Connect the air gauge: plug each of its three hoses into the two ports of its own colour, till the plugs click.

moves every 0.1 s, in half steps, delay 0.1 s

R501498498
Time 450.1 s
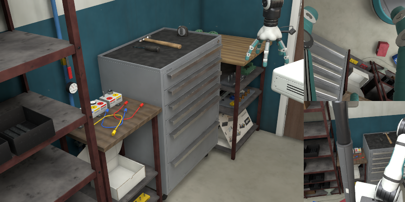C527 R628642620500600500414500449158t500410647i585472647m553573647r447573647l415472647e644504552

R509494496497522501500t500504500i496501500m498497500r502497500l504501500
R519486492493556500500t500507500i493502500m496494500r504494500l507502500
R524484491491578499500t500510500i491503500m494492500r506492500l509503500
R524484491490582497500t500510500i491503500m494492500r506492500l509503500
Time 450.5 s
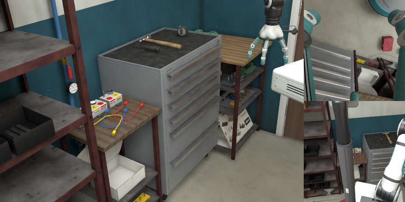C527 R632639618499600495401499489145t500420647i577475647m547565647r453565647l423475647e646504552

R521486492491582495500t500508500i491503500m494492500r506492500l509503500
R519488492490584494500t500506500i490503500m494492500r506492500l510503500
R519488492490584494500t500505500i490504500m494491500r506491500l510504500
R519486492489584491500t500506500i490504500m494491500r506491500l510504500
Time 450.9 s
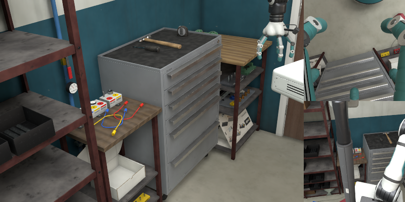C527 R635637617499599489409504542125t500427647i566478647m541556647r459556647l434478647e647504552

R521484492490582489500t500507500i490503500m494491500r506491500l510503500
R525484489490582489500t500507500i489503500m493491500r507491500l511503500
R520486491492562490500t500508500i489503500m493491500r507491500l511503500
R510492495496528495500t500508500i489504500m493491500r507491500l511504500
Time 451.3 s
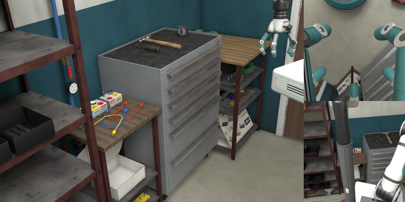C527 R639634615498598483447514583101t500436647i553482647m533545647r467545647l447482647e649503551

Rt500509500i489504500m493491500r507491500l511504500
Rt500508500i489504500m493491500r507491500l511504500
Rt500509500i489503500m493491500r507491500l511504500
Rt500510500i489503500m493490500r507490500l511503500
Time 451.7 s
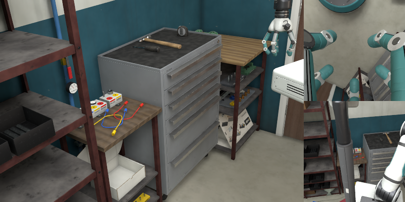C527 R640634615498598482449514585076t500447647i540487647m525534647r475534647l460487647e649503552

Rt500511500i494502500m497495500r503495500l506502500
R502496497t500511499i495502499m497495499r503496499l505502499
Rt500511499
Rt500506500
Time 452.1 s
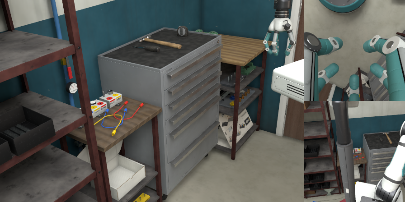C527 R640634615498598482449514585056t500461646i533489646m520528647r480528646l467490646e649503551

Rt500505500r501499500l501500500
Rt500502499i495502499m497496499r503496499l505501499
Rt500501500i499500500m500500501r500499500l501500500
Rt500504499i495501499m497496499r503496499l505502499 B503499504
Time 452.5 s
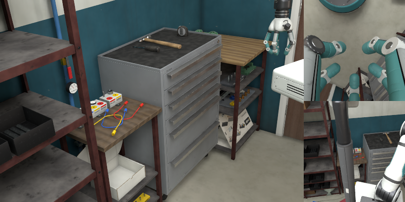C527 R640634615498598482449514585049t500466646i530490646m519525646r481526646l470490646e649503551

Rt500510497i489504495m493490495r507490495l512504495 B508496510
Rt500500501i502499501m501502501r499502501l498499501 B513494516
Rm503505502 B518491522
Rt500495502i507498503 B523489528
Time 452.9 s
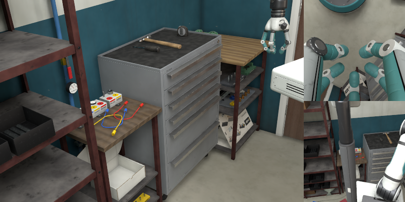C527 R634634619499598482445514582045t500468646i529490646m518524646r482525646l472491646e646503556

R502500501 B528487535
Rm501501500r499501500 B533486540
B537484545
B541483550
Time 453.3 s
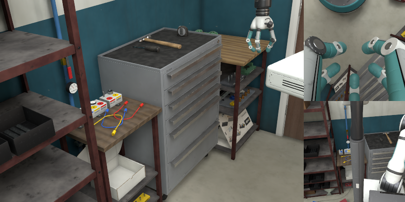C527 R618634630501598482436514575051t500467647i531490647m519527647r480527647l469490647e637503569

B545481555
B548480558
B550479561
B552479564
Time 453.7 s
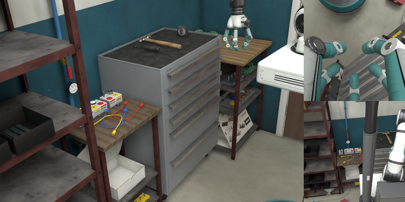C527 R592634642504598483424514563051t500467647i531490647m519527647r480527647l469490647e622503585

B555478567
B556477568
B557477569
B557477570
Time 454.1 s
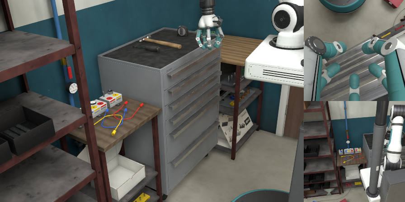C527 R559634651508598484412514546051t500467647i531490647m519527647r480527647l469490647e600503601

B557477570
B556477569
B555477567
B553478565
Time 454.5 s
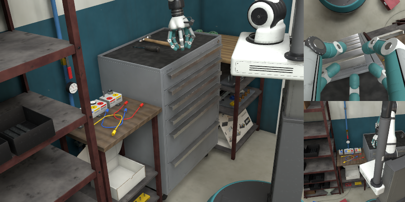C527 R524634652511598486405515527051t500467647i531490647m519527647r480527647l469490647e575503612

B551479562
B549480559
B546481556
B542482552
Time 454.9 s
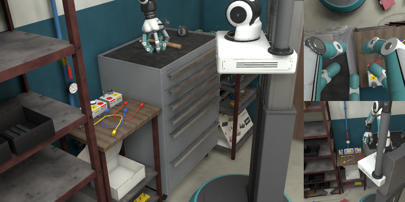C527 R495634647513598488402515509051t500467647i531490647m519527647r480527647l469490647e551503617

B538484547
B533485541
B529487536
B524489531
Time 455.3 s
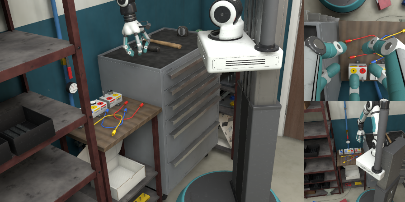C527 R475634641515598490401515497051t500467647i531490647m519527647r480527647l469490647e535503618

B520491525
B515493518
B510495512
hold
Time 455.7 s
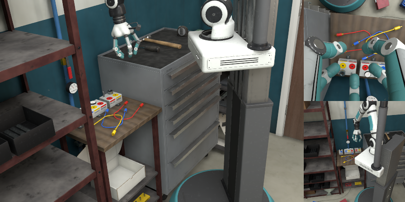C527 R465634637515598491401515491051t500467647i531490647m519527647r480527647l469490647e527503617

hold
hold
hold
hold
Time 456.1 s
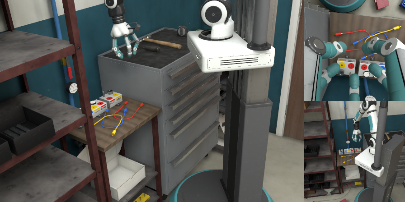C527 R466634637515598491401514491051t500467647i531490647m519527647r480527647l469490647e527503617

hold
hold
hold
R503500499
R502508501e500508500
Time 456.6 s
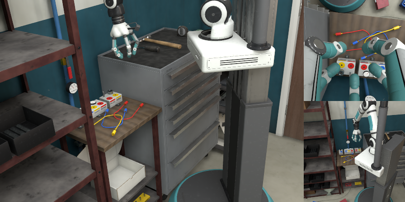C527 R465634637515598491401514491051t500467647i531490647m519527647r480527647l469490647e527503617

R502518501e500520500
R502528501e502532501
R502538501e500540500
R503548499e497544501
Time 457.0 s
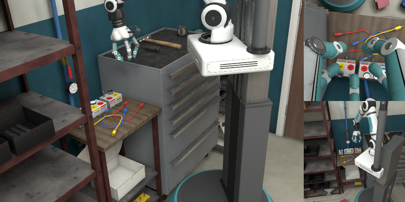C527 R465640637515598491401514491051t500467647i531490647m519527647r480527647l469490647e526510617

R504552500e495546501
R503546502e497544501
R502540501e500542500
R502538501e500542500
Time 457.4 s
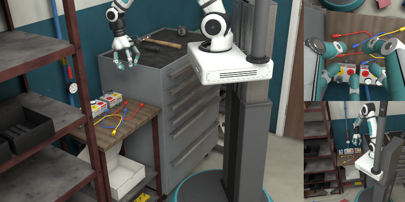C527 R465652637515598491401514491051t500467647i531490647m519527647r480527647l469490647e526519618

R503540499e500542500
R502542501e500542500
R502540501e500542500
R502538501e500542500
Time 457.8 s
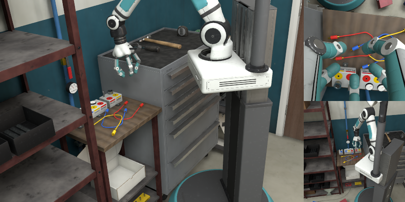C527 R465660637515598491401514491051t500467647i531490647m519527647r480527647l469490647e525528618

R503538499e500542500
R503540499e500542500
R502540501e500542500
R502540501e500542500
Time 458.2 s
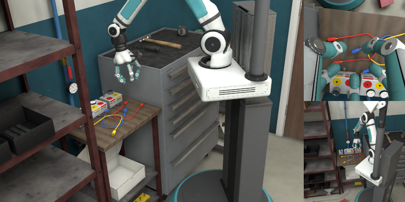C527 R465669637515598491401514491051t500467647i531490647m519527647r480527647l469490647e526537618

R502540501e500542500
R502540501e500542500
R502540501e500542500
R503536499e503540499
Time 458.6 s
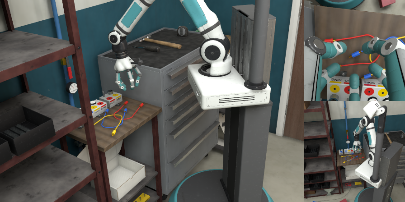C527 R465678637515598491401514491051t500467647i531490647m519527647r480527647l469490647e525546618

R503526499e509536496
R502514501e507522497
hold
R502498501
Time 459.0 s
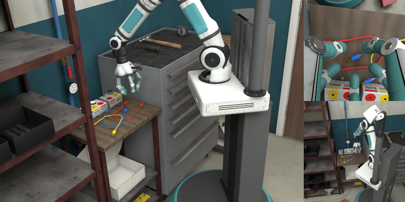C527 R465682637515598491401514491051t500467647i531490647m519527647r480527647l469490647e527551617

hold
hold
R505514515
R506528532
R508540545500498500500
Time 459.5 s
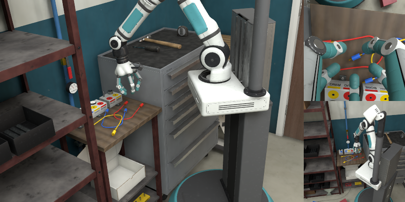C527 R466684639515598491401515491051t500467647i531490647m519527647r480527647l469490647e525553619

R507544551
R509546552500498500500
R509542547
R508534537
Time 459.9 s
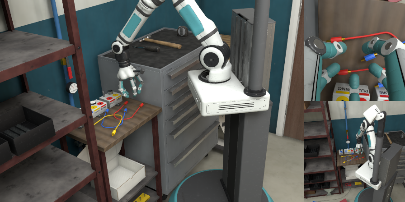C527 R467695650516598491402515489051t500467647i531490647m519527647r480527647l469490647e519558626

R506524529
R504514516
hold
hold
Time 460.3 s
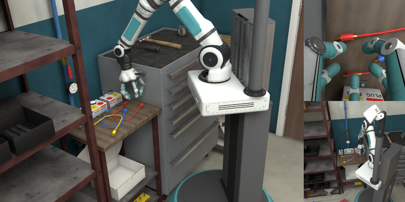C527 R468698654516598491402515489051t500467647i531490647m519527647r480527647l469490647e517560629

hold
hold
Rr495507500
Rr492511503
Rr492511503
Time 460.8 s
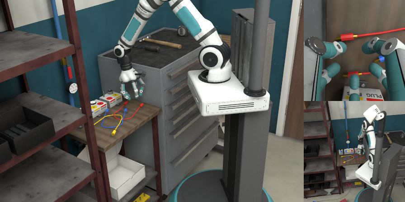C527 R468698654516598491402515489056t500467647i531490647m519527647r476533647l469490647e517560629

Rr492511502
Rr492511501
Rr492511500
Rr492511500
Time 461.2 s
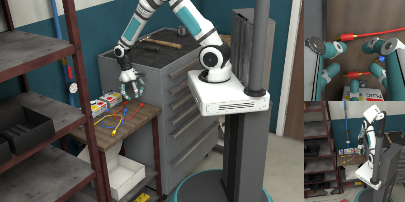C527 R468698654516598491402515489067t500467647i531490647m519527647r466546650l469490647e517560629

Rr492511499
Rr493510498
Rr494508498
Rr495507498
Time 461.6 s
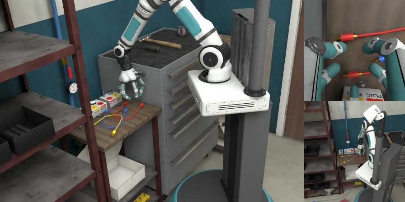C527 R468698654516598491402515489077t500467647i531490647m519527647r458558648l469490647e517560629

hold
R502500501
R499512502r499501499
R497524501
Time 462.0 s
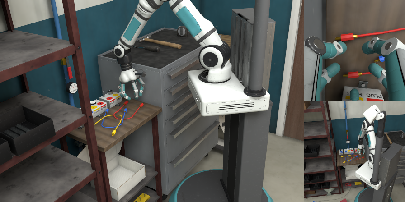C527 R467700655516598491402515489080t500467647i531490647m519527647r455563647l469490647e517560629

R497532501
R497534501
R499530502
R503520499
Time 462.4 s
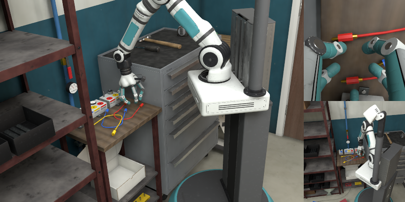C527 R467707655516598491402515489080t500467647i531490647m519527647r454563647l469490647e512565631

R507510497
R511502493
R518498490
R523498488
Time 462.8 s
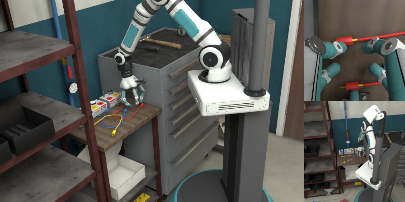C527 R469708653516598491402515489080t500467647i531490647m519527647r454563646l469490647e513564631

R523498488500498500500
R521498489
R511498493
hold
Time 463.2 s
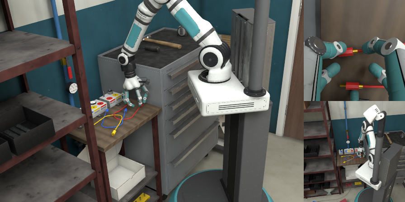C527 R472708651516598491402515489080t500467647i531490647m519527647r454563646l469490647e514563630

hold
hold
R499480502501502503500r501498500
R493462503502510504500r503496500
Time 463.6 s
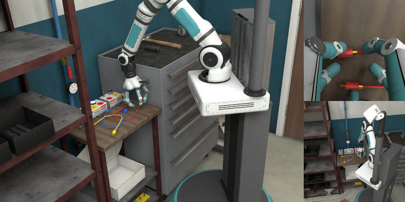C527 R472707651515598491402514489080t500467647i531490647m519527647r455562646l469490647e515562630

R479464508511532509500r505493500
R461478511519550516500r506492500
R456492511519552516500r507491500
R462500510512542514500r507491500
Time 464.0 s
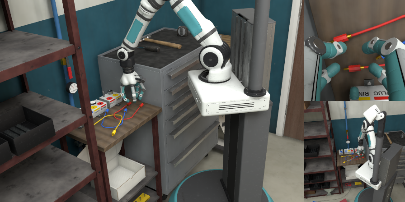C527 R465702654505600499402505520073t500467647i531490647m519527647r461553646l469490647e518559627

R478504505507524509500r507491500
Rr507491500
Rr507491500
R502498501r507490500
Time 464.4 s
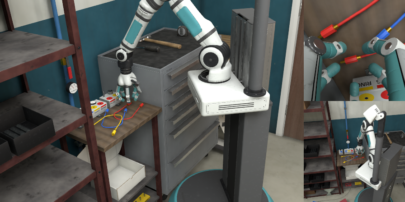C527 R461702654501600501405500531062t500467647i531490647m519527647r470541646l469490647e517559627

hold
Rr504494501
Rr504494501
Rr505494500
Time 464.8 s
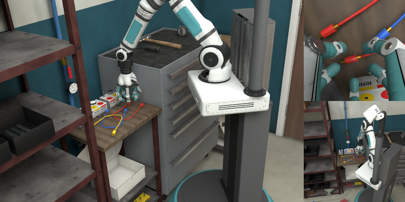C527 R461702655501600501405500530057t500467647i531490647m519527647r475534647l469490647e517559627

Rr505493500
Rr504494499
hold
hold
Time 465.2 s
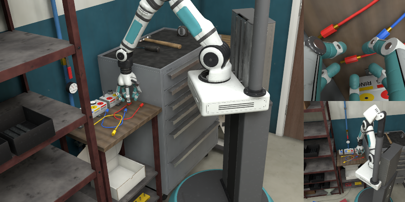C527 R461702655501600501405500530051t500467647i531490647m519527647r480527647l469490647e517559627

hold
hold
R496508507503500507500t500499500i501499500r499501500l499500500
R489518514507498511500
R490526513507496511500
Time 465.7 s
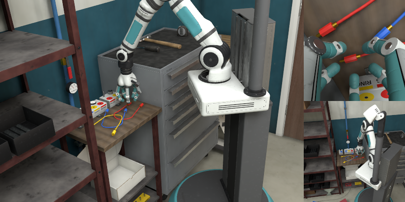C527 R460704656497600504405496530051t500466647i532489647m519527647r480527646l468490647e517560627

R495530509507498509500
R499526506504498505500
R499518502
R500510500502500501500
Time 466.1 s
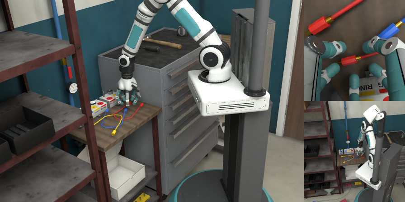C527 R459710658493600507404491528052t500466647i532489647m519527647r480528646l467489647e514563629

hold
hold
hold
Rt500516501i491503501m494492501r506492501
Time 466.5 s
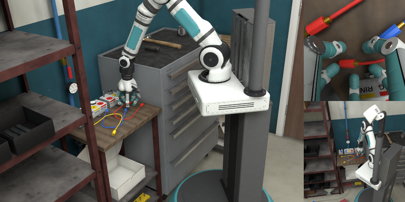C527 R459710658493599507404491528051t500466647i532489647m519527647r480527647l467490647e513563629

Rt500515502
Rt500518499i491503501m494492501r506492501
Rt500511498i490504499m493491499r506492500
Ri489504499m494492499r506492500
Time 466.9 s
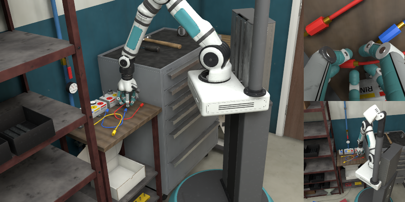C527 R459710657493599507404491528021t500487647i520493648m511516648r487517648l467490647e513563629

Rr507491499
hold
Rt500502499r504495498
Rt500504499r505493496
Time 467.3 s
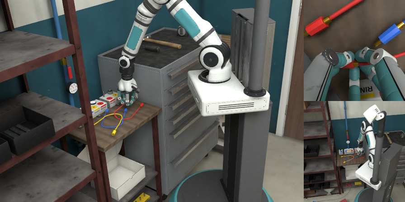C527 R459710657493599507404491528014t500487647i514495647m510513648r491513648l467490647e513563629

Rt500505498m499498499r507490494
Rt500506498i499500499r508489493
Rt500507497r508487491
hold
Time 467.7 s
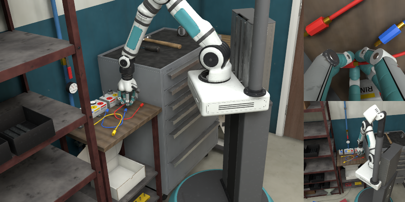C527 R459710657493599507404491528013t500487648i514495647m510513647r492511648l467490647e513563629

hold
hold
R502498501
R502496501
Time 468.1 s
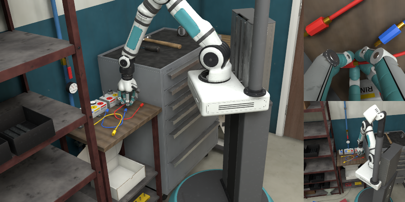C527 R459710658493599507404491528012t500486648i514494647m509512647r493511647l467490647e513563629

R503490499t500502498m499499499r500498499
R503484499t500503497i498503499m498498499r501497499
R501478498t500505495i497504498m497498498r501496498
R503472499t500507495i497504498m497497498r503493497
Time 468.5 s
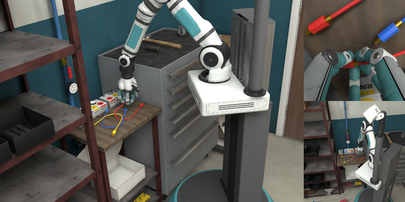C527 R459708657493599507405491528013t500486646i514496647m508512647r492512648l467490647e515561628

R503468499t500508496r504491496
R503468499t500508497m498495498r505489495
R503476499
R503482499
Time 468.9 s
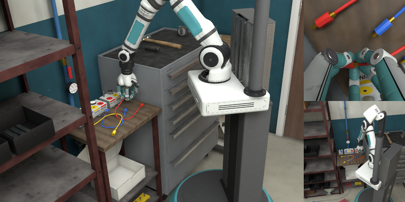C527 R459701657493599507404491528012t500487647i513496646m508512647r491512648l467490647e519558626

R503490499
hold
hold
Rt500501500i500499500m501499499r502497497l510503500
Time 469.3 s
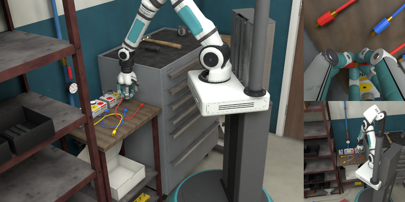C527 R459701657493599507404491528012t500487647i513496646m508512647r491512648l467490647e519557626

Rt500502500i501498501m502498499r503496496l511503501
Rm502497499r504495495l510503501
Rt500505498m501496499r504492494l511503500
Rt500507497i499501500m499498500r503490494l513504498
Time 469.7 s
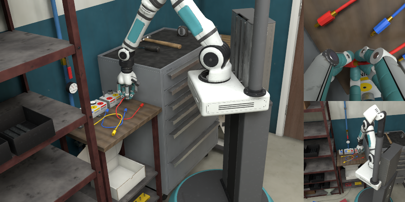C527 R459701657493599507404491528012t500486648i515494647m510510646r494512646l475492650e520557626

Rt500509495i498503498m498501500r502488495l515505495
Rt500510494i496504497m497502500r500487496l513504495
hold
Rt500501499i499500500m498501500r498497500
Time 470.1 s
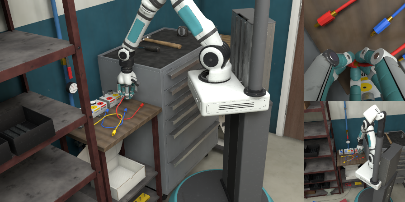C527 R459701657493599507404491528012t500488647i513497646m509512647r493513647l480492649e520557626

Ri499498501r498494499
Ri499497501m498499499r498491498
Rt500502499i498497500m497497498r499489496
R501494498t500503499i497499498m497496497r501489495
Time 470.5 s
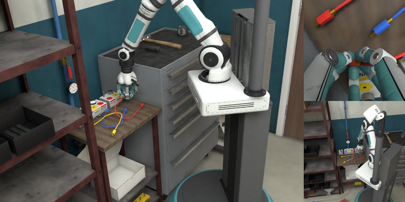C527 R459701657493599507404491528012t500487647i515494648m509513647r490509648l481492649e520557626

R499482483t500504499i495501497m497495497r504491494
R496466467499500502500
R496450460492504505500
R496440460485510510500t500502499i498503499m500499500r504503500
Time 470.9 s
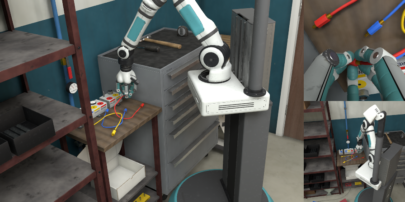C527 R458694651491599506405490529011t500487648i515493648m509512647r490508647l482492649e524554622

R501436463478512510500t500503498i497505498r506504500
R502434469474514512500t500504496i496507496m499498499r508504499
R504430477473514514500t500504496i494506495m496495497r508501498
R509428482471514513500i492505494m494492496r506497498
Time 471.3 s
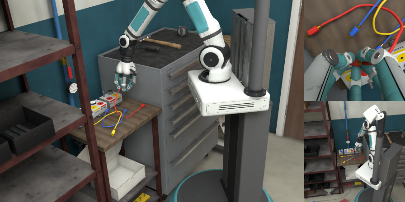C527 R458678643481597487410488542013t500489644i516497647m511514648r496514647l483494648e535548618

R509428485472514511500t500501500i490504494m492489494r503493497
R508432486479512508500
R508442486488506504500
R506456490t500499502i498500500m498498498r497496499
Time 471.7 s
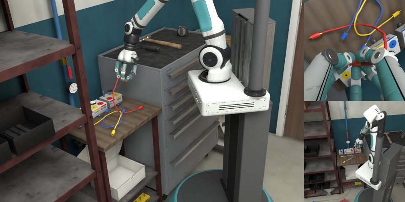C527 R459666640475594477414489550012t500488646i515496647m509513648r495512647l482493649e545544615

R505476496t500499503i497500500m497497497r496494498
R503490499t500499503i495501500m497495496r495492497
Rt500500501i493502498m495493495r496492496
Rt500502499i491503496m495492495r499494497
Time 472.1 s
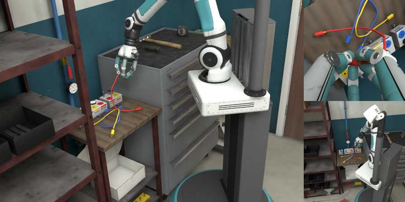C527 R460663640475594477414489550013t500486649i515494649m509513647r489507646l482492649e547544614

Rt500504496i490504494m495491495r504497498
hold
hold
Rt500502499i499501498m500499500r506504501
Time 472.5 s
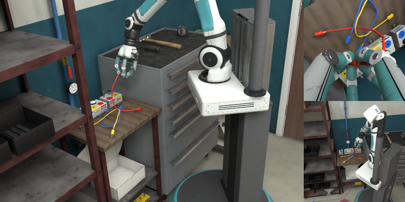C527 R460663640475594477414489550012t500487647i514495648m508512646r489507646l482492649e547544614

R503488499t500503499i499502498m501498501r510507502
R504466500i498503496m500496500r513508501
R506442501t500503498i495504495m497494498r511504499
R509428501i493505495m494491495r505498498
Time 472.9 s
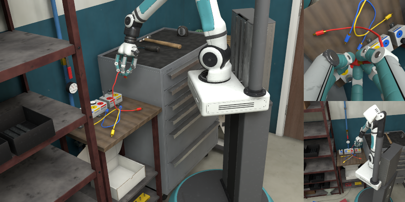C527 R460656640475594477414489550015t500489646i516495646m512514649r499516648l483494648e551543612

R509424501t500502499i491505496m491488492r497495498
R507424500
R507422500
R509422501t500499500i499501501m498497498r496494498
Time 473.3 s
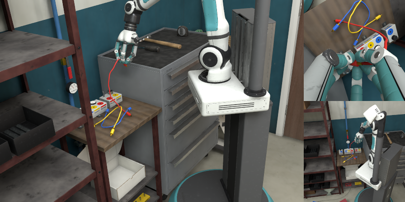C527 R462638639475594477414489550013t500488646i514495646m509514648r495514648l482493649e559541607

R508422502t500499501m498495497r494490497
R508424502t500499501i498502501m497493496r493488496
R507428500i496504499m495491494r496489496
R507438500t500502499i493505497m494490493r501495497
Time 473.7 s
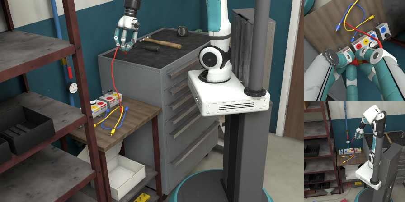C527 R463624640475594477414489550013t500486648i516494649m509513647r488504645l483492648e565541604

R504456500t500503498i492507494m494488492r504502500
hold
R501496503
Rt500501500i499501499m501498501r507506502
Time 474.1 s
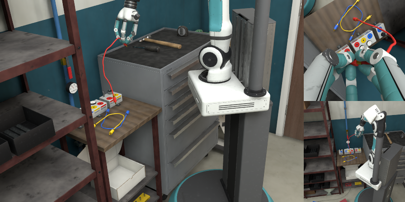C527 R464618640475594477414489550011t500487647i514495647m508513646r488506645l482492649e566541603

Ri498502498m501497501r511510502
Rt500502499i496504497m501495500r512512502
Ri493505495m497492497r510509500
R500500500i491506495m495490495r501499500
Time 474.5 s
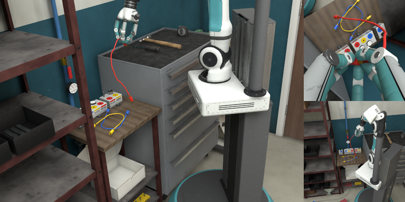C527 R464618640475594477414489550016t500489646i516494647m512514649r499518648l483494648e566541603

Ri489507494m491488492r495493499
R500500500
hold
hold
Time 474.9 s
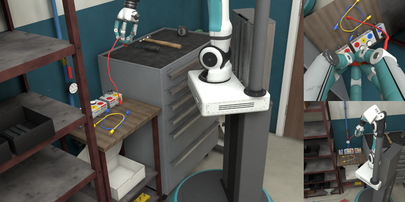C527 R464618640475594477414489550012t500488646i513495646m508514648r494513648l482493649e566541603

Rt500499501i500501500m500496498r498493497
Ri501502501m500494497r497491495
Rt500499501i500503500m500492496r497490495
Ri498505499m499490495r499492495
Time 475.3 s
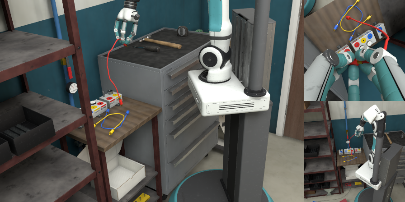C527 R464618640475594477414489550012t500487648i516494648m510513647r490506645l483493648e566541603

Rt500501499i495507497m497489494r502497498
Rt500503498i493508495m495489493r505502501
hold
hold
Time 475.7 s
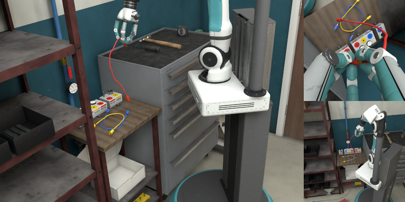C527 R464618640475594477414489550011t500487647i515494648m510513647r491507645l483493648e566541603

hold
Rt500501500i497502499m498498500r502505502
Ri496503497m497497499r504507502
Ri494504496m495495498r505510502
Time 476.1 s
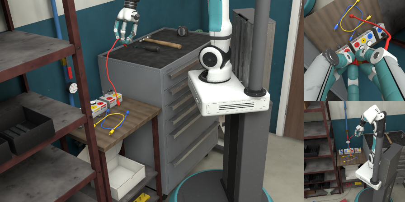C527 R464618640475594477414489550013t500488647i516494648m510514648r493510647l483494648e566541603

Rt500501499i491505495m493491496r505507501
Ri490506494m492489494r502502500
Rt500501498i489506494m492487492r499496499
hold
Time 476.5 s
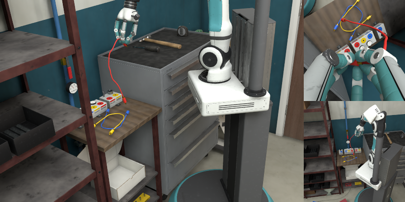C527 R464618640475594477414489550013t500488646i513495647m508514648r494515648l482493649e566541603

hold
hold
hold
Rt500500502i502502501m503497499r500496499
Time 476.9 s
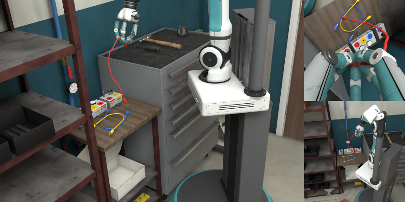C527 R464618640475594477414489550012t500488646i512495646m507513647r493513648l481493649e566541603

Rt500500503i503503501m504495498
Rt500500503i503504501m505493497
Ri500505499m502491496r500496498
Rt500502499i495506497m498489494r500495497
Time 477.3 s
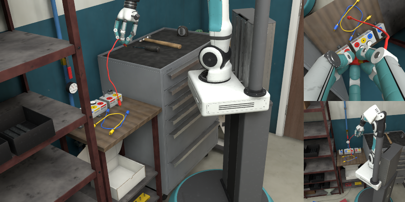C527 R464618640475594477414489550013t500487649i518494649m512513648r493510647l484494648e566541603

Rt500503496i491507494m494488493r500495496
hold
hold
Rt500500499i496502499m496498500r502504503
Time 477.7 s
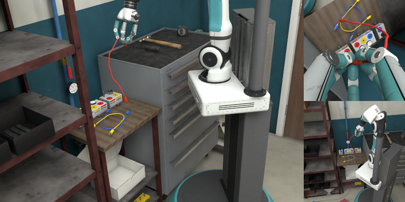C527 R464618640475594477414489550011t500488646i516494647m511513647r492507645l483493648e566541603

Ri494503498m494497500r504505504
Rt500500501i491504497m492495499r506505503
Ri489505495m491491496r505504502
Ri488506493m491488492r503500499
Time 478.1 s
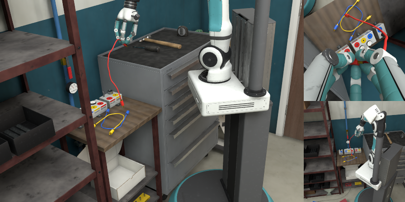C527 R464618640475594477414489550013t500488647i514495648m508514649r495514649l482493649e566541603

Ri488506492m494489493r500497497
hold
hold
Rt500501499i502502500m503497498r500497499
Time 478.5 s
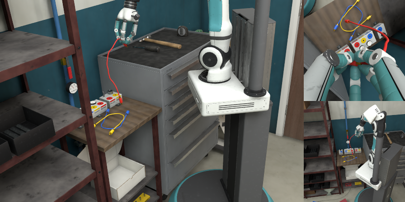C527 R464618640475594477414489550012t500487647i512495647m506513648r493513648l481493649e566541603

Rt500501498i503502500m505496497
Ri503504500m507496497r500497499
Rt500502498i500505498m503493496r501496498
Rt500501499i495506496m499491495r501495497
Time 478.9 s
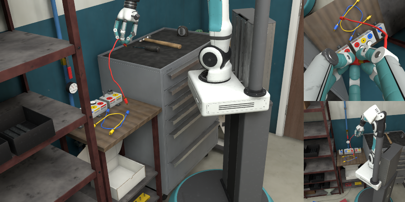C527 R464618640475594477414489550013t500489645i518494648m513514647r493510647l485494647e566541603

Rt500500501i490507495m494488495r501495497
hold
hold
hold
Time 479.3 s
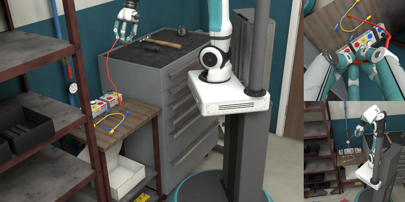C527 R464618640475594477414489550011t500488647i517494648m511513647r492508646l484493648e566541603

Rt500500501i494503498m495497499r501504502
Ri491504496m492496498r502506503
Ri488505494m491494497r503508503
Ri487506493m490491495
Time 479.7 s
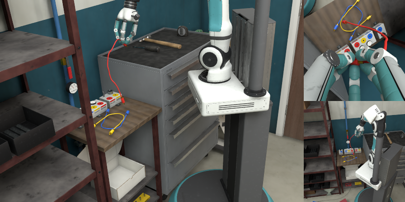C527 R464618640475594477414489550014t500488648i513495647m507515648r493514649l482493649e566541603

Rt500500498i487506492m492488493r502500499
Rt500500497i489506492m495486491r500496498
Rt500500499i502501500m503496498r500495498
Ri504502501m506495497
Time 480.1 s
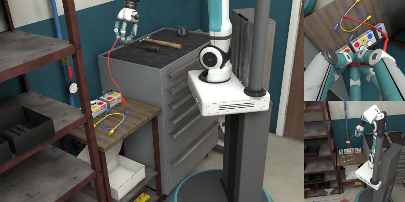C527 R464618640475594477414489550013t500487646i512494646m506513647r492513648l481493649e566541603

Rt500501501i505503501m507494497
Ri502505499m504492495r501496497
Ri497507497m500490495r501496497
Ri491509495m494489495r501496497
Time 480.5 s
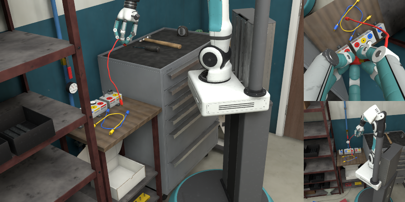C527 R464618640475594477414489550012t500488647i519494648m514513646r493509646l485494647e566541603

hold
hold
hold
Ri493503497m494498499r500505503
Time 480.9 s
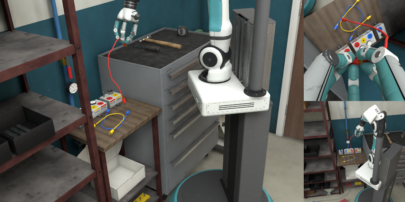C527 R464618640475594477414489550011t500487647i517494648m511513647r493507645l484493648e566541603

Rt500501499i490504496m491497499r501507504
Rt500502499i487505495m490494498r502507504
Rt500501500i486506494m490491496r502505503
Ri487506493m492487493r501499500
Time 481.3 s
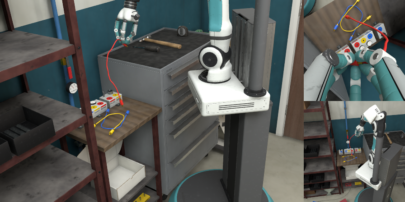C527 R464618640475594477414489550014t500489646i512495647m506515649r493515650l481493649e566541603

Ri489506493m496486492r501496498
hold
hold
Ri504502499m505497497r501497497
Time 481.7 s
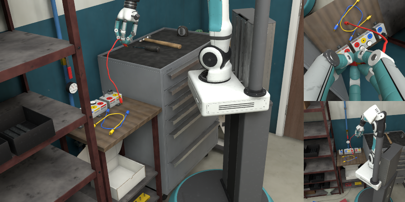C527 R464618640475594477414489550012t500488647i511495647m506513648r492513649l480493649e566541603

Ri507502499m509497498
Ri508503499m511495498r501496498
Rt500499499i503505498m506492496r501496498
Ri495507498m498490496r500499500
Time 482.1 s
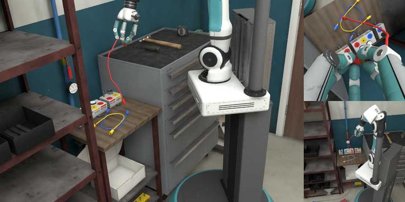C527 R464618640475594477414489550014t500488647i521494647m516514647r493509646l487495646e566541603

Ri489508497m490489495
hold
hold
Rt500501501i494507497m493496498r501501500l506503497
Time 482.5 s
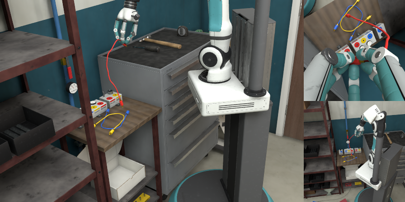C527 R464618640475594477414489550012t500487646i516495648m510514648r492509647l484493648e566541603

Ri495507497m492494497l507503496
Rm491491495r503502499
Ri496504498m491487493l508504496
Rm492484491r504500499l508505496
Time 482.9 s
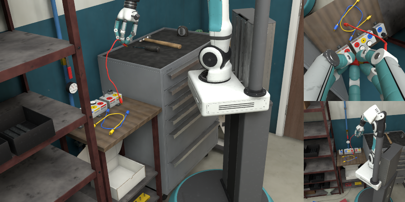C527 R464618640475594477414489550012t500488647i515496648m508515648r493511647l483493648e566541603

Ri497504498m493482489r503498499
hold
Rt500500499m501496497r498499500
Rm501496497r497499501
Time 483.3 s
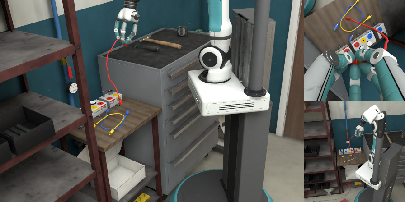C527 R464618640475594477414489550011t500487647i515494648m508513647r494510646l482493648e566541603

Rt500501498m501495496r496499501l508504496
Rt500500499m500491495r497499501
Rt500500501i495505497m498488494r499499500l507502496
Rm496485495r502500500l507501497
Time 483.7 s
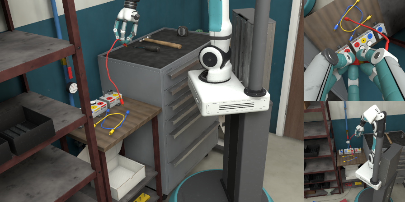C527 R464618640475594477414489550013t500488646i517495648m510514647r490509647l484495648e566541603

hold
hold
hold
Rt500501499m498498498r501500499
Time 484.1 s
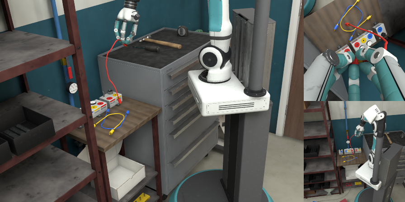C527 R464618640475594477414489550011t500487647i516494648m509512648r492509647l483493649e566541603

Rm498498497
Rt500502498m497496496
R508500507t500501499m496493495
R515504514m496490494
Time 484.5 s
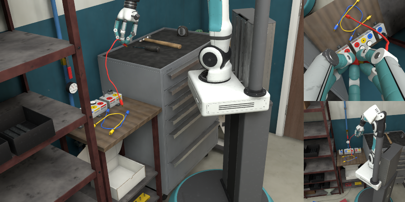C527 R464618640475594477414489550011t500489646i516496648m509515647r493510647l484493648e566541603

R525506520t500499501i495504497m496487494
R533508527
R539508533
R544510536m500498500
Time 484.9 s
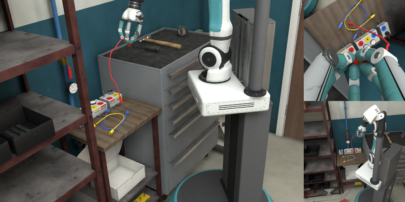C527 R471620645475594476414489550010t500488647i516494648m508513647r493510647l484493649e567541602

R545512538m500497500
R545514538m500495499
R543520537m499492498
R539530533m498489496
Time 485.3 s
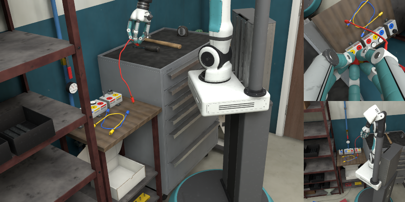C527 R480624654475594476414489550012t500488647i517495648m509514648r493510647l484493648e568541601

R528542524m497487494
R517550515
R507556504
R498558496
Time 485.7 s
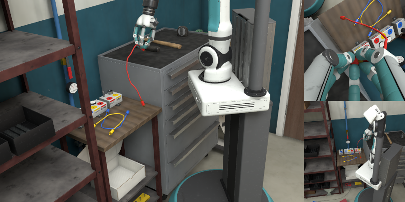C527 R484634657475594476414489550011t500488647i516494648m509513648r493510647l484493649e566541603

R487556490
R481554484
R476550481
R474548477
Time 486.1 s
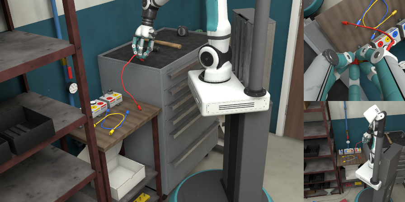C527 R480648653475594476414490550011t500488647i516494648m509513648r493510647l484493649e562541607

R472544476
R472544476
R471544475
R471544475
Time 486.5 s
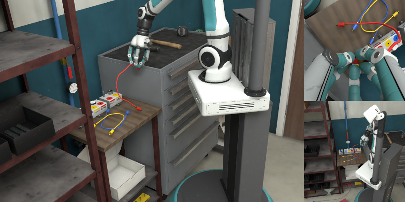C527 R474656649475594477414489550011t500488647i516494648m509513648r493510647l484493649e557542611

R472544476
R474542477
R477536479
R480530483
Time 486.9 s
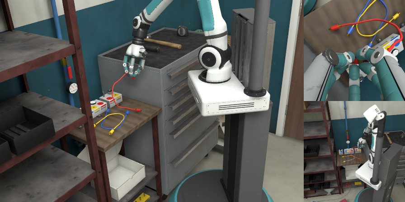C527 R467666643475594477414489550011t500488647i516494648m509513648r493510647l484493649e550543614

R487518490
hold
hold
hold
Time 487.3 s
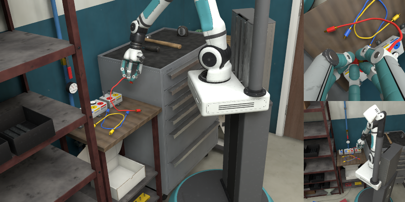C527 R466668642475594477414489550011t500488647i516494648m509513648r493510647l484493649e548544615

hold
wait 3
R500508504
R498520508504498498500
R495532513506496494500
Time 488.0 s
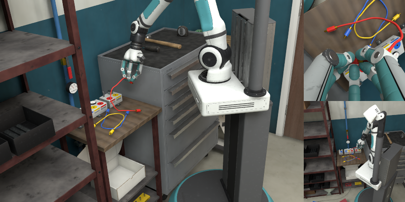C527 R466670643476594477413489549011t500488647i516494648m509513648r493510647l484493649e546544616

R492538516509496493500
R491548518513494489500
R489554519515492486500
R488556521515492486500
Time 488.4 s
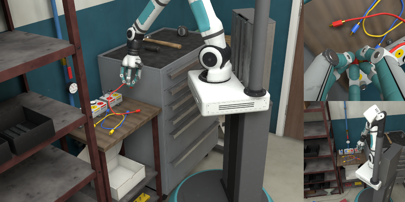C527 R464680647484598485411492544011t500488647i516494648m509513648r493510647l484493649e536548620

R489558522516492484500
R491558518516492484500
R492558516515492486500
R493558515513494489500
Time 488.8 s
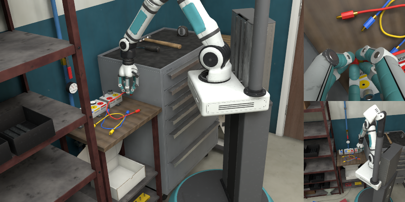C527 R462694651496600495407498538011t500488647i516494648m509513648r493510647l484493649e524554624

R495558513509496493500
R499552509505496496500
R501544505
R502534504
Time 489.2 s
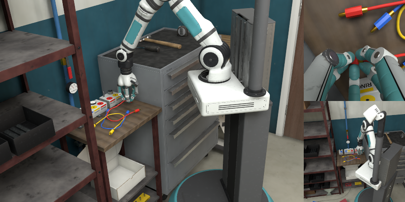C527 R461705654500600500406500535011t500488647i516494648m509513648r493510647l484493649e516561628

R502524504
R502512501
hold
Rm498499498
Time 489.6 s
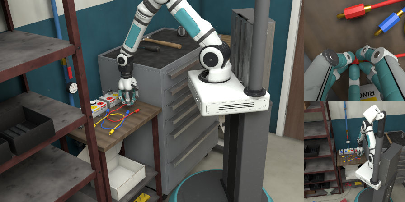C527 R461709654500600500406500535011t500488647i517494648m509512648r493510647l484493648e514562629

Rt500501500m497498497
Rt500498500i497501498m499498498r499502500l502503498
R502498501t500493500i500499498m501500498r497505500l499502498
Rt500491500i503498498m504502498r495507500l495501498
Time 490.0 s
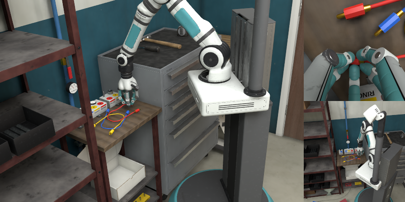C527 R461709654500600500406500535017t500483647i517494647m510515647r491512646l483494647e514562629

Rt500490500i508497498m507506498r493509500l491499498
Rt500490500i512496498m509509499r493510500l489497499
Rt500489500i512496500m507510501r493510501l489496501
Rt500491500i509497501m505508501r494508500l492497501
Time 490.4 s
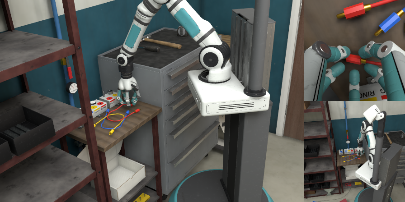C527 R461709654500600500406500535040t500472647i527491645m518523645r484522646l473492646e514562629

Rm502504501r496505500
hold
hold
R500496500
R500486500500498500500
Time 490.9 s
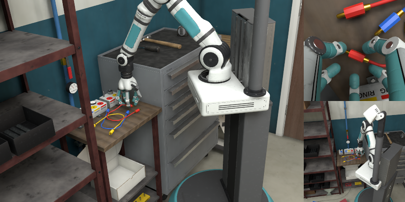C527 R461709654500600500406500535051t500467647i532489646m520527646r480527646l469490646e514562629

R501478498500488500500
R501476498500460500500
R499482497500434500500
R495486497500422500500
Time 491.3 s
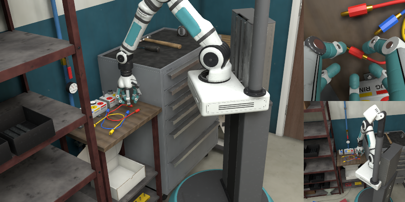C527 R461704654500600500400500509051t500467647i532489646m520527646r480527646l469490646e516560627

R493488496501418498500
R493490496501418498500
R493492496500418500500
R491492495500418500500
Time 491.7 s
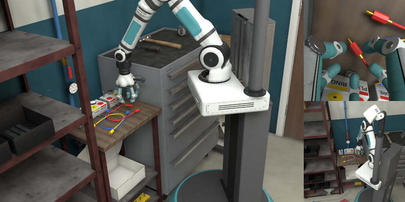C527 R459703653501600500410501457051t500467647i532489646m520527646r480527646l469490646e516560626

R490494494501424498500
R493496496500452500500
R498498499500482500500
hold
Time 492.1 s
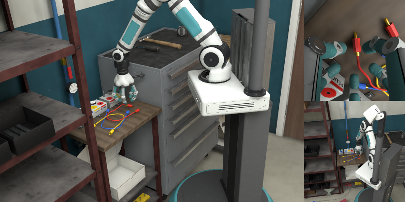C527 R457702652501600501437501422051t500467647i532489646m520527646r480527646l469490646e516560626

hold
R500498500500532500500t500499500l499499500
R500496500500562500500
R498496499500572500500
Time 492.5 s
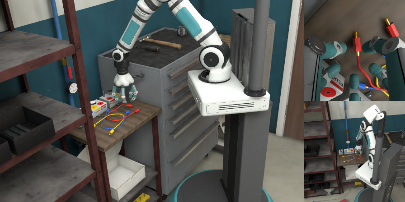C527 R457702652501600501426502432051t500466647i532489646m520527646r480527646l468490647e515560626

R497496501500566500500
R499498502500542500500
hold
hold
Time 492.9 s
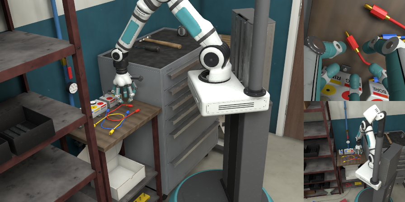C527 R456701652502600500406502466051t500466647i532489646m520527646r480527646l468489647e515560626

hold
R509510496
R519522492500498500500
R517528494
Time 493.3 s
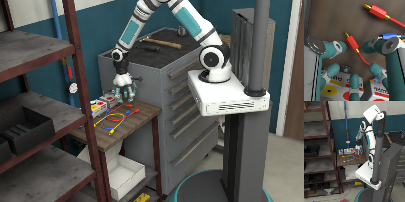C527 R457703652502600500406502465051t500466647i532489646m520527646r480527646l468489647e515561626

R509528496
R505526499
R504520498
R503510499
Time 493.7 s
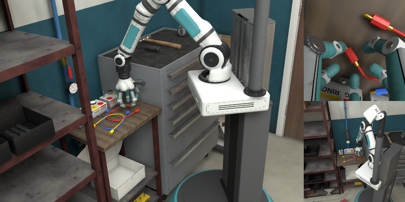C527 R459709651502600500406502465051t500466647i532489646m520527646r480527646l468489647e512563627

hold
hold
hold
Ri491503501m494492501r506492501l509503501
hold
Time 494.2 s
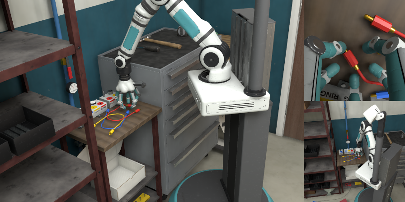C527 R459710651502600500406502465051t500466647i532489646m519527647r481527646l468489647e512564627

Ri491503501m494492501r506492501l509503501
Ri490503501m494491500r506491500l510503501
Ri490503500m494491499r506491499l510503500
Ri489504499l511504498
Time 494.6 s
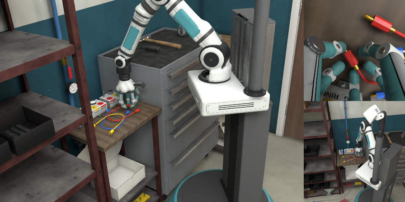C527 R459710651502600500406502465034t500466647i520493648m512516648r488516648l479493649e512564627

hold
Rr502498499
Ri495501498m497498499r503498499l505502498
Ri494502496m496498498r504498498l507502497
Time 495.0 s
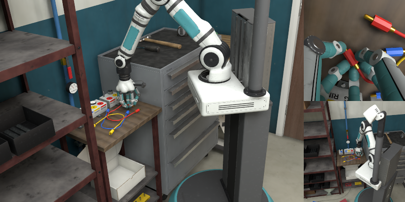C527 R459710651502600500406502465027t500466647i514496648m509512647r491512647l486496648e512564627

Ri492502495m495497497r505497498l509503496
Ri490503494m495497496r505497497l511503495
Ri489503493m495497496l512504494
Ri488503493m494497497r505497496l514504493
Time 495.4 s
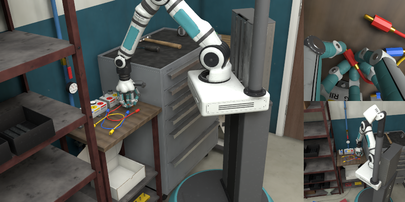C527 R459710651502600500406502465026t500466647i513496647m509511646r492512647l487496648e512564627

hold
hold
R502496501
R502490501
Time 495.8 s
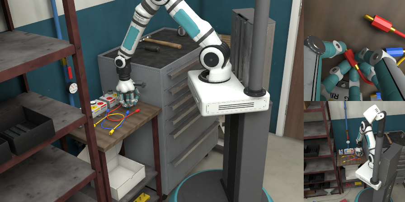C527 R459710651502600501406502465026t500466647i513496647m508512646r491512646l487497648e512563627

R502486501
R501478498
R501472498
R500468500
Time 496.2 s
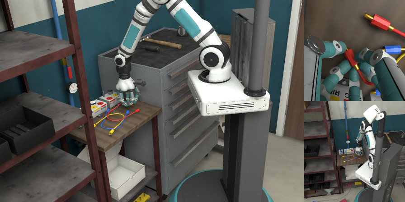C527 R459706651502600501406502465026t500466647i513496647m508511646r491512646l487497648e514561626

R502470501
R502474501
R503480499
hold
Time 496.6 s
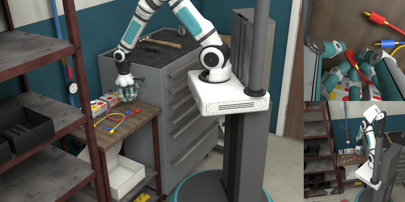C527 R459701651502600501406502465026t500466647i513496647m508511646r491512646l487497648e517559625

R500494500
hold
hold
Rt500510500i498500500m500500501r500500501l502500498
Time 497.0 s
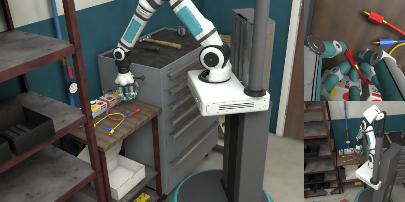C527 R459700651502600500406502465026t500466647i513496647m508511646r491512646l487497648e517558625

Rt500514500i497500500l503499497
Ri495500499r501499501l503499496
Rt500510499i493500497l506499495
Rt500510498i491500496m499499499l508500495
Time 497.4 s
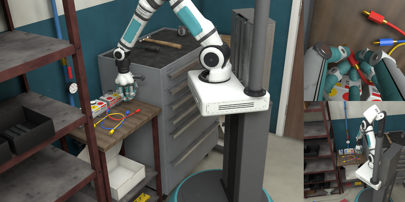C527 R459700651502600500406502465019t500478647i514496648m509512647r491512647l486496646e517558625

Rt500510498i489500495r501499499l510500497
Rt500506497i489500493m499498498r501498497l510502497
hold
hold
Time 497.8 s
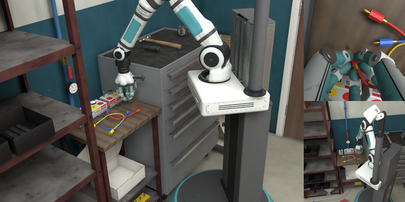C527 R459700651502600500406502465014t500485645i512496647m509512647r491512646l488496647e517558625

Rt500490501i499500499m499499500r501498500l502501499
Rt500484503i498501500m499498500r501497501
Rt500485503i497502499m498498500l503501498
Rt500502500i499501499m499499499r500499499l501500499
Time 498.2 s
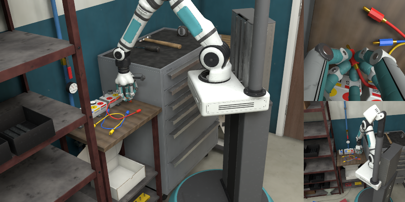C527 R459700651502600500406502465021t500474647i514496648m509512647r491512648l487496647e517558625

R491484504500498500500t500508499
R477468507499496502500t500508499
R458462512499492502500t500506500
R439466517501490503500t500506500
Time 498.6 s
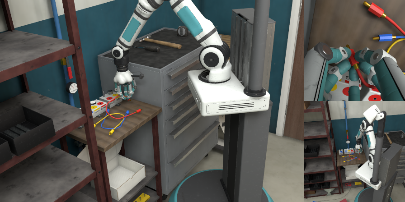C527 R456696652501600500407501463018t500479647i514496647m509512647r491512647l487495647e518558624

R428474520499488502500t500506500r501500500
R425482520499486502500t500506500
R428490520499488502500t500503498i494501497m497496497r503496497l505502497
R434496516501490503500t500505496i490503494m493491494r506491494l510503494
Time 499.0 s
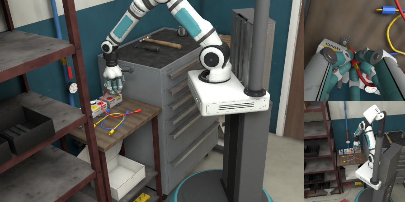C527 R440691656500600500411500454015t500485648i514496647m509512647r491512647l487496647e511564626

R451504512t500505496i490503494r506490494l510504494
R469512509r505492495
R485510505t500504498
Ri491504495
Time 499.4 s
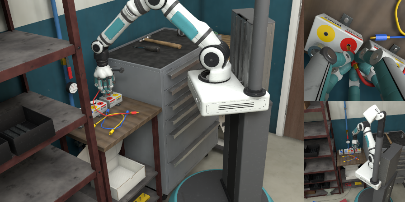C527 R430693659500600500413500451011t500486646i512496646m508511646r492511646l488496646e506569628

hold
hold
R501502498
R499508497
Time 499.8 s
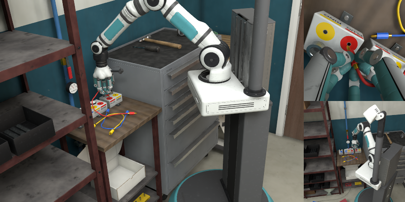C527 R430693659499600500413500451011t500486646i512496646m508511646r492511646l488496646e506569628

R501510498
R503510499
R503508499
R503506499
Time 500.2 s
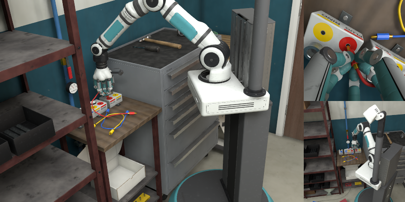C527 R430695658499600500413500451011t500486646i512496646m508511646r492511646l488496646e505570628

R503502502i492505495m493493495
R506500501
R508498502
R510496503
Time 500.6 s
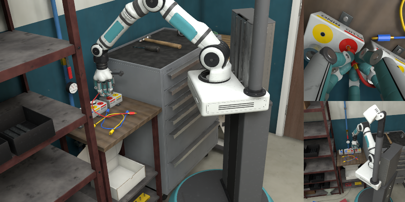C527 R430696659499600500413500451011t500486646i512497646m508511646r492511646l488496646e505570628

R510496506t500503498m494493495
R512496507l510505494
R515496507t500502499
R515496507i491504495
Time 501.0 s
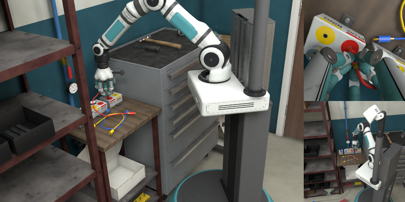C527 R431695659499600500413499451010t500487645i512497646m507511646r492511646l488496646e506569628

R515498507
R514500508i492502496m496494497r504495497l507503496
R514502508t500502499r505494497l508503496
R515502507t500503498i490503495m495493496r505493496l509503495
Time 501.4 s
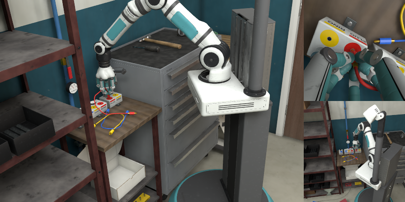C527 R433694661499600500413499451010t500487645i512496646m508511646r492510645l488496646e508568629

R510504503t500502499i492503496m496494497r505495497l508503496
hold
hold
R503504499502500497500
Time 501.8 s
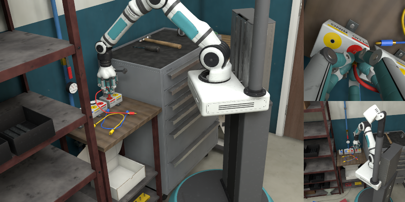C527 R434694661499600500413499451010t500487645i512496647m508510646r492510646l488496646e508567629

R500504500503500495500
R500510500
R502518501
R504524500
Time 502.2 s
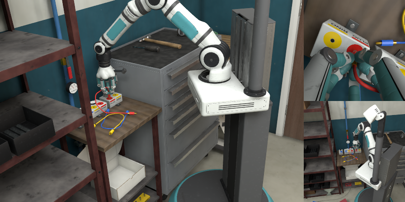C527 R434694661501600501413501451009t500487645i512496647m508510646r492510646l488496647e507569629

R504526500r504495497
R505530499
R505536499t500503498i491503495m495494496l509503495
R505536499t500504498i490504495m494493496r506494496l510504495
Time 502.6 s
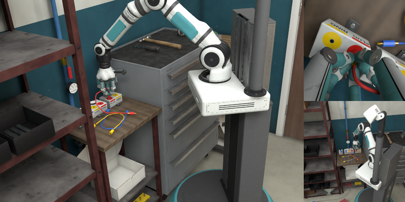C527 R434696661500600502413501451009t500487645i512496647m508510645r492509645l488495646e506570629

hold
R506514501t500505498i489504494m494493495r506493496l511505494
R506500501t500506497i487505493m493492494r507492495l512505493
R504500500t500506497i486505492m492490494r507491494l513505492
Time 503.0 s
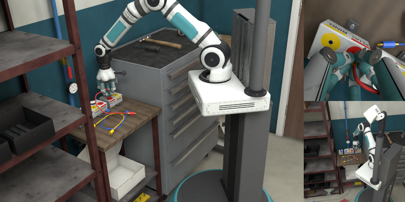C527 R434696661501600502413501451008t500488645i512496647m508510645r493509645l488496646e506569629

Rt500502499i492503495m496495497r504495497l508503496
hold
R504502500
hold
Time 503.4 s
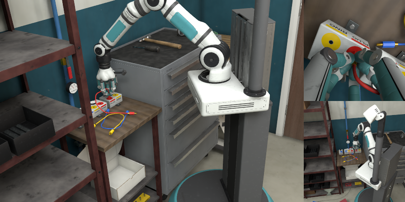C527 R434696661501600502413502451008t500488645i512496646m508510646r492509646l488495647e506569629

R503500499
R502498501i492503496
R502496501
R502494501
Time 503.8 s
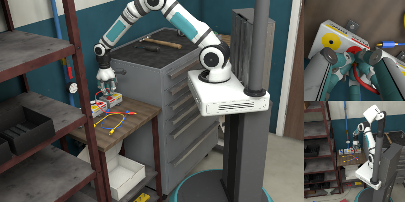C527 R434696661501600501413502451006t500488645i511496646m507509645r493508645l490496646e506569629

R502494501
R502492501
hold
Ri495502497m498497498r502498498l505502497
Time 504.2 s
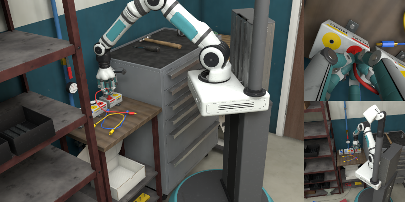C527 R434695661501600501413502451005t500489644i510497646m506508645r494508645l490497646e506569629

Rt500500501i496501498m498498499r502498499l504501498
Rr501499499l503501498
Rt500499500i497501498m499499499
Rt500494500i503499499m502503500r498504500l497499499
Rt500486501i513495501m508512501r491512502l486495501
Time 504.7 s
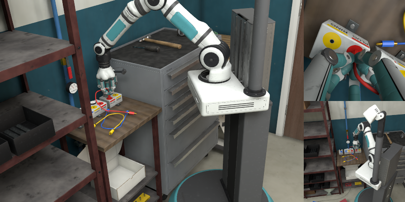C527 R434695661501600501413502451007t500487645i511497646m507509645r494508645l490497646e507569629

R503488499t500481502i520493501m512517502r487518502l479493502
R505476499498504499500t500485501i518494501m511515501l482494501
R515464498498522499500
R527460498499544502500l495498500
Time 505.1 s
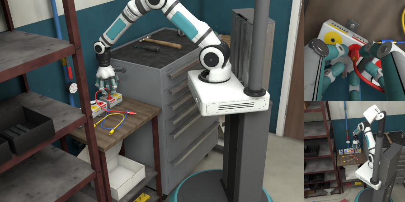C527 R434691661502600501411502454046t500468647i529490646m518524646r482525647l471491646e509566628

R549464497499552502500
R567472494499550502500
R575474491499530502500
R574476493
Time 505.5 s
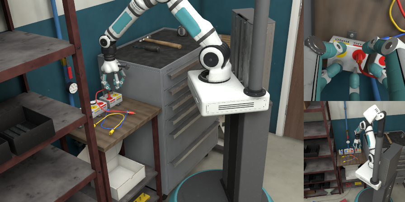C527 R445685660500600500401500488051t500467647i532489647m520527646r481527647l468490647e519557626

R567478494
R554482495
R533488496
hold
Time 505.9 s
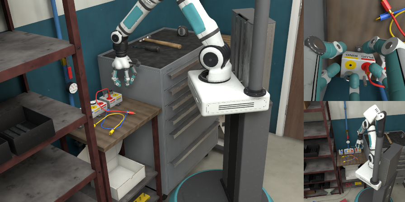C527 R458680659500600500401500489051t500467647i532489647m520527646r481527647l468490647e528552623

hold
hold
R507516481498500499500m500501500r499501500
R513534459497498498500
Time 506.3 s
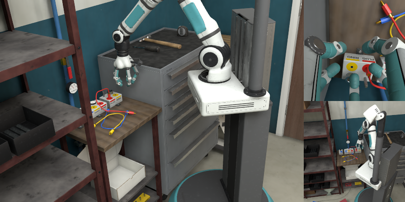C527 R459682657500600499401500489051t500467647i532489647m520527646r480527647l468490647e527552623

R518550439492494498500
R520558428490492497500
R521562426490492497500
R521558431490494497500
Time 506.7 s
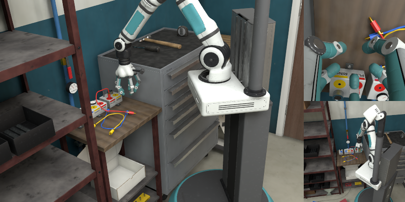C527 R462692645503600494401502484052t500467647i532489647m520528646r480528647l468490647e523554621

R518546443494496499500
R513532459
R509516477
hold
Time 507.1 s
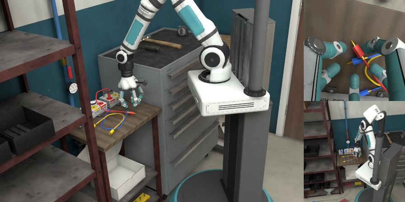C527 R465701633504600491402503482052t500467647i532489647m520528646r480528647l468490647e519556620

hold
hold
Rm505507500r498504500
hold
Rm505507500r498503500
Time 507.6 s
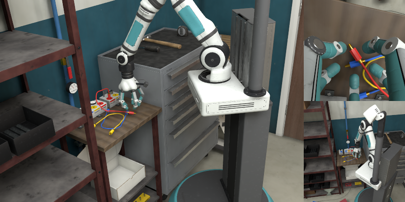C527 R466702633504600491402502482056t500467647i532489647m522531646r479529647l468490647e519556620

Rm506508500
hold
hold
Rm501501500
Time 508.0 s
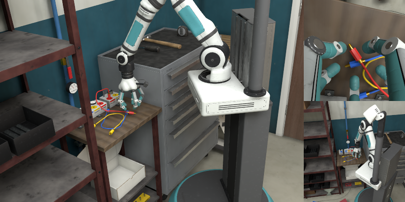C527 R466702633504600491402502482064t500467647i532489647m528539646r477531647l468490647e519556620

hold
hold
R491510495508502502500
R482522491517504503500
R485530491519504504500
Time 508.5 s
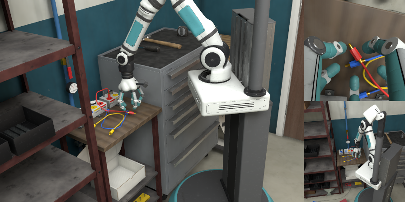C527 R464704632503600497401503483065t500467647i532489647m529540646r477531647l468490647e517557618

R490530494516504505500
R497526498510504503500
R500520500
hold
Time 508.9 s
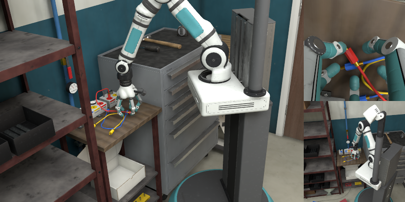C527 R462710632501600504401502486065t500467647i532489647m529540646r477531647l468490647e512560617

R502502501
hold
hold
Ri491503501l509503501
hold
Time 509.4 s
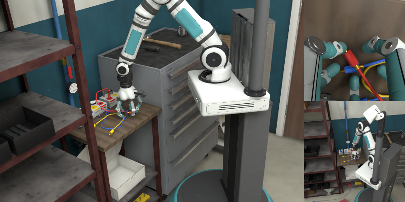C527 R462710632501600504401502486065t500467647i528491647m529540646r477531647l472491648e512560617

Ri491503501l509503501
Ri490503500l510503500
Ri490503500l510503500
Ri490504498l510503498
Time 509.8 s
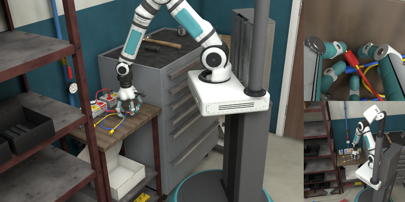C527 R462710632501600504401502486065t500467647i518494648m529540646r477531647l482494648e512560617

hold
hold
Ri495501499l505502499
Ri493501498l507502498
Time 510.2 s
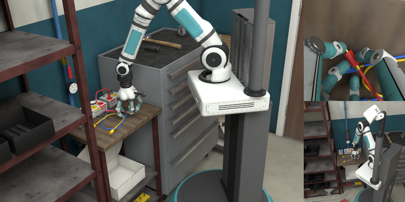C527 R462710632501600504401502486065t500467646i514496647m529540646r477531647l486496647e512560617

Ri491501497l509502497
Ri490501496l510502495
Rt500499500i489500495l511502494
Ri488500493l512502492
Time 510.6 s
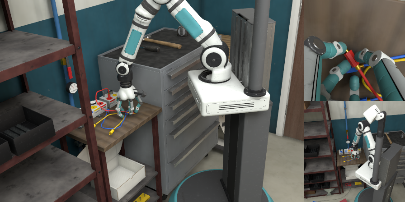C527 R462710632501600504401502486065t500466646i513497648m529540646r477531647l487496648e512560617

hold
R502498501
R502496501
R502490501
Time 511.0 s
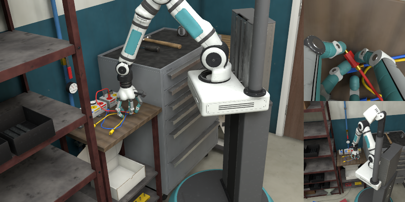C527 R462710632501600504401502486065t500466647i513496647m529540646r477531647l487497647e512560617

R502486501
R502478501
R501472498
R501468498
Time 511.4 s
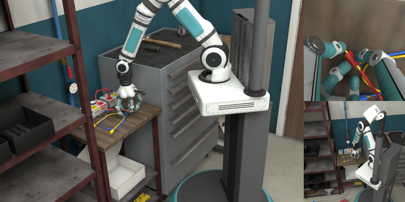C527 R462705632501600504401501486065t500466647i513496647m529540646r477531647l487497647e515558616

R503470499
R502474501
R500480500
hold
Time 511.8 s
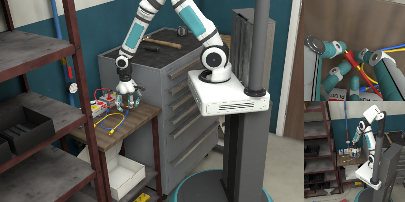C527 R462701632501600504401501486065t500466647i513496647m529540646r477531647l487497647e519555615

R502496501
hold
R502498501
Ri499500499m493491500r506492500l502499500
Ri498500499m494492503r506492502l503498500
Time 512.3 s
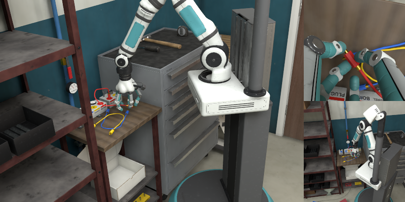C527 R462700632501600504401501486063t500466647i513496647m527538647r479530647l487497647e519555615

Ri496500498m494492503r506492502l505498499
Ri494500497m494492502r506492501l507498497
Ri492501496m494492502r507490499l509500496
Ri490501495m493490500r508489497l510502494
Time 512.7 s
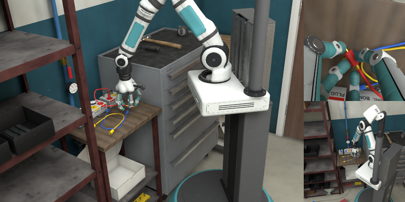C527 R462700632501600504401502486048t500466647i513496647m521529650r485521649l487494648e519555615

Ri489502494m492489499l510503493
Ri487502493m491487496l511504492
hold
hold
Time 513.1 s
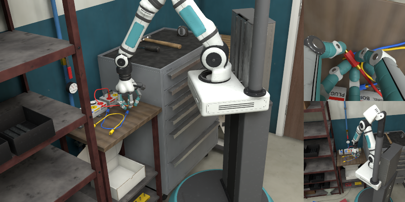C527 R462700632501600504401502486030t500466646i513496647m511515648r491513647l488497646e519555615

Rt500514500i497501499m495494498r501498500l501499501
Ri496501498m493491496r502497499l502498501
Ri495502498m491489495r503496499l504498501
Rt500511498i493502497m491489494r505496498l507499499
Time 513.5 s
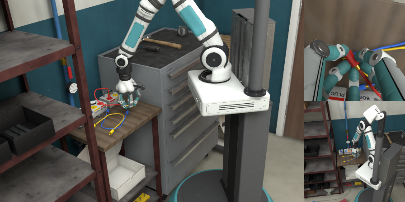C527 R462700632501600504401502486019t500477647i513496647m509511647r490511647l486495648e519555615

Rt500510498i493503496m492492494r508497497l510501496
Rt500509498i493504496m493494494r510499496l512504493
hold
hold
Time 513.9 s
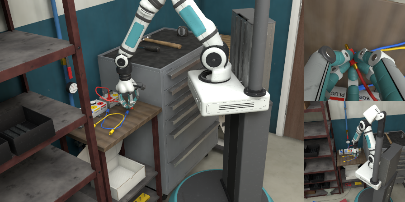C527 R462700632501600504401502486013t500484647i512496647m508510647r491511647l487495649e519555615

hold
R485478510503512502500
R465460519507528504500
R452458522510550506500
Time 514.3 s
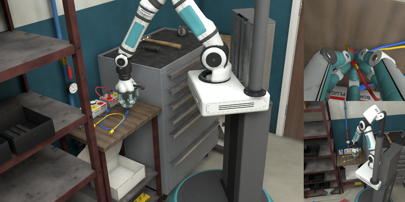C527 R459697633500600506400501492013t500485646i512497647m509511647r491511647l488496648e520554614

R447466526511566509500
R447476526513574513500
R448486525514576515500
R449492523512576519500
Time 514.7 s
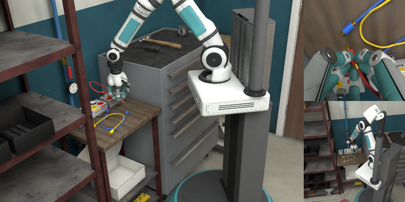C527 R448691638498599515409492540013t500485646i512497647m509511647r491511647l488496648e517556614

R450494526511576521500
R449494527511574521500
R444494527512574523500
R439494528511570525500
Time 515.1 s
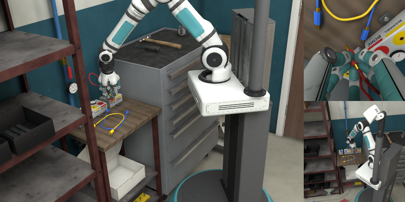C527 R436690644496597525445477580013t500485646i512497647m509510647r491511647l488496648e511561614

R438498530507560523500
R450506526505536515500
R467514520
R485510510
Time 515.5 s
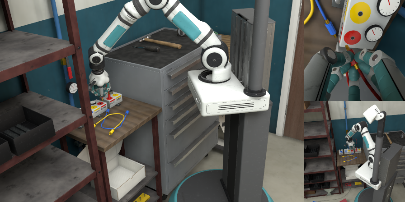C527 R424691650494594532480467592013t500485646i512497647m509510647r491511647l488496648e504567615

hold
hold
hold
hold
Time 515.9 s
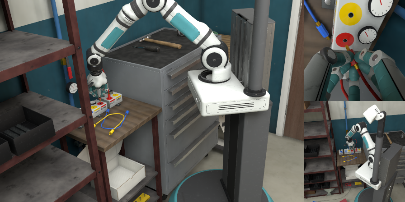C527 R423692651493594532480467592013t500485646i512497647m509510647r491511647l488496648e504567616

R499504497
R500508496
R502510497
R503508499
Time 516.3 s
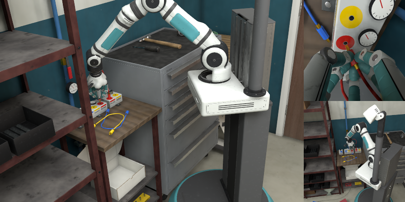C527 R422694650493594532480467592013t500485646i512497647m509510647r491511647l488496648e503568615

R502508501
R502506501
R501506498
R502504497497502501500t500490500i499499499m499502500r500500499l501501497
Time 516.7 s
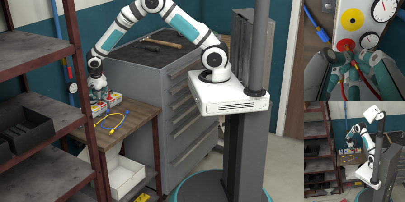C527 R422696649493594532480467592013t500486646i512497647m509511647r492512647l488496648e502569615

R505502496489502498500t500485500i498499498m498502499l501500497
R505498496483500497500t500483500i497498498m497502499r501499499
Rt500498501i495498498m496501499r502498499l503500497
Rt500506501m495499499r503496499l505500498
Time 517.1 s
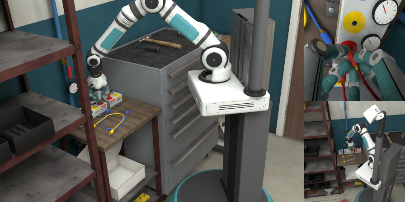C527 R423695649494597525480475595024t500472647i510495646m509514647r491513647l488496645e503569617

R503500499498500499500t500509500i497501499m495497498r504494498l505500499
hold
hold
R502502497489500498500t500502500i502502501m500499500r501499499l498500501
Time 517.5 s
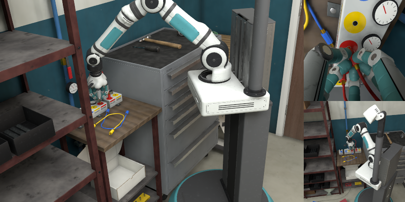C527 R423695649495597524480475595019t500479646i510494646m508513647r491512647l489495646e502569617

R503500495481500496500t500505500
R503500495477500496500t500505500r501498499
R504500493477500496500t500505500r501498499
R505502491477500496500t500505500
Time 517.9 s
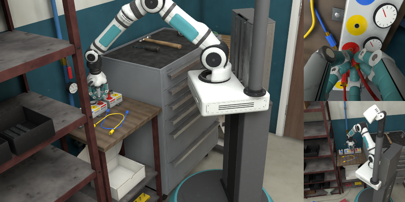C527 R423694648497599510479489597017t500485647i512496647m509514648r491514647l488495647e502570620

R505504491477500496500t500505500m499498499
Rt500505500
R504504500494500499500t500506500r501498499
Rt500506499i499500499
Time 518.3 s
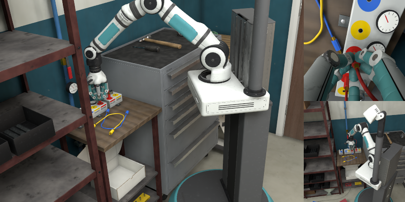C527 R423695646499600500479500598014t500489648i513496647m511514648r490513647l487496647e502571623

Rt500504499i498500499m498497499l501500500
Rt500505497i492502497m494493496r505494497l507502497
Rt500509495i488503494m491489493r508490494l511503494
R503500499502500501500t500512493i484504491m489485490r511486491l515504491
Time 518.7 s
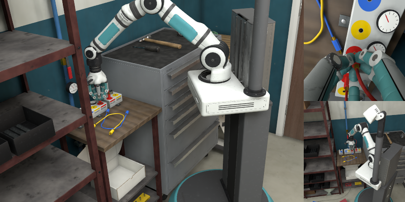C527 R423695647499600500479500598012t500491647i511497647m510513648r490513647l489497646e502571623

R505502496510500506500t500522485i471509478m481474478r519475478l528508479
R505504491518500513500t500532473i460512460m474465460r526465461l539511462
R504508493514500511500t500534470i458513455m472463455r528463456l541512457
R502516497506500506500i458513455
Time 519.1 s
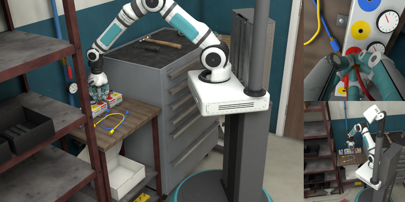C527 R424695646493599509480490597009t500493646i510498646m510512647r490511647l490498645e504568620

R502522501
R502524501
R503528499
R503532499
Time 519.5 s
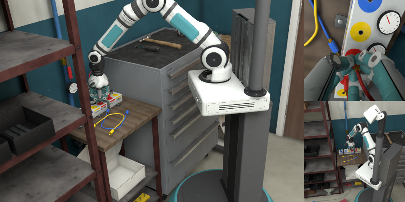C527 R424698646492599510480489597009t500493646i510498646m510512647r490511646l490498645e503569620

R502526501
hold
R502514501
R502500501
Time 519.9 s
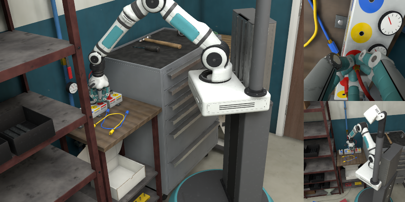C527 R424698646492599510480488597009t500493646i510498646m510512647r490511647l490498645e503569620

R502498501
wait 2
R500498500t500528477i463511464m475467464r525467464l536510466
R500496500t500523483i468509473m478472473r522472473l530508475
R500494500t500518488i475507482m482477481r518478482l523506483
R500492500t500512493i483504489m487484488r513485489l516504490
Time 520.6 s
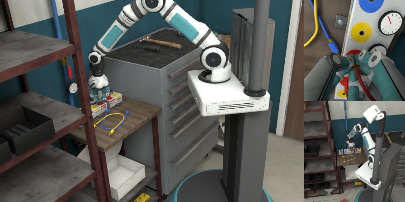C527 R424698646493599509480489597010t500492646i510498646m510512647r490511647l490498645e503569620

R500490500t500509495i487503493m490488492r510488492l512503494
R500488500t500508496i489503494m492490493r509490493l510502495
Rt500507496i491502495m493491494r508492494l508502496
Rt500506496i492502495m493492495r507493495l507501496
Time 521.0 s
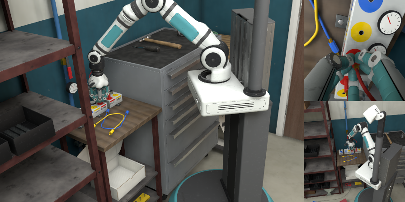C527 R423697646493599509480490597012t500491647i511497647m510513648r489512648l489497647e503569620

Rt500506497i493502496m494493496r506494496l506501497
Rt500505497m494494496l505501497
Ri494501497m495494496r506495496
R502496501t500498499i500499498m498499497r502499497l499499498
Rt500485500i512496500m505508499r496508499l488496500
R503486499t500477500i519493500m509514499r492514499l481494500
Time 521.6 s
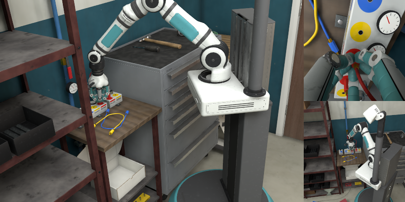C527 R423697646492599509480489597017t500486647i514496646m511514647r488514647l486496646e504568620

R505476496498496499500i518494501m510514500r492514500l483494501
R509468489497480493500i512496500m508512499r494509500
R517468480493462489500m505508499l495498500
R525478462488454488500m503506500
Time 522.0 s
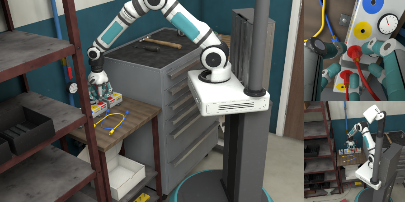C527 R425691643495600506465493594052t500467647i531490647m521529646r481527647l469490647e506566619

R535490446487456490500m500501501
R542498439492472493500m498497501
R542502439
R536504444
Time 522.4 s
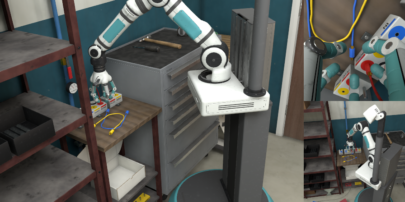C527 R433690631499600500446500584052t500467647i532489647m520529647r480527647l468490646e510562615

R530504455
R519502476
R509500493
hold
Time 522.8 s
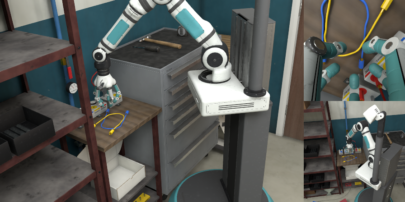C527 R437691625500600500446500584051t500467647i532489647m520528647r480527647l468490646e512560612

hold
R489508487500526500500t500499499
R479516473498552499500
R475520468498566499500
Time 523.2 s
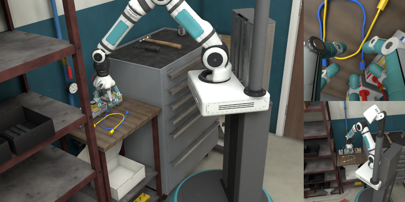C527 R434693622500600499463500593052t500466646i532489647m520528647r480527647l468490646e509562612

R478518470500572500500
R480516472499574502500
R480516472497574501500
R475518468497574501500
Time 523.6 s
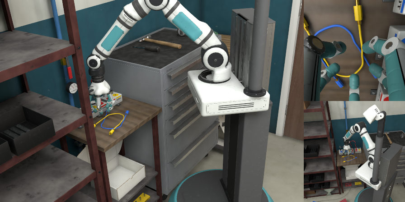C527 R429697615500600499516501599052t500466646i532489647m520528647r480527647l468490646e505565609

R473522467498568499500
R475520468500546500500
R480516472500522500500
R489508484
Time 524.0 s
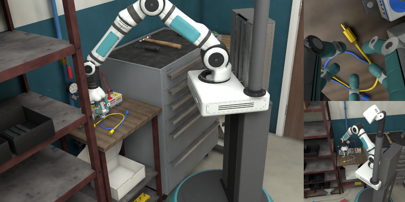C527 R423702608500600498550501587052t500466646i532489647m520528647r480527647l468490646e500570606

hold
hold
hold
hold
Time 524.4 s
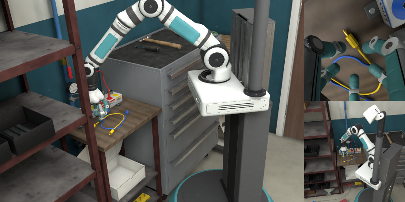C527 R423702607500600498550502587052t500466646i532489647m520528647r480527647l468490646e499571606

Rt500502501i495502501m496495501r504495501l506502501
hold
Rt500501500i494502501m496494500r504494500
Ri493502500m497495499r503495499l507502500
Ri493502499l507502499
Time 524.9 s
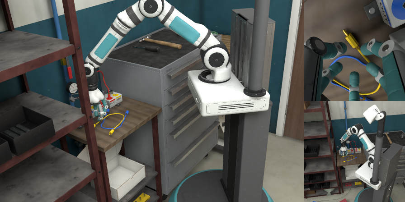C527 R423702608500600498550502587042t500468647i527491648m516522647r484522647l474491647e499571606

Ri494502499l506502499
hold
hold
hold
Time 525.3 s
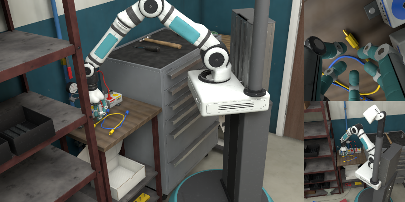C527 R423702608500600498550502587039t500467646i520493647m515520647r485520647l480493647e499571606

R492510498i499500500
R484522492501500503500
R484530492
R490530497
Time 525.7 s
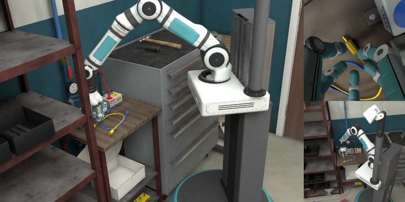C527 R420706606499600499550502587039t500467646i519493647m515520647r485520647l480494647e496574605

R496526500
R500518500
R502510501
hold
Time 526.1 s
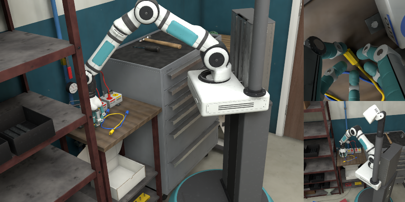C527 R420710606499600499550502587039t500467646i519493647m515520647r485520647l480494647e494577605

hold
Rt500501500
Ri492503500m495493500r505493500l508503500
Rt500502500
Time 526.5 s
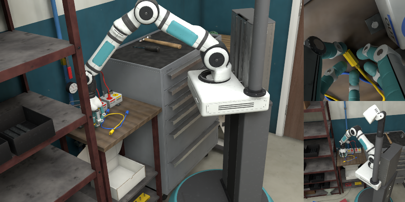C527 R420711606499600499550502587036t500468646i518494647m514519647r486518647l482494647e494577605

hold
hold
Ri497501498m498498499r502498499l504501499
Rt500500499i495501497m497497498r503497499l506501498
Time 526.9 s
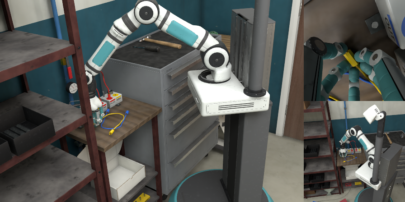C527 R420710606499600499550502587029t500468647i513496648m511514647r489514647l486496648e494577605

Ri494502496m496496497r504497498l508502497
Rt500499500i493502496m495496497r505496498l509502496
Rt500499500i492503496m495495497r505496497l510502495
Ri491503496m494495497l511502494
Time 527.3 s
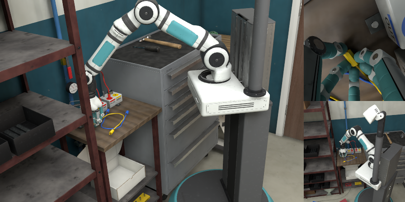C527 R420711606499600499550502587027t500468646i513496647m510513647r490513647l488496648e494577605

hold
hold
R502494501
R502490501
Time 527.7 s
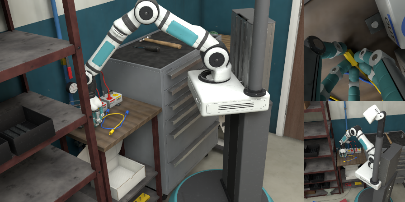C527 R420710606499600499550502587027t500467646i513496647m510513647r490512647l488495647e494577605

R502482501
R502472501
R502466501
R502466501
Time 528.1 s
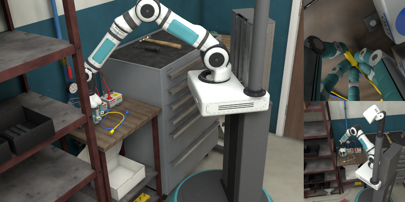C527 R420705606499600499550502587027t500467646i513496648m510512647r490512647l488495647e496574605

R502470501
R502476501
R502486501
hold
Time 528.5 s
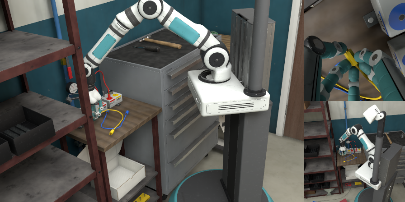C527 R420701606499600499550502587027t500467646i513496648m510512647r490512647l488495647e498572605

hold
Rt500509501i498501499m500501500r501501500l501502499
Rt500512501i497501498m499502500r501502500l501503498
Ri496501497m499502499l502503497
Rt500513498i494501496m497500498r502501498l503502496
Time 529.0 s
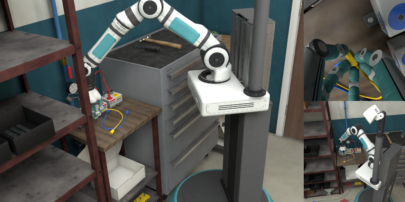C527 R420701606499600499550502587023t500476647i512497647m510514647r490514647l488497646e498572605

Rt500504499i499500500m500499500r500500499l500499500
Rt500500499i502499501r499499500l499498502
Rt500497501i503499502
Rt500498501
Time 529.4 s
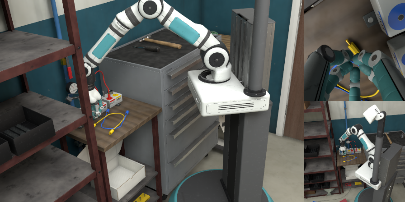C527 R420701606499600499550502587019t500481646i510497646m509514647r491514646l489497646e498572605

hold
hold
R504498505i508497500m503503500r498503500l492497500
R506500506t500496500i511496500m505506500r496506500l489496500
R508502507t500493500i513496500m506508500r494508500l487496500
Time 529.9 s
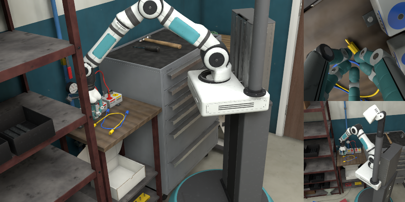C527 R420701606499600499550502587024t500479647i517494646m511516647r489515646l483494646e499572605

R509502508500498500500t500490499i513496500m507509500r493509500l487496500
R511502509t500490499i511497500m506509500r493509500l489496500
R511502509500498500500t500493500
R509502508
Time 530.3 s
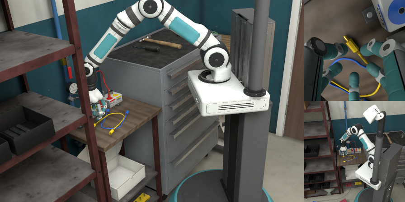C527 R422702608499600499548502587049t500467646i530490646m519526646r481526646l470490646e499571606

R508500507500498500500
hold
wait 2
R502500501t500501500i494502501m496495501r504495501l505502501
hold
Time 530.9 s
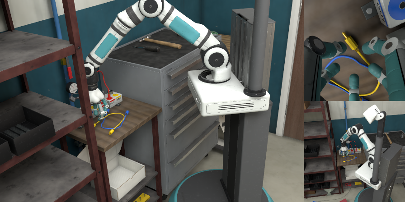C527 R423702609499600499548502588051t500466647i531490646m519527647r480527646l469489646e499571606

Rm496494500r504495501l505502501
Ri494502500r503496499l506502500
Ri493502499r502497499l507502499
Rl506502499
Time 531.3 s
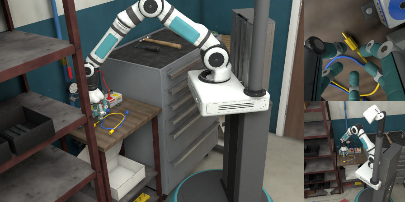C527 R423702609499600499548502588040t500467647i524492647m515521647r485521647l475492647e499571606

hold
Rl502501500
hold
hold
R495510497
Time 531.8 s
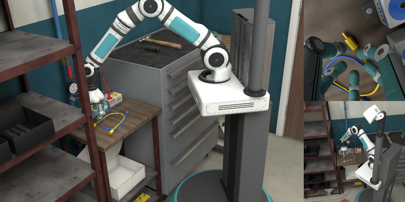C527 R423702609499600499548502588039t500467647i520494646m515520647r485520646l480494647e499571606

R488522493498498499500
R488532493
R493532496
R498526499
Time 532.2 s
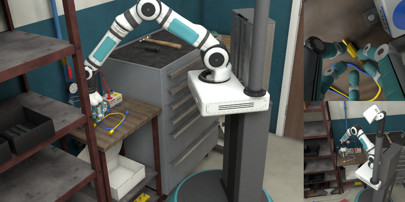C527 R420708607500600498547502588039t500467647i520494646m515520647r485520646l481494647e495576606

R500518500
hold
R502502501
hold
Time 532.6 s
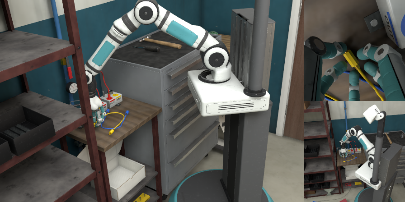C527 R420711607500600498547502588039t500467647i520494646m515520647r485520646l481494647e494577606

Rt500501500
Ri492503500m495493500r505493500l508503500
Rt500502499
hold
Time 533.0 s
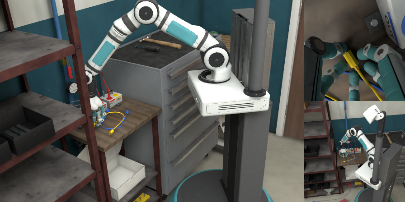C527 R420711607499600498547502588032t500468646i515495647m512516647r488516647l485495647e494577606

Rt500501499m498497499l504501499
Ri495501499l506501498
Rt500499500i492501498m498497498r502498499l508501497
Rt500499501i490501497m497496498r503497499l509501496
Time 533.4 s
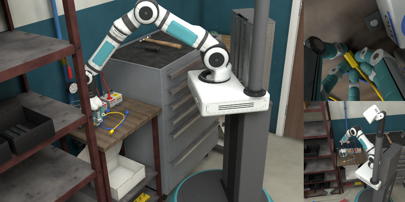C527 R420711607499600498547502588029t500468646i514496648m511514647r490514647l487496648e494577606

Ri489501496m496495498r504496499l511501495
Ri488501493r505496498l512501493
Ri487502492m495496497l513502492
hold
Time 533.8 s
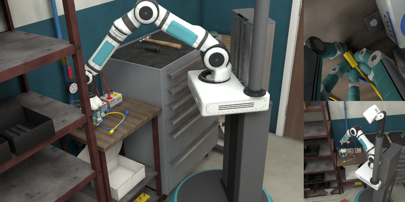C527 R420711607499600498547502588027t500468647i513496648m510512647r490513647l487495647e494577606

hold
R502496501
R502490501
R502480501
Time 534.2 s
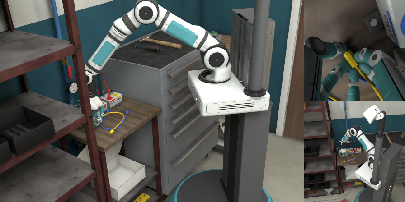C527 R420711607500600498547502588027t500467647i513495648m510512646r490512647l487495647e494577606

R502472501
R502466501
R502466501
R501470503
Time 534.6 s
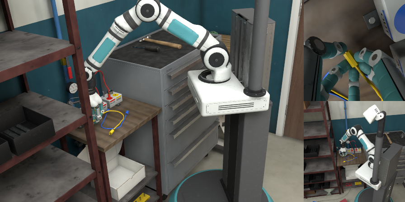C527 R420705607499600498547502588027t500467647i513495648m510512646r490512647l487495647e497574606

R501476503
R502486501
hold
hold
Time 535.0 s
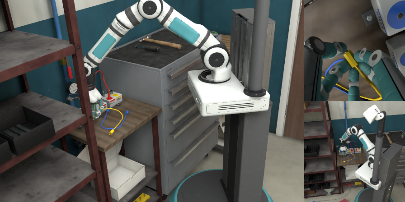C527 R420701607500600498547502588027t500467647i513495648m510512646r490512647l487495647e498572606

hold
Rt500518499i497502498m499502500r500502499l502502499
Rt500519499i496502496m499503500l504503498
Ri495502495m499503500r501503498l505503497
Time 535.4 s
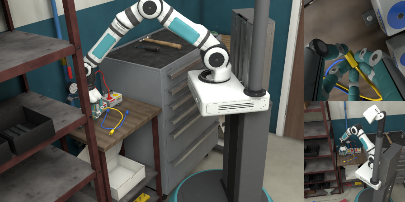C527 R420701607500600498547502588024t500477648i513498647m510515647r489515647l486498647e498572606

Ri494500496m498500500r503500498l507500497
Ri494499497m497495498r504495497l508498497
Ri494497499m496490497r505490497l509495497
hold
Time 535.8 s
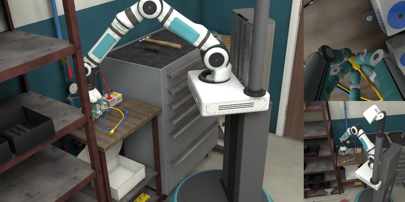C527 R420701607499600498547502588024t500479649i511497645m511517648r490516647l488497647e498572606

hold
hold
Ri503504501m497501498r501502500l496505501
Ri504507502m496502497r501503501l493508501
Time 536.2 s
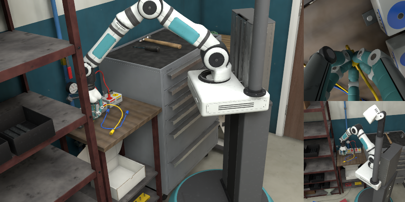C527 R420701607499600498547502588017t500484647i510494646m511513648r490512647l490494646e498572606

Ri505508501m496503497r502504500l492509500
R501496503m495501496r504502499l494506499
R500482512504502498500i499499500m496499498r506500498l500499500
R499464525508504495500i497496499m496496499r507496496l504495500
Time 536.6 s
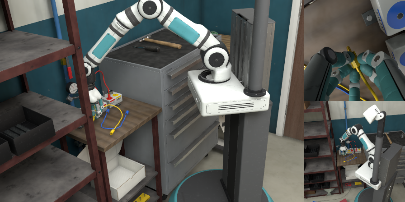C527 R420700608500600499548501588018t500486646i515501648m509515645r489516648l483502646e498572606

R498456546514510488500
R497458563523516481500
R492468575532520477500
R491480581535520477500
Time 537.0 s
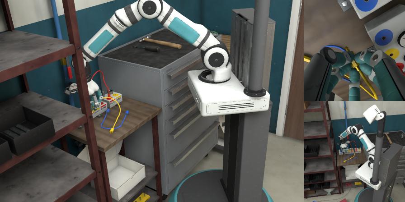C527 R419691621513598514556481581016t500486646i512497647m510513646r490515647l487498647e497574607

R494490580531518479500
R495496574525514485500
R498504557517508491500
R499512537
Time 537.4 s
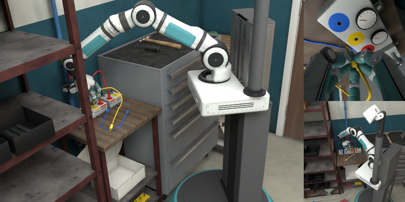C527 R418691636526592529560461570016t500486646i512497647m510513646r490515646l487497647e490583610

R500510519
hold
hold
R502498501
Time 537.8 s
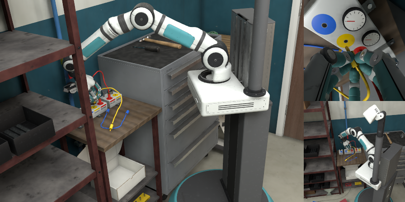C527 R418692639526592530560460569016t500486646i512497647m510513646r490515646l487497647e490584611

hold
hold
hold
hold
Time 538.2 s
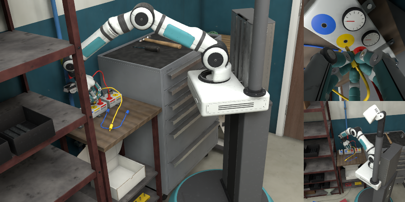C527 R418692639526592530560460569016t500486646i512497647m510513646r490515646l487497647e490584611

R503500499
R502506501
R501514503
R501514503
R501512503
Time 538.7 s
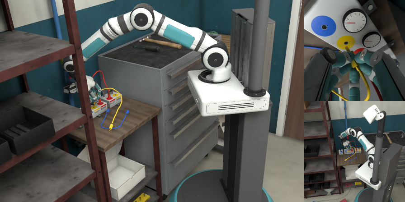C527 R418694639526592530560460569016t500486646i512497647m510513646r490514646l487497647e489586611

R502508501
R502506501
R501506498i499498500m499500501r501498500l503498500
R499504497499500502500i498497500r501497501l504497500
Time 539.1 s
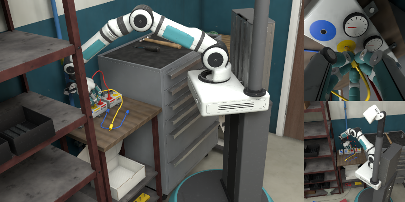C527 R417696639526592530560460569016t500486646i512497647m510513646r490515647l487497647e488587611

R499500497493500508500i497497499m498499501r502495500l506497499
R499496497486500512500i499500500m497497500r503492498
R499498497487500511500m497494498r505490495l502500499
Ri500501500m496492496r506489493l500501500
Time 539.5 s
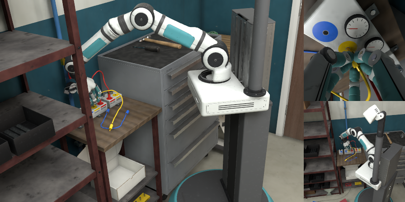C527 R417696639521595524562469572017t500486646i511496647m510515649r489514649l490495647e491583613

hold
hold
R499502497490500508500t500502501i496502499m497499499r501500500l501502499
R500500496481500516500t500504500i499501499
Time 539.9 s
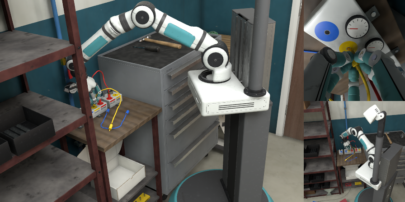C527 R417695639520595523562470572015t500486646i512496647m511512648r490512647l489495647e491582614

R500500496479500520500t500504500m498499499r501500500
R499502495479500520500t500505500
R497504493477500519500t500505500
R499504495478500517500t500506500
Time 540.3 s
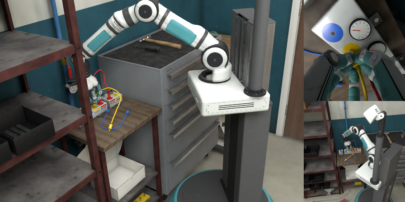C527 R416695637507599509565489575016t500490647i512498647m511514648r488515648l489498647e496576617

R500504500486500512500t500507499
R503500502t500508499
Rt500508499i498499499m496497498r504497498l503499499
Rt500508495i492500496m493492495r507492495l509501496
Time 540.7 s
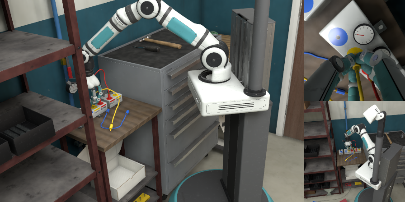C527 R415695637500600500565500576013t500493650i512498647m511514648r488515648l488498647e498575618

Rt500511492i488502494m490488493r510488493l513502493
hold
R503500499501500498500t500514492i485503492m488486491r512486491l517503491
R499502495510500492500t500525483i472507479m479474478r520475478l530508478
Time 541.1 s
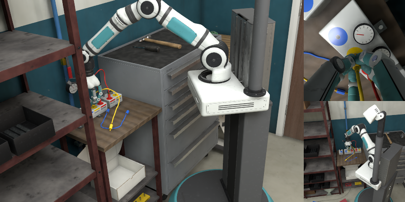C527 R415695637500600500566500576011t500493648i511498646m511512648r489513648l489498647e497575618

R493504491517500487500t500535470i460511461m472465459r528465460l542511459
R495510492515500490500t500538466i458512455m470463454r529463454l544512453
R499516497t500537467r529463455
R502522501i459511457m470466456l543510454
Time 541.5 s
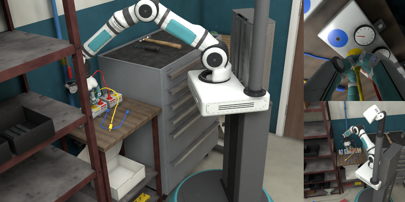C527 R415697636507599510565488575008t500495647i509500645m512509646r489512647l491500646e494578616

R501524503
R503528502t500534469r530468457l542509455
R505532503r530468458
R505526503l542510456
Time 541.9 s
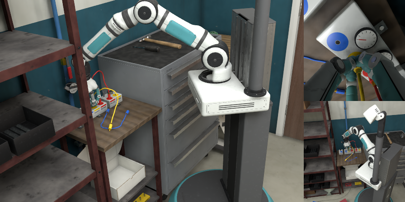C527 R414699635506599510565488575006t500496647i508500644m512508646r488508646l492499645e493580616

R505522503
R505510503
R505496503
R507494504
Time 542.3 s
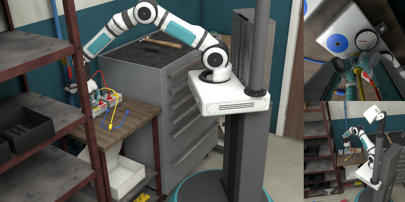C527 R414699635507599510565488575006t500496647i507500644m512508646r488508646l492499645e493580616

hold
hold
hold
R503496502t500531475i465509467m472470465r528471466l537510465
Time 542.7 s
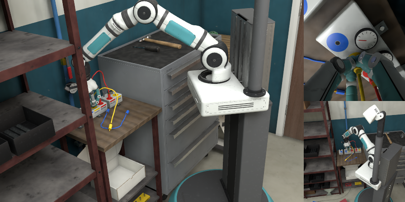C527 R414699636507599510565488575006t500496647i507500644m512508646r488507646l492499645e494579616

R502496501t500526481i470507476m476475474r524476475l532508474
Rt500520486i477505483m480481482r520482482l525506482
R502494501t500514491i484503490m485487489r515488489l517504489
R502492501t500512493i489502493m487491492r513492492l513503492
R502490501t500510494i491501495m489493493r511494494l511502494
Rt500509495i492500496m490494494r510495495l509501495
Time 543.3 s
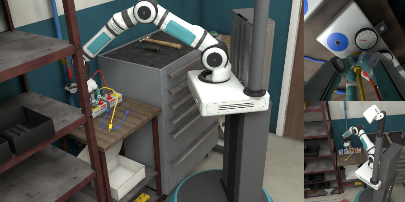C527 R414698635507599510565488575009t500494648i509499645m513509647r487509647l491499646e494579616

Rt500508496i493500497m490495495r510496496l508501496
Rt500507496i494500498m491495496r509497497l507501497
Rt500507496i495500498m491496496l507500497
Ri495500498m493496497r507496497l506500497
R502496501t500499498i502498499m496500497r504501497l500498498
Rt500484500i513494501m503509499r497510499l487494500
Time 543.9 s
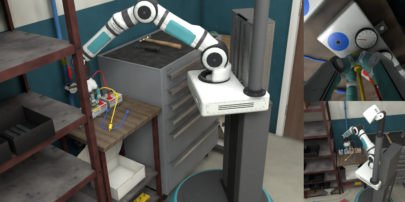C527 R414698635507599509565489575011t500493648i510499646m513510648r486510648l490498647e494579615

R503484499t500475499i521492501m507515499r493515500l480492500
R502470497497494501500i519493500m507516499r493516500l481494500
R503462488492466502500t500488499i512496500m504511500r496511500
R504462474487436502500m501505500r499505500
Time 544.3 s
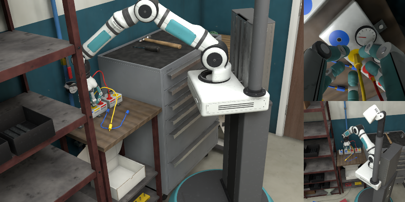C527 R414694635506599508562490578046t500469647i528491646m519524646r481524647l472491646e496576615

R505464456487426506500
R506472440487432506500
R506470431492458505500
R505466426497484501500
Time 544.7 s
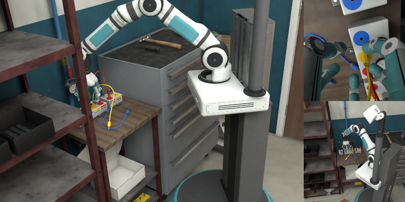C527 R415687622499600501515499599051t500467647i532490647m519527646r480527647l468490647e501569611

R506466431
R504472446
R503482472
hold
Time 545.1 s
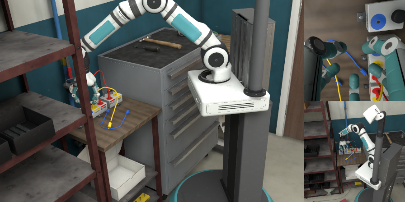C527 R416681611500600501514499599051t500467647i532490647m519527646r480527647l468490647e504566606

R502498501
hold
hold
hold
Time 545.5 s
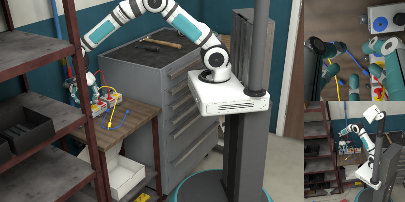C527 R416681610500600500514500599051t500467647i532490647m519527646r480527647l468490647e504566606

hold
hold
R523514497t500499500m501500500
R547532496497502501500
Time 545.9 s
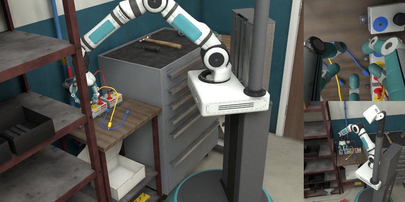C527 R416681610500600500514500599051t500467647i532490647m519527646r480527647l468490647e504566606

R568548492497506501500
R578556491497506501500
R578556491497506501500
R572554492
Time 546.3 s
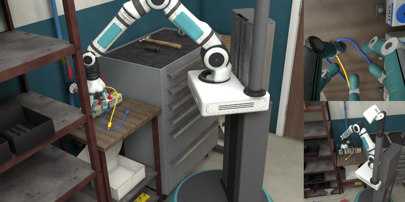C527 R431692608500600499517501598052t500466647i532490647m520527646r480527647l468490647e508562606

R561544492
R545532495500502500500
R526516499
hold
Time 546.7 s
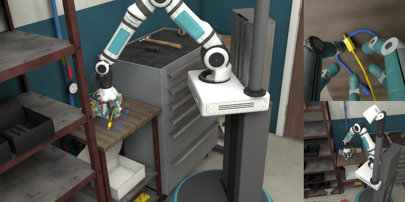C527 R442701607499600498519502598052t500466647i532490647m520527646r480527647l468490647e509561606

R502498501
hold
R500500500
R494510494
R489520491
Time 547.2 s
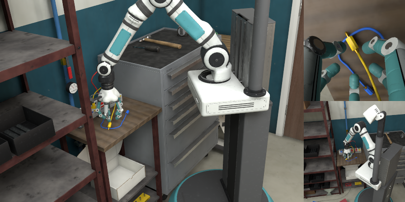C527 R442702607499600498519502598052t500466647i532490647m520527646r480527647l468490647e508562605

R488526493
R493528496
R499524497498502499500
R500518500
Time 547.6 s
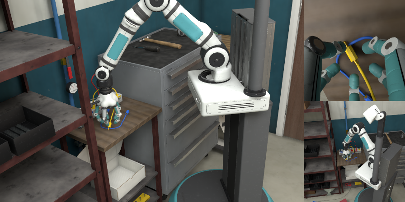C527 R440708605500600498520502598052t500466647i532490647m520527646r480527647l468490647e504566605

R501508503500500500500
hold
hold
hold
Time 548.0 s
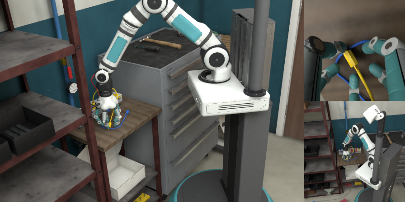C527 R440709605500600498520502598052t500466647i532490647m520527646r480527647l468490647e503567605

Ri491503501m494492501r506492501l510503501
hold
Ri490503501m494492501r506492501l510503501
Ri490503500m493492500r507491499l510503500
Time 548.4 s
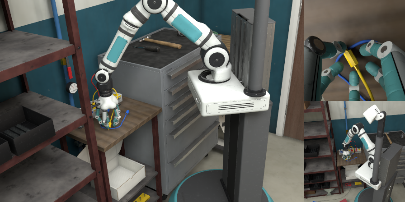C527 R440709605500600498520502598040t500466647i524492648m515520648r485520648l477492648e503567605

Ri489503499m493491499r506491499l511503499
Ri490503499l509503499
Ri494502499l506502499
hold
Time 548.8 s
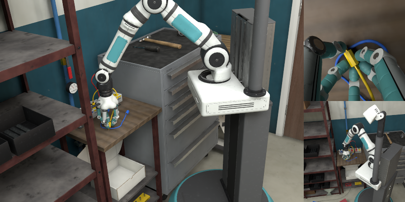C527 R440709605500600498520502598027t500466647i514495648m509512647r491512647l486495648e503567605

Ri495502497r502498499l506502497
Ri493503496m498498499r502498498l508503496
Ri491504494m498497498r503497497l510503494
Ri490504494m497496498r503497497l511503494
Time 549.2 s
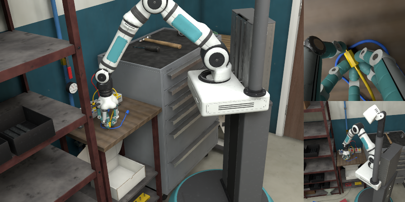C527 R440709605500600498520502598026t500466647i513496647m509512647r491512647l487496647e503567605

Ri489503493m497496497r504497497l512503493
Ri487503493l513503492
hold
hold
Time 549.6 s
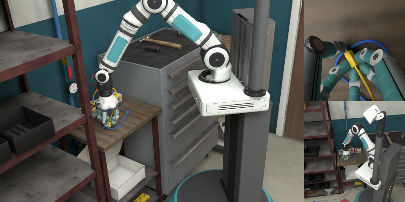C527 R440709605500600498520502598026t500466647i513496647m509511646r492512646l488496647e503567605

R502496501
R502492501
R502486501
R502478501
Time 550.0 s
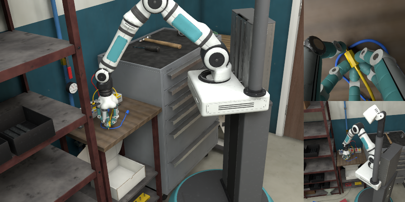C527 R440708605500600498520502598026t500466647i513496647m509511646r492512646l488496647e504566605

R502470501
R502468501
R502468501
R502474501
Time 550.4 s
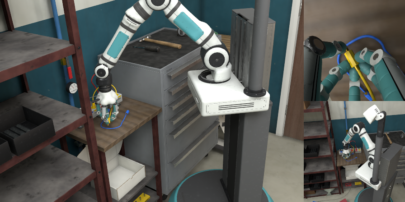C527 R440702605500600498520502598026t500466647i513496647m509511646r492512646l488496647e508563605

R502482501
R501488503
hold
R502498501
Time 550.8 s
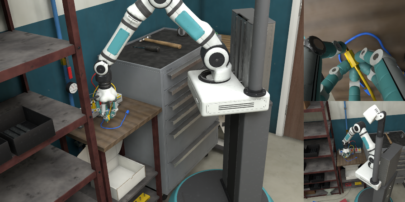C527 R440699605500600498520502598026t500466647i513496647m509511646r492512646l488496647e509562605

hold
Rt500512500i497500499m499500500r499500501l501500500
Rt500514500i496500499m499500501r498500502l502500500
Ri494500498r498499502l503500499
Rt500507499i492501497m498499500r500498501l506500498
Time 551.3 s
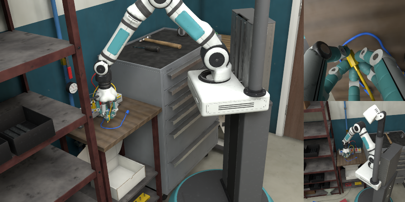C527 R440699605500600498520502598019t500478647i513496648m508512647r490512648l486496648e509562605

Rt500507498i491501496m499498499r501499499l509501496
Rt500507497i490501495m499497498r503498498l511501495
Ri489500494m500497497r504498496l513502493
hold
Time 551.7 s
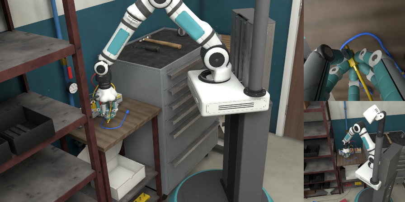C527 R440699605500600498520502598016t500482646i513496648m508512647r491512647l487496648e509562605

hold
Rt500496501i498500498m500499501r500499500l503500498
Rt500494501i497501497m499499501r500498501l504500497
Rt500493501i495501496m498499501r500497501l505500496
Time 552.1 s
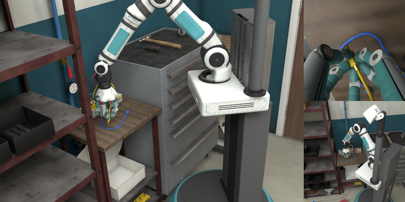C527 R440699605500600498520502598018t500479647i514496647m509512647r491512647l487496647e509562605

Ri493502496m497498500l507500495
R501498503t500500499i491502496l508501496
R502484515499496502500t500505499i489503496m498498498r502498498l510503495
R503466534501490503500
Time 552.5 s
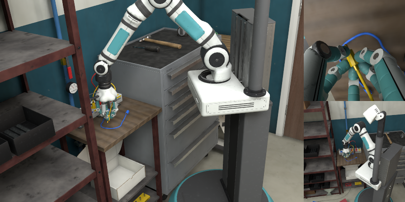C527 R440697607499600498518502598018t500477647i513496647m508512648r491511647l487495647e510561605

R506454555501472505500
R509452571503454511500i498500499m501500499r501501499l502501500
R508462580505440515500t500503500i497500498l504502500
R506476583508432514500t500504500i496500496m502498498r502501498l506503499
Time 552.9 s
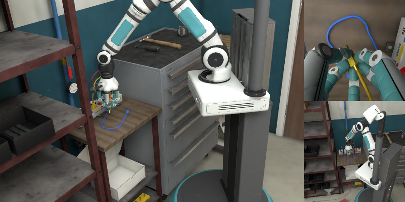C527 R441689620493600499488500599018t500480647i513496648m508512647r491512647l486496648e517556610

R507488581511428513500i494500495m502497498r503499498l508503497
R506494579512428514500t500502499i492500495l509502495
R507494574514430515500t500500499i491500495m499497499r502497499l509501494
R508492572515432514500
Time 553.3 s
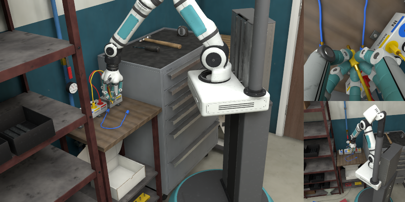C527 R441688637482598500440489580017t500481647i513495646m510511646r493513646l488497648e522554616

R509494571518434513500
R507494570518436513500
R506496571519440511500
R504498575519444511500
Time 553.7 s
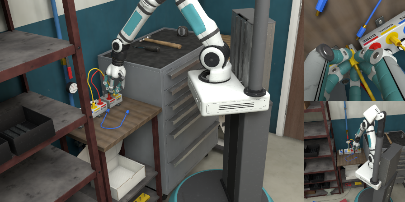C527 R442687652472596502413474542016t500480647i513495646m510511646r493512646l487497647e525553622

R501502575518448509500
R493512573515458507500
R482522564510472506500
R479528546507486504500
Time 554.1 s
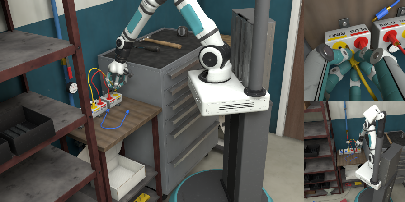C527 R440689668466594502407466511016t500480647i513495646m510511646r493512646l487497647e522557630

R481526528
R489514510
hold
hold
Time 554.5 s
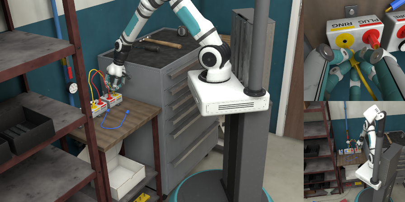C527 R437693671465594503407465509016t500480647i513495646m510511646r493512646l487497647e519560633

hold
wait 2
R504502500
R507506500
R505510499
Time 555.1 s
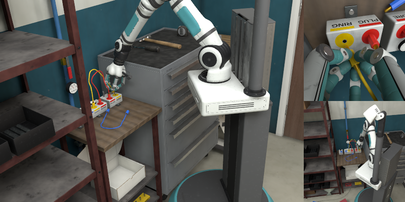C527 R437694671465594503407465509016t500480647i513495646m510511646r493512646l487497647e519561633

R504510498
R503508499
R503506499
R504506500
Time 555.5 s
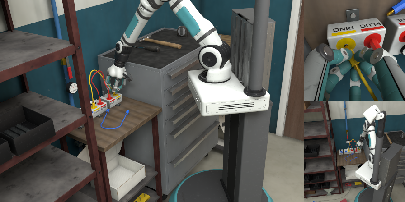C527 R438696671465594503407465509016t500481646i513495646m510511646r493512646l488497647e518561633

R505504499501498498500t500498500i497503500m497501501r497499501l502499499
R505502499499498490500i494504501m495502502r496498502
R505500499499500483500i491505499m494501501r495498502l504498498
R507500500498500487500i490503498m495499500r497497500l506498497
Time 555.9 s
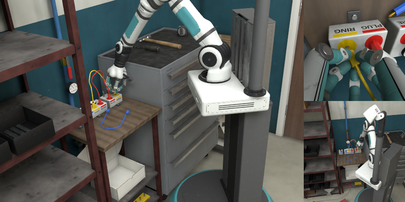C527 R438696671471596503405471508020t500479646i512499649m506515649r488512649l486496648e517562633

R507502500499500495500i490499495m498495498r502496498l509498496
R505502499t500501500i495494496m502492495r507496495l511499494
hold
R504502498499500497500i495499498m501496499r504500499l501502499
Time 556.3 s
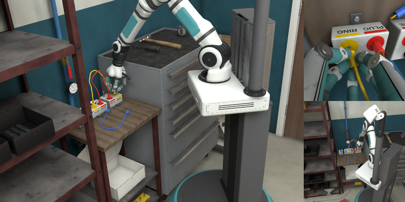C527 R439696671473596502404473508018t500479646i513497648m507513647r489510647l488494647e516562633

R505502499499500490500t500504500i496500498m501499500r501502500l499502500
R507502500498500480500t500505500i496500498m500499500
R508502498498500476500t500505500m500499499
R507500500498500476500t500505500r501500500l501500500
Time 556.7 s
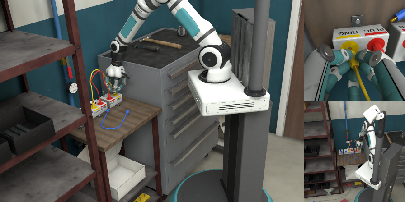C527 R440696671482598501402482508016t500483646i513497648m509512647r490512647l486495647e514564633

R507498500498500476500t500505500
R506498501497500477500t500501499i495500497m498497498r502498498l503501498
R504498500499500486500t500503497i491502495m495493496r505493495l509503495
R500498500t500504497i489503494m494491495r507491495l511504494
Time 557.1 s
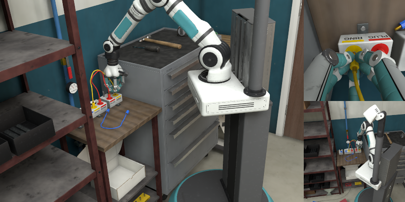C527 R441696671499600500400500508012t500486646i512497647m508511646r491512646l486496647e510568634

R500498500m494493495r506493495
Ri489504494r505493496
Ri490504495m495494496l509503495
hold
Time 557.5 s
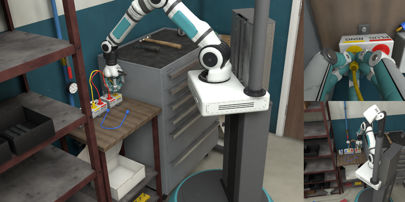C527 R441696671500600500400500508011t500487646i512497647m508510646r491511646l487496647e510568634

Rl509504495
R501488498i490504494
R500478500
R500480500
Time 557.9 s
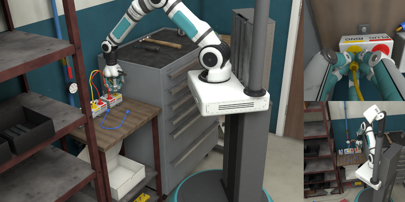C527 R441695671500600500400500509011t500487646i512497647m508511646r491511646l487496647e511567633

Rt500502499i493503496m496496498r504496498l507503497
R501498498
Rr504495497l507503496
hold
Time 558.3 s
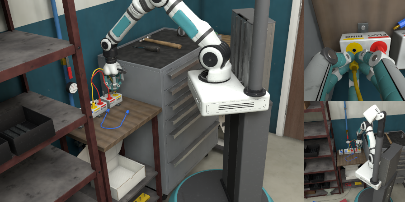C527 R441693671500600500400500509012t500487646i512497647m508511647r491512647l487496647e511566633

hold
R501504498i492504496m496495497
R501508498
R501510498
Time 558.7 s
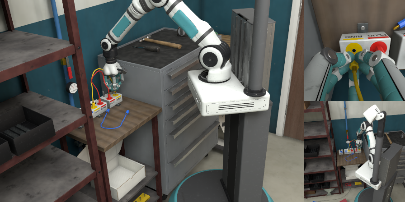C527 R441694671500600500400500509012t500487646i512497647m508511647r491511646l487496647e510567633

R503510499
R503508499
R503506499
R502504501500498500500
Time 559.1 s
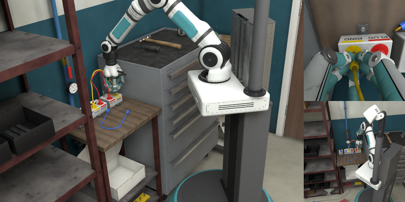C527 R441696671500600500400500508012t500487646i512497647m508511647r491511646l487496647e510568634

R503504499i492504495m496494496l508504496
R505502499t500503498i491504494r505494495l508504495
R508502498i490504494m495493495r505493495l509504494
Rt500504498l510504494
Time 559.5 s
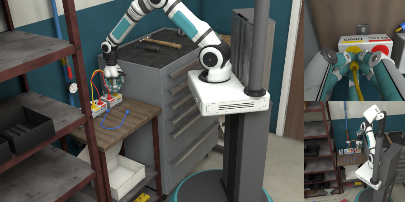C527 R441696671500600500400500508011t500487646i512498647m508511646r491511646l487496646e510568634

R504502498t500503498l509504495
hold
hold
hold
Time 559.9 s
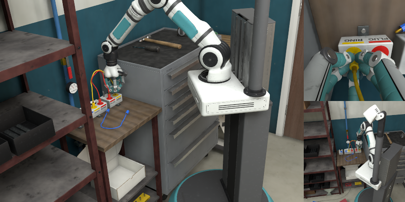C527 R441697670500600500400500508011t500487645i512497647m508511646r491511646l487496646e510568633

R504502500498500503500t500511493i479508485m488484487r512484488l520508486
R504504500496498507500t500522485i465512469m480472473r520473474l534512471
R504510500497498505500t500529477i458514455m475466459r525466460l541515457
R504516500
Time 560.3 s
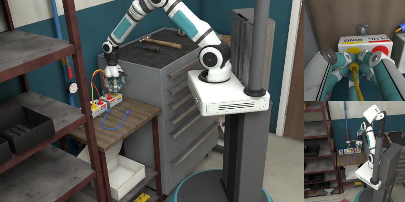C527 R441697671497600499400497507009t500489644i511498646m507510645r491510645l488496645e511567634

R503524499r526467459
R503528499
R504530498t500528477i458511456m476466459r526467460l541513459
R504536498
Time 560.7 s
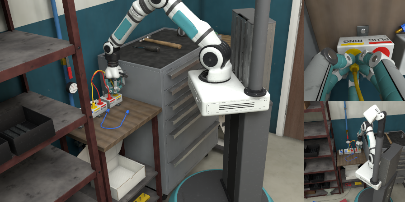C527 R441699671496600499400496507008t500490643i510499646m506510645r491510645l488496645e510568635

R504536498
R503528499
R503516499
R503502499
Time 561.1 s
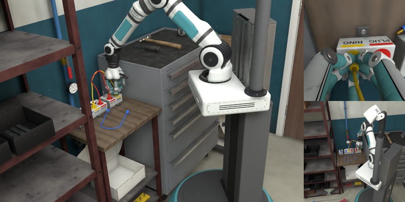C527 R441700670495600499400495507008t500489644i510498646m507510645r491510644l488496645e510568635

R503500499
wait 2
R502498501t500524482i463511465m478470468r523471469l536512468
R502496501t500519487i468509474m482475476r519476477l530510476
R502494501t500514492i475507482m486480484r515482485l524508484
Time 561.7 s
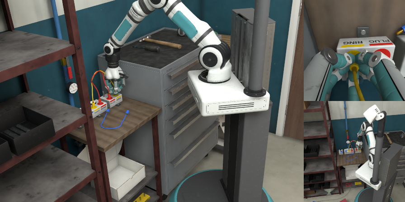C527 R441699670496600499400496507008t500489644i510498646m507510645r491510645l488496645e510568635

R503492499t500508495i482504488m491487490r510488491l516506490
R503490499t500503498i490502494m496493496r506494496l509504495
R503490499t500503498m496494496r506495496l508503495
Ri491502495r505495497l508503496
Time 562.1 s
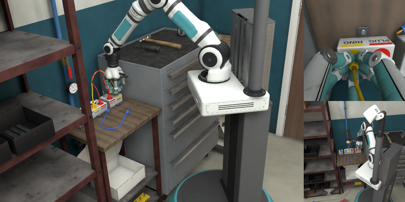C527 R441699670496600498400497507011t500487645i512497647m508511646r491511646l487495646e510568634

R501490498t500503499i492502496m497495497r505496497l507503497
Rt500502499i493501496m497496497r504496497l506502497
Ri494501497m498496498r504497498l506502497
Rt500501500i495501498m499497499r503498499l504502498
R503496499i498501499m499499499r501499499l501501499
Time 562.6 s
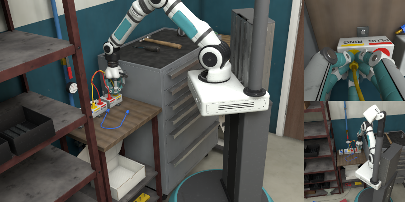C527 R441698670497600498400497507012t500486646i512497647m508511646r490511647l486495647e510568634

Rt500500499i500500499m500500499r500500499l499500500
R503488499t500499500m500501500
R505474499500506500500t500499500i501500500r499501500l499500500
R514466492501530498500t500499500m501501500r499501500
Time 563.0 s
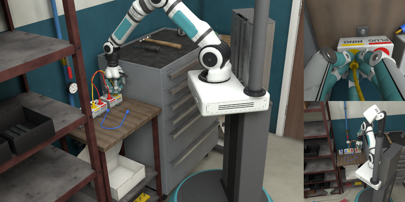C527 R442696670496600499400496508014t500485646i513497647m508512647r490512646l485495647e511566634

R525466485500554496500t500496500i504499500m502503500r498503500l497499500
R539476474500562493500t500492500i509497499m504506500r497506500l494498499
R553488466500558496500t500489501i511496500m507509500r495508500l491497500
R561496460501536498500t500489501i512495500m509512500r494510500l489497500
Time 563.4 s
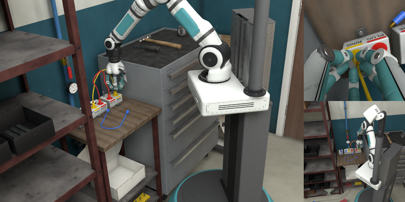C527 R448691666500600500410500543025t500479646i518495646m511516646r487517646l481494647e517560630

R564498459t500489500i511495500m511514499r494509500l489497500
R559496463i508497500m510513499l492497500
R548494471500500500500t500496500i505498500l495498500
R530494481
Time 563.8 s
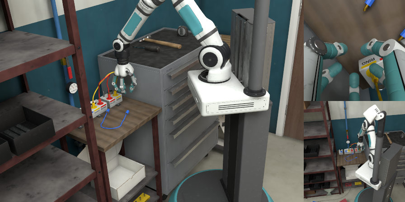C527 R460692659501600500415501553054t500467646i530490647m523531646r481526647l470490647e523555626

Rm500501500
Rm498498501
Rm496496501
R502492497m495495501
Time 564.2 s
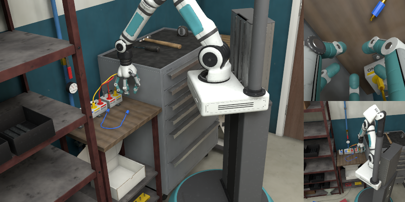C527 R462692658503600499416503554057t500466647i532490647m525534646r480527647l468489647e523555626

R497504489m495495500
R492518479m495495500
R487528471m496496500
R485532467m497497500
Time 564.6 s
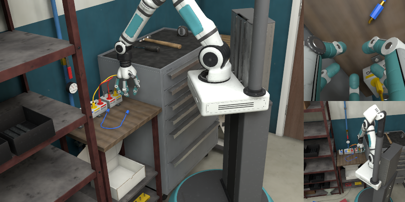C527 R461696654502600499415502553051t500466647i532490647m520528647r480527647l468489647e520557625

R485530467m498498500
R489522472
R494512483
hold
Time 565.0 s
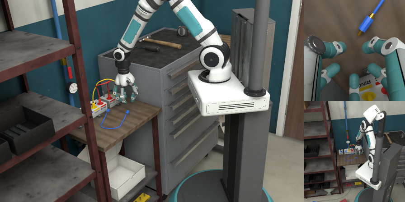C527 R458701648501600500415501553050t500466647i532490647m518526647r480527647l468489647e516559624

Rm501501500
Rm502501500
R501500498
R503502488m501501500
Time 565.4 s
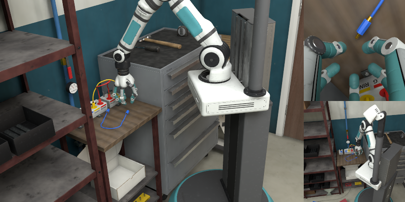C527 R458702648500600500415500553051t500466647i532490647m519527647r480527647l468489647e516559624

R504506474
R505506468
R506508466
R505506468
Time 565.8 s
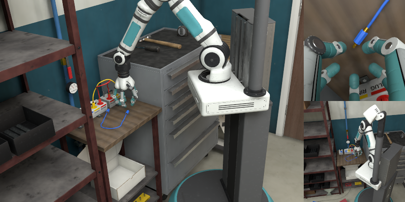C527 R459703642500600500415500553051t500466647i532490647m520527647r480527647l468489647e516559621

R505506473
R505504484
R503500495
hold
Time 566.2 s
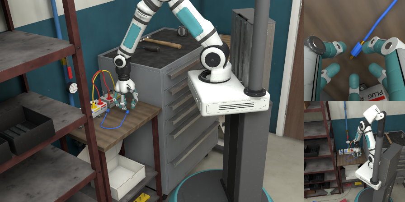C527 R459704638500600500415500553051t500466647i532490647m520527647r480527647l468489647e515559620

hold
hold
hold
hold
R489498484500470500500t500502500i498501500m499499500r501499500l502501500
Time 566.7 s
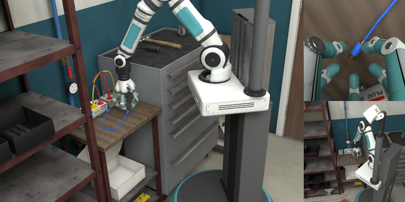C527 R459704638500600500414500551051t500467647i532490647m520527647r480527647l468489647e515558620

R475498468500440500500t500505500i495502500m497496500r503496500l505502500
R472498462500424500500l505502500
R474498466500418500500t500505500i495502500m497496500r503496500l505502500
R476498469499416502500t500505500i495501500m497496500r503496500l505502500
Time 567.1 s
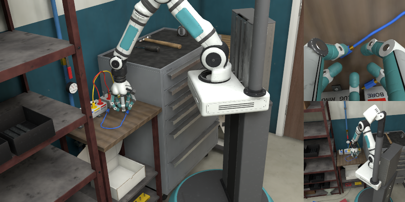C527 R453704631500600500400500504041t500472647i527491647m517523647r483523647l473491647e513560616

R478500470497416501500t500505500i495501500m497496500r503496500l505502500
R478498470500416500500t500505500i495502500m497496500r503496500l506502500
R479498473500416500500t500505500i495502500m497496500r503496500l506502500
R479498473500416500500t500505500i495502500m497496500r503496500l506502500
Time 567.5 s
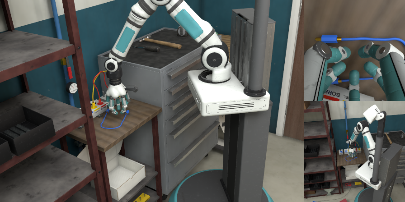C527 R448704624500600500417500444030t500478647i521493647m514519647r486519647l479494647e510561613

R479498473499416502500t500505500i495502500m497495500r503496500l506502500
R478498470499416502500t500505500i494502500m497495500r503496500l506502500
R475498468500416500500t500505500i494502500m497495500r503495500l506502499
R469500463500416500500t500505500i494502499m496495499r503495499l506502499
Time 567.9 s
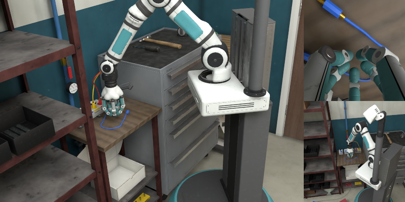C527 R443704618500600500466500406017t500485647i515495647m510513647r490514647l486496647e508563610

R467504462500424500500t500505500i494502500m496495500r504495500l506502500
R470516473499454502500t500505500i494502500m496495500r504496500l505501500
R475526487499484502500t500506500i494502500m497495500r503496500l507502502
R486520496t500506499i492502501m495493501r504494499l507502501
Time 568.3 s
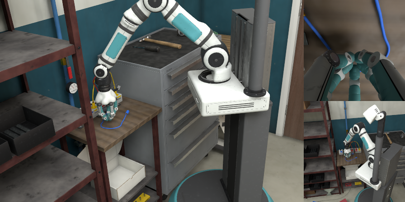C527 R436708612500600500502500400008t500489648i510497649m507510649r493510648l490497651e503567608

Rt500507499m495493501r505492501
Rt500505497i492502498m495492498r505492500l507502497
Rt500509495i488504495m493489494r506492493l512503495
R501500503m493489495r506491492
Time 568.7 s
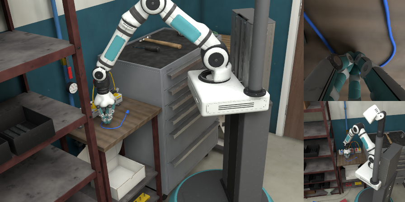C527 R436709612500600500502500400005t500489649i509497651m506508651r494509651l492497651e502568608

R501510503t500510496m493490495l511504495
R502518501t500509496m492490495r506492494l510504495
R503514488
R505504473t500508495i490504495
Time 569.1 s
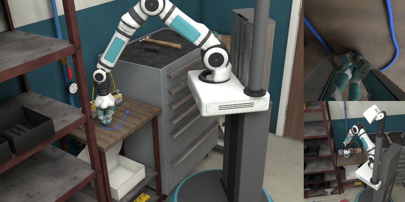C527 R436711610500600500502500400005t500489649i508497651m504507651r493510650l493498650e501570607

R507502457i491505495l508504496
R507502446m492491495
R507500441t500508496r506491494l509504496
R508500440t500512494i486507492m490486492r510487491l515506492
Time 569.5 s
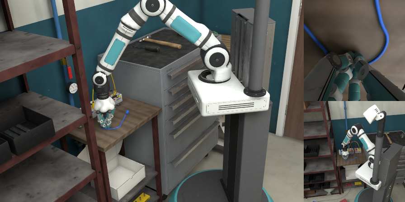C527 R437711599500600500502500400005t500489649i507497651m503508651r492510650l493498651e501569602

R508502440t500521487i472511481m482474481r517477480l529510481
R509502442t500528480i461514469m476465469r523469469l540513469
R508500451t500528480m476465468
R508500460498500499500i462513470m478466470
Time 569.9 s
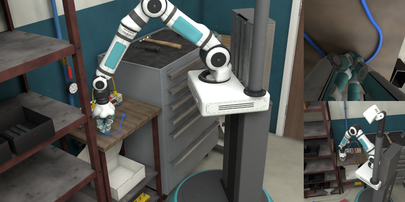C527 R438711588500600500501500400003t500490648i505498650m501506650r491508649l494498650e501569596

R504500477m479467470
R502500492t500528481i462513470m479467470l540513469
Rm479467470
Rm479467470
Ri463513471m480467471r524472471l539513470
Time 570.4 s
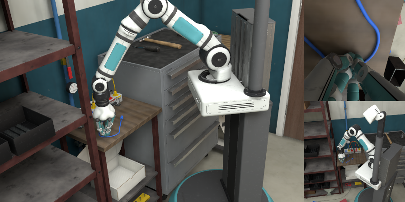C527 R438711585500600500502500400003t500490648i505498650m501506650r491507649l494498650e502569594

R500500496t500516488i476508483m488479483r517482481l526509482
R497500489t500493497i501500495m504500495r502503494l500500494
R498500485t500479499i524493499m513514496r490518498l476493499
R497500486t500479499i525493497m520525498r489519500l474493497
R498486499m518523498
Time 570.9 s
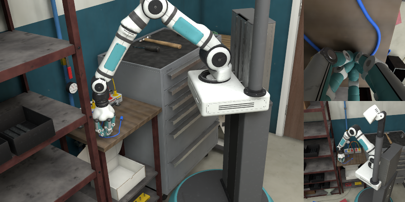C527 R438712583500600500502500400022t500476647i515494648m508512646r488516645l485495648e501570593

R501470514i511497499r493510502
R497464533500502500500m503504500r497504500
R490464548m499499501r499501500
R486476559502502501500
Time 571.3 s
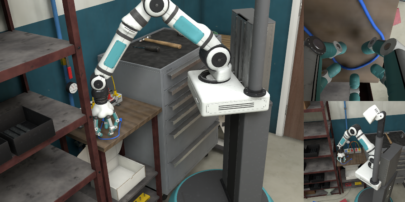C527 R437706587500600500501500400054t500466647i531490647m521530646r480528647l469490647e504566596

R482486564502502501500r500499500
R481492566501504498500
R481494566m500499500
R481494566502502501500
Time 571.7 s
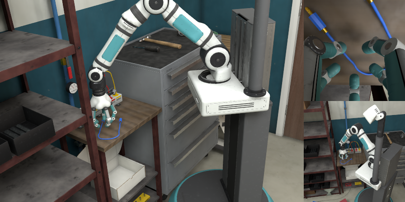C527 R432703602501600500499500400052t500466647i531490647m520528646r480527647l468490647e503567603

R484494562502502501500
R486494555
R489496542
R493496524
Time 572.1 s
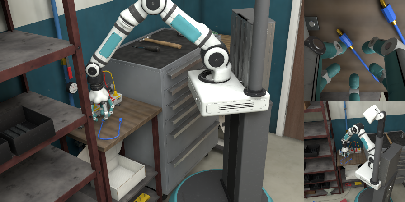C527 R429702613500600501498501400052t500466647i532490647m520527646r480527647l468490647e501569608

R499498509
hold
hold
R508512502502504501500i501500500
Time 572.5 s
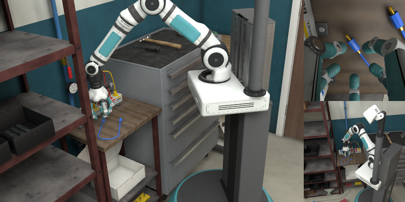C527 R428702614500600501498501400052t500466647i532490647m520527646r480527647l468490647e501569608

R512524503502506501500
R511532502
R506532501500504500500
R503526502
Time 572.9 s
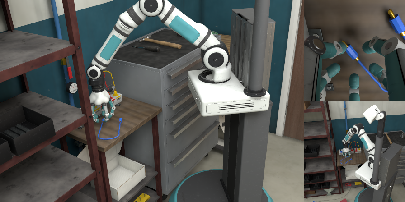C527 R430709615500600502494502400052t500466647i532490647m520527646r480527647l468490647e499571609

R503518502
hold
R502502501
hold
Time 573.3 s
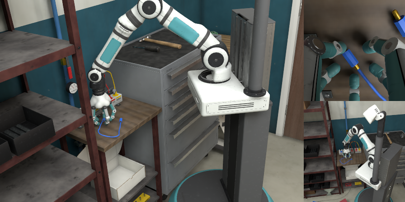C527 R430711615500600502494502400052t500466647i532490647m520527646r480527647l468490647e498573609

hold
Ri489503500m493491501r507491500l511503500
Ri491503501m494492501r506492501l510503501
Ri490503501m494492501r506492501l510503501
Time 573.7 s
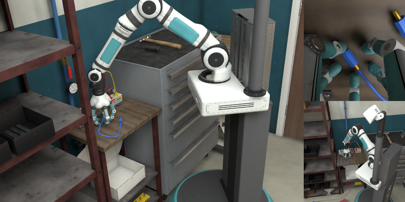C527 R430711615500600502494502400043t500466647i526491648m516522647r484522647l475492648e498573609

Ri490503500m494491500r506491500l510503500
Ri489504499m494492499r506492499l511504499
Ri490503498
hold
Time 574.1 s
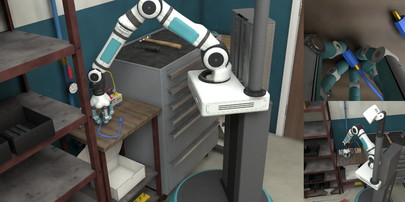C527 R430711615500600502494502400028t500466647i514495648m509513647r491513647l486496648e498573609

Ri496501499l504501499
Ri495502498m499499500l506501497
Ri493502497l508501496
Ri491503496l510501495
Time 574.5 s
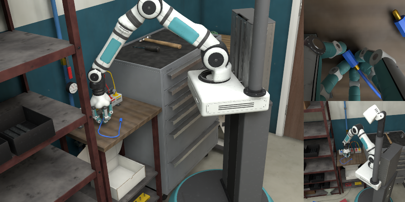C527 R430711615500600502494502400027t500466646i513496648m509512647r491512647l487496648e498573609

Ri489502495l512501494
Ri488502494l513501493
Ri487502493l514501492
hold
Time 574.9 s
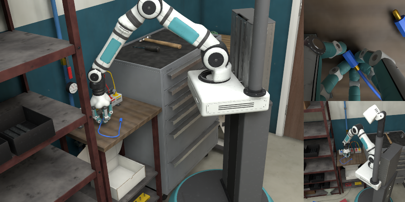C527 R430711615500600502494502400026t500466646i513497648m509512647r491512647l487496647e498573609

R502496501
hold
R502490501i498499499l501500500
R502486501i497498498m499499499l502499499
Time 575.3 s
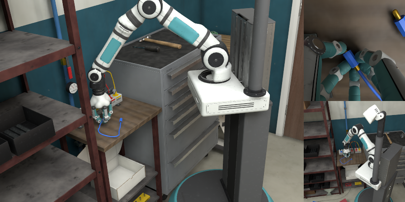C527 R430710615500600502494502400026t500466647i514497648m509512647r491512647l486496648e498572609

R500478500i495498497l504499499
R502472501i493498495l506500497
R502468501i492499495l508501496
R502468501i491501495l511502495
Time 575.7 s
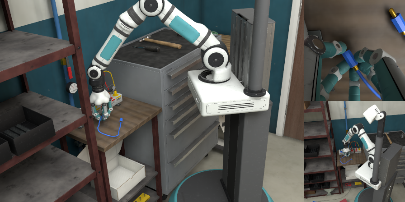C527 R430705615500600502494502400026t500466647i512495646m508511646r491512647l486495648e501569609

R502474501
R503480499
hold
hold
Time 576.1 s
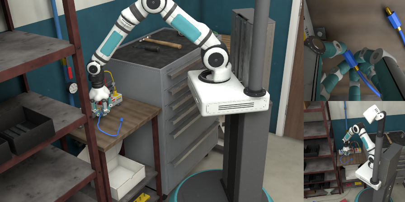C527 R430701615500600502494502400026t500466647i513495646m508511646r491512647l487496648e503567608

hold
hold
Rt500512500i498502501l502500498
Rt500516501i497502501l504501497
Rt500513503i495503501l505500496
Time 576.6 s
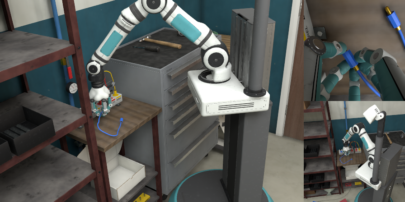C527 R430701615500600502494502400023t500470648i514497647m508512646r491512647l486497648e503567608

Rt500517499i493501498m500499500l508498495
Rt500525492i491499496m500497500r501497499l509497496
Rt500527486i493495496m499495499r501495499l511495497
Rt500512490i495492497m498493497r501496499l511495497
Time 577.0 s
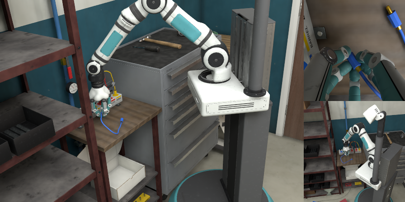C527 R430701615500600502494502400013t500489647i512497648m510514648r491513648l489495646e503567608

Rt500486499i499499497m498497497r502497498l500501501
Rt500484500m496495495r503496497
Rt500491501i498504496m494495495r504497496l499503500
Rt500500501i497506496m493495495l499505499
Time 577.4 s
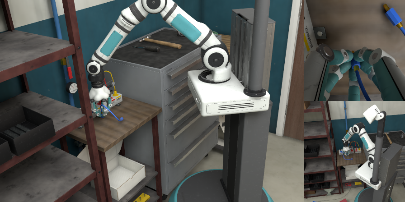C527 R430701615500600502494502400020t500477646i513494647m510512646r491511647l488494647e503567608

Ri496507497m492496496r505497496l500506498
R501496503t500500501i503500501m501502501r500501500l502501499
R491480507500514500500t500502500m501502501l502500499
R478462513499532502500t500505500i502498501r500501500
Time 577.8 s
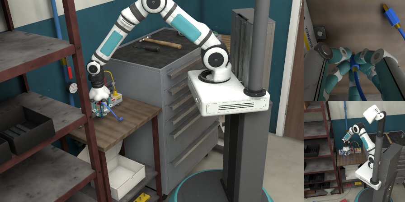C527 R429700615500600502490502401020t500478647i514496646m510513647r490513646l487496647e503567608

R467456520499550502500
R460464525499564502500t500505500
R456476527499572502500t500505500
R456484527499574502500t500505500
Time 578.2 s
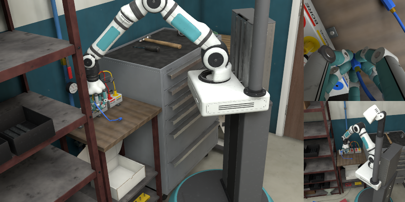C527 R422693619500600501454501411017t500484647i515495646m510514647r490513646l487496647e502568610

R450488528499574502500t500505500
R448492532497570501500t500505500
R456502527497548501500t500503499i496501499m497496498r503497499l505501498
R467512520500524500500t500506496i491503496m494491495r506492496l510503495
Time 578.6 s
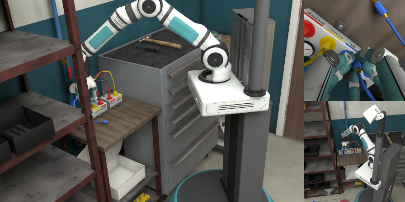C527 R411691625500600500416500446015t500489648i515495646m510515647r490514646l487496647e496575614

R482510510t500507495i490503495m493489494r507491495l511503494
R495502504499502502500
Rl510503495
hold
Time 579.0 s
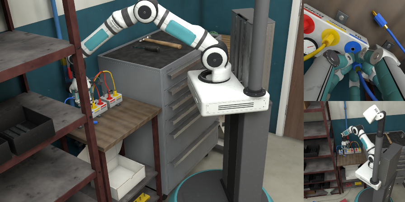C527 R407693627500600500413500452012t500489646i512495646m510513647r491512646l489496646e494578614

hold
hold
R503504499
R504510498
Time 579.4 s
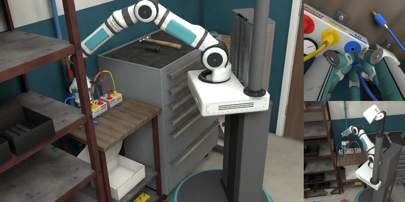C527 R407693627500600500413500451012t500489646i512495646m510513647r491512646l490496646e494578614

R504512498
R503510499
R502508501
R502506501
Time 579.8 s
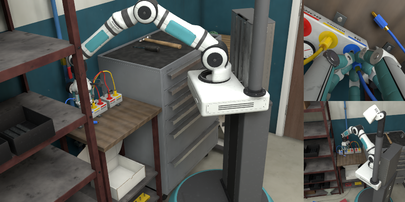C527 R408696627500600500413500451012t500489646i512495646m510513647r491512646l490496646e494579614

R503504502
R505504503
R506502506
R508500507
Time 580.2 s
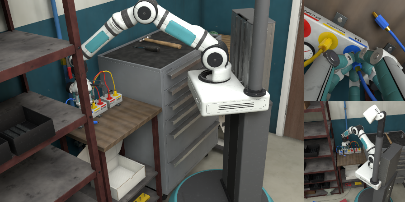C527 R408697627499600500413499451012t500489646i512496646m510513647r492512646l490497646e494579615

R509500508
R510500511
R509502508
R505504503
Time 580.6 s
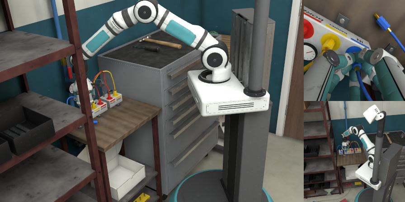C527 R409696628499600500413499451012t500489646i512495646m510513646r492512646l490497647e494578615

hold
hold
hold
R505502503494500506500t500514492i481507488m486482487r512484488l520506486
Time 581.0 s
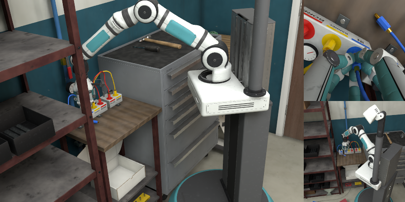C527 R409696628499600500413499451012t500489646i512495646m510513646r492512646l490497647e494578615

R504504505489500510500t500525482i468511473m478471472r520472473l534511470
R504510505492500509500t500532473i460514459m473464458r525466459l542513456
R503518502r525466459l541513456
R503522502m473464458
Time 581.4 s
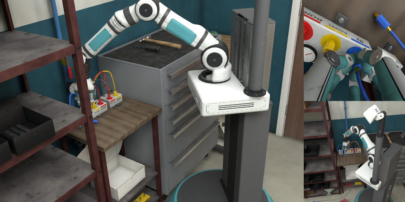C527 R409697629493600494413491452009t500492645i511496645m510512646r492510645l491497646e496577617

R502526501
R504530500
R504536500
R502538501499500497500
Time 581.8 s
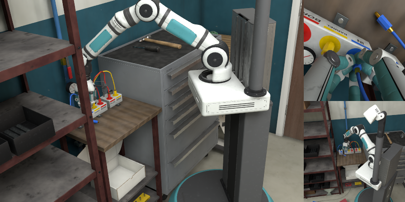C527 R409699629493600494413491451009t500492645i510496644m510512646r492511645l491498645e495578617

R502528501
R502516501
R503502499
R503500499
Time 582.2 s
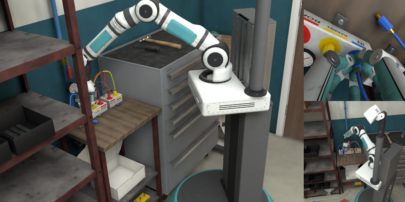C527 R409699629493600494413491451009t500492645i511496644m510512646r492510645l491498645e495578617

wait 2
R502498501t500526479i465512468m476468466r522470468l536510465
R502496501t500521485i471510477m479473475r518475477l531509474
R502494501t500516490i478508484m483478483r514481484l524507482
R502492501t500510494i485506491m488485490r510487491l516504489
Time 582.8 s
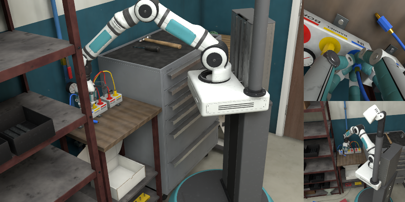C527 R409699629494600494413492451009t500491645i511495645m510512646r492510645l491498646e495578617

R502490501t500507496i489504494m491489493r507491494l512503493
R502490501t500506497i492504495m492491494r506493495l510502494
R502490501t500505497i493503496m493492495r505494496l508502495
Rt500504498i494503497m494493496r504495497l507502496
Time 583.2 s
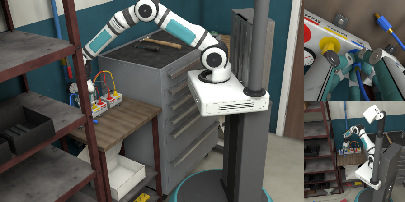C527 R409699629494600494413492451012t500489646i512495646m510513647r491511646l489497647e495577617

Ri495503497m495494496r503496497l506502496
Rt500503498i496503497m495494496r503496497l506501497
Ri496502497m495495496l505501497
R502496501t500497500i501501499m498499498r500501499l499499499
Rt500486500i511497500m505508499r494509500l488496500
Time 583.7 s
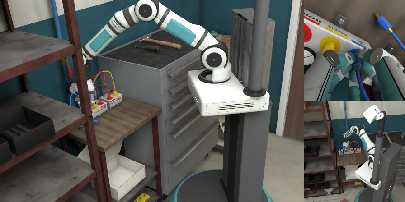C527 R409698629494600494413492451013t500488646i513495646m511513647r491512646l489497647e495577617

R503486499t500479500i518495500m508513499r490515500l480493500
R505474499500504500500t500482500m509513500
R515464498503524495500m506508500l488496500
R530460497505544491500
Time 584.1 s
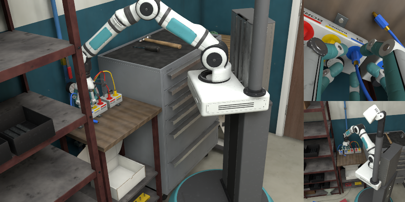C527 R411692628496600496408495462049t500467646i530490646m519526646r481526646l470490646e497574616

R551464493506552490500m501501500
R568470492505548491500
R577468492503530495500
R576464494502512497500l501495500
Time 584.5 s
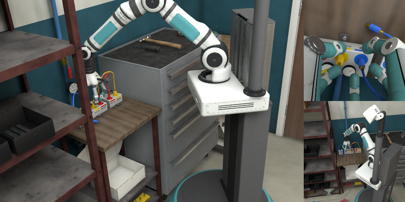C527 R423686627499600500401499489051t500467646i531490646m520527646r481527646l468493646e506565613

R566466495
R552472494l500496501
R530484497l500497501
R512494500
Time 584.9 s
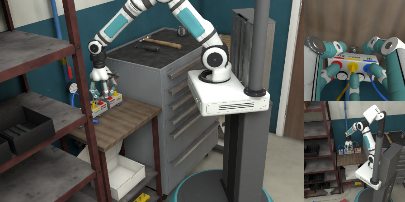C527 R434681626500600501401500490051t500467646i531490646m520527646r481527646l468488647e515557612

Rl499500500
Rl500501500
hold
Rl500501500
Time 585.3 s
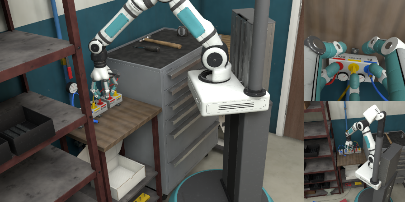C527 R434681626500600501401500490051t500467646i531490646m520527646r481527646l468489647e515557612

R496498491502496501500i501500500r499501500l499501500
R487502467505486503500
R480514444509474505500
R475538429517458506500
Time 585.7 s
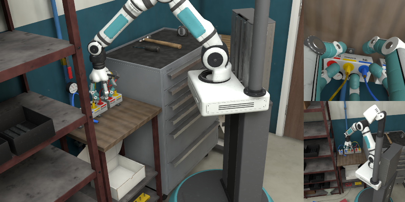C527 R431683618497600506403499476051t500467646i532489646m520527646r480528646l468490647e514558609

R468560432522448506500
R461572453520452505500
R455568478514464504500
R457554498508480502500
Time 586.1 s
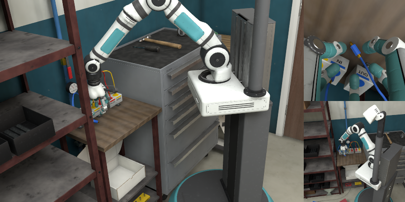C527 R423696609492598517414502449051t500467646i532489646m520527646r480528646l468490647e504566602

R468534506
R485514505
hold
hold
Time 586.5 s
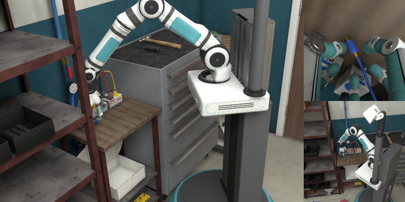C527 R418701610491598518416502446051t500467646i532489646m520527646r480528646l468490647e499571601

hold
R501498503t500501500i495502501m496495501r503495501l506502501
hold
Ri494502501m496495500r504495500
Ri494502500m497496499r504495499l507502499
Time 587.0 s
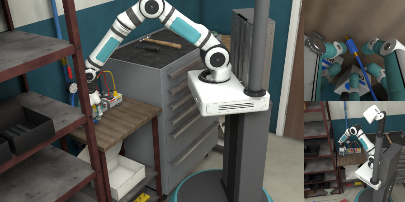C527 R418701610491598518416502446044t500467646i528491647m516523647r483523647l472491648e499571601

Ri493502500l508502499
Ri493502499
Rr501499500
hold
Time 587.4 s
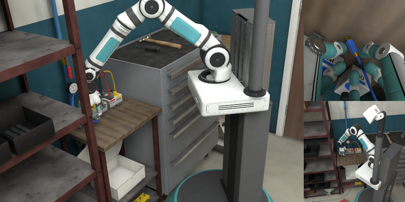C527 R418701610491598518416502446039t500467646i521493647m515520646r485520646l479493647e499571601

hold
R503516507491486495500
R504534512483472490500
R503538511486478492500
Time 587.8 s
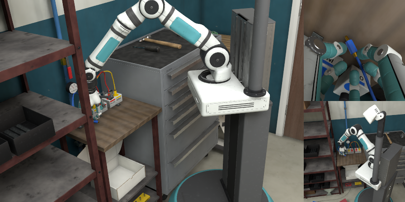C527 R419704610492599513420502440039t500467646i519494647m515520646r486520646l480493647e498573604

R501528505495490497500
R502514501
R502502501500500500500
hold
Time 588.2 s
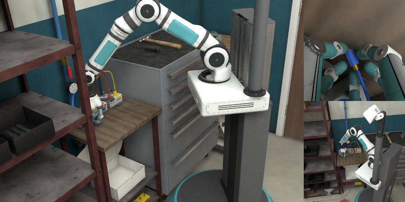C527 R419709611494599509425501434039t500467646i519494647m515520646r486520646l480493647e496575605

hold
Ri492503500m495493500r505493500l508503500
hold
hold
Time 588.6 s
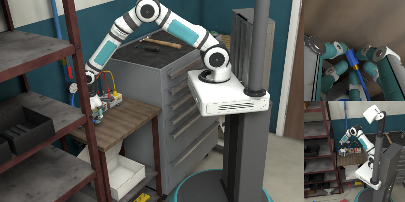C527 R419709611494599509424501435032t500467646i515495647m511516647r489516647l485495647e495575605

Rl504501499
Ri495501498l506501498
Ri493501497l508501497
Ri490501496l509502496
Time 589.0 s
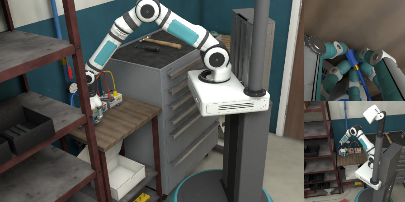C527 R419709611494599509424501435028t500468646i514496648m510513646r490513647l487496648e496575605

Ri489501494l510502494
Ri487501493l511502493
Ri486501492l512501492
hold
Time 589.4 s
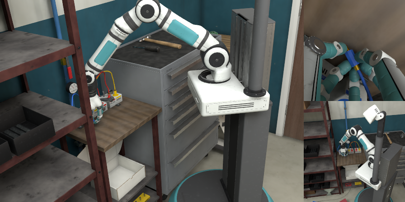C527 R419709611494599509424501435028t500468646i513496647m510513646r491513647l487497647e496575605

hold
R502496501
R502490501
R503480499
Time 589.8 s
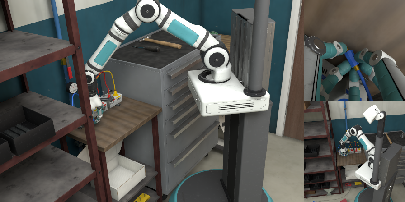C527 R419708611494599509424501435027t500468646i512496647m510513646r491513647l487497646e496575605

R503472499
R503468499
R503466499
R502470501
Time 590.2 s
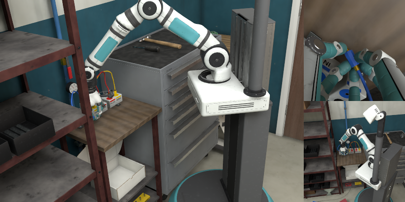C527 R419701611494599509424501434027t500468646i512496647m510513646r491513647l487497646e499572605

R502476501
R502486501
hold
hold
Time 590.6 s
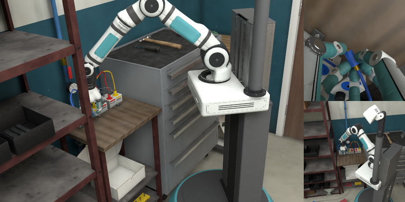C527 R419699611494599509424501434027t500468646i512496647m510513646r491513647l487497646e500570604

hold
Rt500512500i498500499l503499500
Rl504498500
Ri496499498l506497500
Ri494500497l509498498
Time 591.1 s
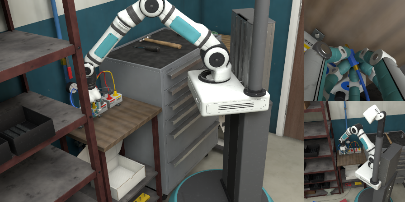C527 R419699611494599509424501435020t500478647i514496648m510513646r491513647l487495648e500570604

Rt500503500i492500496l510500496
Rt500504500i490501495l511502493
hold
hold
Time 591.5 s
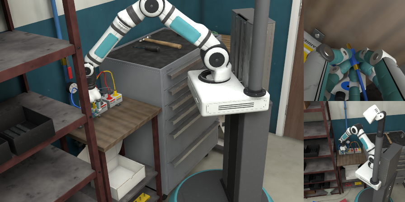C527 R419699611494599509424501435019t500481647i514496648m510513646r491513647l488496648e500570604

hold
R486480503497522501500i498500499m499498500r502498500l501501499
R470464508495546501500m497496500r503496500
R463466511493564503500r503496500
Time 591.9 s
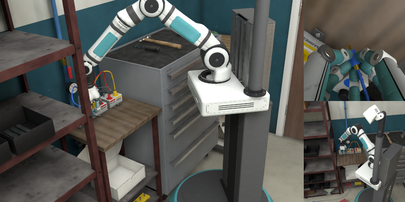C527 R416695611495600508415500448017t500481647i515497648m509513647r492512647l487496648e500570605

R465478512492574502500t500503499i495500498m499498499r501498499l505501498
R466486510492578502500t500506497i490502495m496495496r504495496l510502495
R464488509493578500500t500508496i487503493m495493494r505493494l512503493
R465490507493578500500
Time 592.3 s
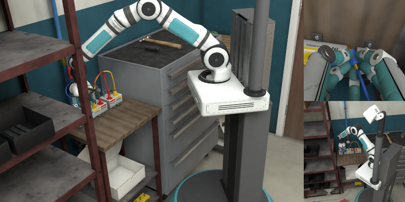C527 R408692613498600504400498502013t500483646i514496648m508511646r492510646l488496647e496575607

R464492509495578501500
R459496510496578500500i488503494
R456498511494574499500
R461506511496554500500
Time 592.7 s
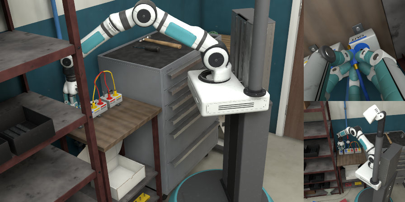C527 R399691615500600501417500556013t500484646i514497648m508511646r493510646l488496647e490583608

R469514509497530501500
R484510504500512500500
R495502501
hold
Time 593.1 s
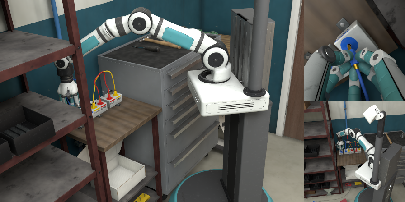C527 R394693616500600500426500567013t500484646i514497648m508511646r493510646l488496647e487589609

hold
R501504505
R501508510
R502510508
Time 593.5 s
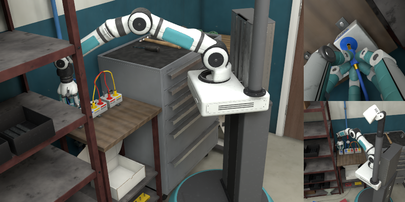C527 R394695617500600500426500567013t500484646i514497648m508511646r493510646l488496647e487589610

R503510502
R503510499
R502506501t500504498i488504493r504494496l510504494
R503502499
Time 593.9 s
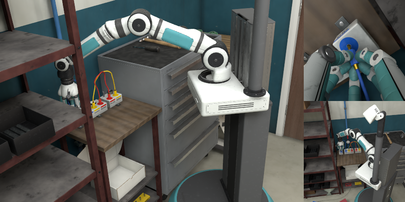C527 R394697617500600500425500567013t500484646i514497647m508511646r492511646l488497647e486590610

R505502499
R508498495
R510496492
R511496490i487502493r505493496
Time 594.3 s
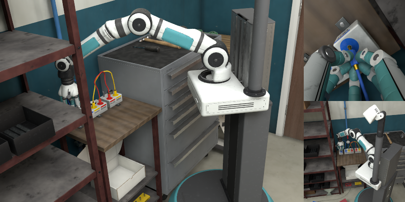C527 R395696616500600500426500567013t500485646i514497647m508512646r492511646l488497647e487589609

R512496491m496493496l511503494
R513498489r505494496
R513498489t500502499i487503493
R512500491
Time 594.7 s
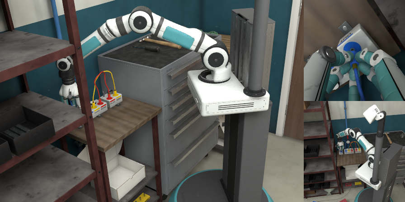C527 R397695614500600500426500567011t500485645i513497647m508511645r493511646l488497647e488587608

R511500493
R507500497m496495497r503494497
R502500501
hold
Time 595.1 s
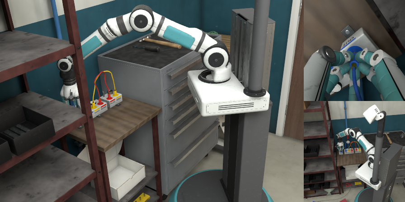C527 R398696613500600500425500567011t500485646i513497647m507510645r493510646l488497647e489586608

Rm497495498
hold
Ri487503492m498495497l512502493
Rt500505498i483504489m496492495r506492495l516504490
R502500501498500499500t500515491i470508477m487481484r514481484l529508478
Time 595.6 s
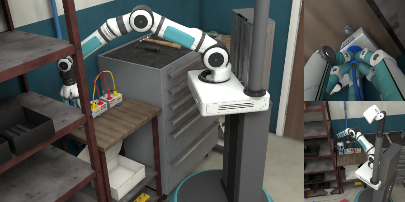C527 R398696613500600500425500567010t500485646i514497647m507510645r493509645l488497647e488586608

R501502503498500496500t500526482i459512460m479471469r521471468l540511461
R501508503t500529477i455513452m477468462r523468461l544512453
R501516503t500528478m478468463r523469462
R502522501m479468464r523469463
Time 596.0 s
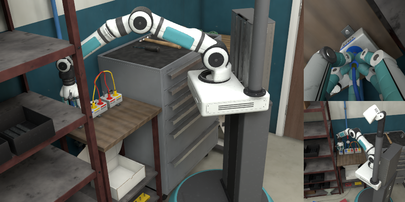C527 R397697613502600499426502567007t500487645i513499646m505509644r494508644l489497646e487588608

R502526501i456511454l543512455
R502528501
R502536501t500529476i457511456m478468461r524469461l542513456
R503536502
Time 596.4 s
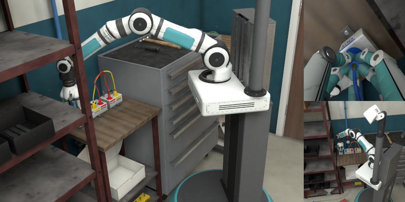C527 R397699613502600499426502567007t500487644i513498646m505509644r493508644l489497646e486590609

hold
R503516499
R503502499
R502498501
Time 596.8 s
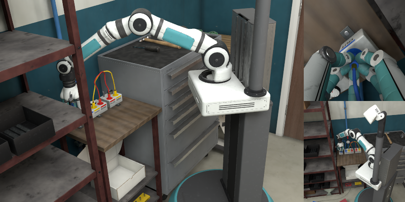C527 R397699613502600499426502567007t500487644i513499646m506509644r494508644l489498646e487589609

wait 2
R502498501t500527479i459511461m479469466r522470465l540512460
R502496501t500522484i464509469m482474474r519475473l535510469
R502494501t500517489i470507478m486479482r515480481l529508478
R502492501t500512494i477505486m490485489r511486489l522506486
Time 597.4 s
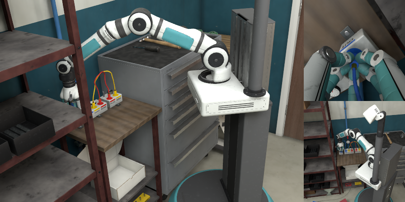C527 R397699613502600499425502567008t500486645i513498646m506510645r493508644l489497646e487589609

R502490501t500507497i484503491m494491494r507492494l515504491
R502488501t500505497i487502493m496493495r506494495l512503493
Rt500504497i489501494m497494496r505495496l510503494
Rt500503498i490501495m498495497r504496497l509502495
Rt500502499i491500496m498496498r503497498l508502496
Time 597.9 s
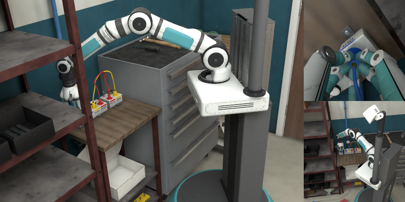C527 R397698614502600499426502567011t500485645i514498647m507511645r493509645l488497647e487588608

Ri492500496m499497498r502498498l507502496
Rt500501499i494500497m499498498r502499498l505501497
R502496501t500501500i498500499m500499500r501499500l502501499
Rt500500499i500501500m499500500r500499500l500500499
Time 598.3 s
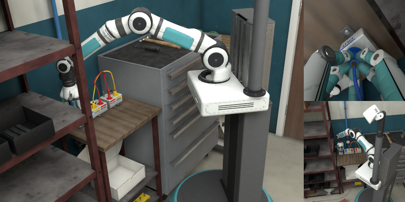C527 R397698614502600499426502567012t500484646i515497648m508511646r493510646l487496647e487588608

R503488499i501500500m500501500r499500500l500500499
R505478499t500499500r499501500l499500500
R514468492500496500500i501499499m501501499l499500500
R525466485501492503500t500496501i504498499m503503500r497504500l496498500
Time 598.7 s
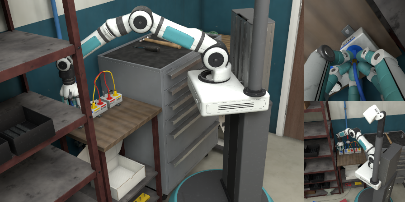C527 R398694613502600499425502566014t500483646i516497648m508512645r492511646l486496647e489585608

R538474472501492503500t500492501i507496500m506506501r495508501l491497500
R553488459501492503500t500489501i510495500m507508500r493510501l489496500
R560498454t500488501i510495500m508510500r493511501l488496500
R559500456t500489500i510496500m507510500r493510500l489496500
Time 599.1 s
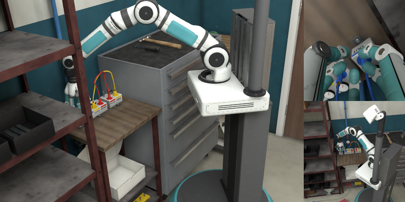C527 R408691605499600500421499562037t500472647i525492647m515521646r485520647l476492647e496575604

R553502462t500494500i507497500m504506501
R545502468t500498500
R527500481m501501500
hold
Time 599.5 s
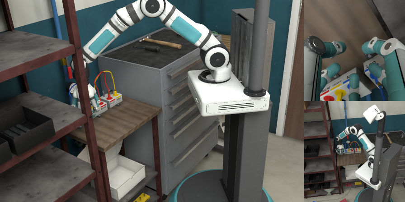C527 R417691598499600500421499562051t500466647i531490647m520527647r481527646l469490647e501569601

hold
R501500503
hold
hold
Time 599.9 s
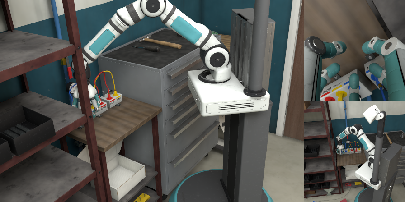C527 R417691598500600500421500562052t500466647i532490647m520527646r480527646l468490647e501569601

hold
hold
hold
hold
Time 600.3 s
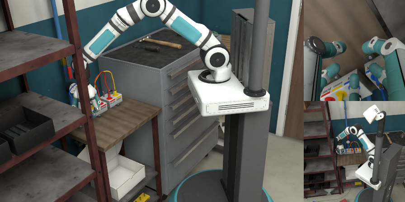C527 R417691598500600500421500562052t500466647i532490647m520527646r480527646l468490647e501569601

hold
hold
hold
hold
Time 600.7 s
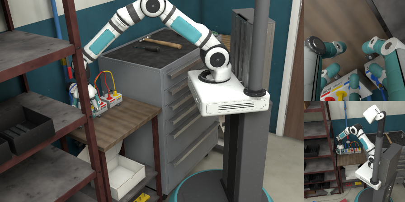C527 R417691598500600500421500562052t500466647i532490647m520527646r480527646l468490647e501569601

done
